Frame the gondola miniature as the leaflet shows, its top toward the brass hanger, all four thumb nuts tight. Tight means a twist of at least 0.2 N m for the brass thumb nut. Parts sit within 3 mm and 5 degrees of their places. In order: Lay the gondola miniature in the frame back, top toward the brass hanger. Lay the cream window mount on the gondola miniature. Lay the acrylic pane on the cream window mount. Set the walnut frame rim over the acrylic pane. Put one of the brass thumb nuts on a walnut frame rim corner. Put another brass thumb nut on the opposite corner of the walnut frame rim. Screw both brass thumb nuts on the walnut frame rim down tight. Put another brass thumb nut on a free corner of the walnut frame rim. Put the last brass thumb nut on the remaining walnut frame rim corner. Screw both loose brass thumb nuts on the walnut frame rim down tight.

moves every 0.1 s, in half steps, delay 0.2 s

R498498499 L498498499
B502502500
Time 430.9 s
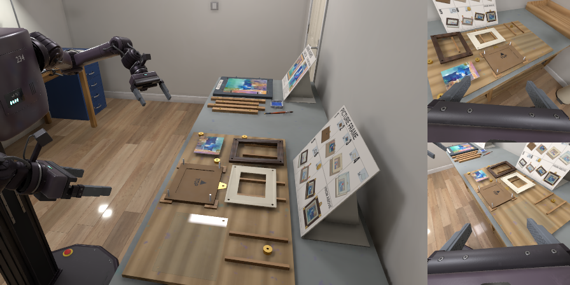C530 R431609390553557563578496438110e326594334 L445610522553561441429494429110e337586578

B507509499
R499500502 L499500502 B513517497
B519526496
B525534495
B531540494
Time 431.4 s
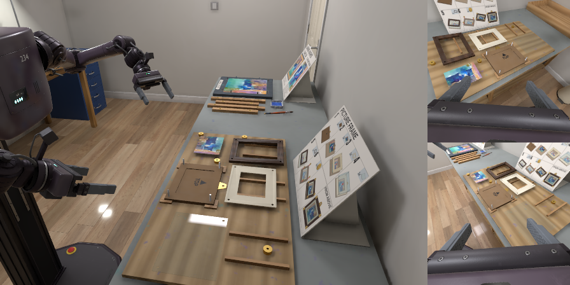C530 R435609395553556563578497437110e331594340 L450610527553561441429494430110e344586585

B535545493
B537549492
B539551492
B540551492
B539552492
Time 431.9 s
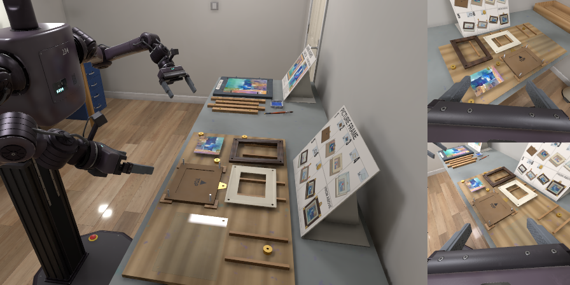C530 R456609416555557562576497435110e349594363 L474610547551561439427494432110e369586608

B538550492
B536547493
B532542494
B527536494
B522529495
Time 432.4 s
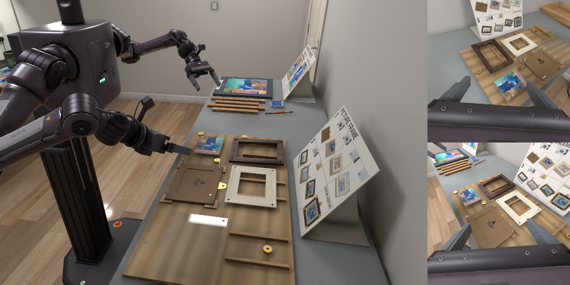C530 R476609436556557560575496433110e365594383 L498610567549561438425493434110e391586627

B516521497
B510513498
hold
hold
R496500499500500500460 L495498496500500500460 B500500500
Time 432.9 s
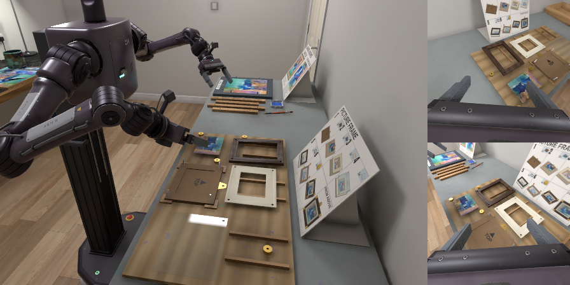C530 R486609445557557559574496432110e376594396 L510610576549561437424493435110e406586639

R503504509497498501460 L495502490494496504460
R512512527495496503460 L497506482486492510460
R521522547490492505500 L493512468478482516500
R525528560487488506500 L485518455474474521460
R523530558487488506463e571468475 L481520454478470524460
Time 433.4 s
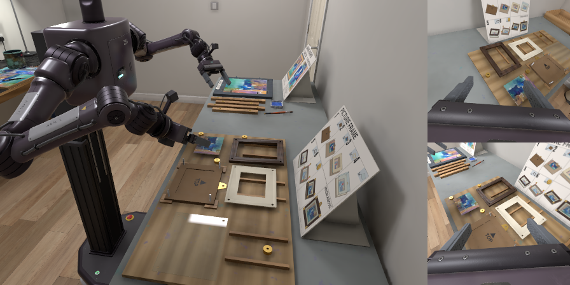C530 R487611448555559559575496434109e379592395 L509611572549559435428485432092e406587639

R521530553487490506500e580516500 L479520460482468524470
R522528555487490506500 L479520462484468524500
R528534570487488508500 L476528457485460529500
R536542585482484509500e624536538 L471538453487450534500
R532536577482484509500e613512534 L472534462493452529500
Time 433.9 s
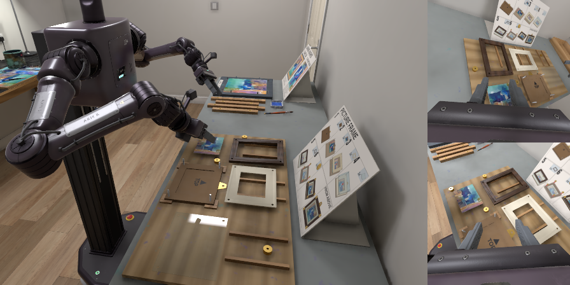C530 R494619465544570556582494443065e399590392 L504617560554559440458457420040e402594635

R523526558486488506500e584496527 L477526474499462523500
R516522547490492505500e566492523 L478524478500468519500e547496505
R513520544490492505500e562490524 L476524482502468520500e545556466
R510516533492494504500e548490520 L481518486501474515500e535586442
R508510521495496503500e531492514 L487510487501484509500e533564450
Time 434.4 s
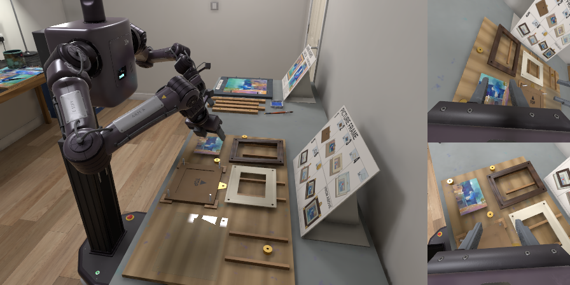C530 R502629483532580551589493454065e425593401 L498627551559570460503448415040e408594636

R506506514497496501500e524494512 L488508492503490509500e535534469
R504506514497498501500e522494511 L490508493504490508500e543512484
R503506516497498501500e522494511 L491508495502488507500
R503506516497496501500e520496511 L489510494502488507500
R506506514497496501500e523494514 L489508494502490507500e552490496
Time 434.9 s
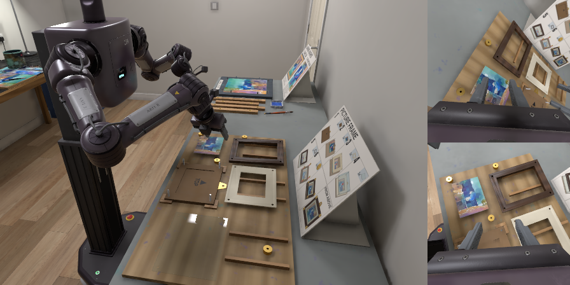C530 R504632489528583548591493459065e435591405 L495630548557577470522451416040e419608625

R505508516497498503500e523494514 L491506489502490507500e568470509
R506506514497498501500e523492514 L490506491502490507500e577444521
R504506514496498501500e521492513 L490508493502490507500e580430519
R504506514496498501500e521492513 L488508492501490509500e582426512
R504506514497496501500e521492513 L489508496501488509500e579424502
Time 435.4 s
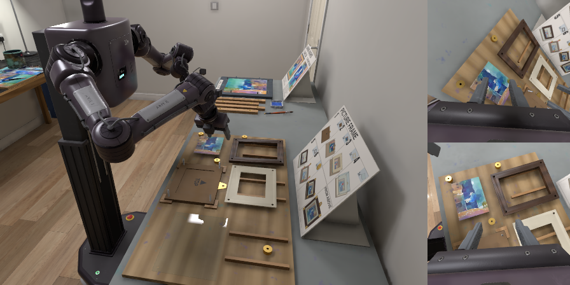C530 R506634493526585546592493461065e439589408 L493632546555580477532454417040e433602628

R504504514497496501500e519492514 L488508492501490509500e573430494
R503506511497498501500e519494514 L488508492502490507500e568434486
R503504511497498501500e517494512 L490506497504490508500e562434482
R503504511497498501500e517492512 L489506494502490507500e560436477
R503504511497498501500e517492512 L487506494502490507500e555436472
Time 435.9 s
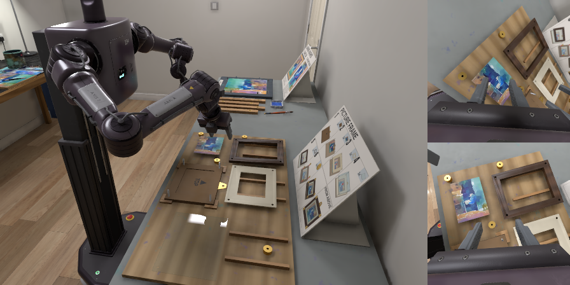C530 R508636497523587544593494464065e444587411 L491635545551584484544458421040e453582629

R503506511497498501500e517494514 L490506499504490506500e550438468
R503506511497498501500e517492514 L492506499504490506500e545446466
R503504511497498501500e517492514 L490506497504490508500e539454464
R503502511497498501500e516492516 L490506497504490508500e534462465
R503506511497498501500e516492516 L489506494503490505500e530468466
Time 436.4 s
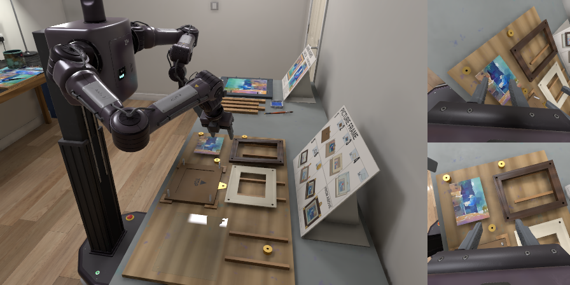C530 R510638501521588542594494466065e449585415 L489637544547588492555464425040e469563620

R505506512497496501500e516492516 L489506494503490505500e526472464
R505504512497496501500 L490506497504490506500e524478464
R503504511497498501500 L491506495504490506500e521480467
R502506513496498501500e515498519 L489506494502490507500e519480468
R511514531493494502500e536492539 L476518488506474514500e535466429
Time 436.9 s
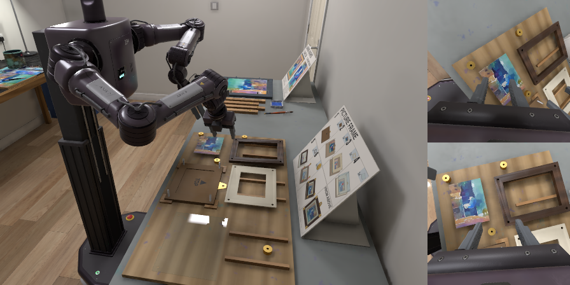C530 R511639504518589541595495469065e452583418 L487639543543590498563469429040e475557612

R523528554489490507500e556478573 L461532483512452523500e547458381
R534530565485488508500 L457538478515440526500e540460368
R532542569482486509500 L451546476514436528500e524474380
R527544567485488508500 L453546476511440525500e512486405
R519540552488490505500 L466540481505458516500e506496443
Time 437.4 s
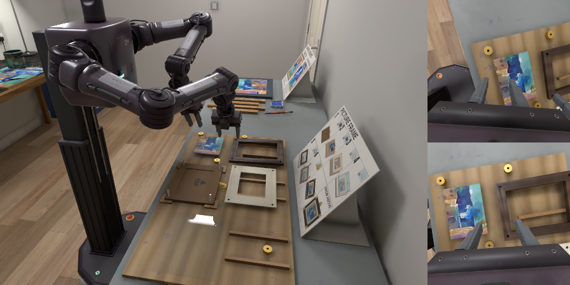C530 R517646516510594533597497477065e462579434 L479647539523596519590487457040e485548589

R510534535493494502500 L480532485501476511500e503500472
R503524516 L488522492498490506500e500498485
R499516504500498500500 L495514496e500496494
Le499496496
R496502499500500500500
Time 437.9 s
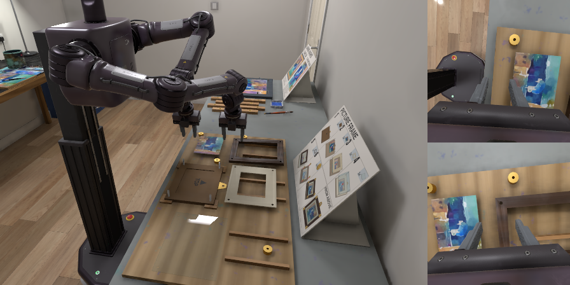C530 R521656527505596526599500484065e467577456 L473656535505596526599500484040e487546573

hold
R496498499 L498500499
R496498499
R496504499 L498506499
R496510499 L498510499
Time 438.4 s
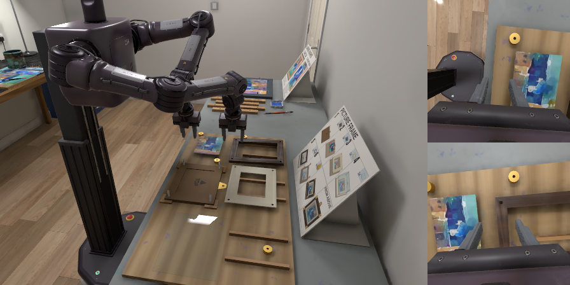C530 R521657527504597526599500484065e467578457 L473657535505597526599500484040e487545572

R494516498 L498516499
R494518498 L498520499499500502500
R496520499 L498520499
R496518499 L498518499
R496514499 L498514499
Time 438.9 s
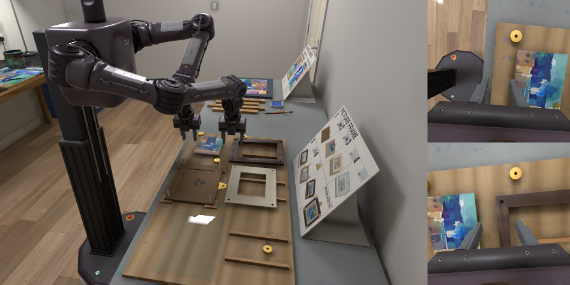C530 R521661527504597526599500484065e467579457 L474661535504597526599500484040e487548571

R496510499 L499510497
R496506499 L499506497
R496502499
R494500500 L501500498
R489498501 L504500499
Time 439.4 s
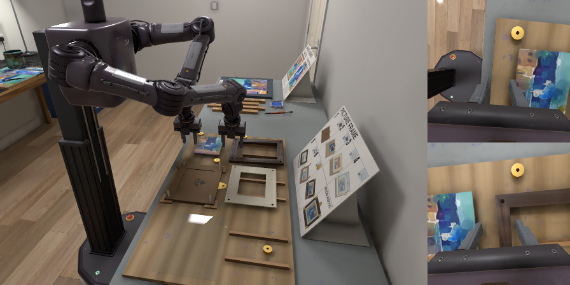C530 R521664527504597526599500484065e466581458 L474664535504597526599500484040e488551571

R489498501 L507500498
R489498501 L507498498
R487498500 L508498496
R485498501500500500500 L509496497
R487494502 L509494497
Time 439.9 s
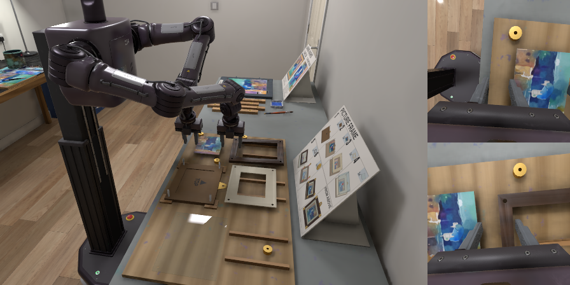C530 R519664527505597526599499484064e466581457 L475665535503597526599501484039e488551571

R487488502 L509486497
R487476502 L508472496
R486466504 L507462498
R486458504 L508456496
R487458502 L508456496e495466509
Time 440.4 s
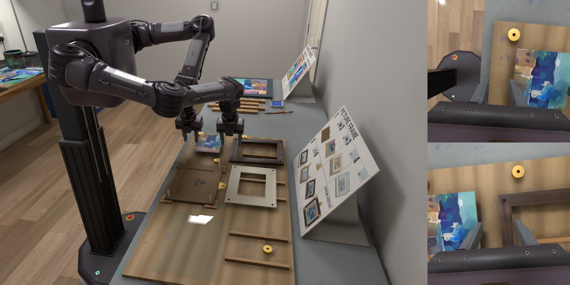C530 R519660527506596525599498483063e466580455 L475661535502597526599502484038e488549572

R487466502 L509462497
R487478502 L509474497
hold
L508494496
hold
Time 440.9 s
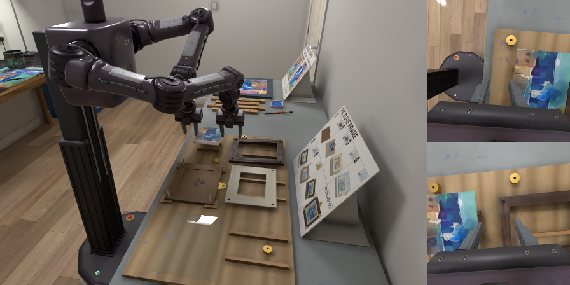C530 R519652527507597525599498483063e467577453 L475652535502597526599502484038e487542574

hold
R486498498501504504500 L508496496499504496500
R485498489501508504500 L509496497499510496500
R482500477501514504500 L510496495497518495500
R479500466501522504500 L511496493497524495500
R476500457501530503500 L511496491499530496500
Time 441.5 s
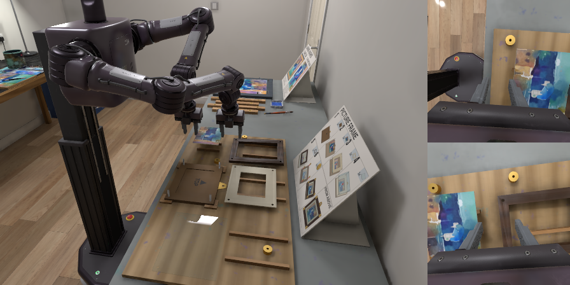C530 R519652525507597525598498480063e467577452 L475652535503597526598502480038e486542574

R474502452501534503500e486502445 L513496492499534496500
R472500451503534505500 L516496490497536495500
R471500453503534505500 L516496488497536495500
R468500456501534503500e482500452 L517496487499538496500
R468500456501534503500e484492457 L517496487499538497500
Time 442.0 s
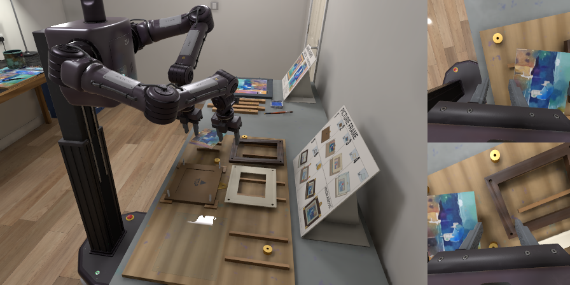C530 R516652511514596522586499450063e462579435 L477652534511597523587502451038e486540572

R465500457501536504500e482494458 L519496485497536497500
R465500459503536505500 L520496483497536495500
R464500461503534503500e480498464 L521496481497536497500e495486496
R464500463503534503500e483490467 L522496478497538497500
R463500465501536503500e484490472 L522496476497538497500
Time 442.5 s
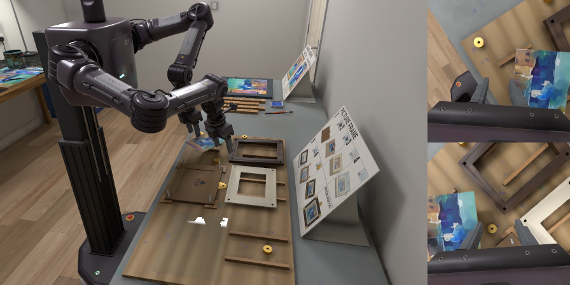C530 R510652499521596517567499426063e458578424 L480652532517597519568503426038e486538572

R462500469501536503500e485488474 L522496476497536497500
R461500471503536503500e486484477 L523496474495536496500
R460498473503536503500e486488477 L522496471495538496500e502504513
R462498475503534503500e487488481 L522494469497538497500e505516518
R461500477503534503500e492480485 L523496467496538499500
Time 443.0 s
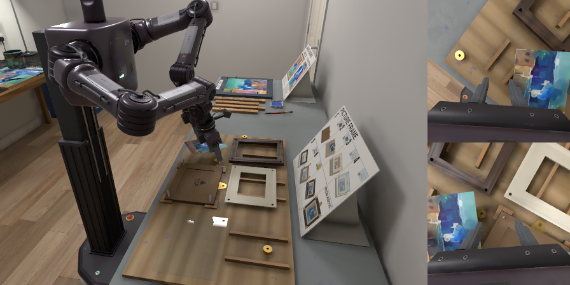C530 R501652486526596509534499406063e452574413 L486652528523597512536503407038e485535572

R462498480504536501500e494476486 L522496465494538498500
R462496481504536501500e495480490 L520496462494538498500
R462496481504536501500e497476495 L519494460494536498500
R463498484504536501500e501474496 L520496458494536498500e503510503
R464498486504536501500e503476499 L518496457496538499500e506520508
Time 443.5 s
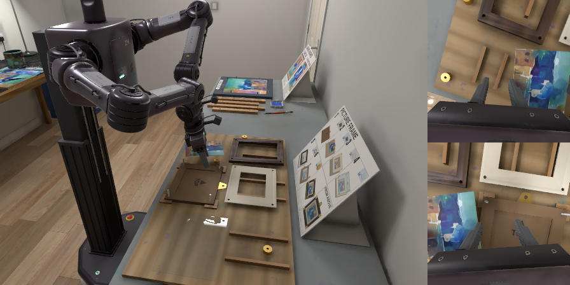C530 R492652476527596500501500400063e450568409 L492652522525597503502503400038e485535574

R465496491504536501500e504476501 L516496457496538499500e504516506
R467496492504536499500e507474504 L515498454494538500500e503506499
R467496492503536499500e509474505 L513496452494538500500
R468496494503536499500e511474510 L511496451494538500500
R470496497504536499500e509474511 L510496451496538501500
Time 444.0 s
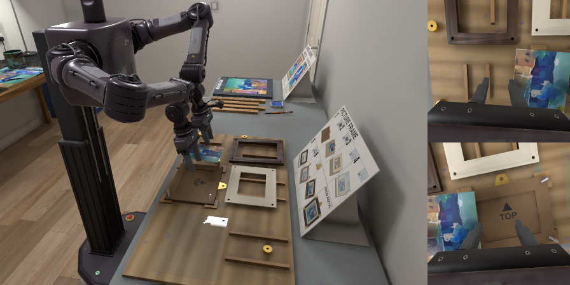C530 R484652471525596492470500405063e450562409 L497652514525597496471503404038e485538574

R473496498504536499500e511476512 L508496448496538501500e503512490
R473498498503536499500e512476514 L507496446496538501500e506524494
R477496501503536499500e515474519 L504498447495538503500e506520489
R476496503503536499500e516474522 L503500446495538503500
R480496504503538497500e513474519 L501498446496538501500
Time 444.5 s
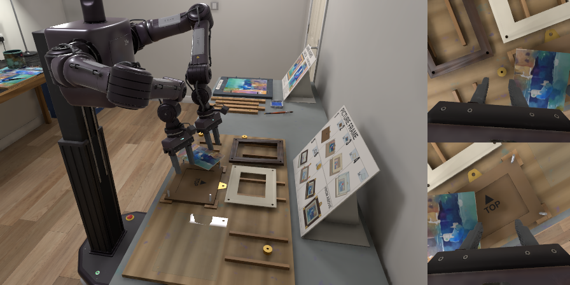C530 R474652466520596483437500422063e454554413 L503652501521597487438503422038e486540570

R480496502503538497500e511476518 L497496444496540501500
R482496503503536497500e512474523 L495498444495540503500
R486496506503536497500e512474523 L495498444495538503500
R487496506503538497500e510476522 L492498445497538503500
R489496507503538497500e507478517 L491498444497538503500
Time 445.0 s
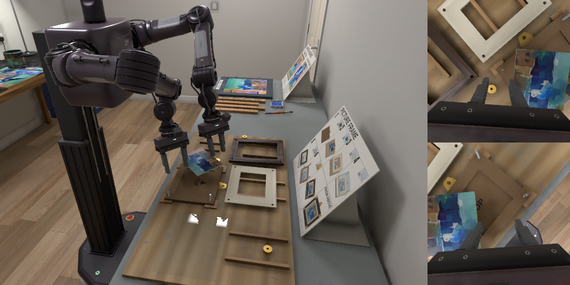C530 R467652465513596477415500448063e458547420 L506652489515597480415503448038e486540562

R492496506501536496500e506488513 L487498443497538503500
R494496506501536496500e505498510 L485498443497538503500
R496498507501536496500e504492508 L482500444497540503500
R498498506501536496500e505484512 L482502446497540503500e492522460
R500498506501536496500 L480502450499538504500e493530462
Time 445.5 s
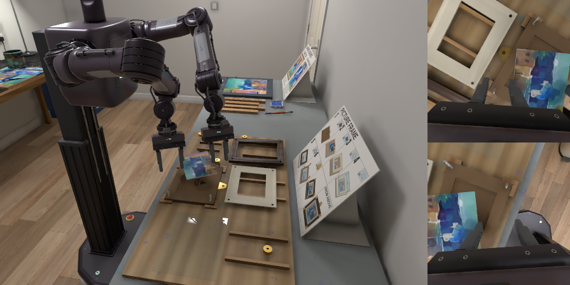C530 R463652465506597474403500477063e460544423 L507651476509597476403503476038e484541553

R502498507501534496500 L479502453499534504500e493532464
R505504504501530496500 L477508459499530504500e493536468
R506512502501524496500 L479514468499524504500e495538475
R508520502499514496500 L481524481499516504500e497542482
R510524503499506496500 L482528492499510504500e497540489
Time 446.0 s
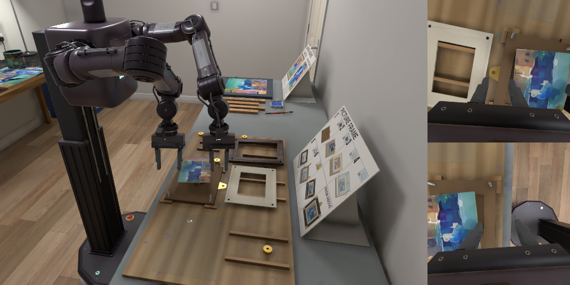C530 R461654466497597474401500510063e460545425 L506652462500597475400503509038e482549542

R510524503499504496500 L484528499
R508522501 L483526501
R508516501 L485520501e499526496
R508510501 L485514501e501526498
hold
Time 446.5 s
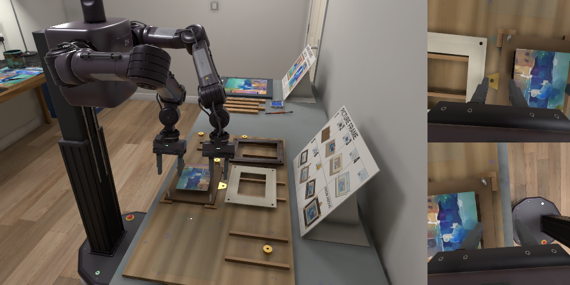C530 R461660466496597474401500516063e462549426 L505659460499597474401502515038e482555540

hold
R508498501 L485502501
hold
hold
R510498501499500497500 L484504503500502506500
R510498503498502499500 L484506503
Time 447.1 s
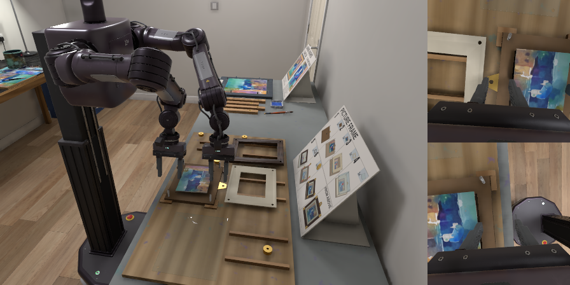C530 R460662466496597475401500515064e462550426 L505661460499597474401502515038e482557540

R511500506498502499500 L486510504499504508500
R511502506498502499500 L484514503499504508500
R509504505498502499500 L485514501499504508500
R510504503498502499500 L485510501
R508502501 L484506503
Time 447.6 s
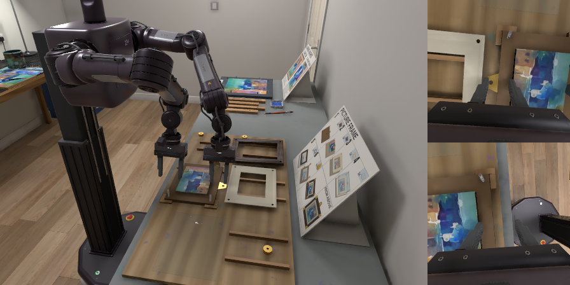C530 R461662467492596474401497517063e463551428 L505663460495596474401499516038e482559540

R508500501 L484504503
hold
hold
hold
R506498500 L487500500
R503498499499500497500 L491500501
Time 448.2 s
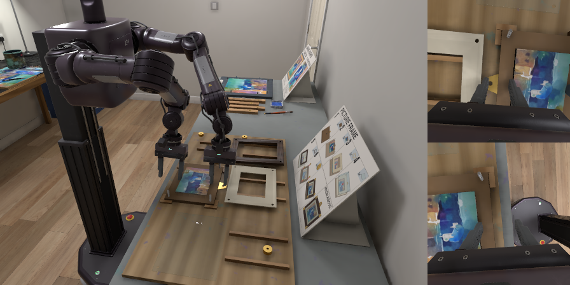C530 R461663468491596474402495517063e463552428 L505664460494596473401499517038e481560540

R501498498500500500500 L494500500499500502500
R500498500 L496498501500500500500
R497498503 L500498500
R493498502 L502498501
R493492502 L501490503
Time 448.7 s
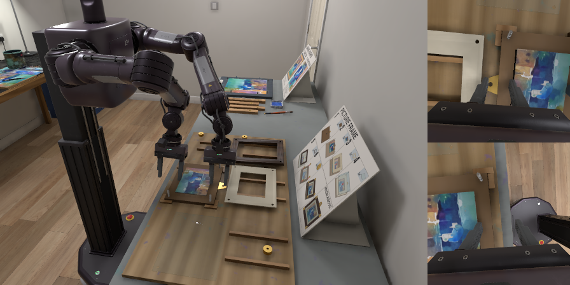C530 R460663467490596474402495517065e463552428 L505664459494596473401498517040e481561539

R495482503e499484502 L501480503
R497470501500498500500 L504468506498498499500
R501460496499494497500 L507460511498492499500
R507456485497482495500 L523458520495482496500
R512456475497470491500 L540462534492472493514
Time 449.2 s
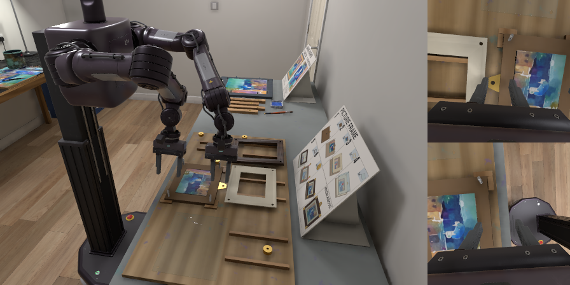C530 R459659467492596474401496516065e463549428 L507659460494596473401498515040e482558540

R523462461496454486500 L560474549488458492500
R532470452493440483500 L573486561485448489500
R537474445491432482500e460462456 L580492570483442486500
R537474443492430480500e441470435 L584492571481440486500
R535476444492432480500e421500414 L581494568483442488500
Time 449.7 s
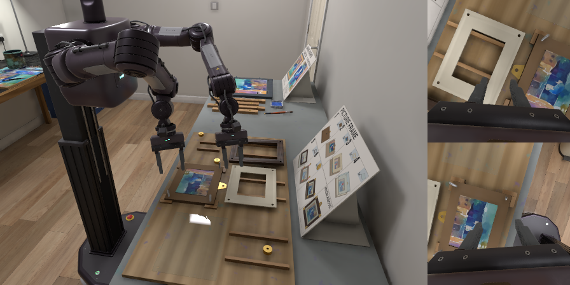C530 R466649457515595471404507475065e457539421 L522652472514593465403506478051e487555557

R532478447489436482500e404516406 L574494564483446488500
R527480454487446483500e402512420 L562496556487454489500
R522482463486456485500e410510440 L553496551489460490500
R520484471487460487500 L547496544490466491500
R519484473489462490500e380542443 L545496544490468493500
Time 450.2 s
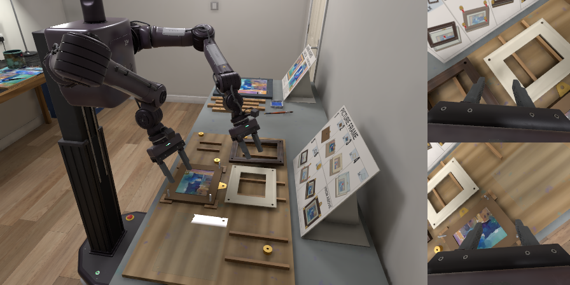C530 R476643443545587480435516425065e435537399 L542651489542584466426509433054e488558576

R518484470487462487500e353572447 L545496544490466493500
R518484470485462487500e350590464 L545496544490466493500
R518484470485460487500e355588487 L545496544490466493500
R519484466485458487500e370572507 L549496549490464491500
R523482467484454484500e391554518 L554496555489460490500
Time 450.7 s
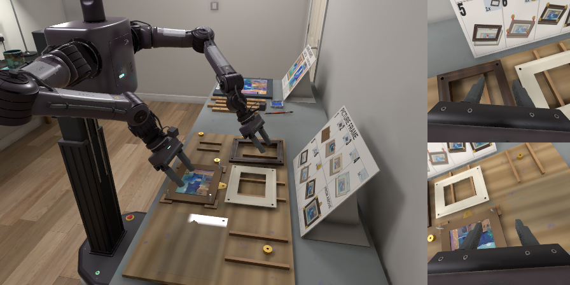C530 R481639434560580489467511406065e400552385 L555650501558577474452506412054e487562581

R519482466484458484500e424526520 L551494552488462492500
R512486475487468487500e456504511 L538496539492472493500
R509490486492480493500 L522498524497484497500
hold
R499498502498498499500 L501498504500498500500
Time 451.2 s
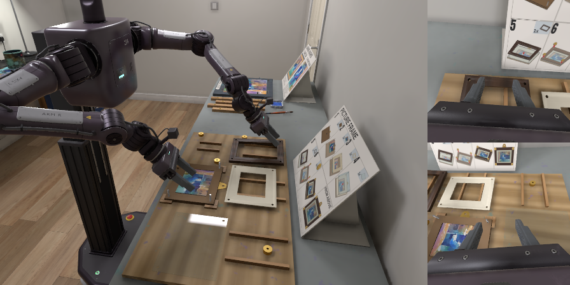C530 R487635426570571503504500400065e373564388 L567650513569571488483500401054e486566583

R497498503
L497496501
B498497500
B493489500
B486476500
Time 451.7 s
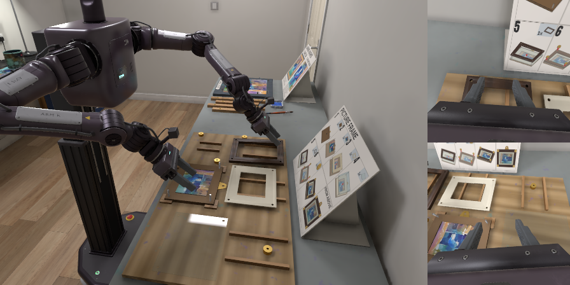C530 R487635426571571503505500400065e373564388 L568650514569571489484500401054e487566583

L493494496501500498500 B479464500
B473455500
B471451500
R496500499 B472452500
B475458500
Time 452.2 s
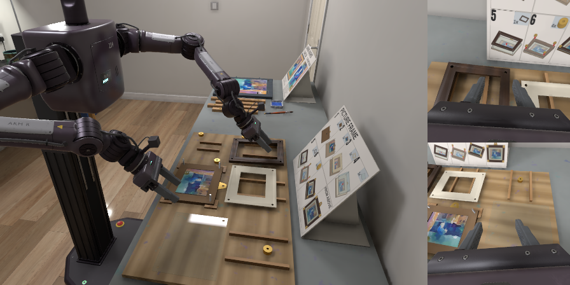C530 R471635407571571503504500400065e357564370 L552649495570571489484500401054e471566565

B480467500
B487478500
L501502509
hold
hold
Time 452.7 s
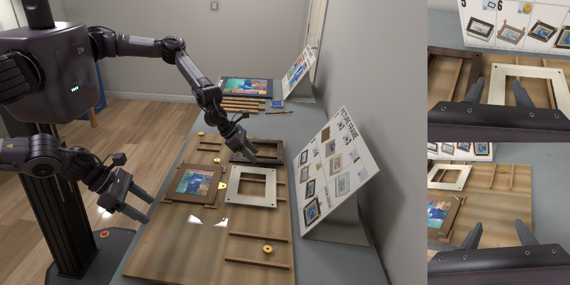C530 R460635393571571503505500400065e347564356 L541649481570571489484501401054e460566551

hold
hold
hold
hold
hold
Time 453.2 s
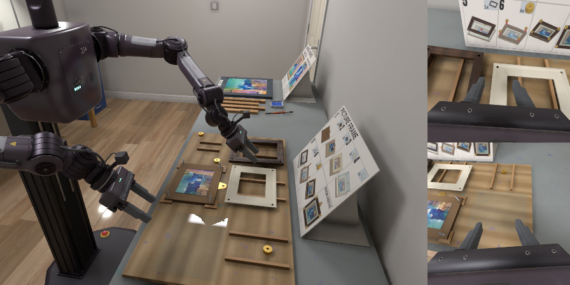C530 R461635394571571503505500400065e347564356 L541650482569571489484500401054e460566551

hold
hold
R505502512500502500460
R514506523500504500460
R526512542500506500460
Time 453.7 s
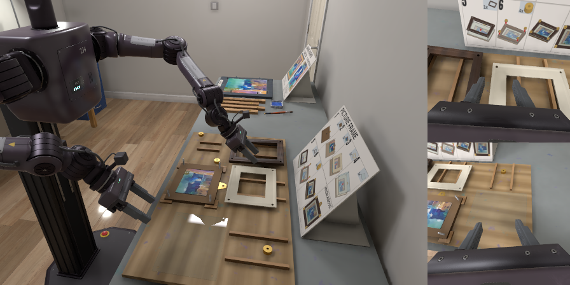C530 R461635394571571503504500400065e347564356 L541650482569571489484500401054e460566551

R538516558500506500500e624474481 Le497502495
R549522577498508499460e652484492
R556526587500510500465e669498510
R559526592500512500500e672510532
R559524590498512499500e664518553
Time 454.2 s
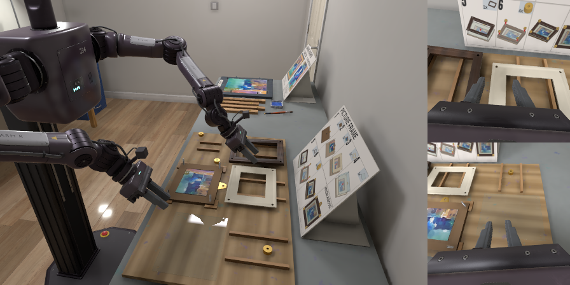C530 R471641409570571498498500400025e373559353 L541650482569571489484500401054e460566551

R557526592500512500500e649528567 L497496501
R554528587500510500500
R545530575501510498500
R535536560501508498500
R523538539500504500500
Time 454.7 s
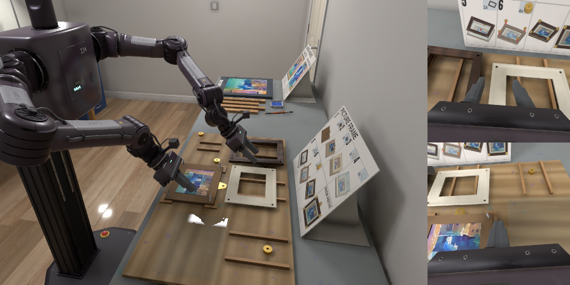C530 R488650435570571490486500401000e418567372 L541650482569571489484500401054e460566551

R510534520500502500500
R502526507
R499518502
hold
R497500501
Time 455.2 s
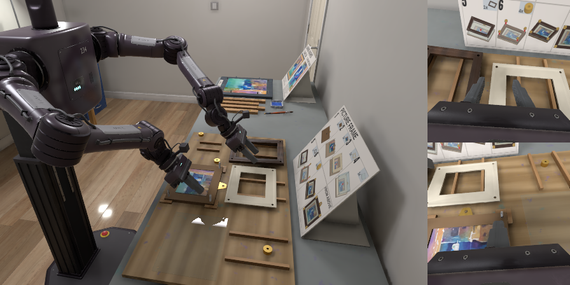C530 R492658441570571488484499401000e423573379 L541650482569571489484500401054e460566551

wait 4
R496498501
hold
hold
hold
R497500501
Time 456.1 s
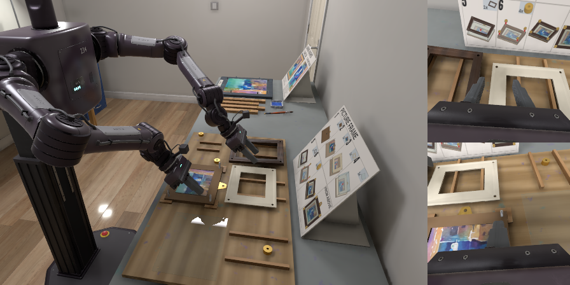C530 R491658441570571488484500401000e424573379 L541650482569571489484500401054e460566551

R496504501
R496508501
R497512501
R497512501
R496512501
R496510501
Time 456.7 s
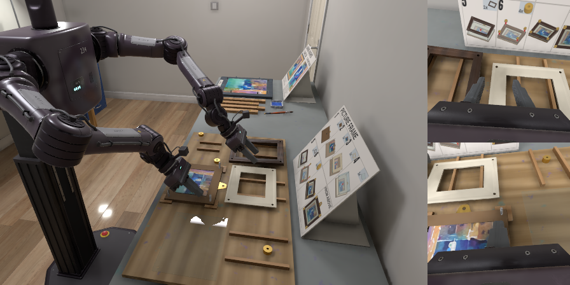C530 R491661441570571488484500401000e424573380 L541650482569571489484500401054e460566551

R497506501
hold
R499498502
R499498504
R501498504
R501498504
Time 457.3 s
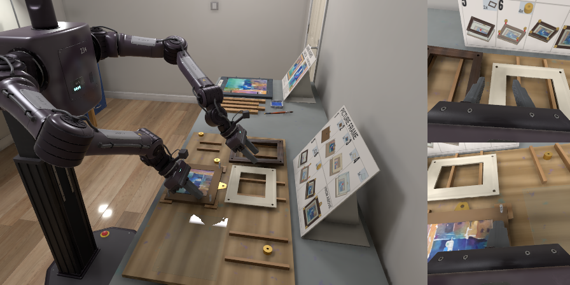C530 R491663441570571488484500401000e424574380 L541650482569571489484500401054e460566551

R501498504
R501498504
hold
hold
hold
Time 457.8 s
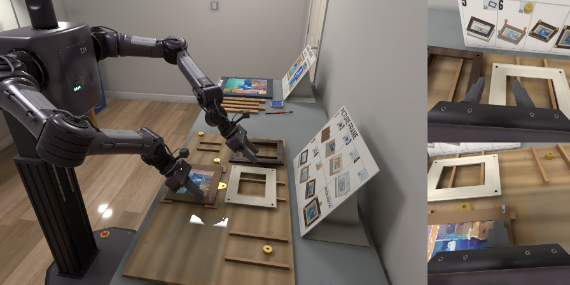C530 R491663442570571488484500401000e425574381 L541650482569571489484500401054e460566551

R498496499
R496490499
R497478497
R496466494
R491454489e490482484
R483448480500498500500
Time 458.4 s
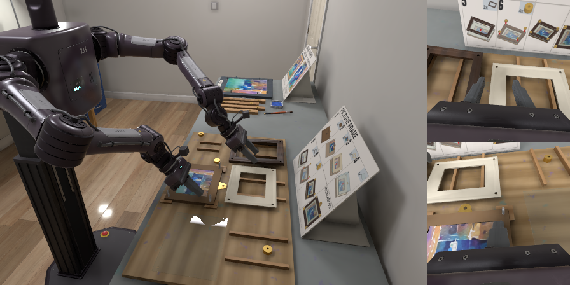C530 R491660441570571488484500401000e424574380 L541650482569571489484500401054e460566551

R472450462500494500500
R461458444500492500500
R452464428500492500500
R444468419500490500500
R438470417500488500500
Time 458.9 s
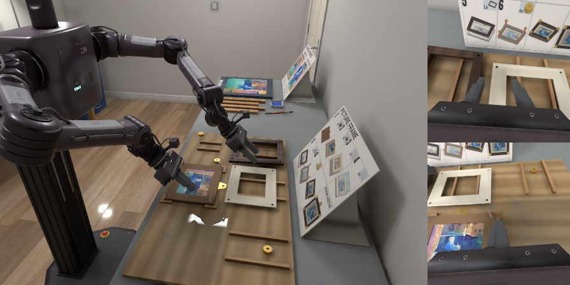C530 R484647431570571492488500401000e415566369 L541650482569571489484500401054e460566551

R438472417500488500500
R440472418500490500500
R442472418500490500500
R449474425498490499500
R455478437498492499500
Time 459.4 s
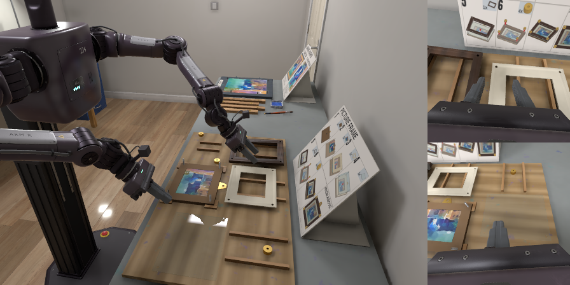C530 R469639408571571499498500400000e377559353 L541650482570571489484500401054e460566551

R468484456500494500500
R481490473
R492494487
hold
hold
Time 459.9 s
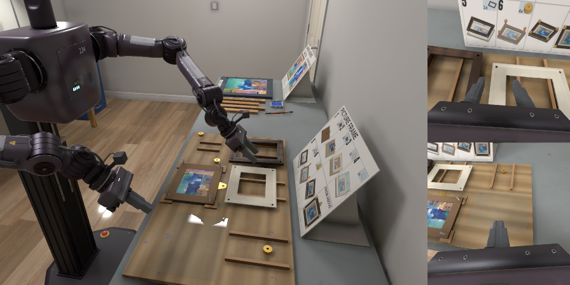C530 R460635394571571503504500400000e348560355 L541650482570571489484500401054e460566551

hold
hold
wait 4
L497506501
L497514501
L497526501
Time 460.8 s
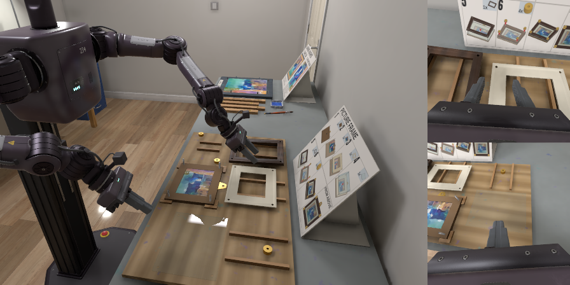C530 R460635394571571503504500400000e347560356 L541650482570571489484500401054e460566551

L499536502
L499540504
L499538504
L497530501
L497520501
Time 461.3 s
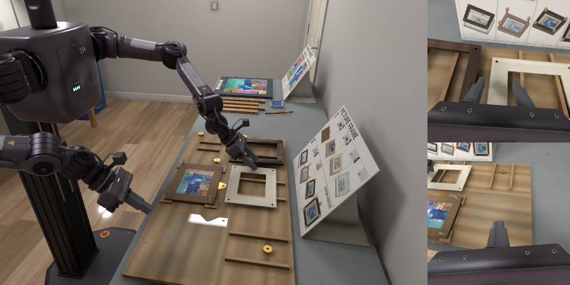C530 R460635394571571503504500400000e348560356 L541660482569571489484500401054e460571548

R497498503 L497512503
L497506503
hold
hold
L499498502498500499460
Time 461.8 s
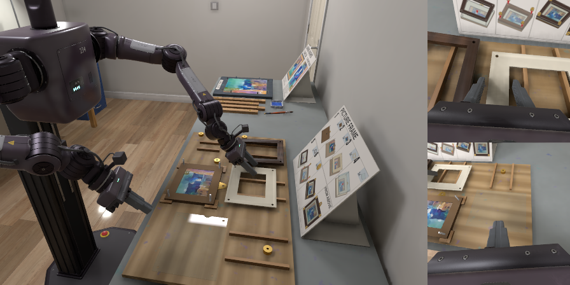C530 R460635394571571503504500400000e347560356 L541663482569571489484500401054e459573547

L499498502498500499460
L499500504500500500460
hold
L497498501500500500460
L497498501500500500490
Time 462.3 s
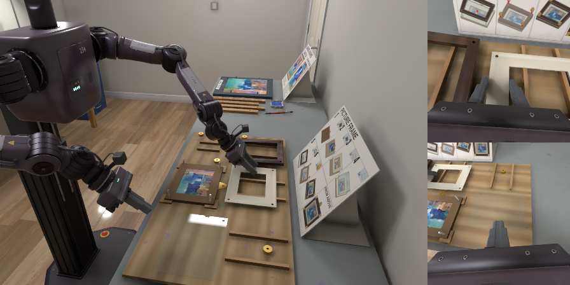C530 R460635394571571503504500400000e347560356 L541664482570571488484500401041e459573547

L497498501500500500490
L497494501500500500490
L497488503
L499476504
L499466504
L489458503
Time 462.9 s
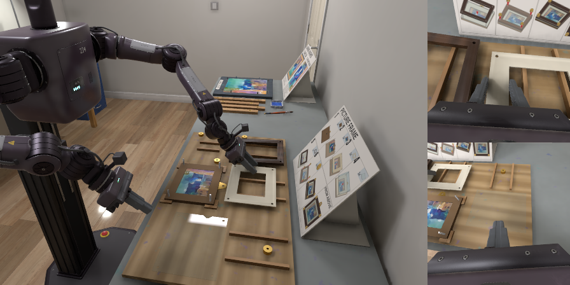C530 R460635394571571503504500400000e347560356 L541662482570571489484500401041e459573547

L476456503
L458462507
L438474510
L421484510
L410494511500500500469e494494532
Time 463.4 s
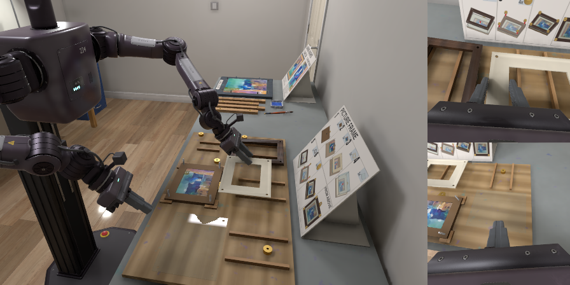C530 R460635394571571503504500400000e347560356 L534652482570571489484500401031e459568553

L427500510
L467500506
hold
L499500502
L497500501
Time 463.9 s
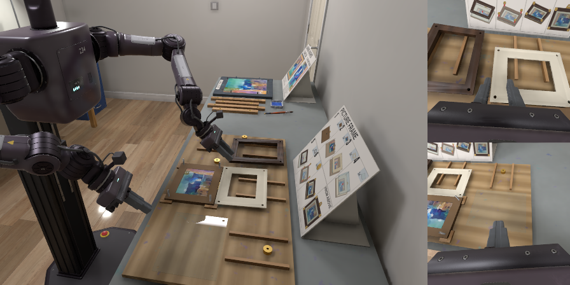C530 R460635394571571503504500400000e347561356 L519651484570571489484500401021e458566561

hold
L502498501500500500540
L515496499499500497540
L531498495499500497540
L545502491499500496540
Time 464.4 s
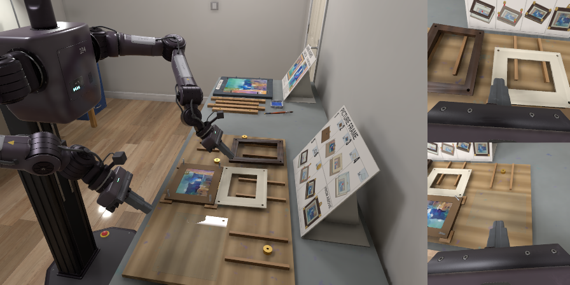C530 R460635394571571503504500400000e347561356 L519651483570571489484500401000e458566561

L548508488499500496540
L543514491499500496532
L531516495
L515516499
L504510501
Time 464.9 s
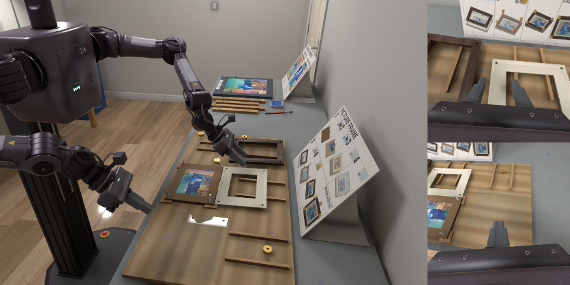C530 R460635394571571503504500400000e347561356 L531653481572568488484500401054e459568555

L499504504
hold
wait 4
L497496503
hold
hold
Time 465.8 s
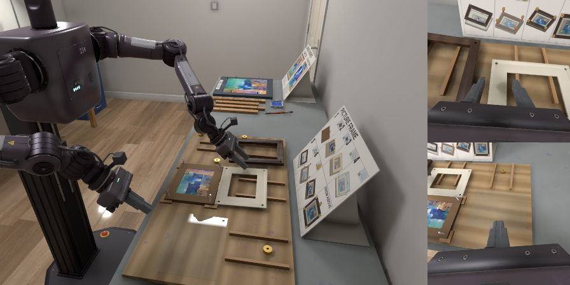C530 R460635394571571503504500400000e347561356 L533656481572568488484500401054e459569553

hold
L499504502
L499510502
L497516501
L497520501
L499522502498498499500
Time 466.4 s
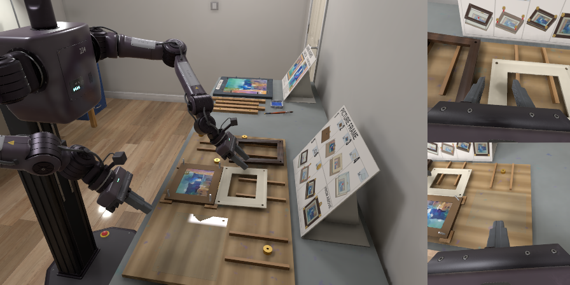C530 R460635394571571503504500400000e347561356 L533657481572568488484500401054e459570553

L499522502
L499516502
L497512501
L497506501
L497504503
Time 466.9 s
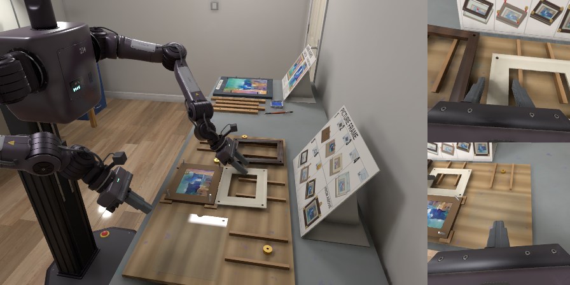C530 R460635394571571503504500400000e347561356 L533662481573568489485500401054e459573551

hold
hold
L499498502500500500460
L499498502500500500460
L499498502500500500460
hold
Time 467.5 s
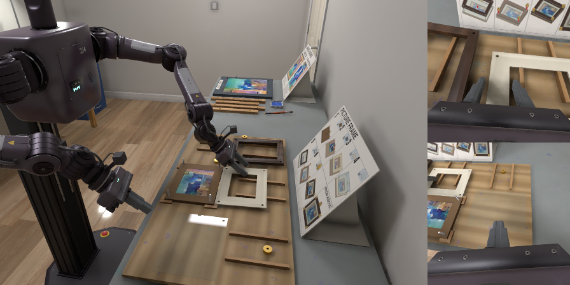C530 R460635394571571503504500400000e347561356 L533664481573568488485500401054e459573551

L497498501
L497498501500500500460
L497498501500500500490
L497494501500500500490
L499488502500500500490
L499476502
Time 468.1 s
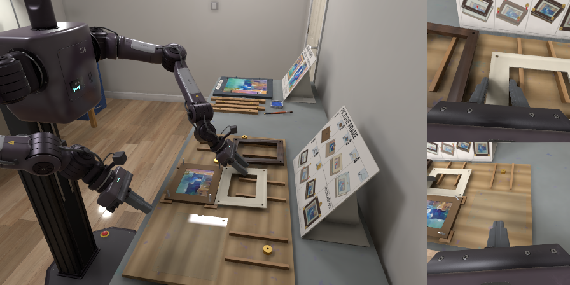C530 R460635394571571503504500400000e347561356 L533664481572568489485500401041e459574551

L497464503499500502500
L488456505501500504500
L475456507501500504500e503472518
L455462509
L437474513499500502500
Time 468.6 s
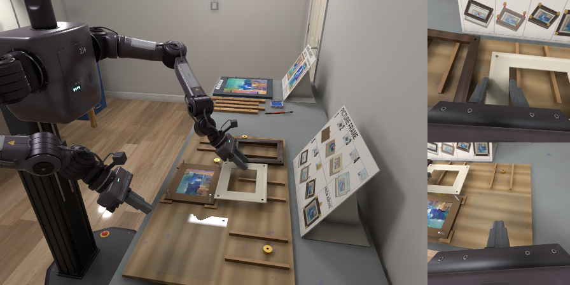C530 R460635394571571503504500400000e347561356 L531655481571569489485500401041e459568554

L418486514
L405494516
L400500516
L402502517
L414506514
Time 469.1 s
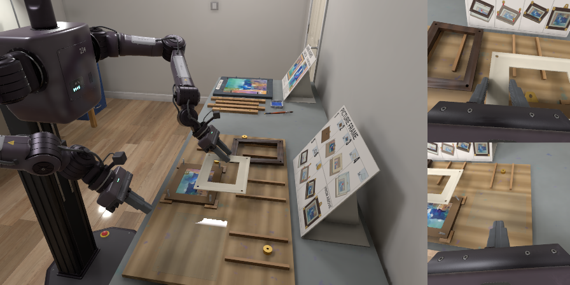C530 R460635394571571503504500400000e347561356 L513651483570570488484499401041e457567562

L427510512e496514505
L449514509
L467516506
L482516503
L493510502
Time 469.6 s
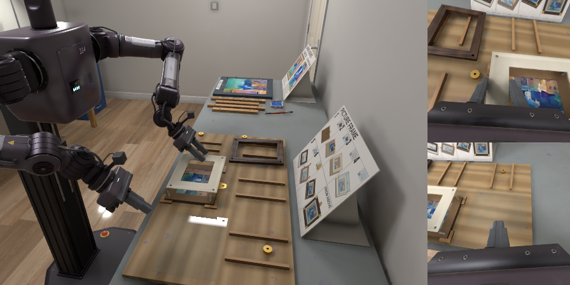C530 R460635394571571503504500400000e348561356 L491653486570570489484500401041e455571566

L499504502
hold
hold
hold
hold
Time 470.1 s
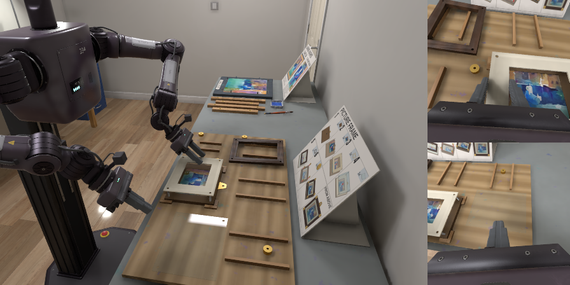C530 R460635394571571503504500400000e348561356 L490655486570570489484500401041e455572566

L499500504
L499502504
L499504502
L497506501500502500500
L497506501
L499508502
L497510501
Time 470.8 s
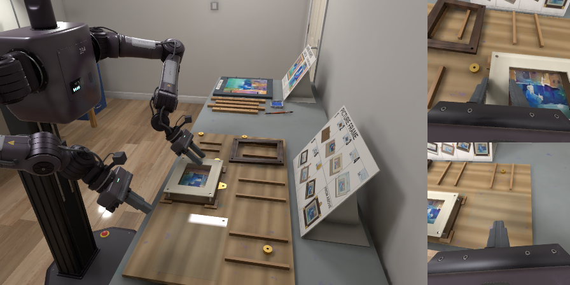C530 R460635394571571503504500400000e348561356 L490657486570570488484500401041e455571565

L497508501
L497508501
L497508501
L497508501
L497508501
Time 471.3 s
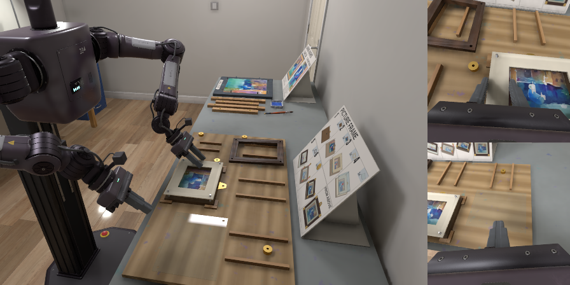C530 R460635394571571503504500400000e347561356 L490660486570570488484500401041e456572564

L499510502
L499510504
L499506504
L497504501
L497502501
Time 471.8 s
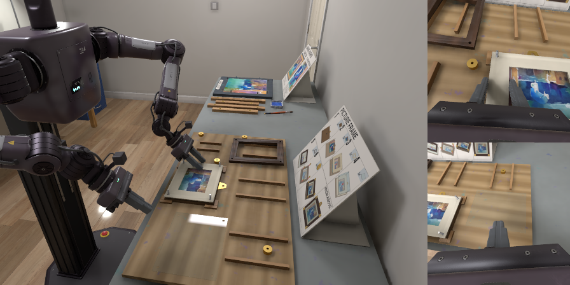C530 R460635394571571503504500400000e347561356 L490662486570570488484500401041e456572563

hold
hold
R503502497 L499500502500500500511
R507504490500502500500 L499498502
R515510480500506500500 L497490501
R524514470500508500500 L497480501
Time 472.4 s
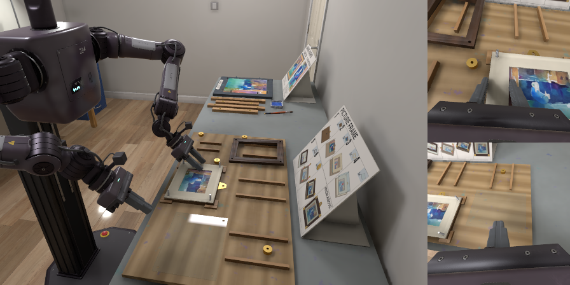C530 R461635393571571503504500400000e349561355 L490663486570570489484500401041e456572563

R531518462500508500500 L499468496
R533522456500508500500 L500460487
R534524454498510499500 L500460466
R536522455498510499500 L501464444500500500460e509524452
R536520453500510500500 L504476422500500500460e510528423
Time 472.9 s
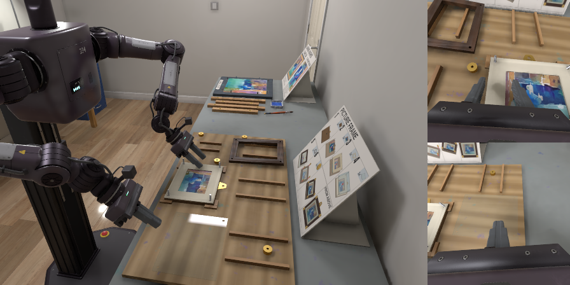C530 R469641383570571498497500400000e358560353 L490656484570571488484500401052e456574563

R534520452500510500500 L503486404500498500460e510532404
R533522456500510500500 L503492394
R532524460501510498500 L503494392500500500462
R526524466498508499500 L503494392
R518524476498506499500 L503494394
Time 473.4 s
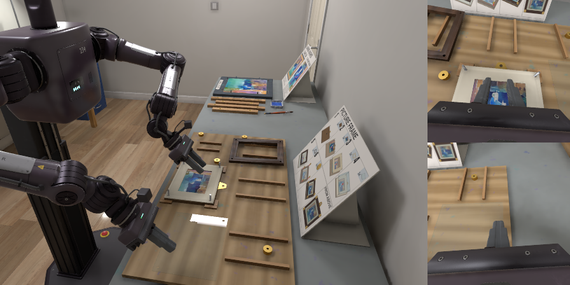C530 R478647371570571492488500401000e367560353 L492651462570571489484500401023e458581543

R511524487 L502498402
R504520495 L503504413
R498514499 L502512434499502497500
R499508502 L501516458
R499502504 L500516481
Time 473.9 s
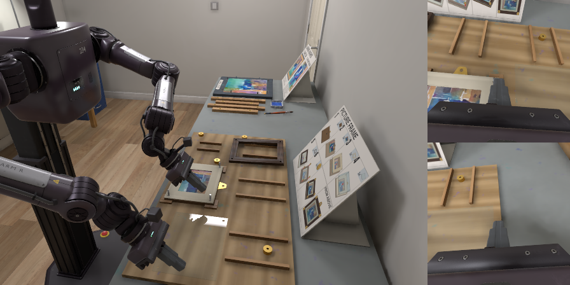C530 R484654365570571488484500401000e375561353 L494652433569571489484500401000e454582517

L499512496
L499506502
hold
R497498501
hold
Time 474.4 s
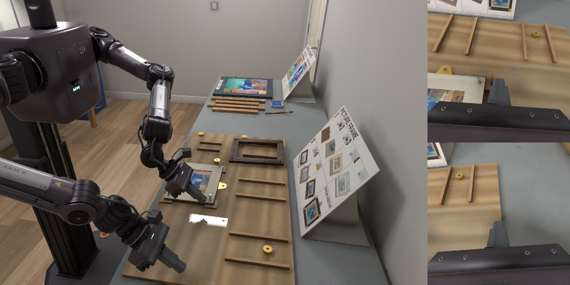C530 R484656365570571488484500401000e376561353 L494656427570570488484500401000e451583510

L499500504
R499504502 L499506504
R499512504 L499512502
R499520504 L497520501
R499526504 L497526501
R497528503 L497528501
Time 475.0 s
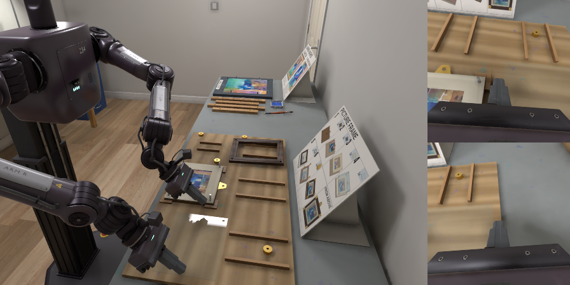C530 R484658365570571488484500401000e378562353 L495658427570570488484500401000e451584510

R497526503 L497526501
R497520501 L497520501
R499514504 L497514501
R499508504 L497508501
R497504501 L497504503
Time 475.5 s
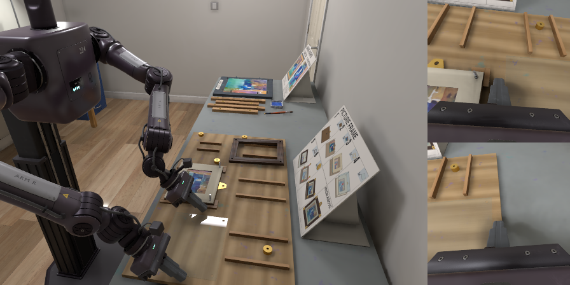C530 R484665365570571488484500401000e381564354 L495665427570570488484500401000e449585509

R499500504 L497502501
R499498508 L497500497
R500498513 L496500492
R502498513 L495500488
R503498511 L495500488
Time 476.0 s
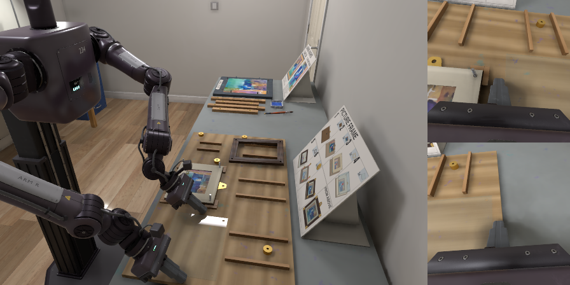C530 R484666366570571488484500401000e382564354 L494666426570570489484500401000e449586508

R501498515 L496500486
R501494517 L495496488
R503490518 L493492489
R503480516 L493482489
R501470517 L490470491
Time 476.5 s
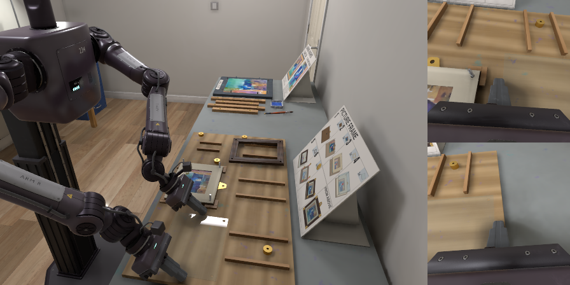C530 R484666367569571486482499402000e383564354 L495666425571570490484502401000e447586505

R501458517 L490456493
R503450518 L490450491
R503448518 L492448491
R503454518 L492452491
R503464516 L492462491
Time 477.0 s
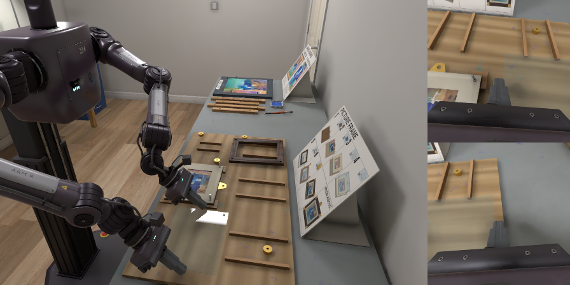C530 R484658367569571486482498402000e378562353 L495659425571570490484502401000e449584507

R503474518 L492474491
hold
L492492491
R501496517
hold
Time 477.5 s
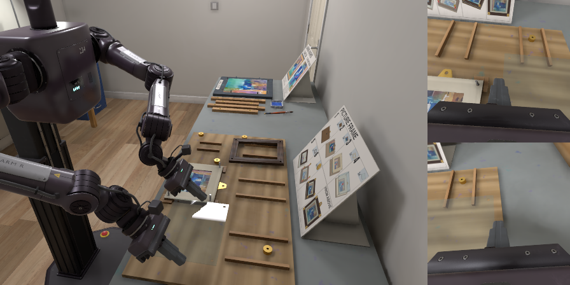C530 R484651367569571486482498402000e374561353 L495651425571570490485502401000e450582508

R500494519 L492494493
R501494530 L491494503
R501496542 L490494518
R500496565 L490494539
R502496585 L489494560
R501496603504496499500 L490494577
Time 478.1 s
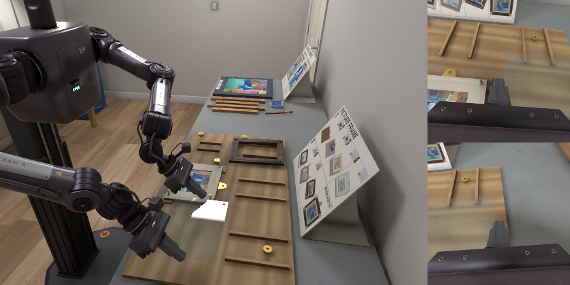C530 R484651370569571486482498402000e375561353 L494651429570570490484502401000e451582511

R501494616 L490494589496500501500e524494581
R499494620e561504511 L491494594
R498496619 L491494594
R498496619 L489494593
R497496621 L489494593
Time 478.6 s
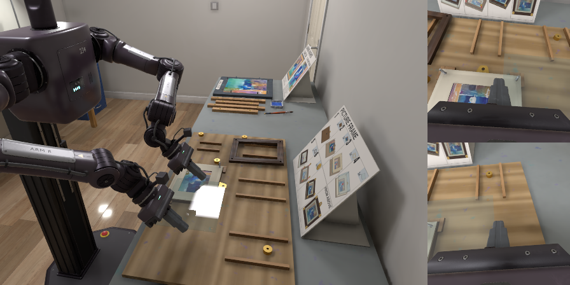C530 R483651395569571486482498402000e385562355 L493651454571570490485502401000e457583532

R497494621 L489492593
R498496619e581522541 L490494591
R498498611e576526543 L490498583497500501500
R498502598506496500500e564530544 L490500570
R498506577 L490504549
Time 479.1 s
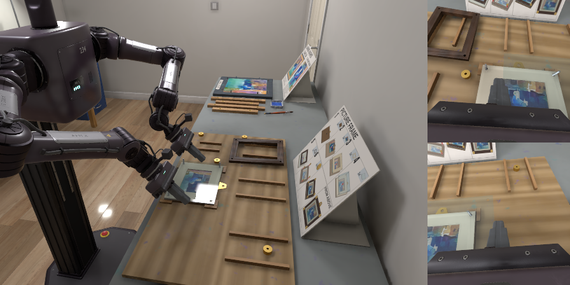C530 R482651425570571486483498402000e408568365 L491651484571570492486502401000e455575563

R499508556504496499500 L493506529
R497508537 L493506508
R497504522 L493504496
R500500515
hold
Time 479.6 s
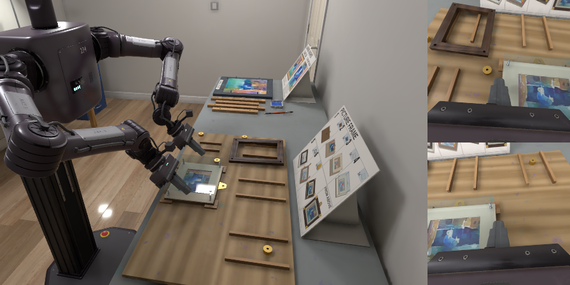C530 R481654435569571487483498401000e415574371 L491654494570571492486502401000e453571571

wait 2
L494496487
L496496486
R498498514 L496498486496504501500
R498500514505500497500 L496500486
R498500514 L496502486494504500500
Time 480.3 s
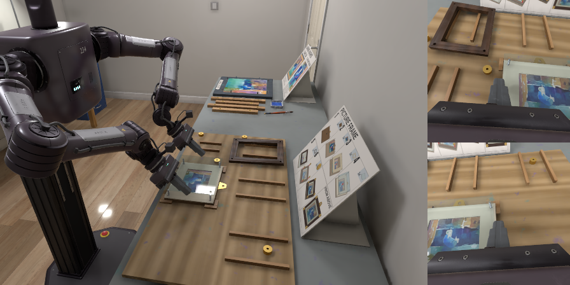C530 R481654435569571487483499401000e415574371 L491654494570571492486503401000e453571571

R498502514 L496502486494504500500
R500504515503498499500 L496504486
R500506515 L494504486
R500506515 L494506487
R500506515 L494506487
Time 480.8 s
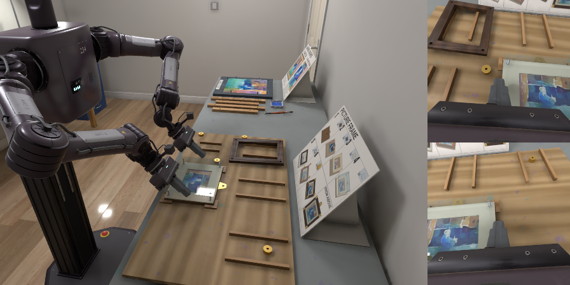C530 R481656435570570486482498402000e416574372 L492656494570570490485502401000e453570571

R500506515 L494504486
R500506515 L494504486
R500504515 L492506487
R500504515 L494506487
R500504515 L494504487
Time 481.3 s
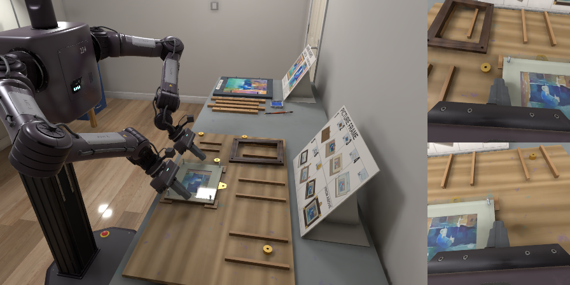C530 R481659435570570486482498402000e416574373 L492659493570570491485502401000e453570570

R500504515 L494504487
R500502515 L494502487
R500500515 L494498486
R500498515 L494496486
hold
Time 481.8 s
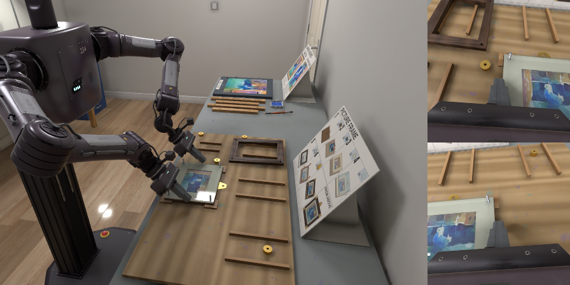C530 R481662435570570486482498402000e417575373 L491662494570570490485502401000e454570569

hold
R498496512 L495496490496502499500
R499496508503500499500 L496498494
R498496506500500500500 L497498497498500499500
R499498504 L497498501
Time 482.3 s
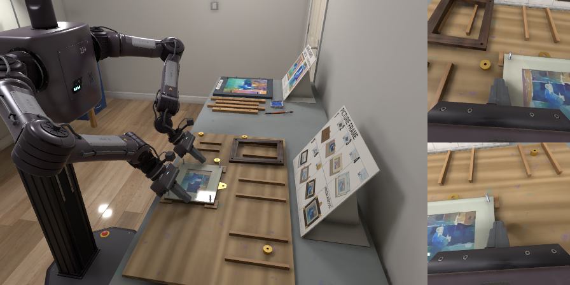C530 R481662435570570486481498402000e417575373 L491662494571570490485502401000e454570569

R498498499 L499500504
R497496495 L500498506
R497490495 L500488506500500500500
R499482497 L501478503
R497470495 L508468502
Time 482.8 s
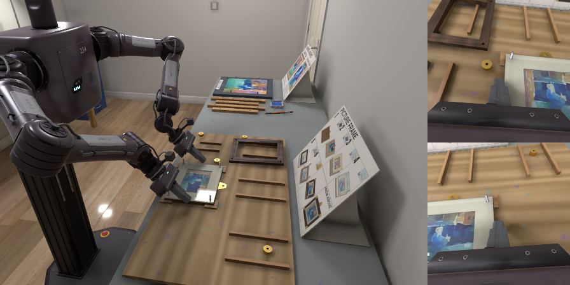C530 R481661434570570486482498402000e417574373 L492662495571570490485502401000e454569570

R493460489 L520460502
R486454479500496500500 L545460504501500498500
R478454464500494500500 L568468505503500499537
R470458444500492500500 L593476505503500497500
R463462431500488500500 L608488505
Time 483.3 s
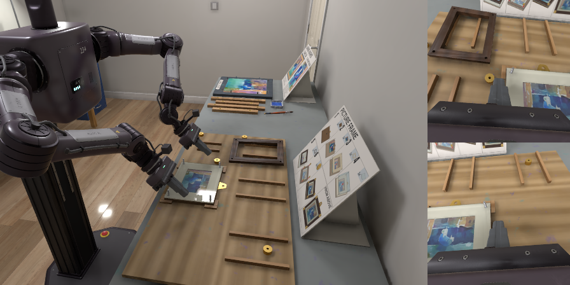C530 R479652431570570488484498401000e412572368 L499653496571570491485502401000e453567573

R459464426500486500500 L616490504503502497500e515484471
R457464425502488501500 L615492503503502497500e517490461
R457464425503488499500 L608496505501500496500e515500459
R456466427501486498500 L597504506501500496500
R460470435500488500500 L574510505
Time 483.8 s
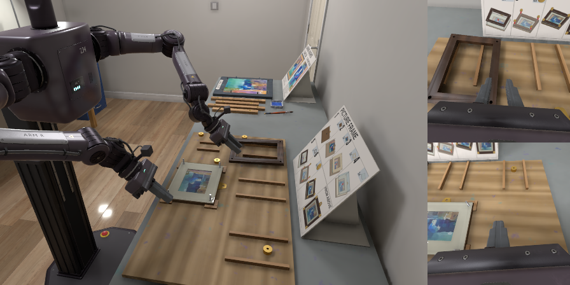C530 R469642411570571496495499400000e384560354 L530651497573568492484505401034e456563568

R466474443500490500500 L549516505501502498500
R475482459500492500500 L526518504
R485488476 L508518502
R493494489
hold
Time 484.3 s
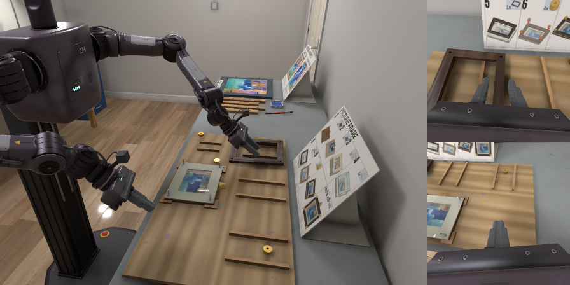C530 R461635395571571503505500400000e349560355 L545655498574567492484507402037e458567559

hold
hold
L499504504
L499510504
L497518501
L497522501
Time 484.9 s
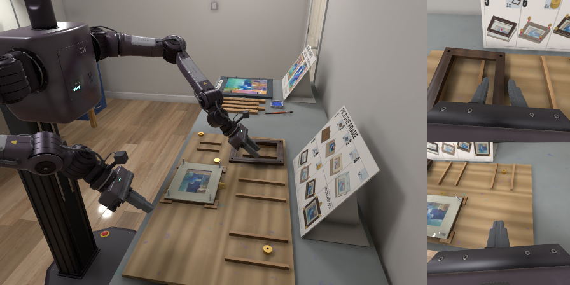C530 R461635395571571503504500400000e349560355 L545656498574567492484507402037e458567559

L497524501
L497522501
L497518501
L497514501
L499508502
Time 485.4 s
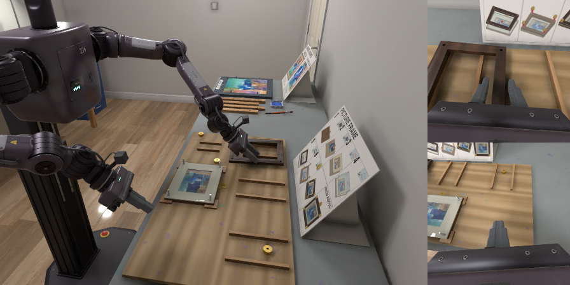C530 R461635395571571503504500400000e349560355 L545662498574567492484507402037e458570557

L499504502
hold
hold
L497498503500500500463
hold
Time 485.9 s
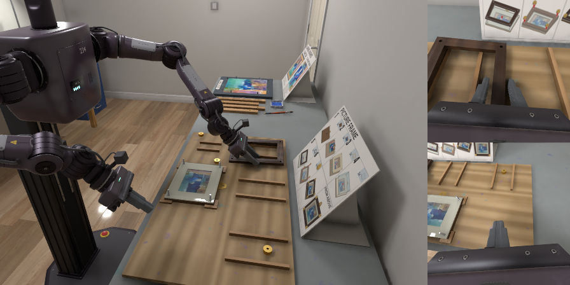C530 R461635395571571503504500400000e349560355 L545664498574567492484507402037e458572556

hold
hold
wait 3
L497494501
L497488501
L499474502497500501500
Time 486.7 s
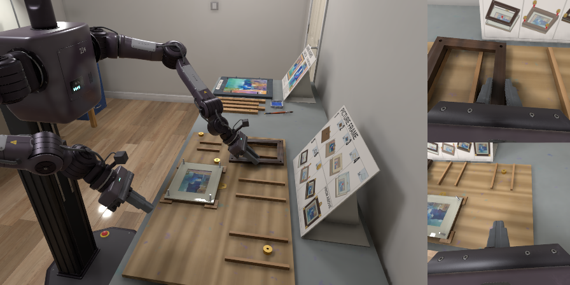C530 R461635395571571503504500400000e349560355 L545664498574567493484507402024e458572556

L497460501497500503500
L490450499494504504500
L481450494494508504500
L466458487496516505500
L450470478496524505500
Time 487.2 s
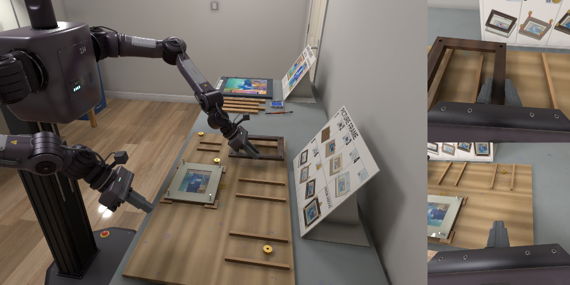C530 R461635395571571503504500400000e349560355 L544655497571569488482503402024e457566562

R497498501 L437484474497530501500e491478529
L430494469500536500500
L424498467500538500500
L424498469500538500500
L425498472500538500500
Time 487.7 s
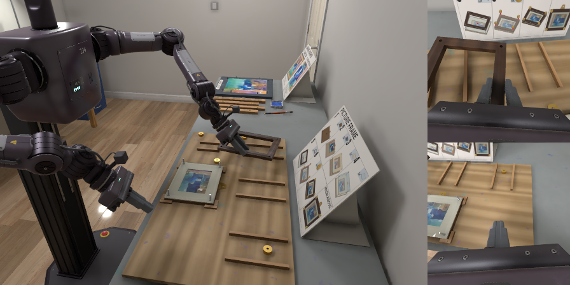C530 R460635395571571503504500400000e349560355 L531650491565570471459500409024e455561569

L427498472500538500500
L429498473500536500500
L430498475500536500500e490504518
L430498477500538500500e489506520
L431498478500538500500
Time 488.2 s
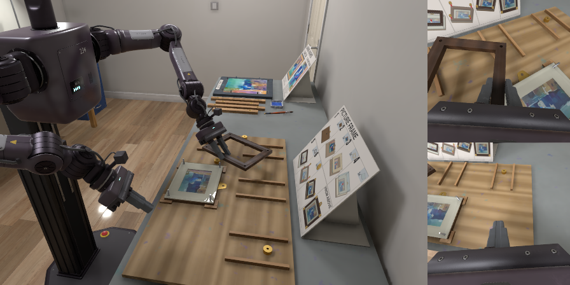C530 R460635395571571503504500400000e349560355 L509650481549571449427500431024e451559577

L433498479500538500500
L435498479501538498500
L435500481501536498500e496508505
L437498482500536500500e496512505
L437498482500538500500e501506498
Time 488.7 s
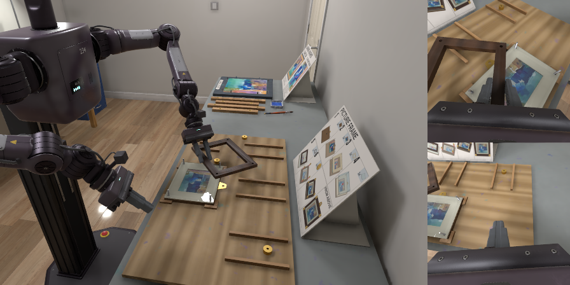C530 R460635395571571503504500400000e349560355 L492650475529571436409500459024e450559579

Re503504499 L440498483500538500500e508496488
L442500484498536499500e512492481
L444500484500536500500e513494479
L452502485500532500500e514500477
L462508488500526500500e512498476
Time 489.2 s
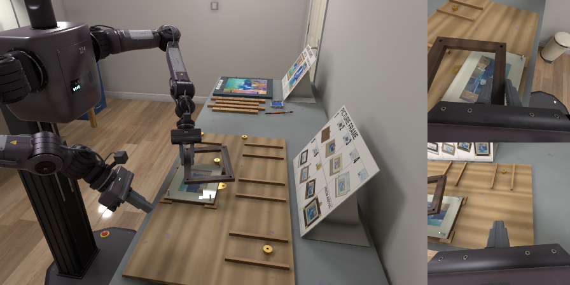C530 R461635395571571503504500400000e349561355 L474651469503571429400500496024e451559577

L473512493500518500500
L484512497499512497500
L491512501
L495510503
L499506502500500500500
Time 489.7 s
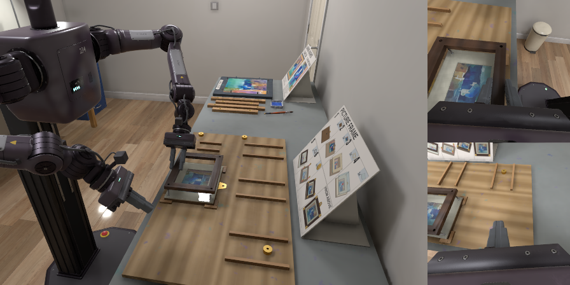C530 R461635395571571503504500400000e349561355 L467653466489571430401500515024e453559573

L499500502
hold
hold
hold
hold
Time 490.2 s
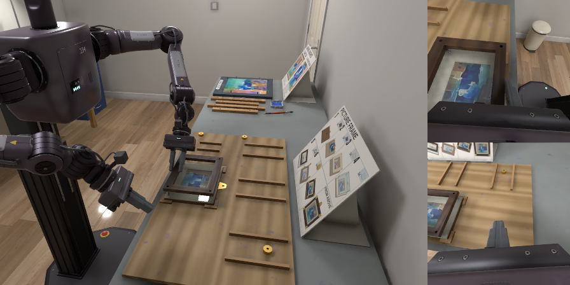C530 R460635395571571503504500400000e349561355 L466655466489571430401500516024e453560573

L499500504
L499502504
L499504504
L499506502
L497508501
L497508501
L499508502
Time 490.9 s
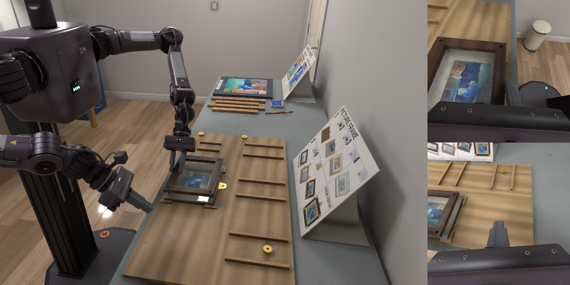C530 R460635395571571503504500400000e349561355 L467656466489571430401500516024e454561572

L499508504
L499508504
L497508501
L497508501
L499506502
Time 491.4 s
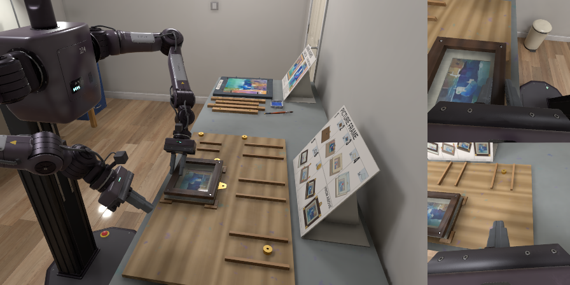C530 R460635395571571503504500400000e349561355 L467659466489571430401500516024e454563572

L499504502
L499504502
hold
hold
L497498501
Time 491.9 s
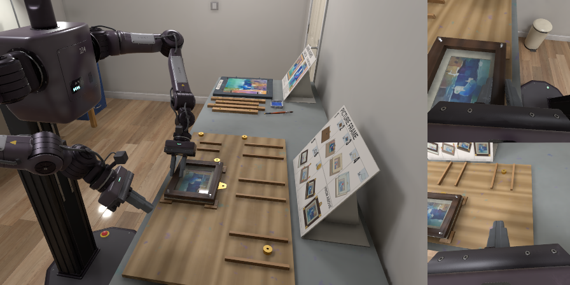C530 R460635395571571503504500400000e349561355 L467661466489571430401500516024e454564571

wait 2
R501500511497494501537 L499498504500500500511
R505502523494488504500 L499496504
R511506537491482508500 L499490502
R516508549489474509500 L499480502
R518512562487466513500 L501472509499492502500
R519512571484462516500 L505466518498482506500
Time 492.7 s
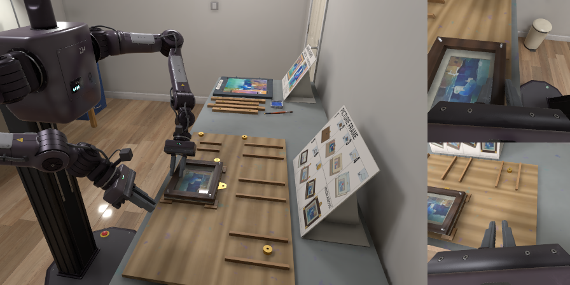C530 R462636401567574507515495401026e358560353 L467660466489571430401500516033e454563571

R522512574482462515500 L510466533497466510500
R522512576482460515500 L515472545497450516500
R520512576482460515500 L519482559497434522500
R521512572482460515500e617478533 L522490568496424526503e447508567
R519514571484460516500e616476544 L525494573495418528500e448504559
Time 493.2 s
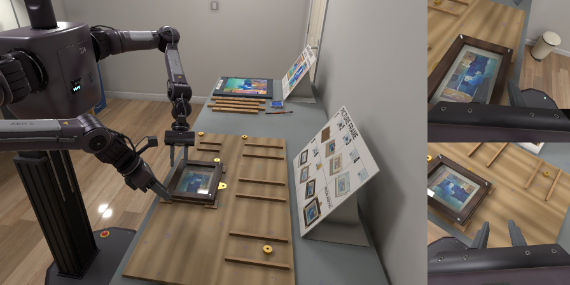C530 R468640418553583516548486413037e382557354 L469652472501569428401492491035e448562582

R520514569482460515500 L524496575495418528500
R522512570483460513500 L522500576499420529500
R520512569485462514500 L522500576503420530500
R518514567484462516500 L519500578508422534500
R520512567482460515500 L515502578511426539500
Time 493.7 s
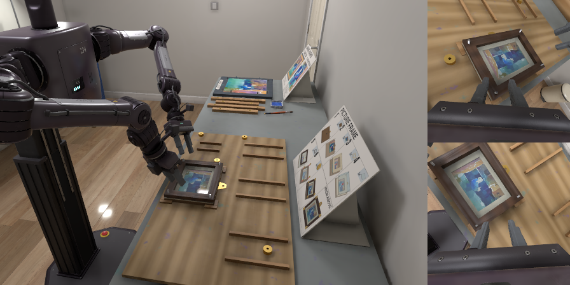C530 R474644438534592518578483440037e412552367 L476651492535572440440468427038e433563598

R520512567482460515500 L512502580515428545500e524476483
R521512566482460515500 L512502580518430548500e540472467
R522512564483460513500 L510500579520430548500e546476462
R520512563485462514500 L507498578520430548500e544484462
R516510555486466512500 L503496570517438545500e539486462
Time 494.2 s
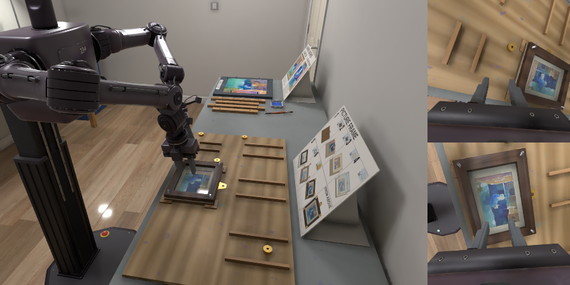C530 R479648457514598511597489477037e434549391 L480652514534590474515468406038e433559598

R514508549488470511500 L501496557514448540500
R510504535491478508500 L498496539512462529500
R505502518494486504500 L497496522509476518500
R500500506 L497496510506488508500
L498498499501498503500
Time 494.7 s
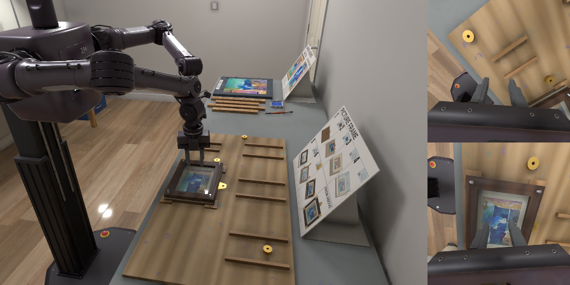C530 R484651471501600501600499507037e442550417 L481652532504600498568496427038e441555591

L497498497
hold
hold
hold
L499498497
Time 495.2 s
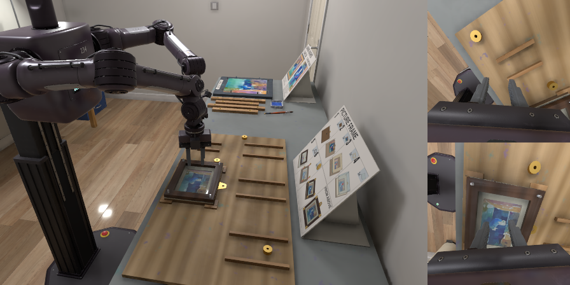C530 R485651472500600500600500510037e443550419 L481651533500600500572500430038e442555590

R497498495 L499498496
hold
hold
hold
B501500501
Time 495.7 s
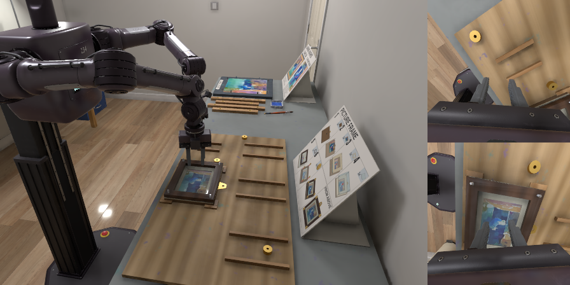C530 R485651472500600500600500510037e443550419 L481652533500600500572500430038e442555589

B505499510
B514497527
B523496544
B530496555
B532496559
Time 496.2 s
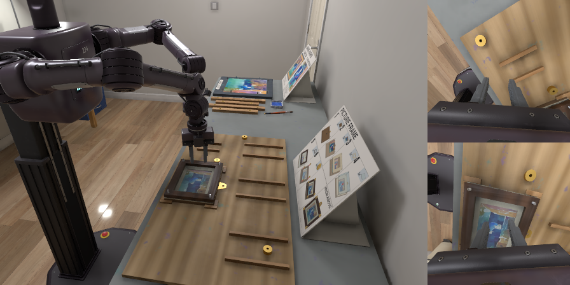C530 R490651479500600500598500517037e453550424 L482651540501600500577499436038e439555593

B530496556
B524496545
L490494497 B515497529
B505499512
hold
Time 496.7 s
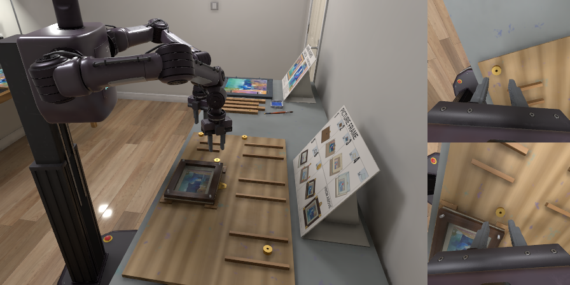C530 R504651500500600500594500535037e477549438 L485652558500600499587500451038e432555603

hold
hold
hold
hold
hold
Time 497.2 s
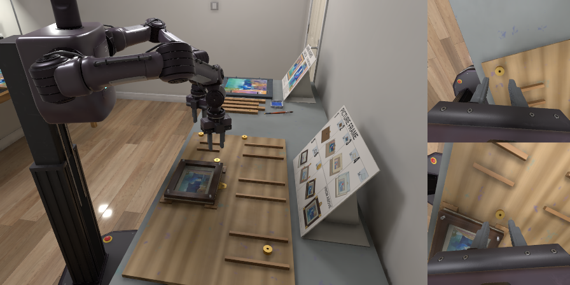C530 R503651500500600500594500535037e476550438 L484652558500600500587499451038e432555603

hold
R497498497 L497498497
R497504497 L499504497
R499512497 L498512499
R500524500 L498522499
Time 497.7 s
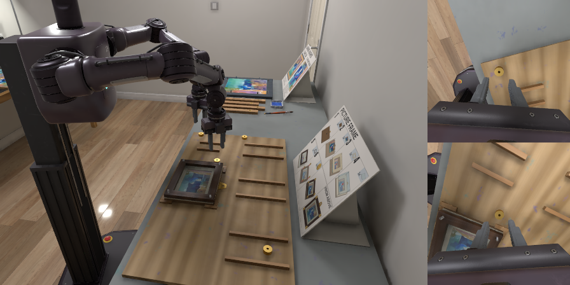C530 R503652500500600500594500535037e477550438 L484652558500600500587499451038e432556602

R500532500 L500532500
R499536497 L500536500
R499538497 L499536497
R499534497 L499532497
R496528499 L497528497
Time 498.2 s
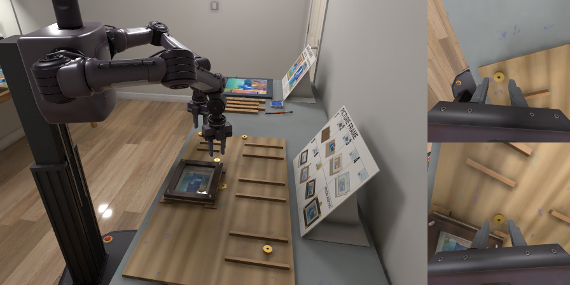C530 R504660500500600500594500535037e477554440 L484660558500600500587500451038e433558602

R498520499 L499520497
R497516497 L498514499
R499510497 L498508499
R499506497500500500463 L499504497500500500462
L499502497
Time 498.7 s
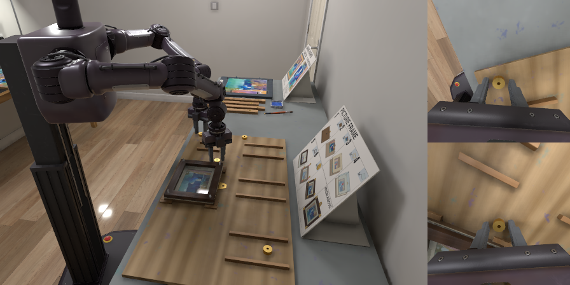C530 R504666500500600500594500535037e476559442 L484666558500600500587500451038e435562600

hold
hold
hold
hold
hold
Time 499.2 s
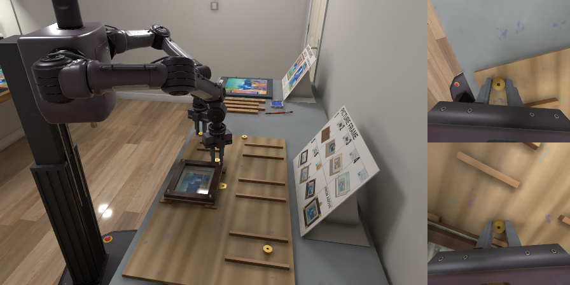C530 R504667500500600500594500535024e476559442 L485667558500600500587500451024e435562600

R497492497 L498492499
R497486497 L497484497500498500500
R499472497 L497470497500492500500
R497460495501498498500 L497458495500484500500
R497454484500496500500 L494452479500472500500
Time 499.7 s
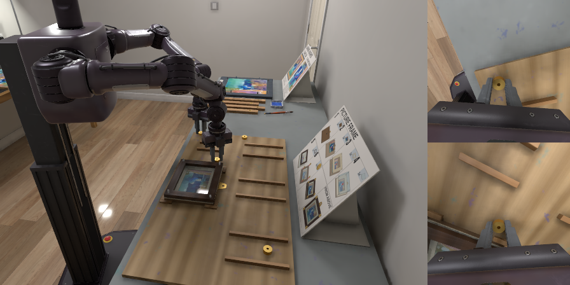C530 R504665500500600500594500535023e476559441 L484665558500600499588500452024e434562601

R494454467500494500500 L489454461502460501500e513486492
R491462443500494500500 L485464436502452501500
R492474422500494500500 L479476415500444500500
R491488405500492500500 L475488400500440500500e549508457
R487496395499490502500 L474496391500440500500e563496440
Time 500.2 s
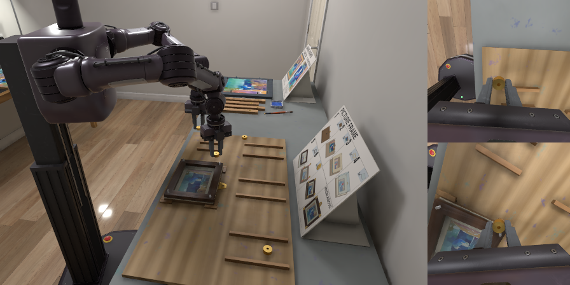C530 R503654491501600500592499539023e477550432 L482654548500600500599499486024e436558600

R486500393499492502500 L473498388499440502500e563492434
R486500393500492500500 L473498388497438501500e562494425
R486498393500490500500 L473498388498438499500e558498418
R484498392500492500500 L472498390500438500500
R486500401500492500500 L474500397500440500500
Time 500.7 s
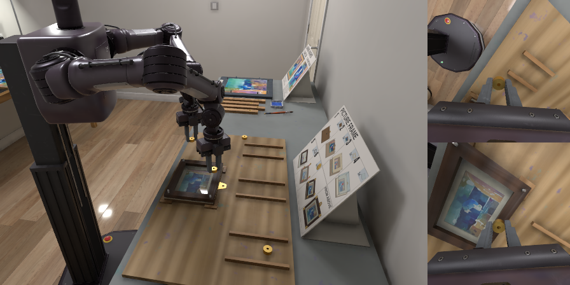C530 R501654463500600500588500547023e474545408 L476654518500600500591500542024e451558584

R488504412500492500500 L477504409500444500500e539484412
R492506434499494502500e475510454 L482506431498454499500e528474425
R493506456497496501500e483520467 L487506454498464499500e515498454
R495508477498498499500 L493508477497476501500
R497506495 L497506495498488499500
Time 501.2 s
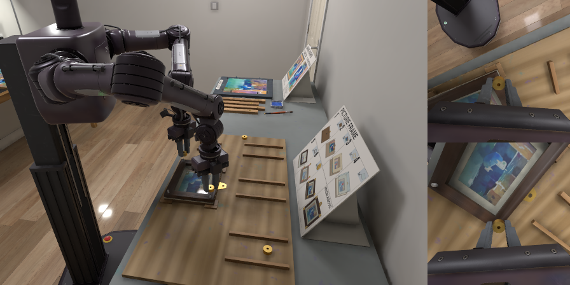C530 R498655439500600501585500553023e465544388 L471655493500600500560500580024e463557562

R497502501 L497502501
R499498502500498500500 L497500501500498500500
hold
R497498501
L497498501
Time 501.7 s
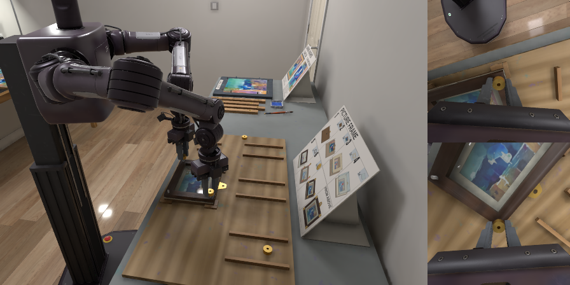C530 R498656437500600500584500554023e464546385 L471656491500600500552500586024e464559559

hold
L497498503
R496498505 L496498505
R496498505
hold
hold
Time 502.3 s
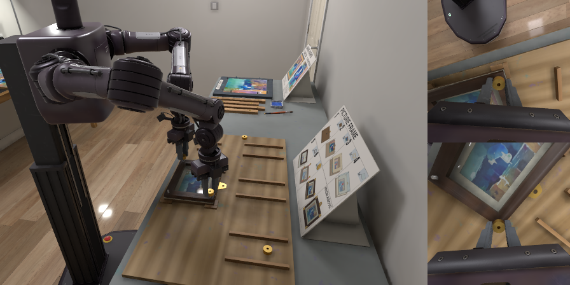C530 R498656437500600500584500554023e464546385 L471656491500600500552500585024e464559559

hold
R497498501500498500500 L497498501500498500500
R497498501500494500500 L497500501500494500500
R499498502498488499500 L499500504500486500500
R499498502498482499500 L499500504500478500500
R499500502500480500500 L499502502500476500500
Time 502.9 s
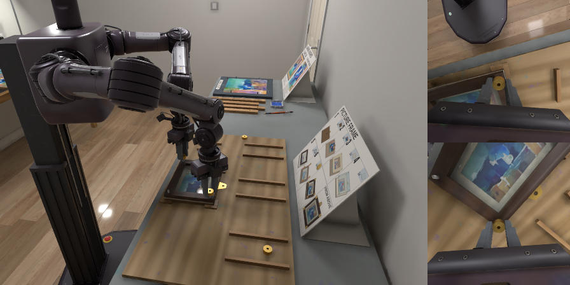C530 R498656438500600500582500557023e464546385 L470656491500600500549500587024e464559559

R497504501500480500500 L499504502500476500500
R497506501500484500500 L499506502500480500500
R497506501500492500500 L499506504501488498500
R497506501500496500500 L497506503501494498500
R497506501 L497508501
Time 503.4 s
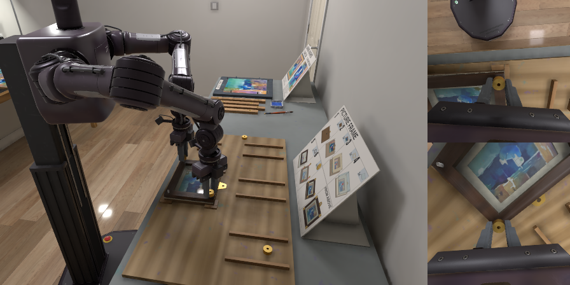C530 R498657438500600500572500570023e464546386 L471657492500600500530500595024e463562560

L497506501
R499500502 L497502501
R497498501 L497498501
hold
hold
hold
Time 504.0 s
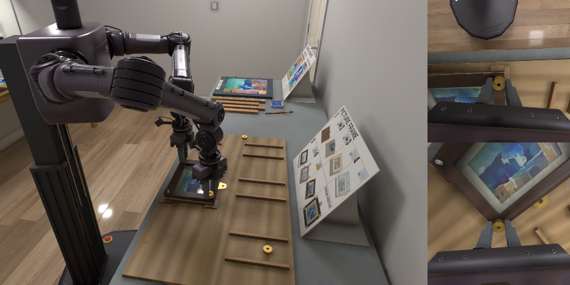C530 R498659438500600500571500571023e465546387 L471659492501600500529499596024e464563559

hold
hold
R499498502
hold
L497500501
R499500502
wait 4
R499500502501550498500 L497502501500550500500
R499500504501600498500 L497502501500600500500
R499500504500618500500 L498502499500616500500e504470489
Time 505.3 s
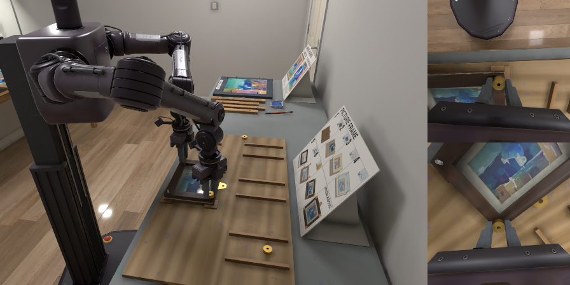C530 R498659438500600500574500567023e465546387 L471659492501600500533500594024e464563559

R501500504500618500500 L498502499500618500500
R501500504500618500500 L498502499500620500500
R501500504500618500500 L496502499500618500500e503468478
R501500503501618498500e497518495 L496502499500618500500
R501500503501618498500 L496502499500620500500
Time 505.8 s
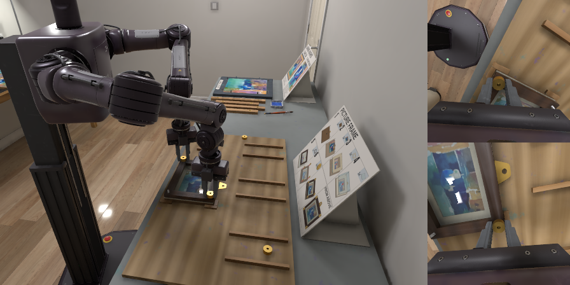C530 R499659438499600500589500454023e463554383 L471659492500600500600500503024e465553556

R501500503500620500500 L496502499500620500500
R499500502500620500500 L496502499500620500500e499466477
R499502502500618500500 L496502499500618500500
R499502502500618500500e500514500 L494502498500618500500
R499502502500618500500 L494502500500620500500e495464469
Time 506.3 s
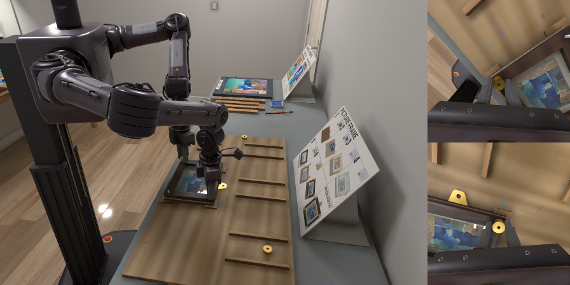C530 R499659438500600500497500400023e462560381 L471659492500600500546500411024e464544550

R500502500500618500500 L494502500500620500500
R498502499500618500500 L496502501500620500500
R498502499498618499500 L496502501500620500500e491466463
R498502499498620499500 L496502501500620500500
R498502499500620500500 L496502501500620500500e495486482
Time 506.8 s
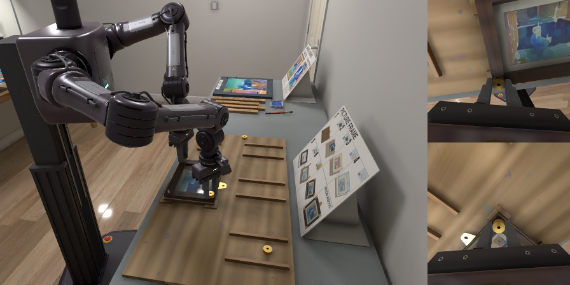C530 R499659438500600501414500449023e461562380 L471659492501600500450500414024e463536544

R498502499500618500500 L495502503500618500500e501502498
R498502499500618500500e503500503 L495502503500618500500e501502496
R496502499500618500500 L495502503500620500500e500500494
R496502499499618502500 L495502503500620500500e501504498
R496502501499620502500e504500506 L495502503500618500500e503510505
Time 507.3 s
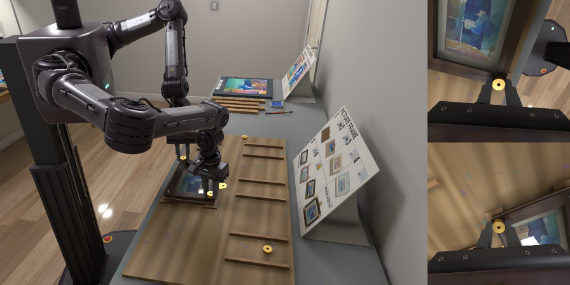C530 R499659438500600500416500555023e460566380 L471659492500600500400500508024e462531539

R496502501500612500500 L497502503500610500500e501504498
R496502501500568500500 L497502503500570500500
R496502499500524500500
hold
hold
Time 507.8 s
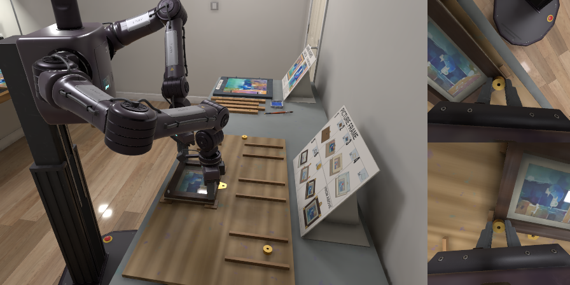C530 R499659438500600500488500599023e460566380 L471659492500600500442500581024e461531539

R497498501 L497498501
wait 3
R497498501500500500510 L497498501500500500510
R497498501500500500508 L497498501500500500507
hold
hold
R497498501500496500500 L499500502500496500500
R497500501500460500500 L497500501500460500500e512532529
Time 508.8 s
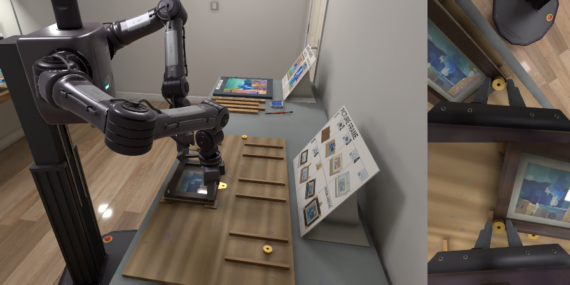C530 R499659438500600500488500599033e460566380 L471659492500600500442500581033e461530538

R499500502500412500500 L496500501500414500500
R499500504500388500500 L497500503500388500500
R499498502500384500500 L497500501501384498500
R497498501498382499500e508480507 L498500499501382498500
R497498501501382498500 L497498501500382500500
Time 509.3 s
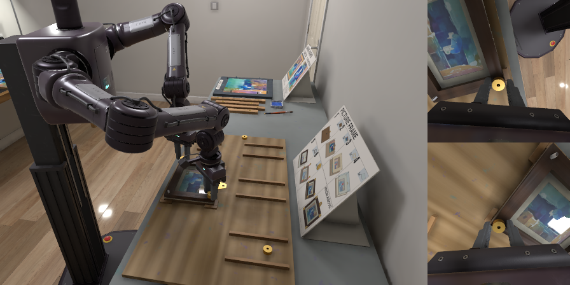C530 R499659438500600501438500579031e460565380 L471659492500600500408500539031e464538545

R497498501500382500500 L497498501498382499500
R496498501500382500500 L499500502498382499500
R497498501500382500500e508482509 L499500502500384500500
R497498501500382500500 L497500501500384500500
R499498502501382498500 L497500501500382500500
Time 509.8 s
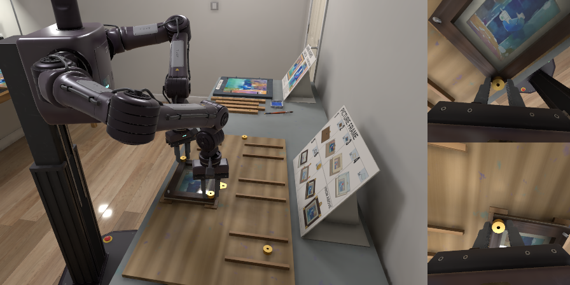C530 R499659438500600500405500468031e462560381 L471659492500600499433500426031e465550554

R497498501501382498500 L497500501500382500500e498530512
R497498501500382500500e510474514 L497498501500382500500e499520508
R497498501500382500500 L497498501500382500500e500518506
R499498502501384498500 L497498501500384500500
R497498501500384500500 L497500501500384500500
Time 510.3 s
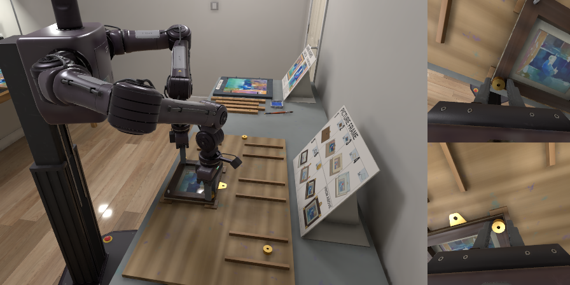C530 R499659438499600500477500403031e463555383 L471659491500600500526500404031e464557557

R497498501500382500500e510476516 L499500502500382500500e496526511
R499498502501382498500 L499500502500382500500e498514508
R497498501500382500500e504494506 L497498501498382499500e501498498
R496498501500382500500 L496500501500382500500e501500498
R496498501500382500500e502506501 L497498501500382500500e502496501
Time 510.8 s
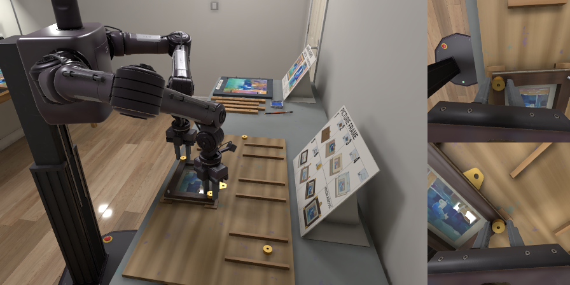C530 R499659438500600500577500437031e464549385 L471659492500600500598500481031e463563559

R497498501500382500500 L497498501500382500500e501500498
R497500501500384500500 L497498501500382500500
R499498502500386500469 L497498501498386499469
R499498502500422500500 L497500503497424501500
R497498501500470500500 L497500503500470500500
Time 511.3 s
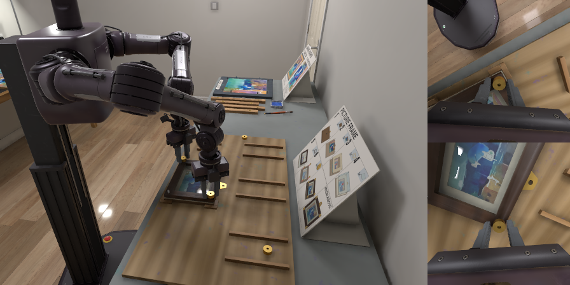C530 R499659438500600500591500542031e465548386 L471659491501600500559499581031e463564559

R497498501 L498500499500494500500
hold
hold
R497498501500504500500 L497500501500504500500
R497498501500540500500 L497500501500540500500e503484497
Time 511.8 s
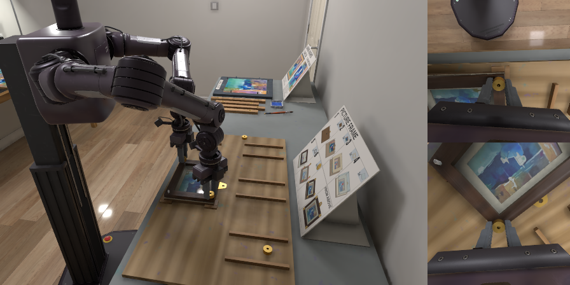C530 R499659438500600500571500571024e465546387 L471659492500600500528500596023e463567561

R497498501500586500500 L498500499500588500500
R497498501500612500500 L498500499500612500500
R497498501500618500500 L498500499500616500500e505468491
R497498501500618500500e499520496 L498500499501618498500
R497498501500616500500 L498500499501618498500
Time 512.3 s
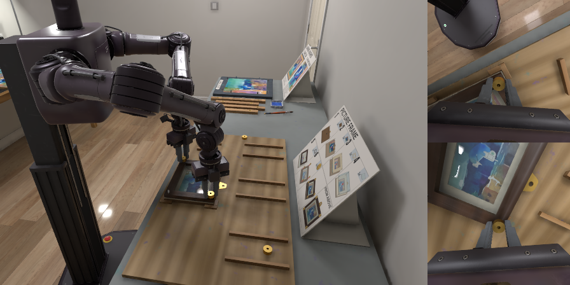C530 R499659438500600500597500523024e464550385 L471659492500600500574500567023e463563559

R499498502500616500500 L498500499500618500500
R497498501500618500500 L498500499500618500500
R497498501500618500500 L498500499498618499500
R497498501500618500500e502518501 L496500499498618499500
R497498501500618500500 L496500501501618498500
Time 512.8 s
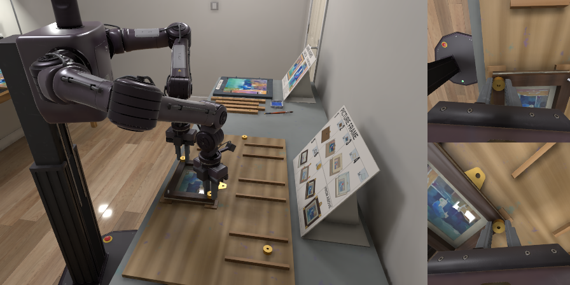C530 R499659437500600500563500423024e463556382 L471659492500600500593500463023e465553555

R497498501500618500500 L496500501501618498500e498462479
R497498501500618500500e501518503 L496500501500618500500
R497498501500618500500 L496500501500618500500
R497498503500618500500 L496500501500618500500
R497498503500616500500e501514503 L495500503500618500500e493466468
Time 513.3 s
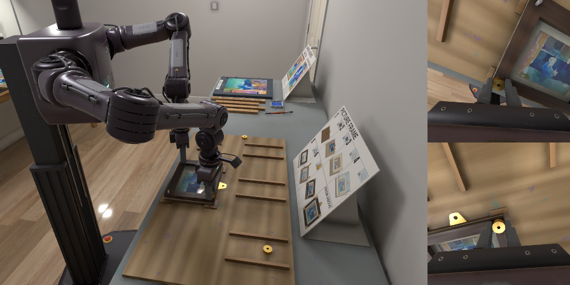C530 R499659437500600500458500409024e461561381 L471659491500600500507500400023e464544550

R497498503500616500500 L495500503500618500500
R497498501500618500500 L495500503500616500500
R497498501500618500500 L495500503500618500500
R499498502500618500500e501510503 L497500503500618500500e496486480
R499500502502618501500e504494506 L497500503501618498500e499500496
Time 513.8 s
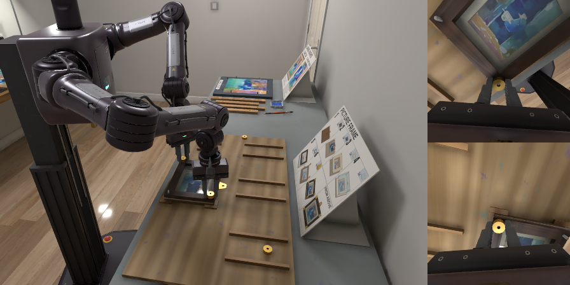C530 R499659437500600500400500510024e460566380 L471659491500600500408500461023e462533540

R499500502500618500500 L497500503501618498500e501504498
R499500502500618500500e503506503 L497500503500616500500e500500494
R499500502500614500500e503496503 L497500503500614500500e502504501
R499498502500578500500 L499500504500578500500
R499498502500530500500 L499500504500530500500
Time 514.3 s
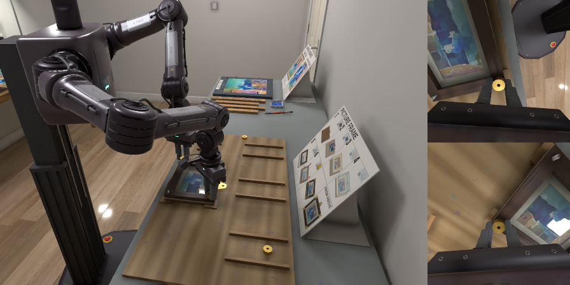C530 R499659437500600500465500594024e461566380 L470659491500600500424500565023e462532540

R497498501500506500500
hold
R497498501500500500510 L499500504500500500510
R497498501500500500507 L499500504500500500508
hold
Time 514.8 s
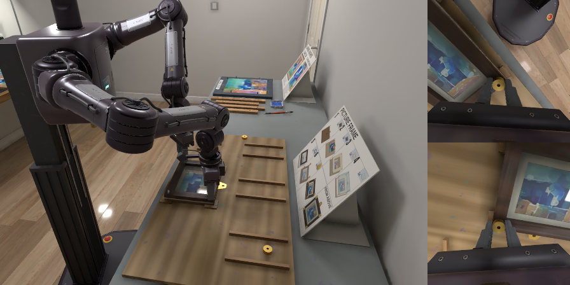C530 R499659438500600500488500599024e461566380 L470659491500600500443500582023e462532539

hold
hold
hold
R497500501500496500500 L498498499500496500500
R497498501500460500500 L498498499500458500500
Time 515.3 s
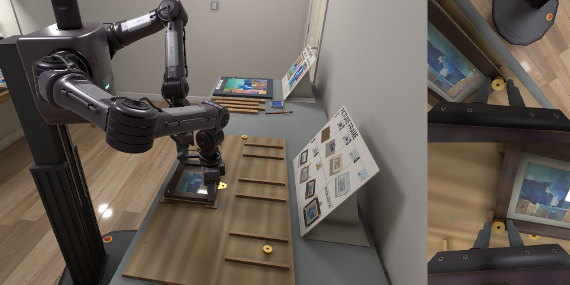C530 R499659438500600500488500599031e460566380 L471659492500600500442500582031e462532539

R499496504500412500500 L497496501500412500500
R499496504500388500500e508480507 L499498504500388500500
R497496503500384500500 L499498502500384500500
R497496501501382498500 L497498501500382500500
R497498501500382500500 L497500501500382500500
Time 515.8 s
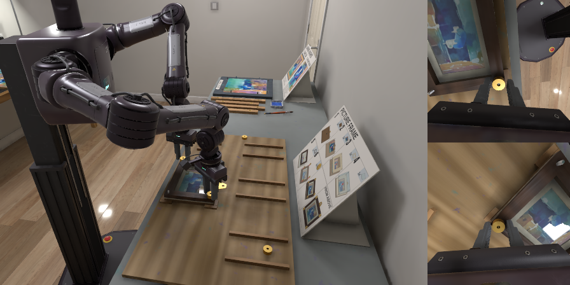C530 R499659438500600500422500563031e461562381 L471659492500600500402500518031e464539546

R498498499500382500500e508482509 L497500501500382500500
R497498501500382500500 L497498501500384500500
R497498501501384498500 L499500502501384498500
R497500501500384500500e508482509 L497500503500382500500
R497498501500382500500 L497498501500382500500e500532515
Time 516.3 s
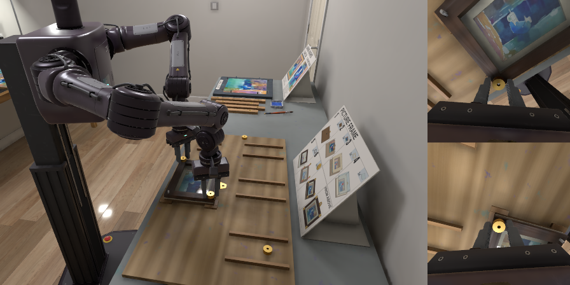C530 R499659438500600500409500457031e462558381 L471659491500600500441500419031e465549553

R499498502500382500500 L497498501500382500500
R497498501500382500500 L497500501500382500500
R497498501501382498500e507476511 L497500501500384500500
R497498501501382498500 L499498502500384500500
R497498501500384500500 L497500501500382500500
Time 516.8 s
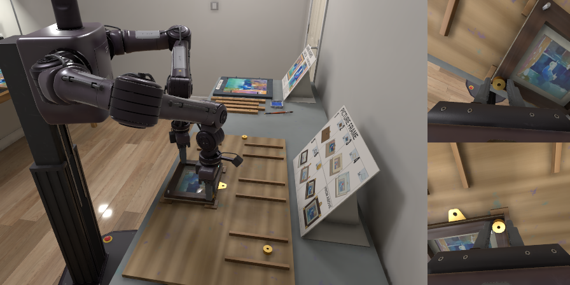C530 R499659438499600500488500401031e463554383 L470659491500600500537500407031e464557557

R497498501500384500500e504496508 L497500501500382500500e499516504
R499498502500382500500 L499498502500382500500e501500496
R497498501500382500500e503500505 L498498499500382500500e499502502
R497498501500382500500 L496498501498384499500e499500502
R496498501500382500500e502504501 L497500501500384500500e501504498
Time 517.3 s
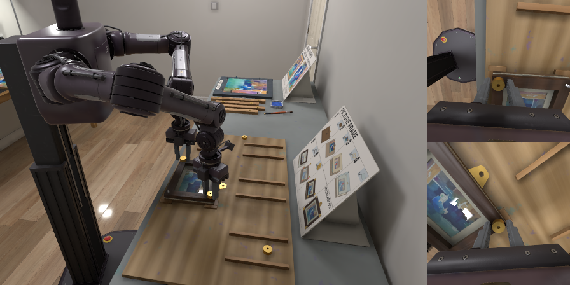C530 R499659438500600500584500446031e464549385 L471659492500600500600500493031e464562559

R497498503500382500500 L499498502500382500500e501498496
R497500501500384500500e504494508 L497500501500382500500
R499498502500386500469 L497500501498386499469e496522505
R497498501500422500500 L497498503498422499500
R499498502500470500500 L497498503500470500500
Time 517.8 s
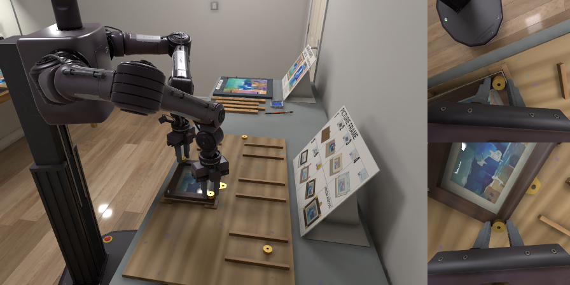C530 R499659438500600500586500552031e465548386 L471659491501600500550499586031e464563559

R497498501 L497500501
L498498499500500500500
L499498502
R497498501500504500500 L499498502500504500500
R497498501500540500500 L499498502500540500500
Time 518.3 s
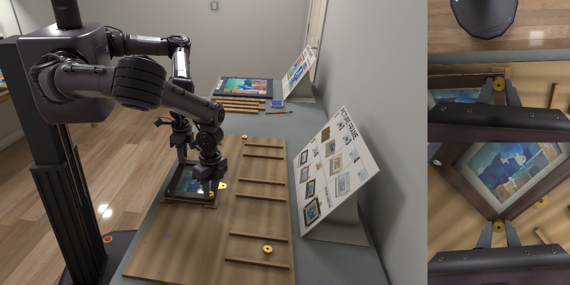C530 R499659438500600500571500571024e465546387 L470659492500600500528500596023e463566560

R497498501500586500500 L499498502500586500500e504474493
R497498501500612500500 L498500499500612500500
R497498501500618500500 L498500499500618500500
R497498501500618500500 L498500499500618500500e506470487
R497498501500616500500 L496500499500618500500
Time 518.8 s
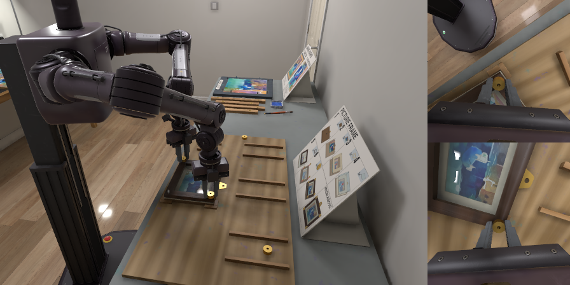C530 R499659438500600500600500501024e464551384 L471659492500600500587500549023e464560558

R497498501500616500500 L496500499498618499500
R497498501500618500500e500516500 L496500499498618499500e502466482
R497498501500618500500 L496500499501616498500
R497498501500618500500 L496500499501618498500
R497498501500618500500 L494500500498618499500e498466479
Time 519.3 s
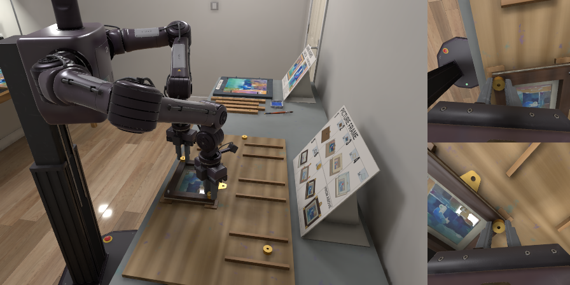C530 R499659438500600500545500410024e462557382 L471659492500600500582500443023e465551554

R497498503500618500500 L494500500498618499500
R497498503500618500500 L494500500500618500500
R497498503500618500500e501514503 L496500501500618500500
R497498503500618500500 L496500501500618500500
R497498503500618500500 L496500501500618500500e493464468
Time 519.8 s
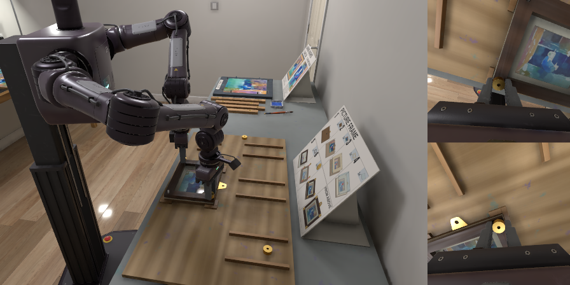C530 R499659437500600500448500415024e461561381 L471659491501600500496500400023e464543549

R497498503500616500500 L496500501500618500500
R497498503500616500500 L496500501500618500500
R499498504500618500500e501512503 L495500503500618500500e495482477
R499498504500618500500e504498506 L495500503500618500500e497492489
R499498504500618500500e505496504 L497500503500618500500e500498494
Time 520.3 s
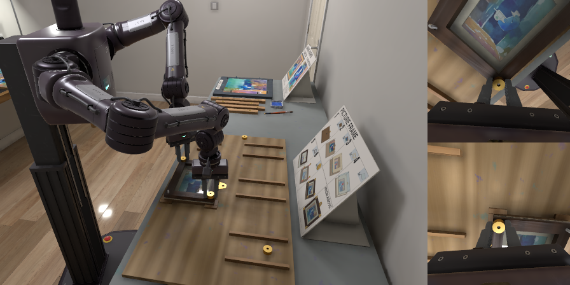C530 R499659437500600500400500509024e460566380 L471659491500600500408500461023e462533541

R499498504500618500500 L497500503500618500500e502506501
R499498502500618500500e503498503 L497500503500618500500e502506501
R499498502500614500500 L497500503500614500500e500498494
R499498502500578500500 L497500503500576500500
R499498502500532500500 L497500503500530500500
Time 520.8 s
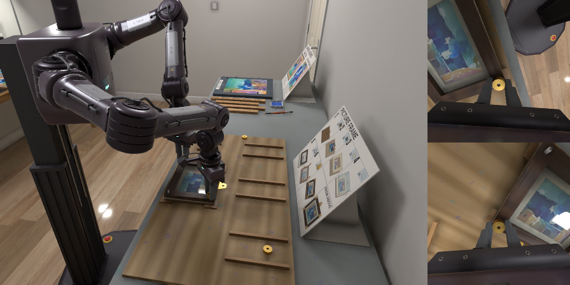C530 R499659438500600500465500594024e461566380 L471659491500600500425500566023e462532540

hold
hold
R499498502501498498510 L497500503500498500510
R499498502501498498507 L497500503500498500508
hold
R497498501500500500500
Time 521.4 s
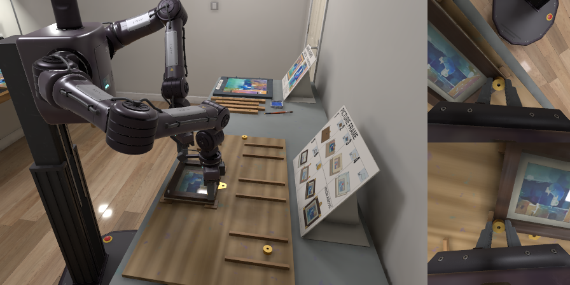C530 R499659438500600500488500599024e460566380 L471659491500600500442500582023e462531538

R497498501500496500500 L499498502501496498500
R497498501500460500500 L500498500501460498500e511532531
R497498501500412500500e508484507 L500498500500412500500
R497498501500388500500 L499498504498388499500
R497496503500384500500 L499498502498384499500
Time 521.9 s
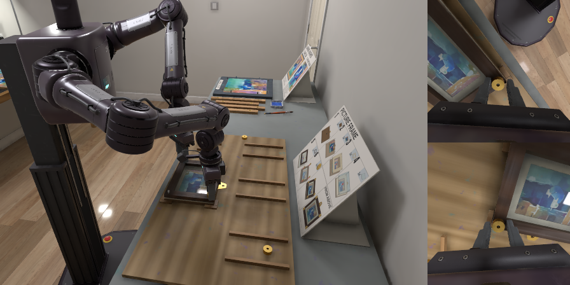C530 R499659438500600500476500597031e460566380 L470659491500600500432500574031e463534541

R496498501500382500500 L497498501500382500500
R497498501500382500500e506482506 L498500499500382500500
R497498501500382500500 L498500499500382500500
R497498501500382500500 L497500501500384500500
R499498502500384500500e508480507 L497498503500384500500e502532521
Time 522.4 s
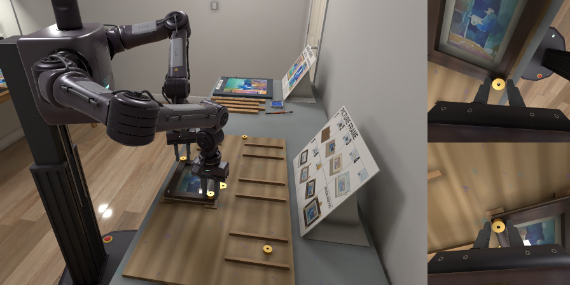C530 R499659438500600500403500523031e462561381 L471659491500600500404500473031e464545551

R497498501501384498500 L497498503500382500500
R497498501501382498500 L497500501500382500500
R497500501500382500500e508480509 L497500501500382500500
R499498502500382500500 L500498500500382500500e499520508
R497498501500384500500 L500500500498384499500
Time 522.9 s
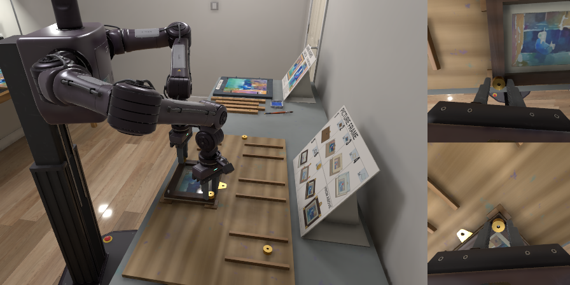C530 R498659438500600500437500422031e463557382 L470659492500600500482500402031e464555556

R497498501500384500500 L497500501500384500500e498524506
R497498501501382498500 L497498501500382500500
R497498501501382498500 L497498501500382500500e498520508
R497498501500382500500e505492510 L497500503500382500500e497516503
R499496502500382500500 L497498501500382500500e501498498
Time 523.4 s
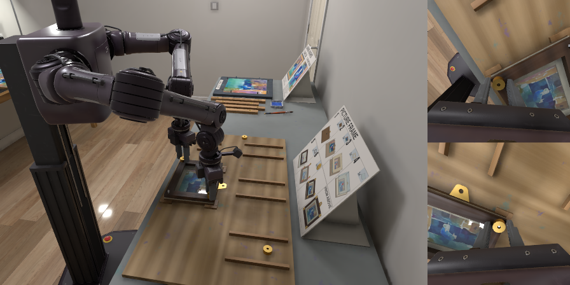C530 R499659438500600500542500409031e464551384 L471659491501600500581499441031e464562559

R497498501500382500500e503502503 L497498501500382500500e501498498
R497498501500382500500 L497500501500384500500e501498496
R497500501500384500500e501506503 L497500501500384500500e498504499
R497498501500382500500 L497498501498382499500e500500500
R497498501500386500469 L497498501498384499469e499502502
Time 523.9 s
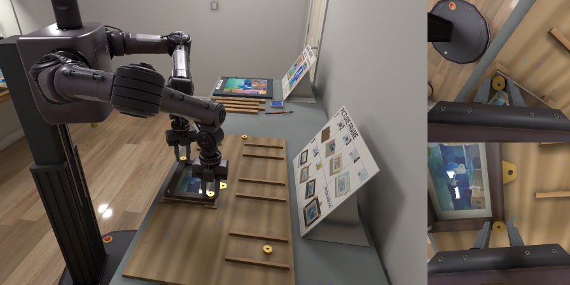C530 R499659438500600500600500499031e464549386 L471659492501600500588499547031e464563559

R497498501500422500500 L497498501499422502500
R497498501500470500500 L499498502499470502500
hold
L497500501
hold
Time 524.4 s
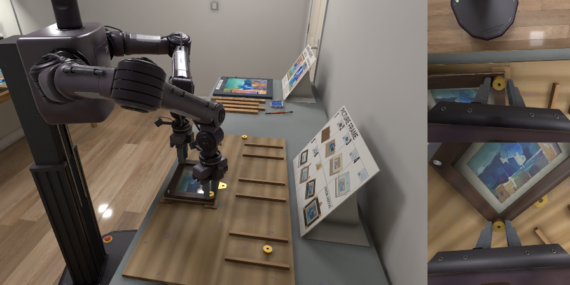C530 R499659438500600500571500571024e465547387 L471659491500600500528500596031e463564559

R497498501500504500500 L497500501501504498500
R497498501500540500500 L497500501501540498500
R497498501500588500500 L497500501500588500500e504478489
R497498501500612500500 L497500501500612500500
R497498501500616500500 L497500501500618500500e504468487
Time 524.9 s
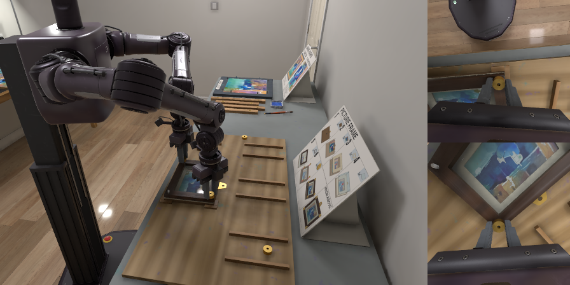C530 R499659438500600500579500561024e465548386 L471659491500600500540500592024e463563559

R497498501500618500500 L497500501501618498500
R497498501500618500500 L497500501501618498500e503464484
R497498501500618500500 L497500501501616498500
R497500501500618500500 L497500501501616498500
R497500501500616500500e502516501 L497500501501618498500e500466479
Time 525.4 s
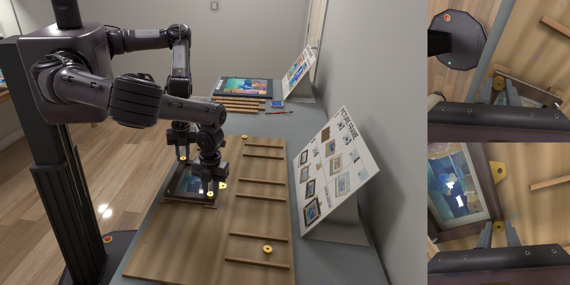C530 R499659438500600500591500458024e463554383 L471659491500600500600500506024e465554556

R497500501500618500500 L497500501501620498500
R497500501500618500500 L497500501500618500500
R497500501499618502500 L497500501500618500500e497462478
R497500501499618502500 L497500501500618500500
R497500501500618500500e501512503 L496500501500616500500
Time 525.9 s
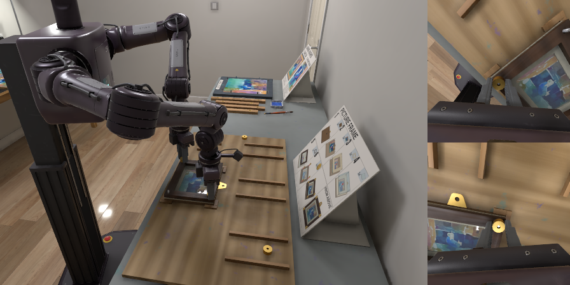C530 R499659438500600500501500400024e462559381 L471659491500600500549500413024e465545550

R497500501500618500500 L496500501498618499500
R497500501500618500500 L496500501498618499500e491466468
R497500501500618500500 L496500501500618500500
R497500501500618500500 L496500501500618500500e495484477
R497500501500616500500 L496500501500618500500e499498496
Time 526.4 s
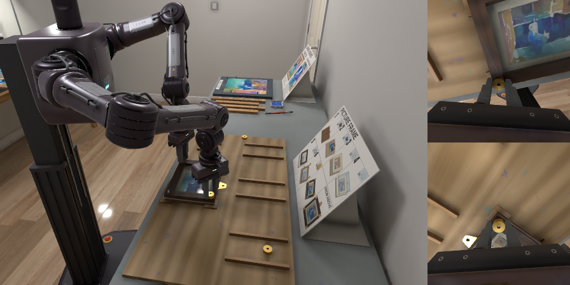C530 R499659438500600500411500455024e461564380 L471659492500600500443500418024e463535542

R497500501499618502500e506500506 L496500501500618500500e500500494
R497500501499618502500 L496500501501618498500e501502496
R497500501500618500500 L496500501501616498500e502506501
R497500501500618500500e504498506 L496500501500618500500e503508505
R497500501500614500500 L496500501500614500500e501502498
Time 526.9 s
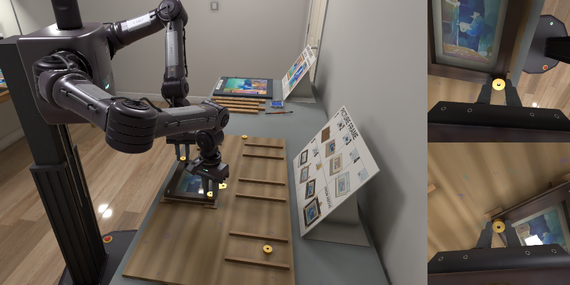C530 R499659438500600500428500569024e460567380 L471659492500600500404500527024e462532539

R497500501500578500500 L496500501500578500500
R497500501500530500500 L496500501500530500500
hold
hold
L497498501500500500500
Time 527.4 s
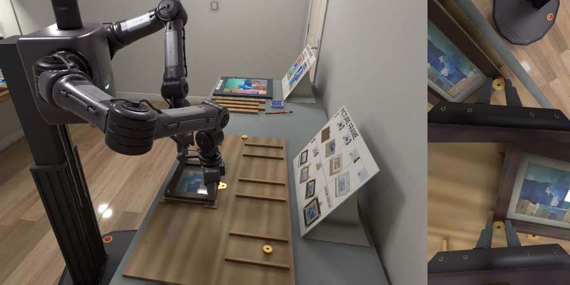C530 R499659438500600500488500599024e460566380 L471659492501600500442500582024e462531538

hold
hold
hold
L497498501500500500500
hold
hold
hold
R497500501500500500510 L497498501500500500510
R497500501500500500507 L497498501500500500507
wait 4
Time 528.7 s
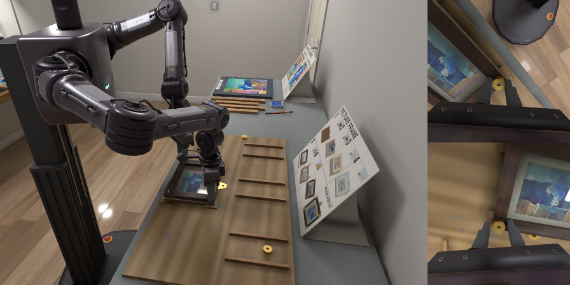C530 R499659437500600500488500599034e460567380 L471659491500600500443500582030e462531538

R499498504500494500500 L499500502500494500500
R499498502500456500500 L497500501500454500500e512534533
R499498502500410500500 L496500501498408499500
R499498502500386500500 L497502503500386500500
R499498502501382498500 L497500501500382500500
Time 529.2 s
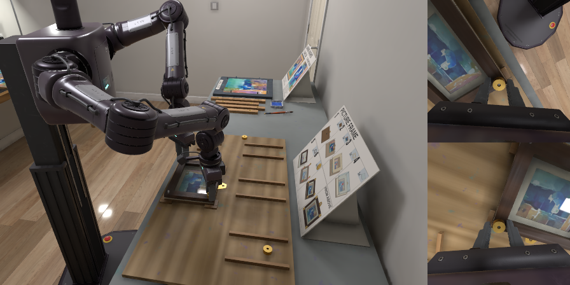C530 R499660437500600500455500590031e461566380 L470659491500600500418501557031e463537544

R497498501501382498500e510482509 L498498499500382500500
R496498501498382499500 L497498501500384500500
R499496502500382500500 L497500501500382500500
R497498501500384500500 L499500502498382499500
R497498501501382498500e508480509 L499500502498382499500e500532521
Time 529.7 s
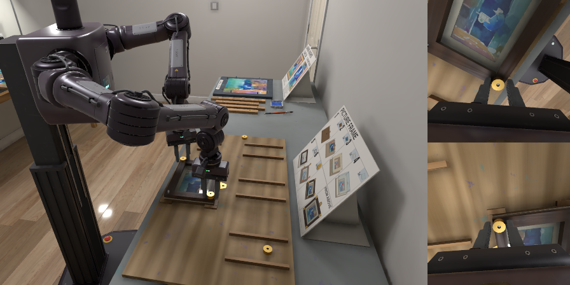C530 R499659438500600500400500509031e462562381 L470659491500600500408500461031e465545550

R497498501501382498500 L497500503500384500500
R497498501500384500500 L496498501500384500500
R497498501500382500500 L497498501500382500500
R499498502500382500500e508480513 L499500502500382500500e497522510
R497498501501382498500 L497500501500382500500
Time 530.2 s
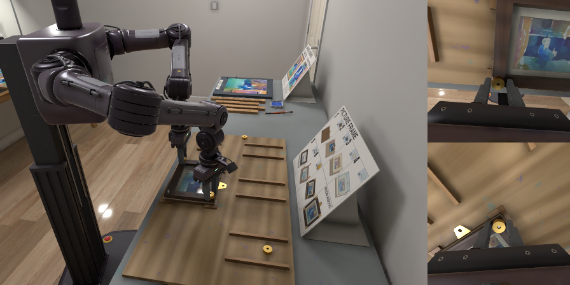C530 R499660438500600500448500415031e463557382 L470659491500600499495499400031e464555556

R497498501501382498500 L497498501500382500500e498526508
R497498501500382500500e508478513 L497500501500382500500
R499498502500384500500 L497498501500384500500e498520508
R497498501500384500500 L497498501500384500500e499508502
R496500501500382500500e504496508 L497500501500382500500e500494500
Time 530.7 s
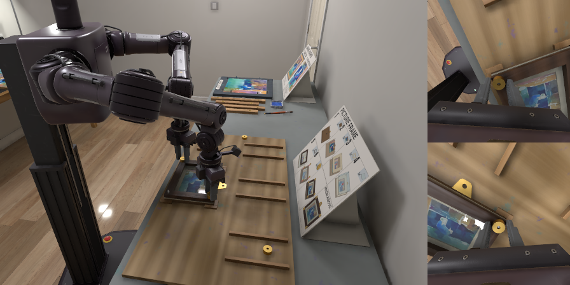C530 R499659438500600500563500422031e464550385 L470659491501600500593499462031e464563559

R497498501501382498500e502506501 L497500501500382500500e501500503
R497500501501382498500e501506503 L498500499498382499500e499496502
R497500501500382500500 L498500499498382499500
R497500501500382500500 L497500501499384502500e498516499
R499500504500388500469 L497500503499388502469e500500500
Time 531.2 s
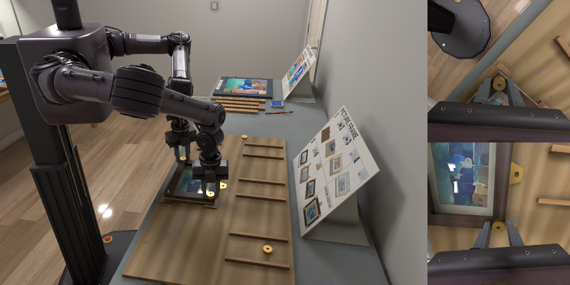C530 R499660438500600500599500512031e464550385 L470660491501600500581499558031e464563559

R499498504500428500500 L499498502500426500500
R497498501500474500500 L497498501500472500500
hold
hold
hold
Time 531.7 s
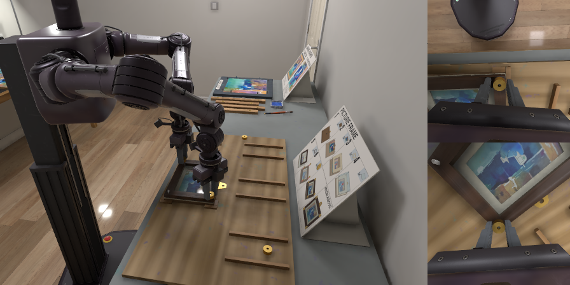C530 R499660438500600500571500571024e465546388 L470660491500600500528499596024e463564559

R499498502501506498500 L498500499498506499500
R499498502500544500500 L498500499498546499500
R499498502500590500500 L498500499500590500500e504474493
R499498502500612500500e497522491 L498500499500612500500
R499498502500616500500 L496500499500616500500
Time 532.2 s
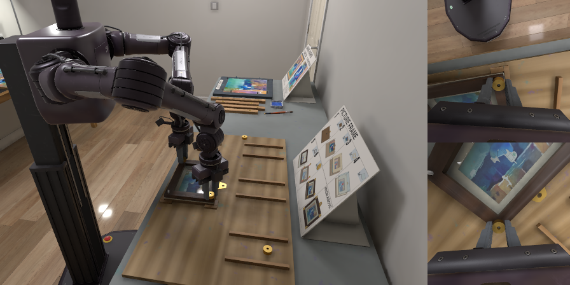C530 R499660438500600500585500552023e465547387 L470660492501600500550500587023e464563559

R499498502500616500500 L496500499500616500500
R499498502500616500500 L496500499500616500500
R499498502500616500500 L496500499500616500500e502468480
R499498502500616500500 L496500499500616500500
R499498502500616500500 L496500499500618500500e501464477
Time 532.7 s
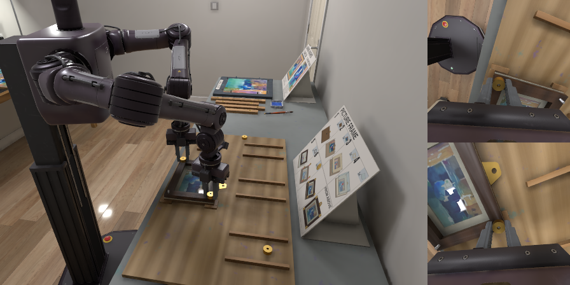C530 R499660438500600500585500448023e464553384 L471660492500600500600500496023e464555556

R499498502500616500500 L494500498500618500500
R499498502500616500500 L494500498500616500500
R499498502500616500500e501516503 L494500498500616500500e497464476
R499498502500614500500 L494500498500616500500
R499498502500616500500 L494500498500616500500
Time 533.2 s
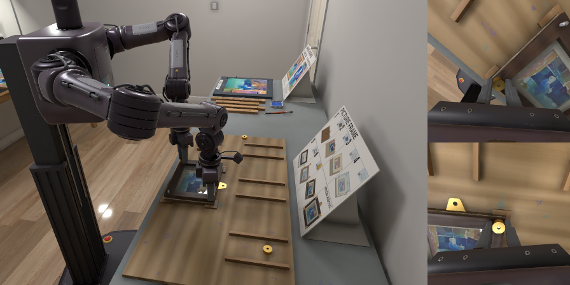C530 R499660438500600500492500400023e462559381 L471660492501600500542500409023e465545550

R499498502500616500500 L494500500500616500500e493464468
R499498502500616500500 L494500500500618500500
R499498502500616500500 L494500500500618500500e495484482
R499498502500616500500e499512502 L494500500500616500500e501502498
R499498502500616500500 L494500500500616500500e502504501
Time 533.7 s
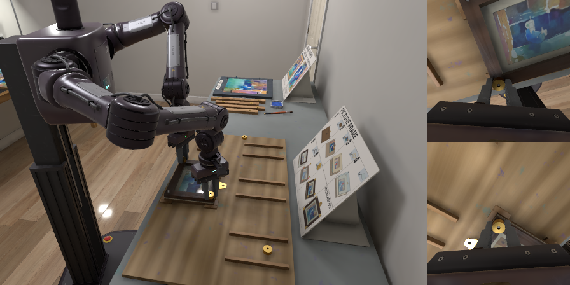C530 R499660438500600500404500472023e461565380 L471660491501600500429500429023e463535542

R499498502500616500500 L494500500500618500500e501502496
R499498502500618500500e499510502 L496500501500620500500e501504498
R498500499500618500500e503500503 L496500501500618500500e500498494
R498500499500618500500 L496500501500618500500e499498496
R497498501500618500500 L496500501500618500500e501504503
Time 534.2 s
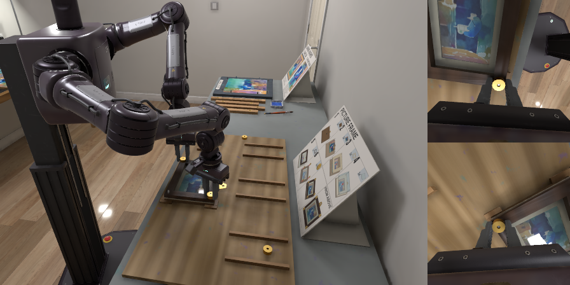C530 R499660438500600500423500564025e460567380 L471660491500600500402500520025e463535542

R497498501500618500500 L496500501500618500500
R499498502500612500500e499510502 L497500503500612500500
R495498503500572500500 L499498502501572498500
R496498505500528500500 L499498502501528498500
hold
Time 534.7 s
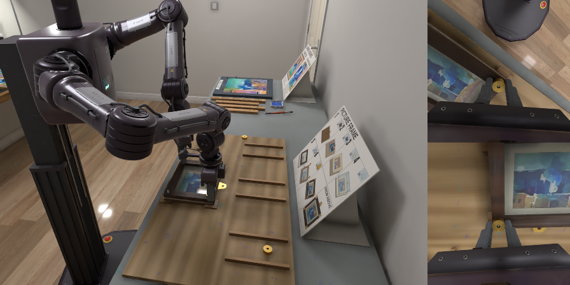C530 R499660437500600500519500598024e460569380 L470660491500600500470500596024e462531538

L500498500498502499500
hold
hold
L500498500500500500510
L500498500500500500507
hold
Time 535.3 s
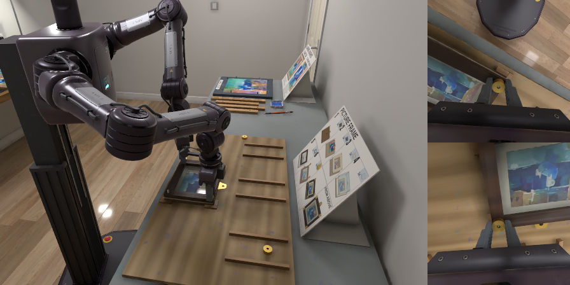C530 R499660437500600500523500597024e460569380 L470660491500600500473500596024e462531537

hold
L497498503500494500500
L499496504498454499500
L501496504498410499500
L501496504500388500500
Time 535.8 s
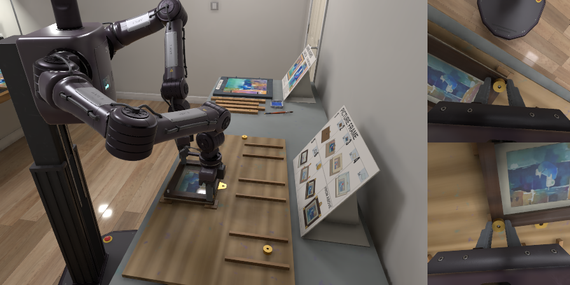C530 R499660437500600500523500597024e460569380 L470660491500600500467500595031e462531537

L499498502500384500500
L497500501500382500500
L497500501500382500500
L497500501500384500500
L497500503500384500500
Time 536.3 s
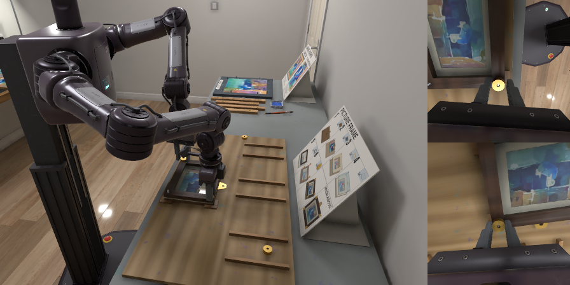C530 R499660437500600500523500597024e460569380 L471659491500600500401500517031e464540547

L497500503500382500500
L497500501498388499469
L497500501498428499500
L497500501500474500500
L497500501
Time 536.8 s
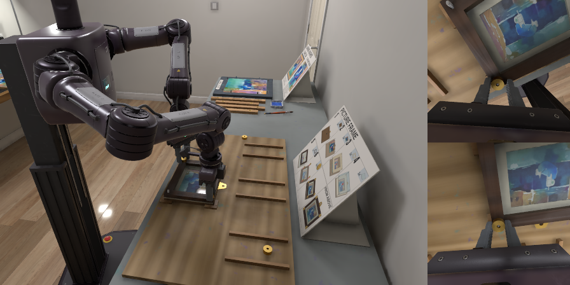C530 R499660437500600500523500597024e460569380 L471660491500600499439500421030e465552555

hold
hold
L496500499500506500500
L496500499500546500500e501482484
L496500499500594500500
L496500499500616500500
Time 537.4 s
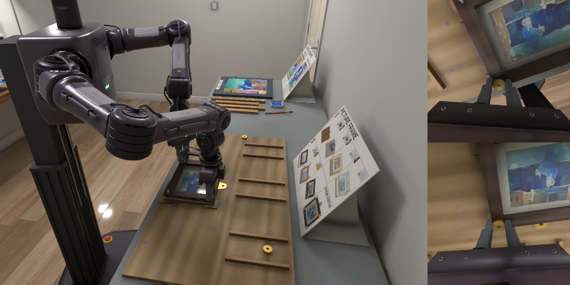C530 R499660437500600500523500597024e460569380 L471660492500600500437500422024e465552555

L496498501500618500500
L496498501498620499500e496462473
L496498501500620500500
L497498503500620500500
L497498501500618500500
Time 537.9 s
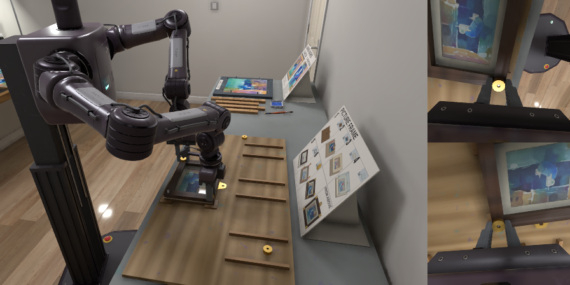C530 R499660437500600500523500597024e460569380 L471660491500600500402500518025e464542548

L499498502500618500500
L499498502500614500500
L502498501498574499500
L500498500498530499500
hold
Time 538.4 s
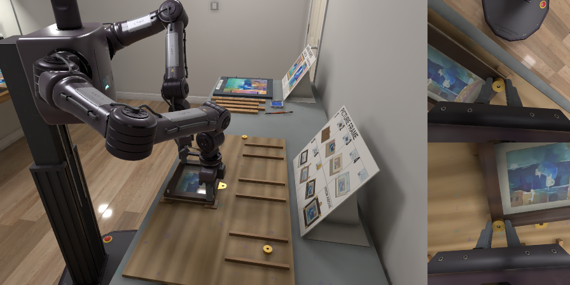C530 R499660437500600500523500597024e460569380 L470660492500600500471500596024e462532539

hold
hold
hold
hold
L500498500
hold
hold
hold
L497498501500500500514
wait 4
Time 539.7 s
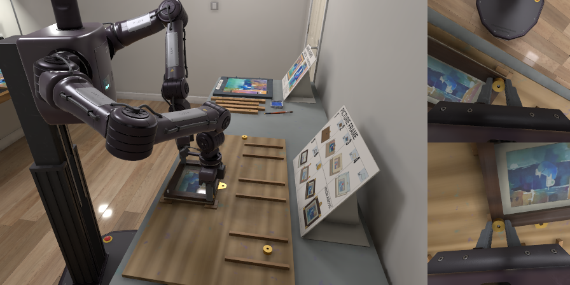C530 R499660437500600500523500597024e460569380 L470660491500600500474500596036e462532539

hold
hold
L499500504500478500500
L499500504500430500500
L497500503500394500500
L497498501500384500500
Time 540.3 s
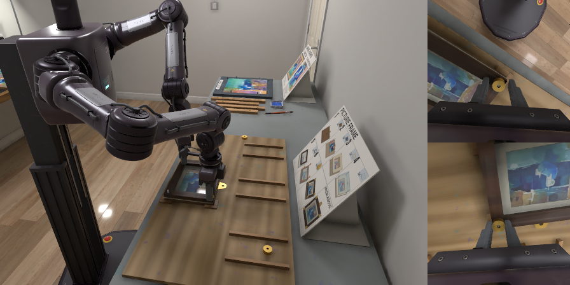C530 R499660437500600500523500597024e460569380 L470660492500600500460500592038e462533540

L497498501500382500500
L497500501500382500500
L497500503501384498500
L497498501500382500500
L497498501498382499500
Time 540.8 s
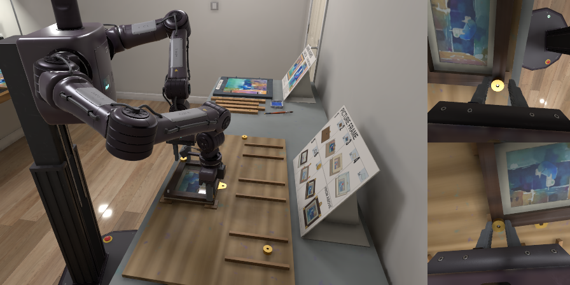C530 R499660437500600500523500597024e460569380 L470660492500600500400500495038e464545551

L499500502500382500500
L497500503500384500500
L497498501500384500500
L497498501500382500500
L497500501500382500500
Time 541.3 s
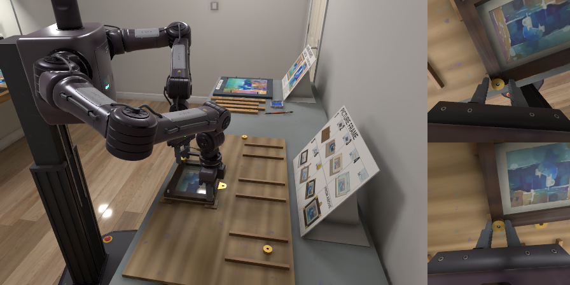C530 R499660437500600500523500597024e460569380 L470660492500600499461500408038e464556557

L499500502500404500500
L499500502500452500500
hold
hold
hold
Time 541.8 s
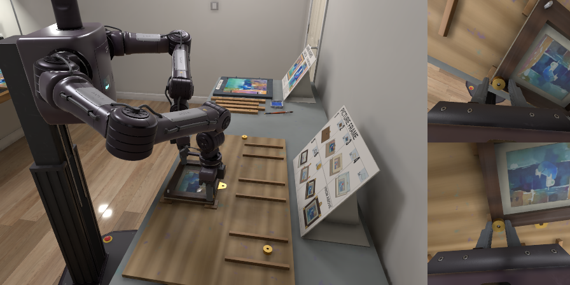C530 R499660437500600500523500597024e460569380 L471660492500600500527500404038e464562559

hold
L497498501501500498462
hold
L497498503500500500500
hold
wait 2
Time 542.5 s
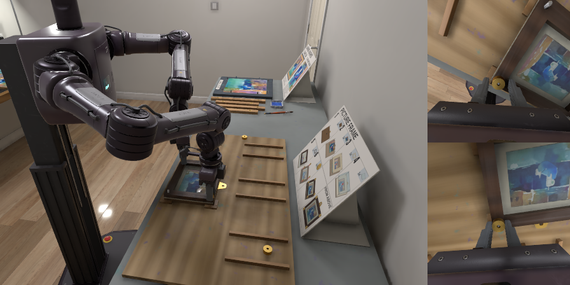C530 R499660437500600500523500597024e460569380 L470660492501600500526500404038e464561559

hold
hold
hold
hold
hold
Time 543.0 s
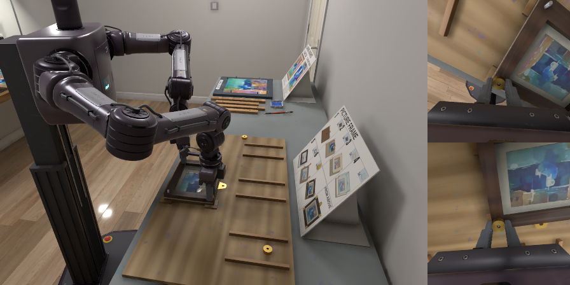C530 R499660437500600500523500597024e460569380 L470660492501600500526500404024e464561559

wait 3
L497500501500506500500
L497500501500518500500
L497500501500528500500
L497498501498528499500
L497498501498520499500
L497498501500514500500
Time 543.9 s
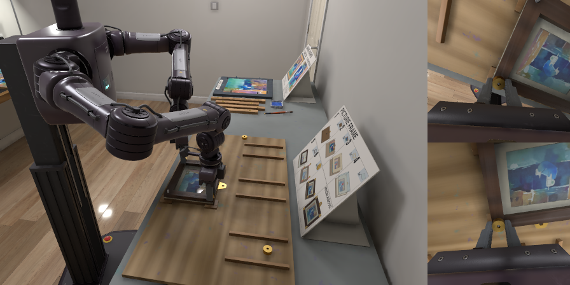C530 R499660437500600500523500597024e460569380 L470660492501600500513500401023e464561559

L497498501500498500500
hold
hold
hold
hold
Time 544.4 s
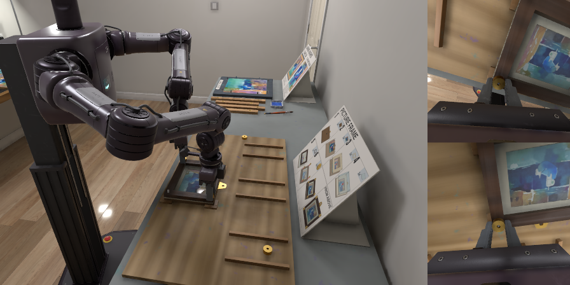C530 R499660437500600500522500597024e460569380 L470660492501600500508500400023e464560559

L497498501500500500514
hold
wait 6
L499500504500496500500
hold
hold
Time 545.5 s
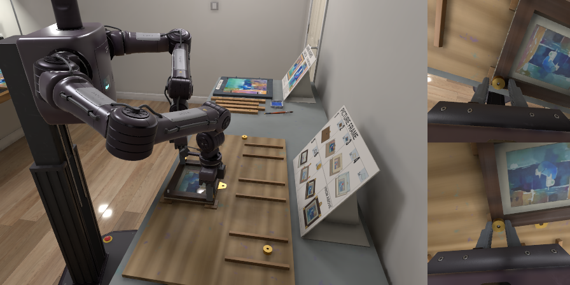C530 R499660437500600500522500597024e460569380 L470660492500600500508500400037e464560559

L498498499
hold
hold
L497500503500500500463
hold
L497498501
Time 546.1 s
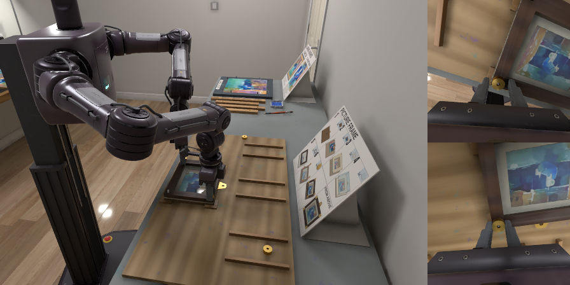C530 R499660438500600500523500597024e460569380 L470660492500600500510500400037e464561558

L497498501
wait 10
L497498501498502499500
L497498501498510499500
L497498501498518499500
L497498501500522500500
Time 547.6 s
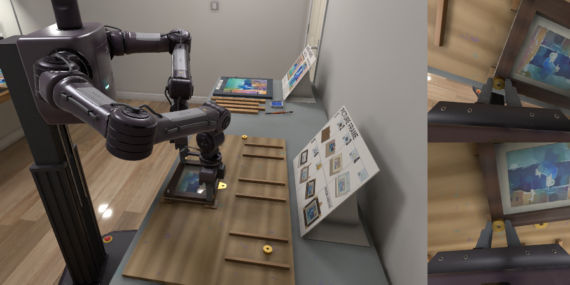C530 R499660438500600500522500597024e460569380 L470660492500600500509500400023e464560559

L497498501500494500500
hold
hold
hold
hold
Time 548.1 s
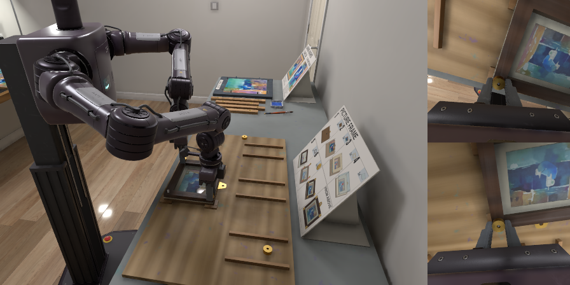C530 R499660438500600500522500597024e460569380 L470660492500600500506500400023e464561559

L499498502500498500514
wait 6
R497498501500500500513
hold
R497492501 L497492501
R497484501 L499484504500498500500
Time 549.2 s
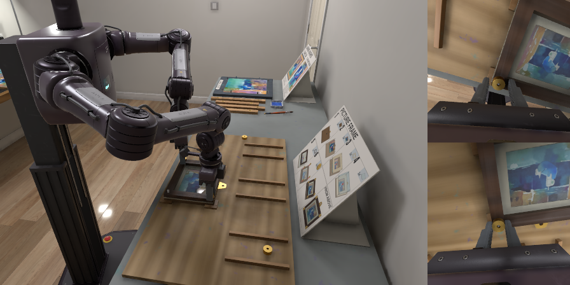C530 R499660438500600500522500597024e460569380 L470660492500600500507500400037e464561559

R504476495500494500500e503482499 L507476511500490500500
R508472488500484500500e503468497 L520472523503478499500e499478510
R519474474500470500500e503458497 L534468551520460502500e504446482
R529478461500456500500e499462496 L547466576538444506500e507420446
R540486446500442500500e497476495 L562470589546430502500e504420428
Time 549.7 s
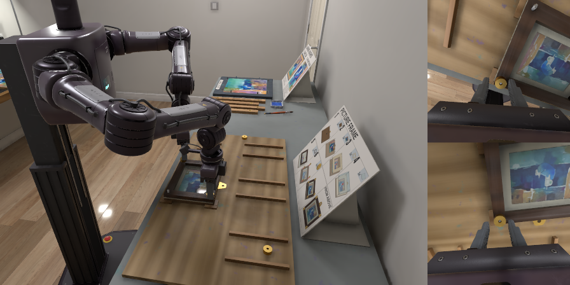C530 R500656436500600500517500599037e460565379 L473655494500600501515501401037e463557561

R547494439500430500500e499486497 L573478595544422495500e500442429
R549496438500426500500e501488503 L578484592534420486500e499474456
R549496438501424498500e504488506 L581488589526422479500e504514489
R549496438499424497500e508490509 L581494583514424475500
R549496438498424499500e516488516 L579502574505426472500
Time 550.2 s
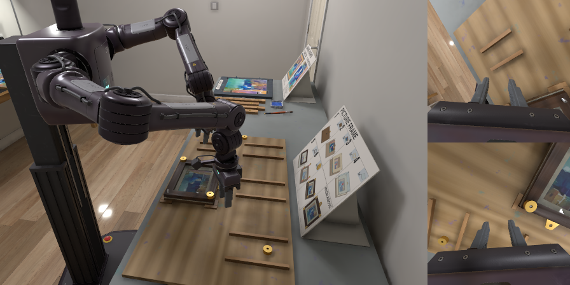C530 R513653420499600501455499589037e459558377 L492648520489593534577530444037e465542547

R547496437498424499500 L582506566495426469500
R548496436499424497500 L584508559487426469500
R548496436501424498500 L585510555478426472500
R549496438500426500500 L585512550473428474500
R543502444498434499500 L580516547471432478500
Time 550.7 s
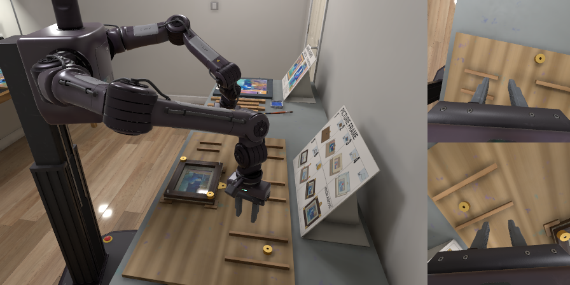C530 R526653404500600500410500543037e461555380 L513649537490596526600509505037e464548555

R536508453499442497500 L569520539471440485500
R526514466499458497500 L550522533482456490500
R515516480499474497500 L531520522494470494500
R504518489500486500500 L513516513499484497500
R497512495 L501512504
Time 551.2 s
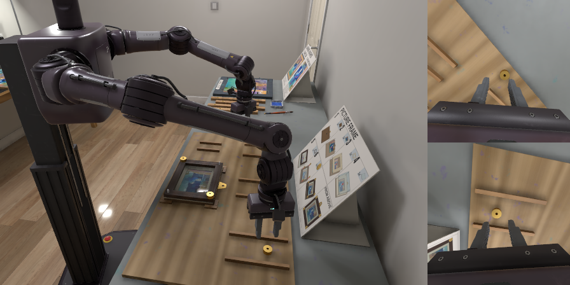C530 R539654390500600500401500488037e468557390 L534655549499600500581501559037e463559560

R495506503 L496508501
L494502500500500500500
hold
hold
hold
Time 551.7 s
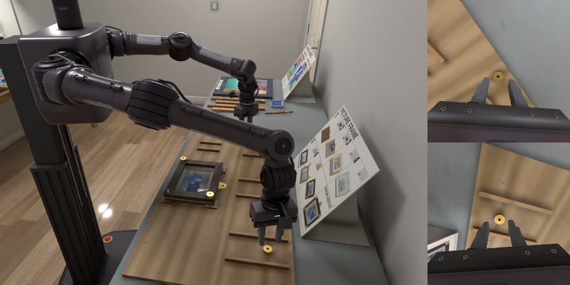C530 R540658389500600500402500481037e469559392 L536658551500600499576500565037e464564555

hold
L489498501
R494496500 L487498500
hold
hold
L493498502
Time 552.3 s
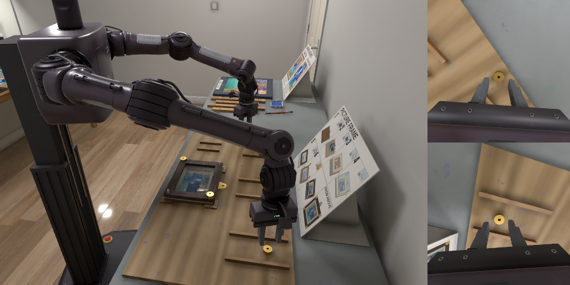C530 R540658388500600500402500482037e469559392 L536658551500600500576500565037e464563557

hold
R495500503 L493500502
R493506502 L493506502
R493512502 L493512502
R495518503 L494518500
R497522503 L494524500
R495524503 L493526502
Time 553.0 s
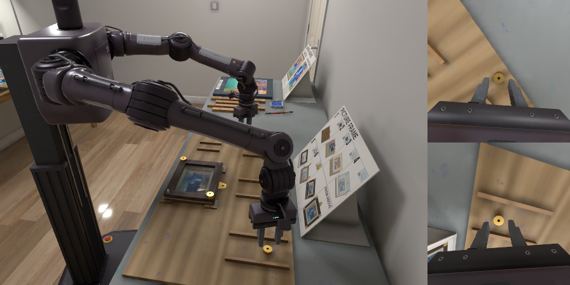C530 R539660388500600500402500482037e469561392 L536660551500600500576500565037e464565555

R495520503498500499500 L495522503
R494516504 L493516502
R495510503 L491510501
R493506502 L491508501
R495502503500500500463 L491504501501500498463
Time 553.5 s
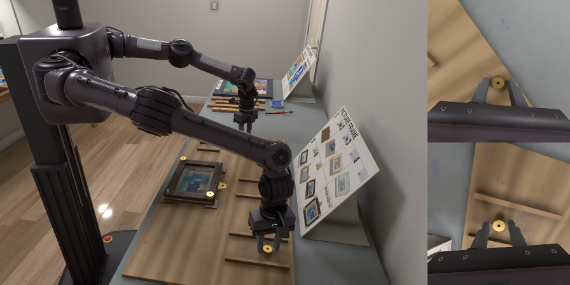C530 R539666389500600500402500482037e470564394 L536666551500600500576500565037e465569551

R496500501 L491500501
hold
hold
hold
hold
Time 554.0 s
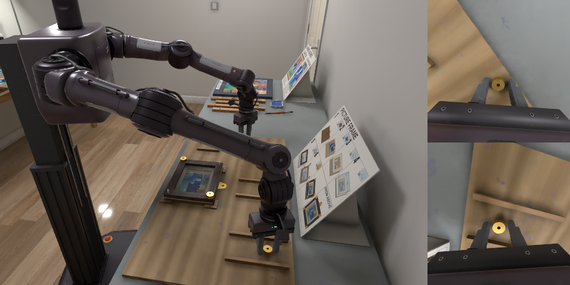C530 R539667389500600500402500482037e470565395 L536667551501600500576500565036e464570552

hold
hold
R495494503 L491496501
R495490503 L491492501
R495482503500494500500 L491484501
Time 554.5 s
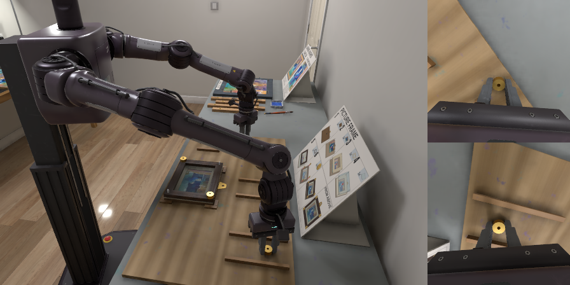C530 R539667389500600500402500482024e470565395 L536667551501600500576500565023e464570552

R493468502500480500500 L491476501500498500500
R490458505500462500500e498482493 L489466501500494500500
R482452511500440500500e491474482 L488458498500492500500
R468454521500422500500e482466471 L485454489499488502500
R452464533500408500500e474466462 L479460474499484502500
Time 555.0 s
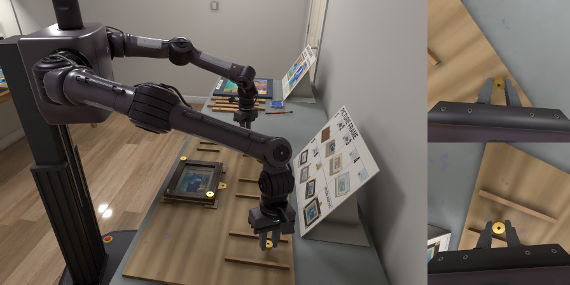C530 R539661389500600500406500466024e469561392 L536663551501600500575499566023e464567555

R437478545500400500500e470470461 L471472459500482500500
R425488556500398500500e465484457 L465484445500482500500
R417494562499398502500 L460492435500482500500
R415498563499398502500 L461496426498482499500e501496496
R414500565501398503500e478494478 L461498426498480499500
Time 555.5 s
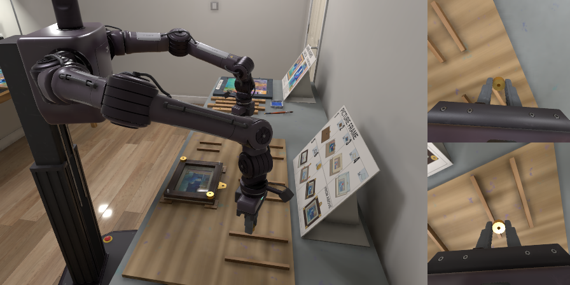C530 R523654400501600499474500403024e458551377 L530654539500600500563500578023e463560562

R414500565502398501500e481504481 L461498425500480500500e507500479
R415498563500398500500 L461498425499482502500e508496469
R415498563499398502500 L461498425499482502500e508496469
R414498565499398502500 L459500426498480499500e508494467
R414498565499398502500e502508501 L461498426498480499500e508498463
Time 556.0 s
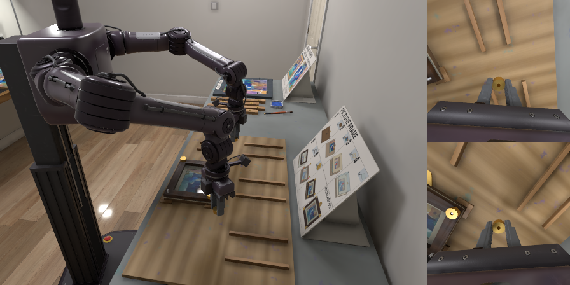C530 R502654415501600499559499419024e452550372 L522653520500600500549500587023e464559560

R416496565502398501500e509508505 L463496425500480500500e507502458
R413504562501398503500 L459502424500482500500e508504454
R419498562500398500500 L462498427500482500500e507496452
R423502557500402500500 L465502438500482500500e503504457
R433504552499410502500 L472504451498484499500e504510468
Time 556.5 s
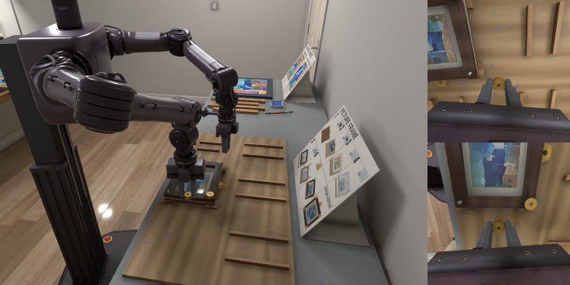C530 R476654434500600500599500513024e455550374 L511654497500600500531500595023e466557548

R450506539499424502500 L479506466498488499500
R467508525500442500500 L487508481500490500500
R481508513500462500500 L494506492500494500500
R494504504500480500500 L498504499
R497500501502492501500
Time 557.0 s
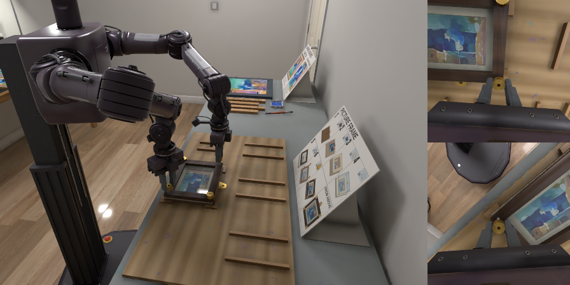C530 R463656443500600499568500573024e461549380 L506655486500600500519500598023e466559543

hold
hold
R499498502498500499500 L497498501
L497498501
hold
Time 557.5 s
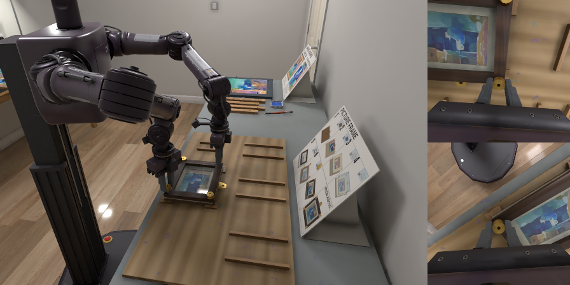C530 R462656444500600500561500579024e461549380 L506656486500600500518500598023e466560543

L501498503
hold
hold
L497498501
L497498501500498500500
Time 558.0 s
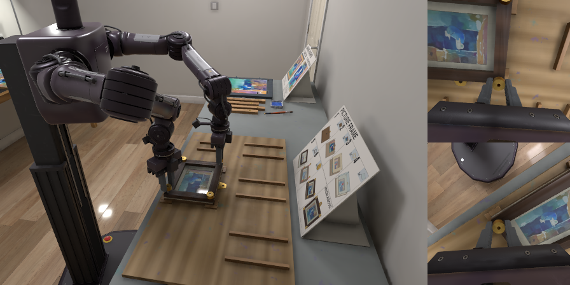C530 R462656444500600500561500579024e461549381 L507656486500600500518500598023e466560542

hold
R497500503500496500500 L497498501500496500500
R497500503500492500500 L497498501500492500500
R497500501500486500500 L497500501500484500500
R497500501500480500500 L497502503500478500500
R497500501500480500500 L497502503498476499500
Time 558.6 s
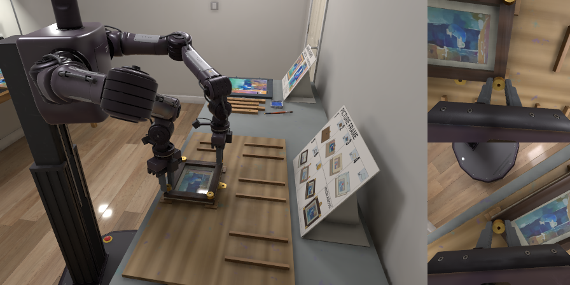C530 R462657444500600500557500582024e461549381 L507656486500600500513500599023e466560542

R497502501500482500500 L497504503498476499500
R497506501500488500500 L497506503500482500500
R497508501500492500500 L497506501500488500500
R497506501 L496506501
R497504501 L497506501
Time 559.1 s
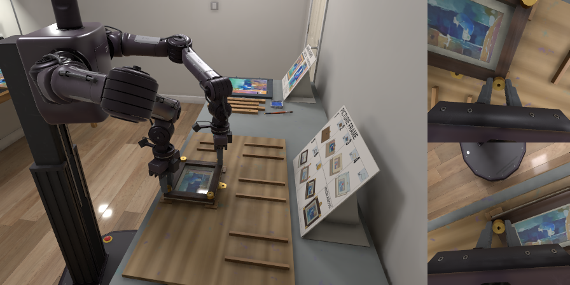C530 R462658444500600500544500590024e461550381 L507658486500600500493500600023e466563543

R497504503 L497504501
L497502501
hold
hold
R497502503500550500500 L497502501500550500500
R497502503500600500500 L497502501500600500500e500472485
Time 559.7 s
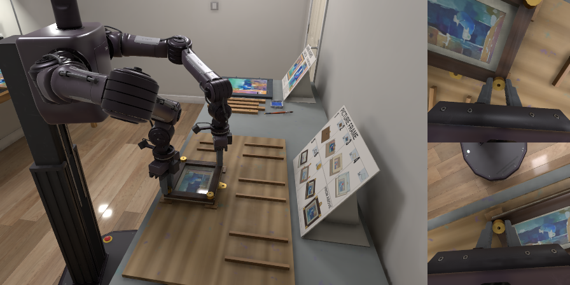C530 R462659444500600500543500590024e462550382 L506659486500600500491500600023e466564543

R497502503500618500500 L497502501501618498500
R497502503500618500500e499514497 L497502501501618498500
R497502501500618500500 L497502501500618500500
R497504501500620500500 L497502503500620500500e498466479
R497504501500620500500 L497502503501620498500
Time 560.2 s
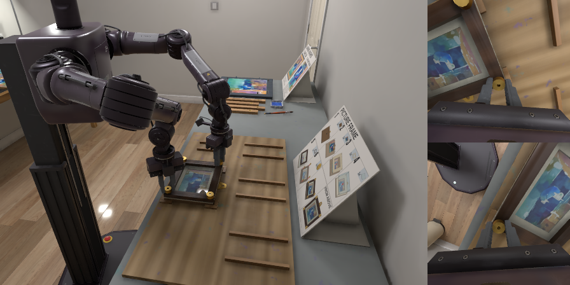C530 R462659444500600500595500531024e461553380 L506659486500600500566500575023e466557540

R497504501500620500500 L497502503501618498500
R497504501500620500500e497514497 L497502503501618498500
R497504501500618500500 L497502503501618498500e498492487
R496504501500618500500 L499502504500618500500e500506494
R496504501500620500500 L499502504500616500500e501506498
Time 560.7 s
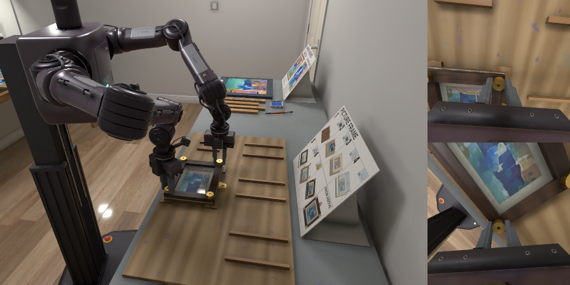C530 R463659444500600500569500428024e459557378 L507659486500600500596500472023e466548536

R496504501500620500500 L499502504501616498500e500502494
R495504503500620500500 L499502504501618498500e501506498
R495504503500620500500 L499502502499618497500e501508498
R495504503500618500500 L499502502498616499500e500504494
R495504503500618500500 L499502502500618500500e501506498
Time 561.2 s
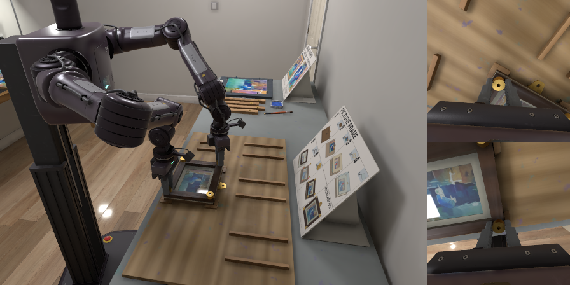C530 R463659444501600500465500406024e458561377 L507659486500600500517500401023e466548535

R495504503500620500500 L499502502499618497500e501510503
R495504503502620501500 L499502502498618499500e501506498
R495504503502618501500 L499502502500618500500e500502494
R495504503500620500500 L497502501501616498500e501506498
R496504505500620500500 L497502501500616500500e501512496
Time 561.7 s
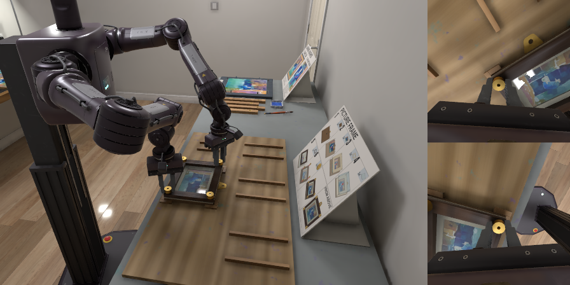C530 R463659443501600500400501490024e457564376 L507659486500600500419500442023e466548535

R496504505500618500500 L497502501500618500500e501506498
R496504505502610501500e503494503 L497502501498610499500
R497504503502570501500 L497502501500568500500
R497504503500526500500 L497502501500524500500
hold
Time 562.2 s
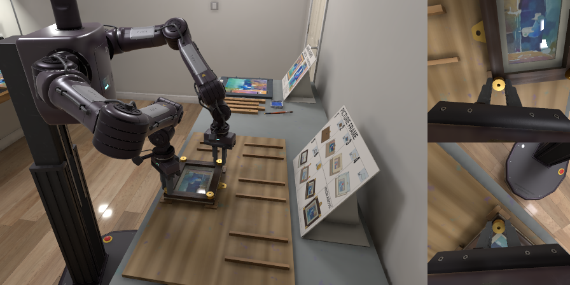C530 R462659444500600499446501584024e457565376 L507659486500600500411500546023e466547535

hold
R499498502 L497498501500500500500
hold
hold
hold
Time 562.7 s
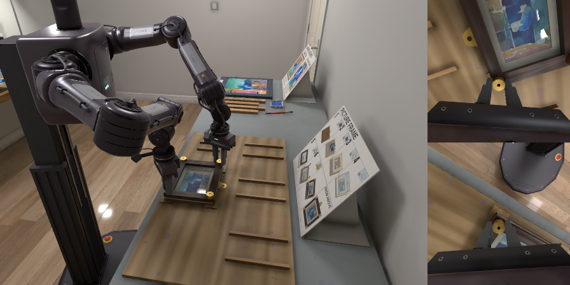C530 R462659444500600499455501589024e457565376 L507659486500600500417500555023e465546534

R499498502500500500510 L497498501500500500510
R499498502500500500507 L497498501500500500508
hold
hold
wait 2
R496500501500496500500 L499500504500496500500
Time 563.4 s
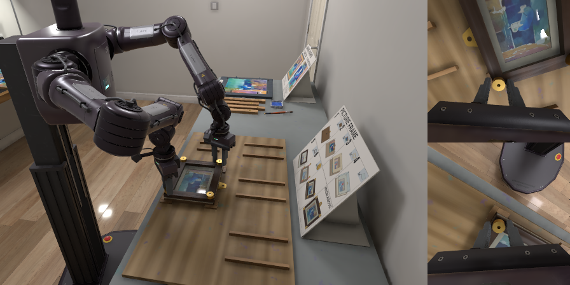C530 R463659444500600499455501590031e457565376 L506659486500600500417500555031e465546534

R495500503500460500500 L497500501498458499500e505530516
R497500503500414500500 L497500501498412499500
R499500504500390500500 L498500506500388500500
R497500501500382500500e505486504 L499498504500382500500
R497498501500382500500 L496498501500382500500
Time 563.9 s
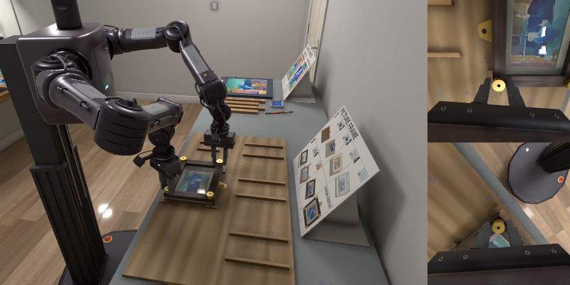C530 R462659444500600500422500563031e457564376 L507659486500600499401500514031e466551537

R497498501500382500500 L497500501500384500500
R497498501500382500500 L497500501500384500500e501530503
R497498501500382500500 L497498503500382500500
R497500501500382500500e506486506 L497498503500382500500
R497500501500382500500 L497500503500382500500e497520501
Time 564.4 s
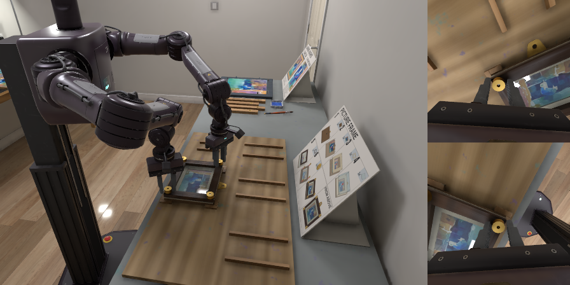C530 R462659444500600500410500457031e458561377 L506659486500600500444500417031e466560541

R499498502500382500500 L497500501500382500500e501506492
R499498502500384500500 L497498501500384500500e501498492
R497500501500384500500 L497498501499384502500e500504494
R497498501501382498500 L497498501498382499500e501502496
R497498501500382500500 L497500501500382500500e497498497
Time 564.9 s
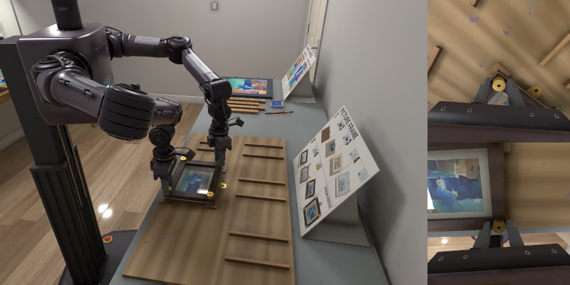C530 R462659444500600500499500400031e460557378 L507659486500600500550500413031e466563542

R497498501500382500500 L497498501500382500500e501498490
R497498503500382500500 L497498501500384500500e501502492
R497498501500382500500 L497498501500382500500e500502494
R497500501500382500500e500504500 L497498503499382502500e500498494
R497498501500382500500 L497498503498382499500e501500498
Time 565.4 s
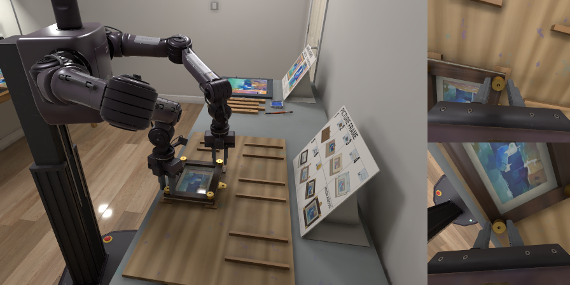C530 R462659444500600500590500456031e461553380 L507659486501600500600499507031e466563542

R497498501500384500500e501498503 L497498501500382500500e499504496
R499498504500384500500 L497500501500382500500e501502492
R497500501500382500500 L497500501500382500500
R497498501500384500469 L497496501498386499469e499522502
R497498501498422499500 L497498503498424499500
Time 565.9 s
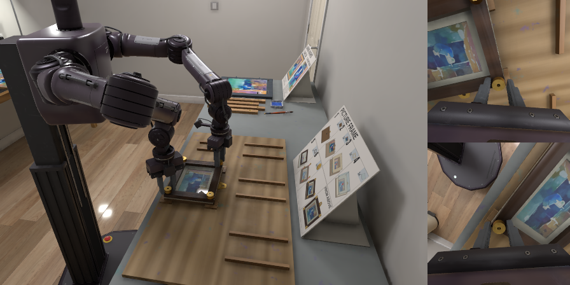C530 R462659444500600500579500561031e461552381 L507659486501600500536499593031e466563542

R499498502498470499500 L497498503500470500500
L497500503
hold
hold
R499500502500504500500 L497500501500504500500
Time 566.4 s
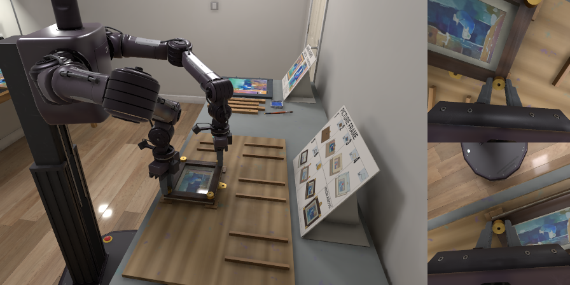C530 R462659444500600500543500590024e462550382 L507659486501600500491500600023e466566543

R499500502500540500500 L497500501500540500500
R499500502500588500500 L497500501500588500500
R499500502501612498500e494512492 L497500501500612500500e502470486
R497500501501616498500 L497500503500616500500
R498500499500618500500 L497500503500618500500
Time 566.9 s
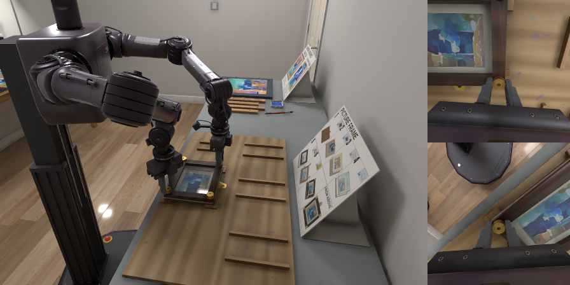C530 R462659444500600500577500563024e462552381 L507659486500600500534500594023e466564543

R498500499500618500500 L497500503501618498500
R496500499501616498500e496512494 L497500503501616498500e500466481
R496500501501616498500 L497500503501616498500
R496500501500618500500 L497500503501618498500
R496500501500618500500 L499500504501618498500
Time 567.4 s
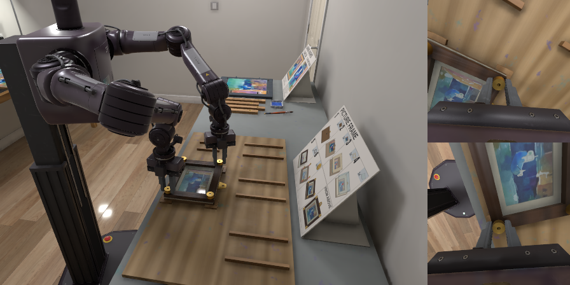C530 R463659444500600500591500459024e460556379 L506659486500600499599500510023e466555540

R494500500500618500500e497510497 L499500504501618498500
R493500502500618500500 L499500504501618498500e498490487
R493500502499618502500 L499500504501618498500e500502494
R493500502499616502500 L499500502501616498500e501504498
R495500503500616500500 L499500502499616497500e500502494
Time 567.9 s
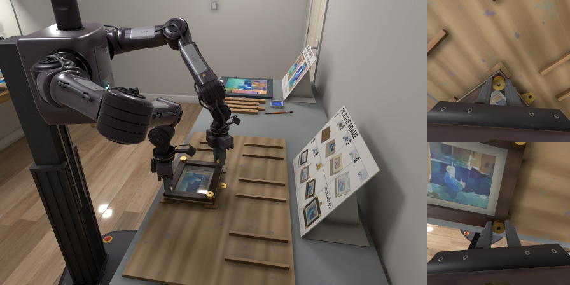C530 R463659444501600500502500400024e459559378 L506659486500600500552500415023e466548536

R494500504500618500500 L499500502499618497500e501506498
R494500504500618500500 L499500502499618497500e501508498
R494500504502618501500 L499500502498618499500e500504494
R494500504502618501500 L499500502498618499500e500502494
R496500505500618500500 L499500502498618499500e501506498
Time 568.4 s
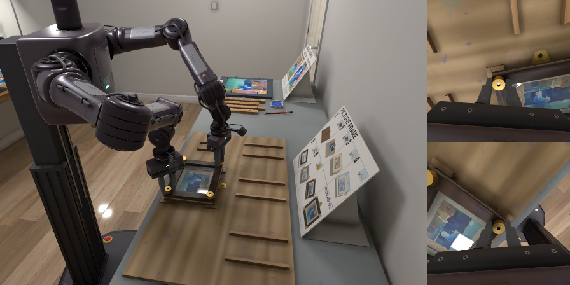C530 R463659443501600499411500455024e458562377 L506659486500600500446500416023e466548535

R496500505500618500500 L497500501498618499500e501506498
R496500505503616499500 L497500501498616499500e501506498
R498500506501616498500 L497500501500618500500e501506498
R498500506501614498500 L497500501500614500500e501510496
R498500506501578498500 L497500501500578500500
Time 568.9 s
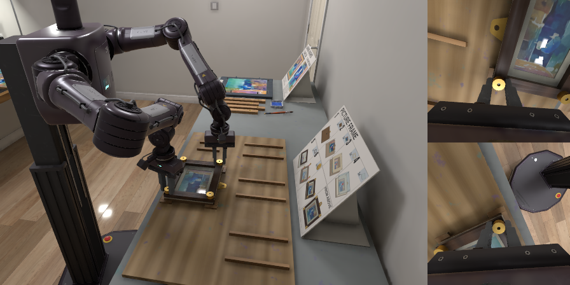C530 R462659443500600499427500569024e457566376 L507659486500600500403500523023e466548535

R499500504501530498500 L497500501500530500500
hold
R499500504500500500500
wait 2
R497498501500500500500
hold
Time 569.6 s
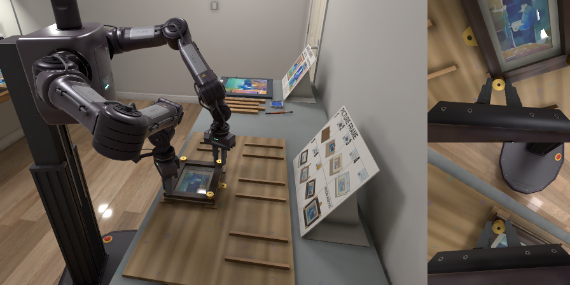C530 R462659443500600499456500590024e456567375 L507659486500600500416500555023e466548535

hold
hold
R499498502500500500510 L497500501500500500510
R499498502500500500507 L497500501500500500507
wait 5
R497498503500468500500e505492504 L497498501498468499500
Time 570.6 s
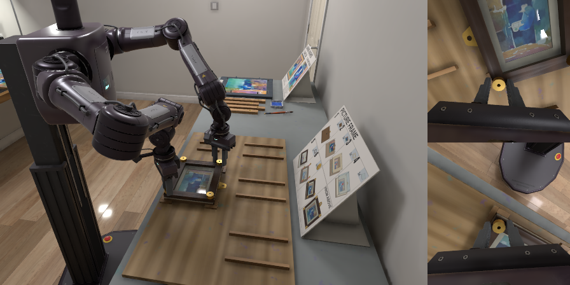C530 R463659444500600500456500590031e456566375 L507660486500600500416500555030e466548535

R497496503500420500500e510478507 L497496501498420499500
R499496504500392500500e511474506 L497498503500392500500
R499498504500384500500 L499498504500384500500
R497498501500382500500 L499498502500382500500
R497498501500382500500e506486502 L497498501500382500500
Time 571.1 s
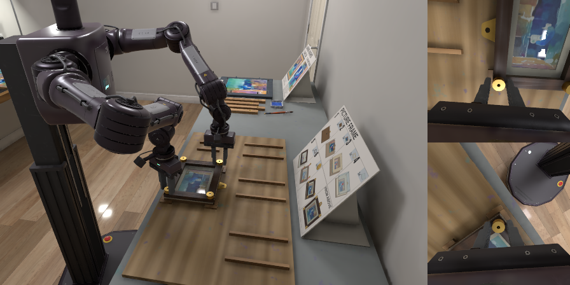C530 R462659444500600500418500557031e458563376 L506659486500600499400500508030e466552538

R497498501500382500500 L497498501500384500500
R497498501500382500500 L497500503500384500500
R497500501500382500500e505488504 L497500503500382500500
R497500501500382500500 L497498501500382500500e498518499
R497498501500382500500 L497498501500382500500e500502494
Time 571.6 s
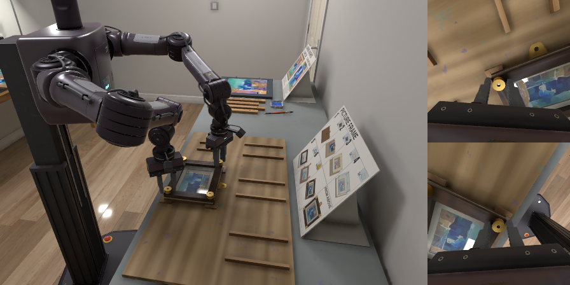C530 R462659444500600500413500451031e458560377 L507659486500600500449500414030e466562542

R497498501500382500500e501496503 L497498501500382500500e500498494
R497498501500382500500 L496498501500384500500e500500494
R499498502500382500500 L497498501500384500500e501500492
R499498502500382500500 L497498501498382499500e501502496
R497500501500384500500 L497500501498382499500e501504496
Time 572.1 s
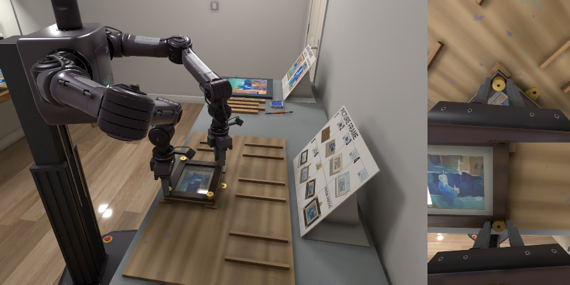C530 R462659444500600500506500400031e459557378 L507659486501600500556500417030e466563542

R497498503500384500500 L497500503499382502500e501500492
R497498501500382500500 L497498501499382502500e497500495
R499498502500382500500 L497498501500382500500e500500494
R497500501500382500500e501496503 L497500503500382500500e499500496
R497498501500382500500 L497498501500382500500e500502494
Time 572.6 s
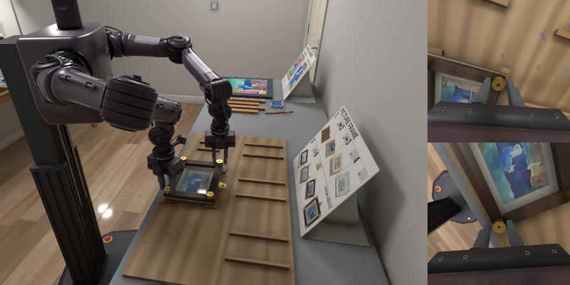C530 R462659444500600500593500462031e461553380 L507659486500600500599500514030e466563542

R497498501500382500500e497510495 L497498501500384500500e500502494
R497498501500382500500 L496498501500384500500e500504494
R497500501500384500469 L497498501498382499469
R497498501500414500500 L497498503498412499500
R497498501499462502500 L498500506499462502500
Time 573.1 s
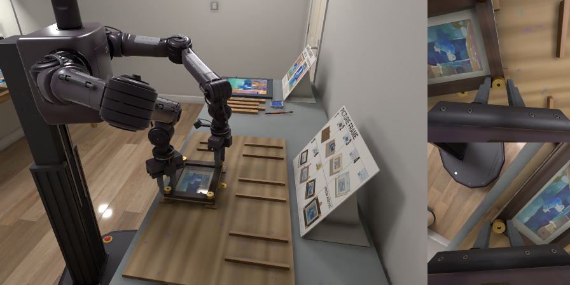C530 R462659444500600500574500567031e461553380 L507659486500600500531499595030e466563542

hold
L497498501500500500500
R499498502499500497500
hold
L497498501
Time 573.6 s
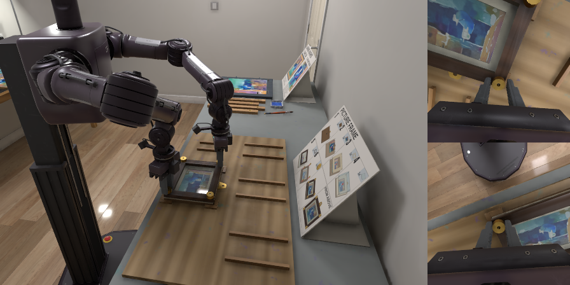C530 R462659444500600500543500590024e461552380 L507659486500600500491500600030e466566543

hold
R497498501500532500500 L497498501500532500500
R497498501500580500500 L497498501500580500500e501476490
R497500501500608500500 L497498501501608498500
R497500501500616500500 L497498501501616498500
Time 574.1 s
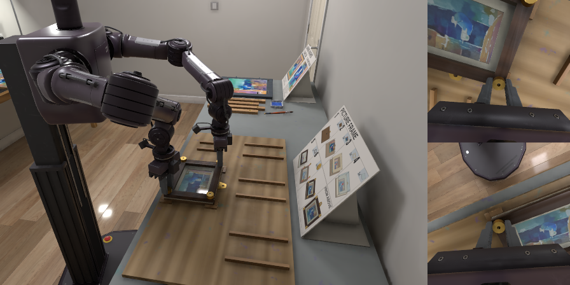C530 R462659444500600500552500586024e461552381 L507659486500600500501500600024e466566543

R497500501501618498500 L497498501501618498500e503468484
R497500501501618498500e496510494 L497498501501618498500e502478488
R497500501500618500500 L497498501501616498500e499470483
R496500501500618500500 L497498501501616498500
R496500501500618500500 L497498501501618498500e497464476
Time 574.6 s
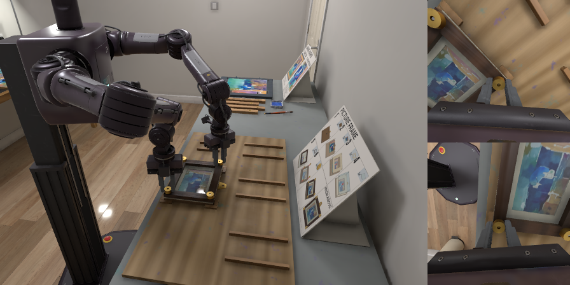C530 R463659444500600500599500484024e460557378 L506659486500600500593500536024e466556539

R496500501500618500500 L497498501501618498500
R496500501500618500500 L499498502501618498500
R496500501500618500500e498510499 L499498502499618497500e499494491
R495500503500616500500 L499498502498616499500e500504500
R495500503500616500500 L499498504498616499500e500502500
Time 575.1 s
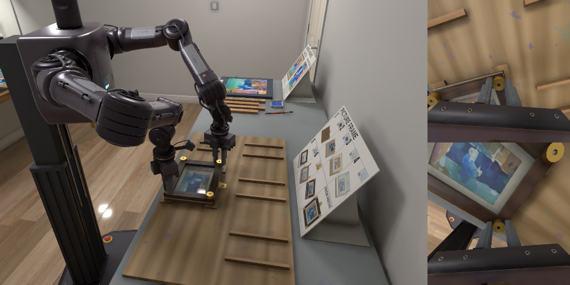C530 R463659444500600500539500408024e458561377 L506659486500600500580500440024e466548535

R495500503500618500500 L499498502499618497500e501508503
R495500503500618500500 L499498502499618497500e501508503
R495500503500618500500 L497498501499618497500e501506498
R494500504500618500500 L497498501498618499500e499500496
R494500504500618500500 L497498501500618500500e500502494
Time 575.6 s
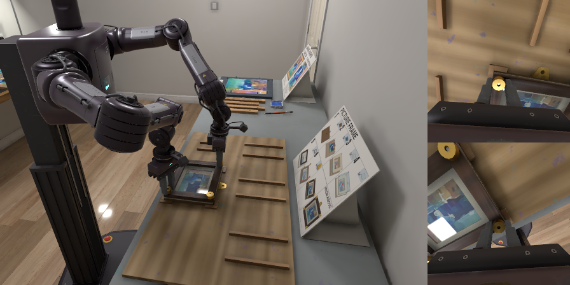C530 R463659443500600500434500425024e457563376 L507659486500600500481500402024e466548535

R496500505500618500500 L497498501500618500500e501506498
R496500505501616498500e502500501 L497498503500616500500e500504494
R496500505501616498500e503492503 L497498503500618500500e499502497
R496500505501618498500 L497500503500618500500e501504498
R497500503500618500500 L497500503500616500500e501506498
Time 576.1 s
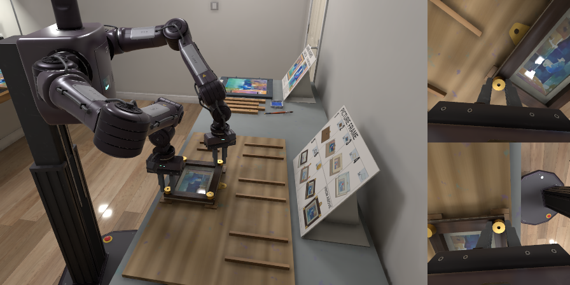C530 R462659443500600499407501537024e457564376 L507659486500600500401500485024e466548535

R499500504500586500500 L497498503500586500500
R499500504500538500500 L497498503498540499500
hold
L497498501500500500500
hold
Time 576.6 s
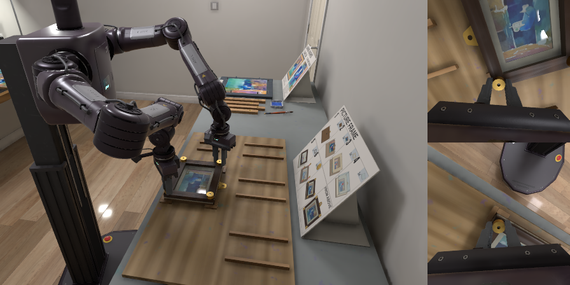C530 R462659444500600499455501589024e457566376 L507659486500600500416500555024e466547535

R497498501500500500500
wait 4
R497498501500500500510 L497498503500500500510
R497498501500500500507 L497498503500500500507
hold
hold
hold
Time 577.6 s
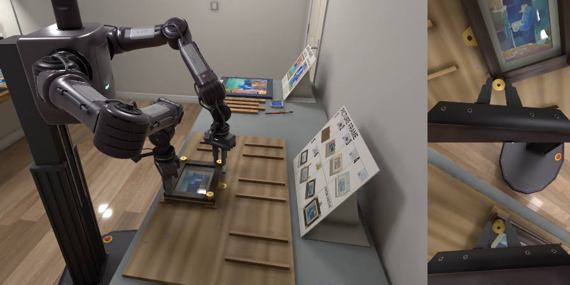C530 R462659444500600499456501590024e457566376 L507659486500600500416500555024e466547535

hold
R499500504500478500500 L497498501500478500500
R499500504501430498500 L497498501500430500500
R499498504500394500500 L497498501500394500500
R499498502500384500500e505486504 L497498501500384500500
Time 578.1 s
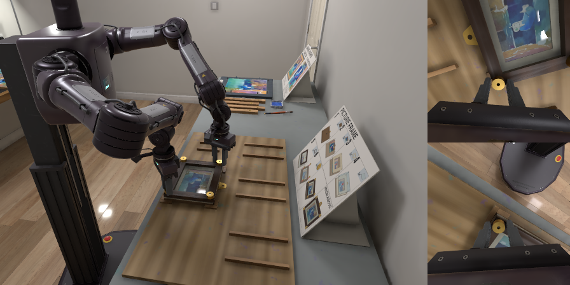C530 R462659444500600499444500583031e457566376 L507659486500600500410500543031e466549536

R497498501500382500500 L497498501500384500500
R497498501500382500500 L497498501500382500500
R497498501500382500500 L497498503500382500500
R497498501500382500500e506484506 L497500501500384500500
R497500501500384500500 L497500501500384500500
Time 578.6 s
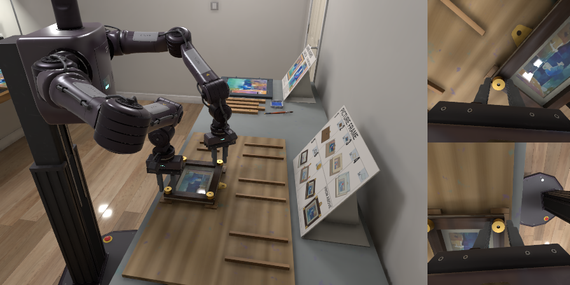C530 R462659444500600500400500498031e457563376 L507659486500600500415500447031e466557540

R499500502500384500500 L497498503500382500500e499522502
R497498501500382500500 L497498503500382500500e501512498
R497498501500382500500 L497498501500382500500e499502497
R497498501500382500500 L497498501500382500500e500496494
R497498501500382500500 L497498501500384500500e500498494
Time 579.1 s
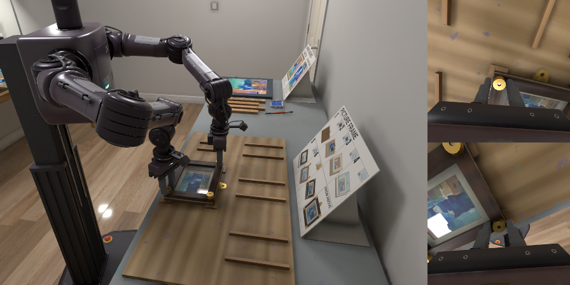C530 R462659444500600500469500405031e459559377 L507659486500600500521500402031e466564543

R497498503501382498500 L497500501500384500500e500506494
R497498501500382500500 L497500501500382500500e500504494
R499498502500384500500 L497498501500382500500e501496492
R497500501500384500500 L497498501500382500500e501498492
R497498501500382500500 L497498501500382500500e500504494
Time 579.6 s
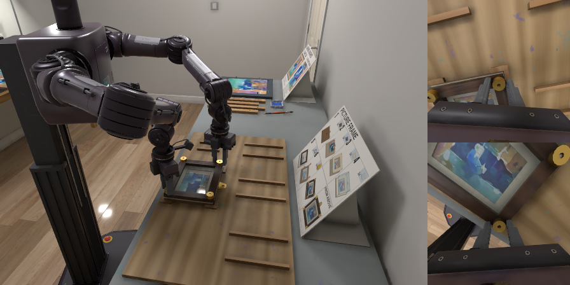C530 R462659444500600500564500423031e460556379 L507659486500600500594500466031e466564542

R497498501500382500500 L497498501500382500500e497502497
R497498503500382500500 L497498503498384499500e501498498
R497498501500382500500e500504500 L497500503498384499500e500504500
R497498501500382500500 L497498501499382502500e497504497
R497500501500384500500 L496498501499382502500
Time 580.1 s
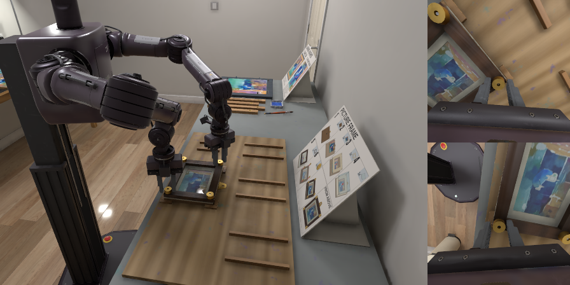C530 R462659444500600500597500524031e461552381 L507659486501600500572499570031e466563542

R499498502500406500469 L497498501500404500469e499516497
R499498502500452500500 L499500504500452500500
R497498501500486500500
hold
L496498501500500500500
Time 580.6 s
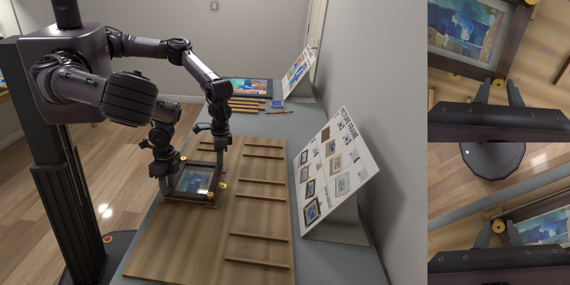C530 R462659444500600500543500590031e461552381 L507659486500600500491500600031e466565543

hold
hold
hold
R497500501498522499500 L495498503500522500500
R497500501498570499500 L495498503500570500500
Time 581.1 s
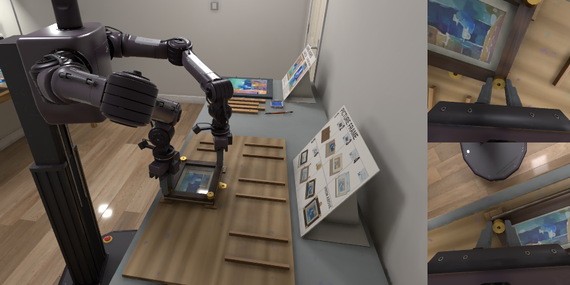C530 R462659444500600500543500590024e461552380 L507659486500600500491500600023e466565543

R497500501500606500500 L497498501500606500500
R497500501500616500500 L497498501500618500500e501468484
R497500501500616500500 L497498503501618498500
R497500501500618500500e499512497 L497498503501616498500
R496500501500618500500 L497498503500616500500
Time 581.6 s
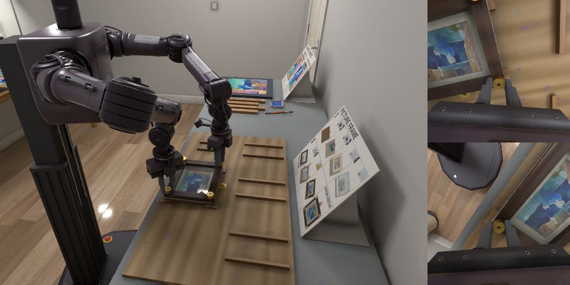C530 R463659444500600500594500533023e460556379 L507659486500600500565500576023e466559541

R496500501500618500500 L497498503501618498500e498468480
R496500501500618500500 L497498503501618498500
R496500501500618500500e499510497 L499498504501618498500e497468472
R496500501500618500500 L499498504501618498500e497478482
R495500503500616500500 L499498504501616498500e499492491
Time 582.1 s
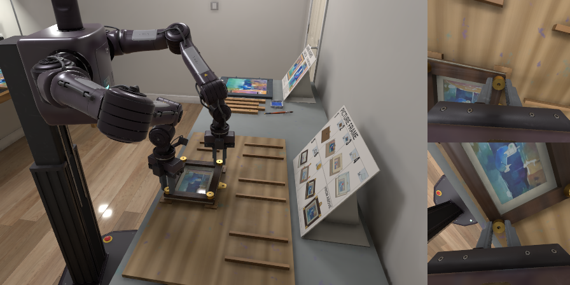C530 R463659444500600500578500437023e459559378 L506659486500600500599500485023e466552538

R495500503500618500500 L499498502501616498500e500502494
R495500503500618500500 L499498502499618497500e501506498
R495500503500618500500 L499500502499618497500e500502494
R495500503500618500500 L499500502499618497500e501504498
R494500504500616500500 L499500502498618499500e501506498
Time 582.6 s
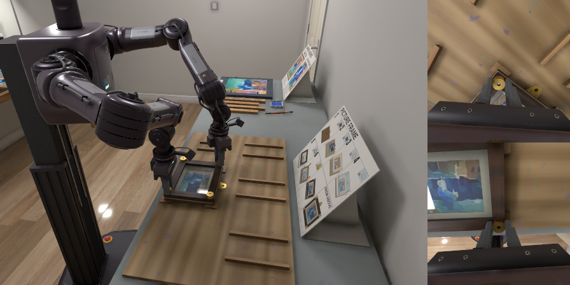C530 R463659444500600500478500403023e458561377 L506659486500600500530500405023e466548535

R494500504500618500500 L499500502500618500500e500504494
R494500504500618500500 L499500502498616499500e500504494
R496500505500618500500 L499500502498616499500e501506498
R496500505502616501500 L500500500498618499500e501508498
R496500505503618499500e500498500 L498500499498618499500e501506496
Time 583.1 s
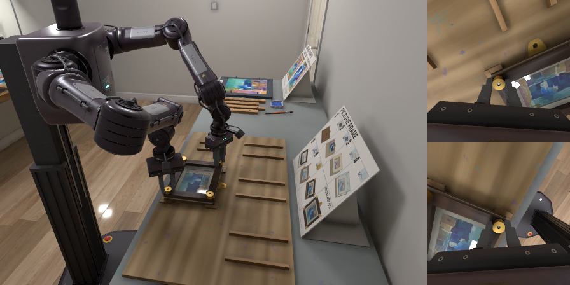C530 R463659443500600499401500489023e457565376 L506659486500600500420500440023e466548535

R496500505501618498500 L498500499500618500500e501504498
R497500503500618500500 L497500501500618500500e501504498
R499500504500596500500 L497500501498596499500
R499500504500548500500 L497500501498548499500
hold
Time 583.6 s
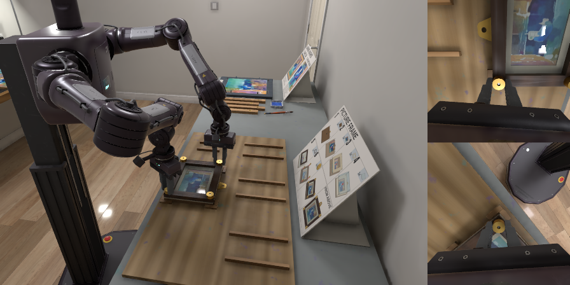C530 R462659443500600499438501578023e457565376 L507659486500600500407500536023e466548535

hold
R499500504501500498510 L497500501500500500510
R499500504501500498508 L497500501500500500507
hold
hold
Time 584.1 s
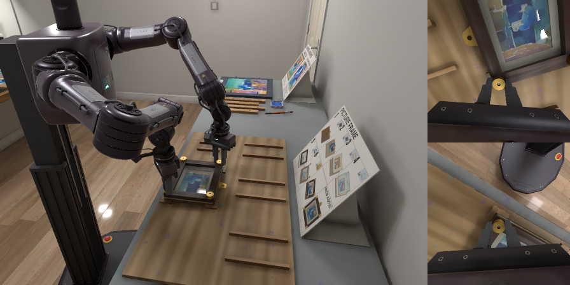C530 R462659444500600499456501590023e456566376 L507659486500600500416500555023e466547534

R497498501500498500500
R497498501 L497498501
R497498501500494500500 L497496501501494498500e501508503
R497498501500456500500e505490504 L497496501501454498500e507534519
R499498502500410500500 L497498501500410500500
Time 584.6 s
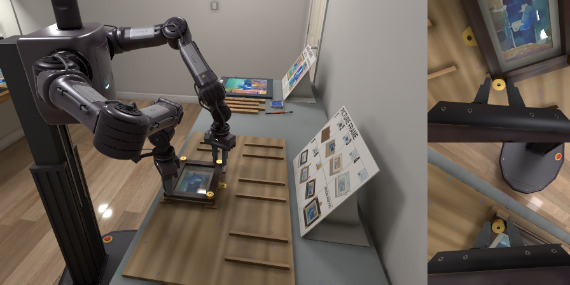C530 R462659444500600500455501589031e456566376 L507660486500600500416500555030e466547534

R499498502500386500500 L499500504499388502500
R497498501500382500500e503490503 L499498504500382500500
R497498501500382500500 L497498501500382500500
R497498501500382500500e506486508 L496498501500384500500e499526508
R497500501498382499500 L495500503500384500500
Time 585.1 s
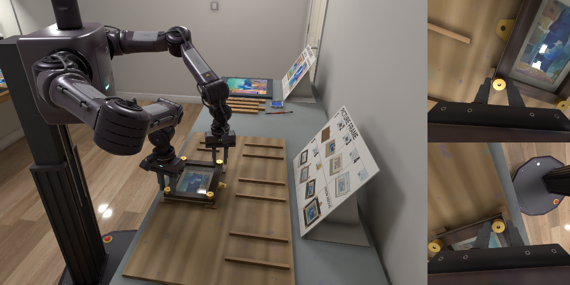C530 R462659444500600500405500531031e457564376 L507659486500600500402500478030e466556539

R497498501498382499500 L499498502500382500500
R499498504500384500500e504486506 L499498502500382500500e497524501
R497500503500384500500 L497500501500382500500e496508499
R497500501500382500500 L496500501500382500500e500500494
R497500501500382500500 L496500501500382500500e499506497
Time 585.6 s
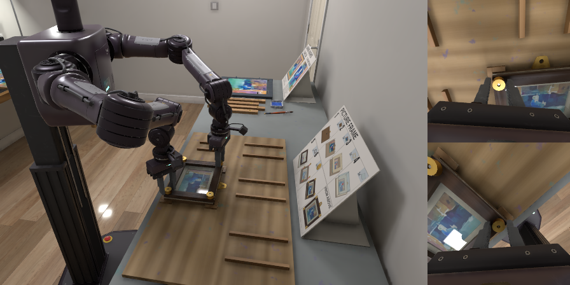C530 R462659444500600500431500428031e459560377 L507659486500600500477500403030e466564542

R499498502500382500500 L497498501500384500500e499502497
R497498501500382500500 L497498503500384500500e502500492
R497498501500382500500 L497498501500382500500e500502494
R496498501500382500500 L497498501500382500500e500504494
R497498501500382500500 L497498501500382500500e501500492
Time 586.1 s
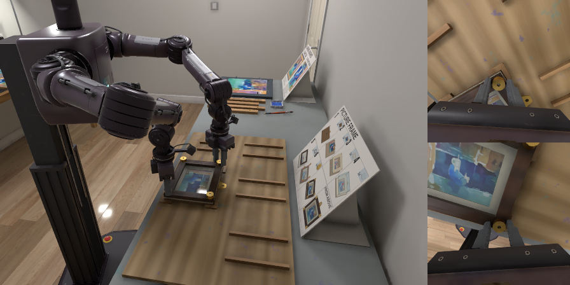C530 R462659444500600500545500411031e460556379 L507659486500600500584499446030e466564542

R497498501500382500500 L497498501500382500500e500504494
R499498502500384500500 L497498501498382499500e501502496
R497500501500384500500e500506500 L497500503497382501500e501498498
R497500501500382500500 L499500502499382502500e499494491
R497500501500382500500 L497500501500382500500
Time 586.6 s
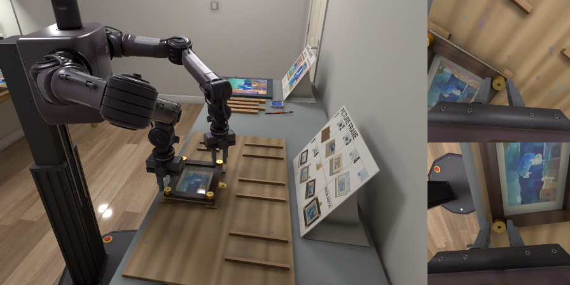C530 R462659444500600500600500490031e461552381 L506659486501600500591499542030e466564542

R499500502500382500500 L497498501500384500500e497520501
R497500501498388499469 L496502505499388502469
R497500501500428500500 L499500504500426500500
R497500501500474500500
L497498501
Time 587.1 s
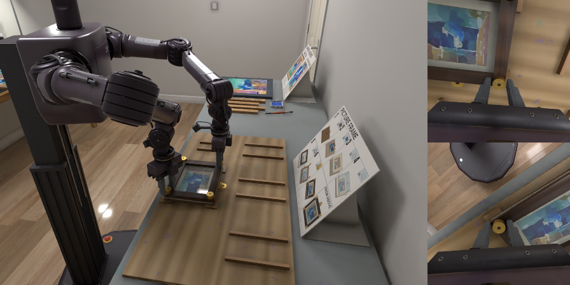C530 R462660444500600500548500588031e462551382 L507660486500600500496500600030e466568543

L496498501500500500500
hold
R497498501500504500500 L497498501500506500500
R497498501500544500500 L497498501500544500500
R497498501500590500500 L496498501500590500500e505464485
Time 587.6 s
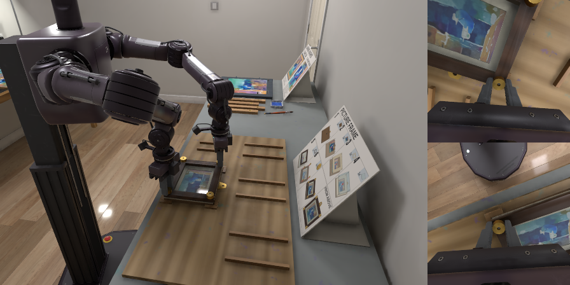C530 R462660444500600500543500590024e462551382 L507660486500600500491500600023e466568543

R497498501500610500500 L496500501500612500500e504450480
R497498501500614500500 L495500503500614500500
R497498501500616500500 L497500503500614500500
R496498501500616500500 L497500503501616498500
R496498501500616500500e497512495 L497500503501616498500
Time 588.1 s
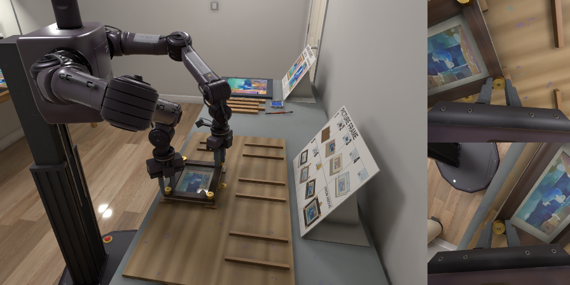C530 R462660444500600500594500534024e461554380 L507660486500600500564500577023e466559541

R496498501500616500500 L497500503501616498500
R496498501500616500500 L497500503501616498500
R496498501500616500500 L499500504501616498500
R493498502500616500500e499510497 L499500504501616498500e499488489
R493498502500616500500 L499500504499614497500e500502494
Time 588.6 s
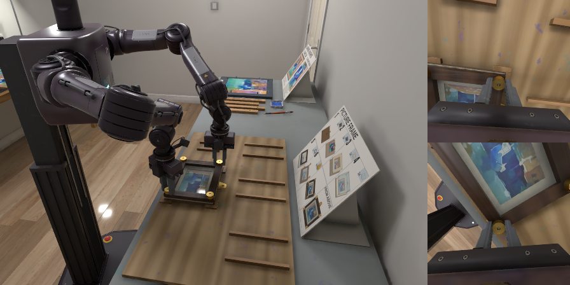C530 R463660444500600500565500424024e459559378 L506660486500600500594500467023e466550536

R493498502500616500500 L499500504499614497500e501506498
R493498502500616500500 L499500504499616497500e500506500
R494498504500614500500 L499500504499616497500e500506500
R494498504499614502500 L499500502499616497500e501508498
R494498504502616501500 L499500502499616497500e501504498
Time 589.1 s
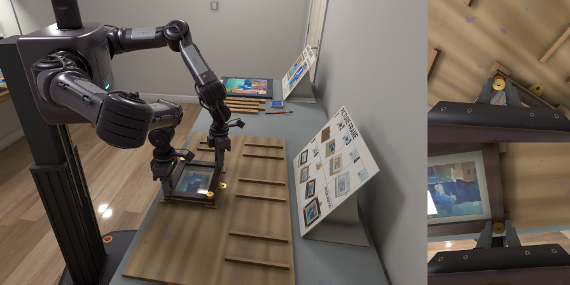C530 R463660444501600500471500404024e458561377 L506660486500600500524500403023e466550536

R494498504502616501500 L499500502499614497500e500504494
R494498504502616501500 L499500502498614499500e500504494
R497498503500616500500 L499500502500616500500e501510496
R497498503500616500500 L499500502501618498500e501506498
R497498501500618500500 L497500501500618500500e500504494
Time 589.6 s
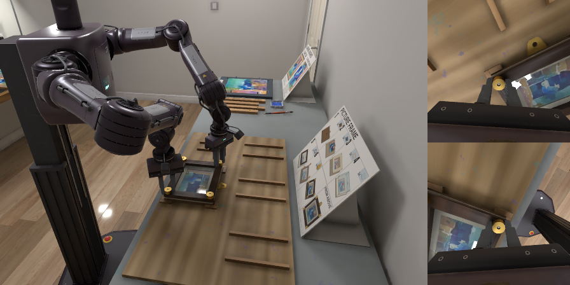C530 R462660444500600500400500492024e457565376 L506660486500600500418500442024e466550536

R496498501500618500500 L497498501500618500500e500506494
R496498501500616500500e502494501 L496498499500618500500e501504496
R495500503501618498500 L496498501500618500500
R497498503501612498500e498504499 L494498500500612500500
R495498503500574500500 L493498502500574500500
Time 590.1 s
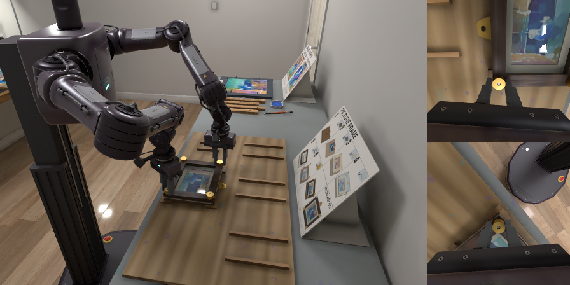C530 R462660443500600499438500579024e457566376 L507660486500600500407500537024e466550536

R497498503500530500500 L494498504500528500500
hold
hold
hold
R499498502
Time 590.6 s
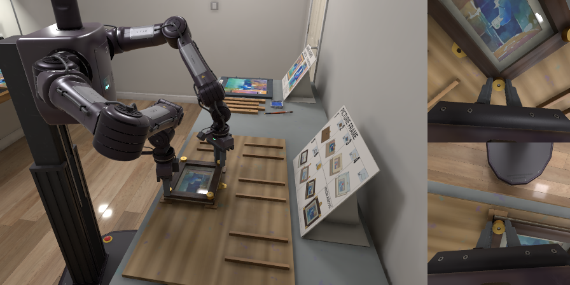C530 R462660444500600500489500599023e456567376 L507660486500600500439500580023e465546533

R501500503
R503500503
hold
hold
R499498502500500500500 L497498501500500500500
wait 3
R497498501
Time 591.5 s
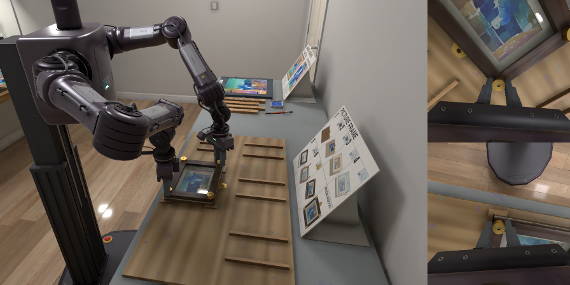C530 R462660444499600500489500599023e456567376 L507660486500600500439500579023e465546533

hold
hold
hold
hold
R497498501500500500514 L497498501500500500514
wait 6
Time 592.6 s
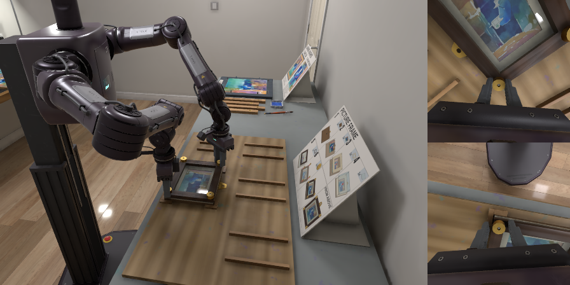C530 R462660444499600500489500599037e456567375 L507660486500600500439500579023e465546533

hold
R499496502 L497496503
R501490503 L497490503500502500500
R504480501499494497500 L496482505498500499500
R506472496497484495500e504474501 L494474511498494499500
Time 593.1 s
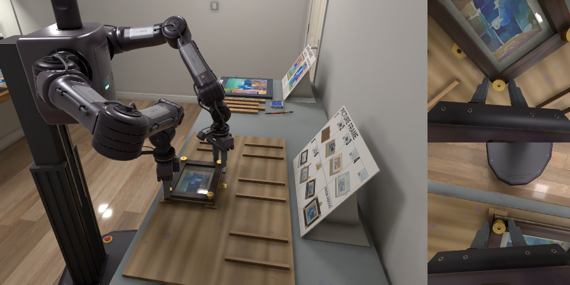C530 R462660443499600500489500599037e456566375 L507660486500600500439500580037e465546533

R509468490496472492500e504460501 L493470521497484497500
R518468485493454489500e504454499 L490470537494472492500
R524474478490438484500e496460494 L485472554491460489500
R529480474489424482500e484472484 L482478568488448486500
R533482471487418481500e471484474 L482482576485440482500
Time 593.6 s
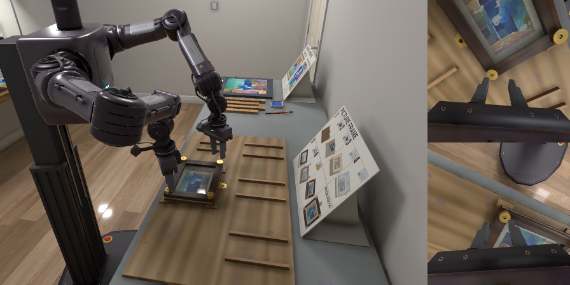C530 R467652440509600497455507589037e456557374 L505652493506600496425507566037e464540547

R533484471487416481500 L479484579484438484500
R533484471487416481500 L478482581486438485500e463516610
R530484472488416479500e427510451 L481484580487438483500e459526602
R531484474486418479500 L480486582486438485500e453520588
R530484472481418479500 L480484582484440484500e445510581
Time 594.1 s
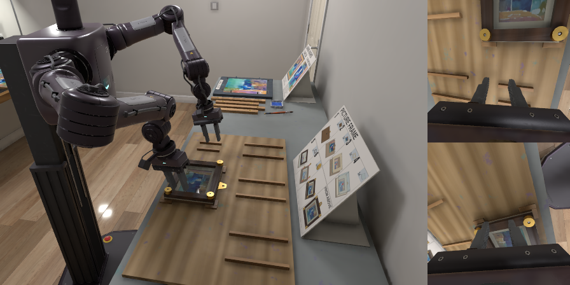C530 R476648433527596500411525538037e446554366 L500648513524597492405525517037e457540572

R532482472477418480500 L482484582480440485500
R533482471471420478500 L479484584475440486500
R533484471464424476500 L478484583471442486500e395542592
R531484470460426475500 L478484583467444485500e375552588
R531482470458426474500 L480484582463446486500e361548573
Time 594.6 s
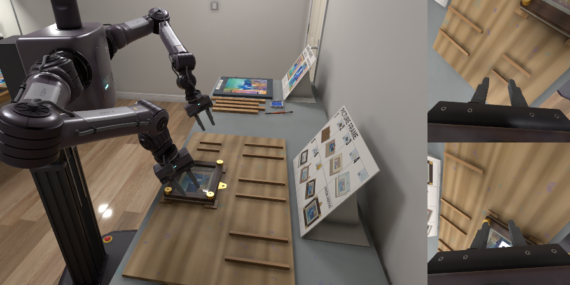C530 R485644425543590507418542461037e425557356 L494644535542590493417536457037e438545597

R531480470459428472500 L481482578463448486500e357544553
R530482472459430472500 L481482580465450485500
R531484470459430472500 L480482582465448485500
R531484470459430472500 L481484580464448486500
R527484475462436475500 L484484570468454488500
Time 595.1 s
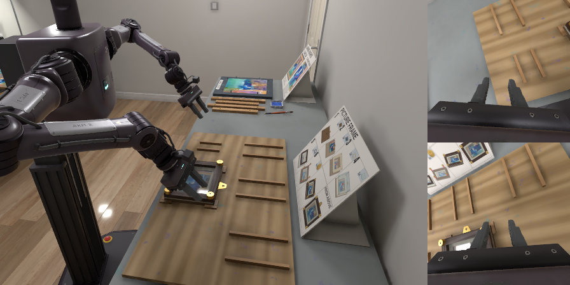C530 R495639416561578510482526405037e406561352 L488639559561579490460519410037e391559614

R523486482469448479500 L485488558474462490500
R515490486480464485500 L488492543482472492500
R507494492488478492500 L494494525487484494500
R503496497493490496500 L496496511
L497498503500498500500
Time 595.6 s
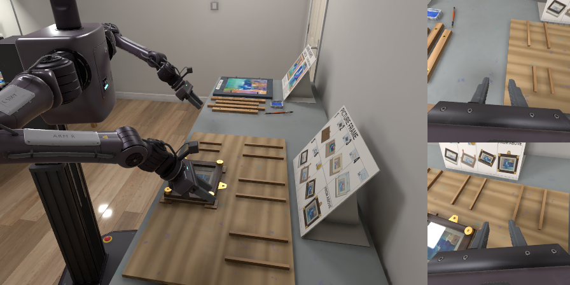C530 R501636411568571519526501403037e398561352 L485636573571571494491500400037e371562612

hold
hold
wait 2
R497500497
hold
R496500499
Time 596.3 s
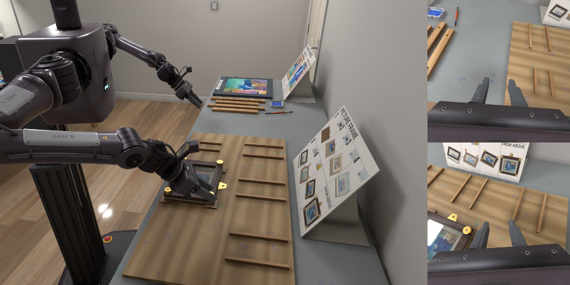C530 R501636411568571519527500404037e398561352 L484636574571571495492500400037e371562611

hold
hold
hold
hold
hold
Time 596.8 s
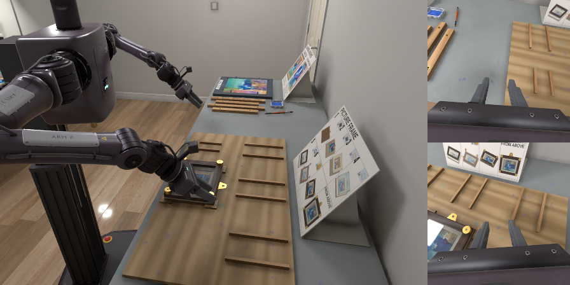C530 R501636411568571519527500404037e397561352 L484636574571571495492500400037e371562611

hold
hold
hold
hold
hold
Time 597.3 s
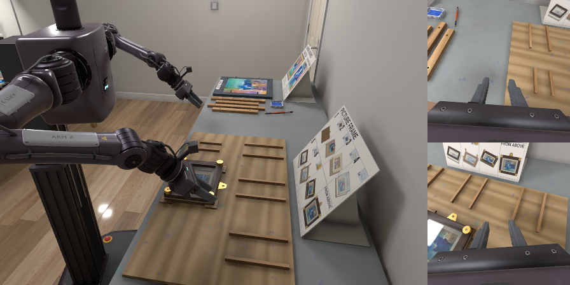C530 R501636411568571519527500404037e397561352 L484636574571571495492500400037e371562611

done
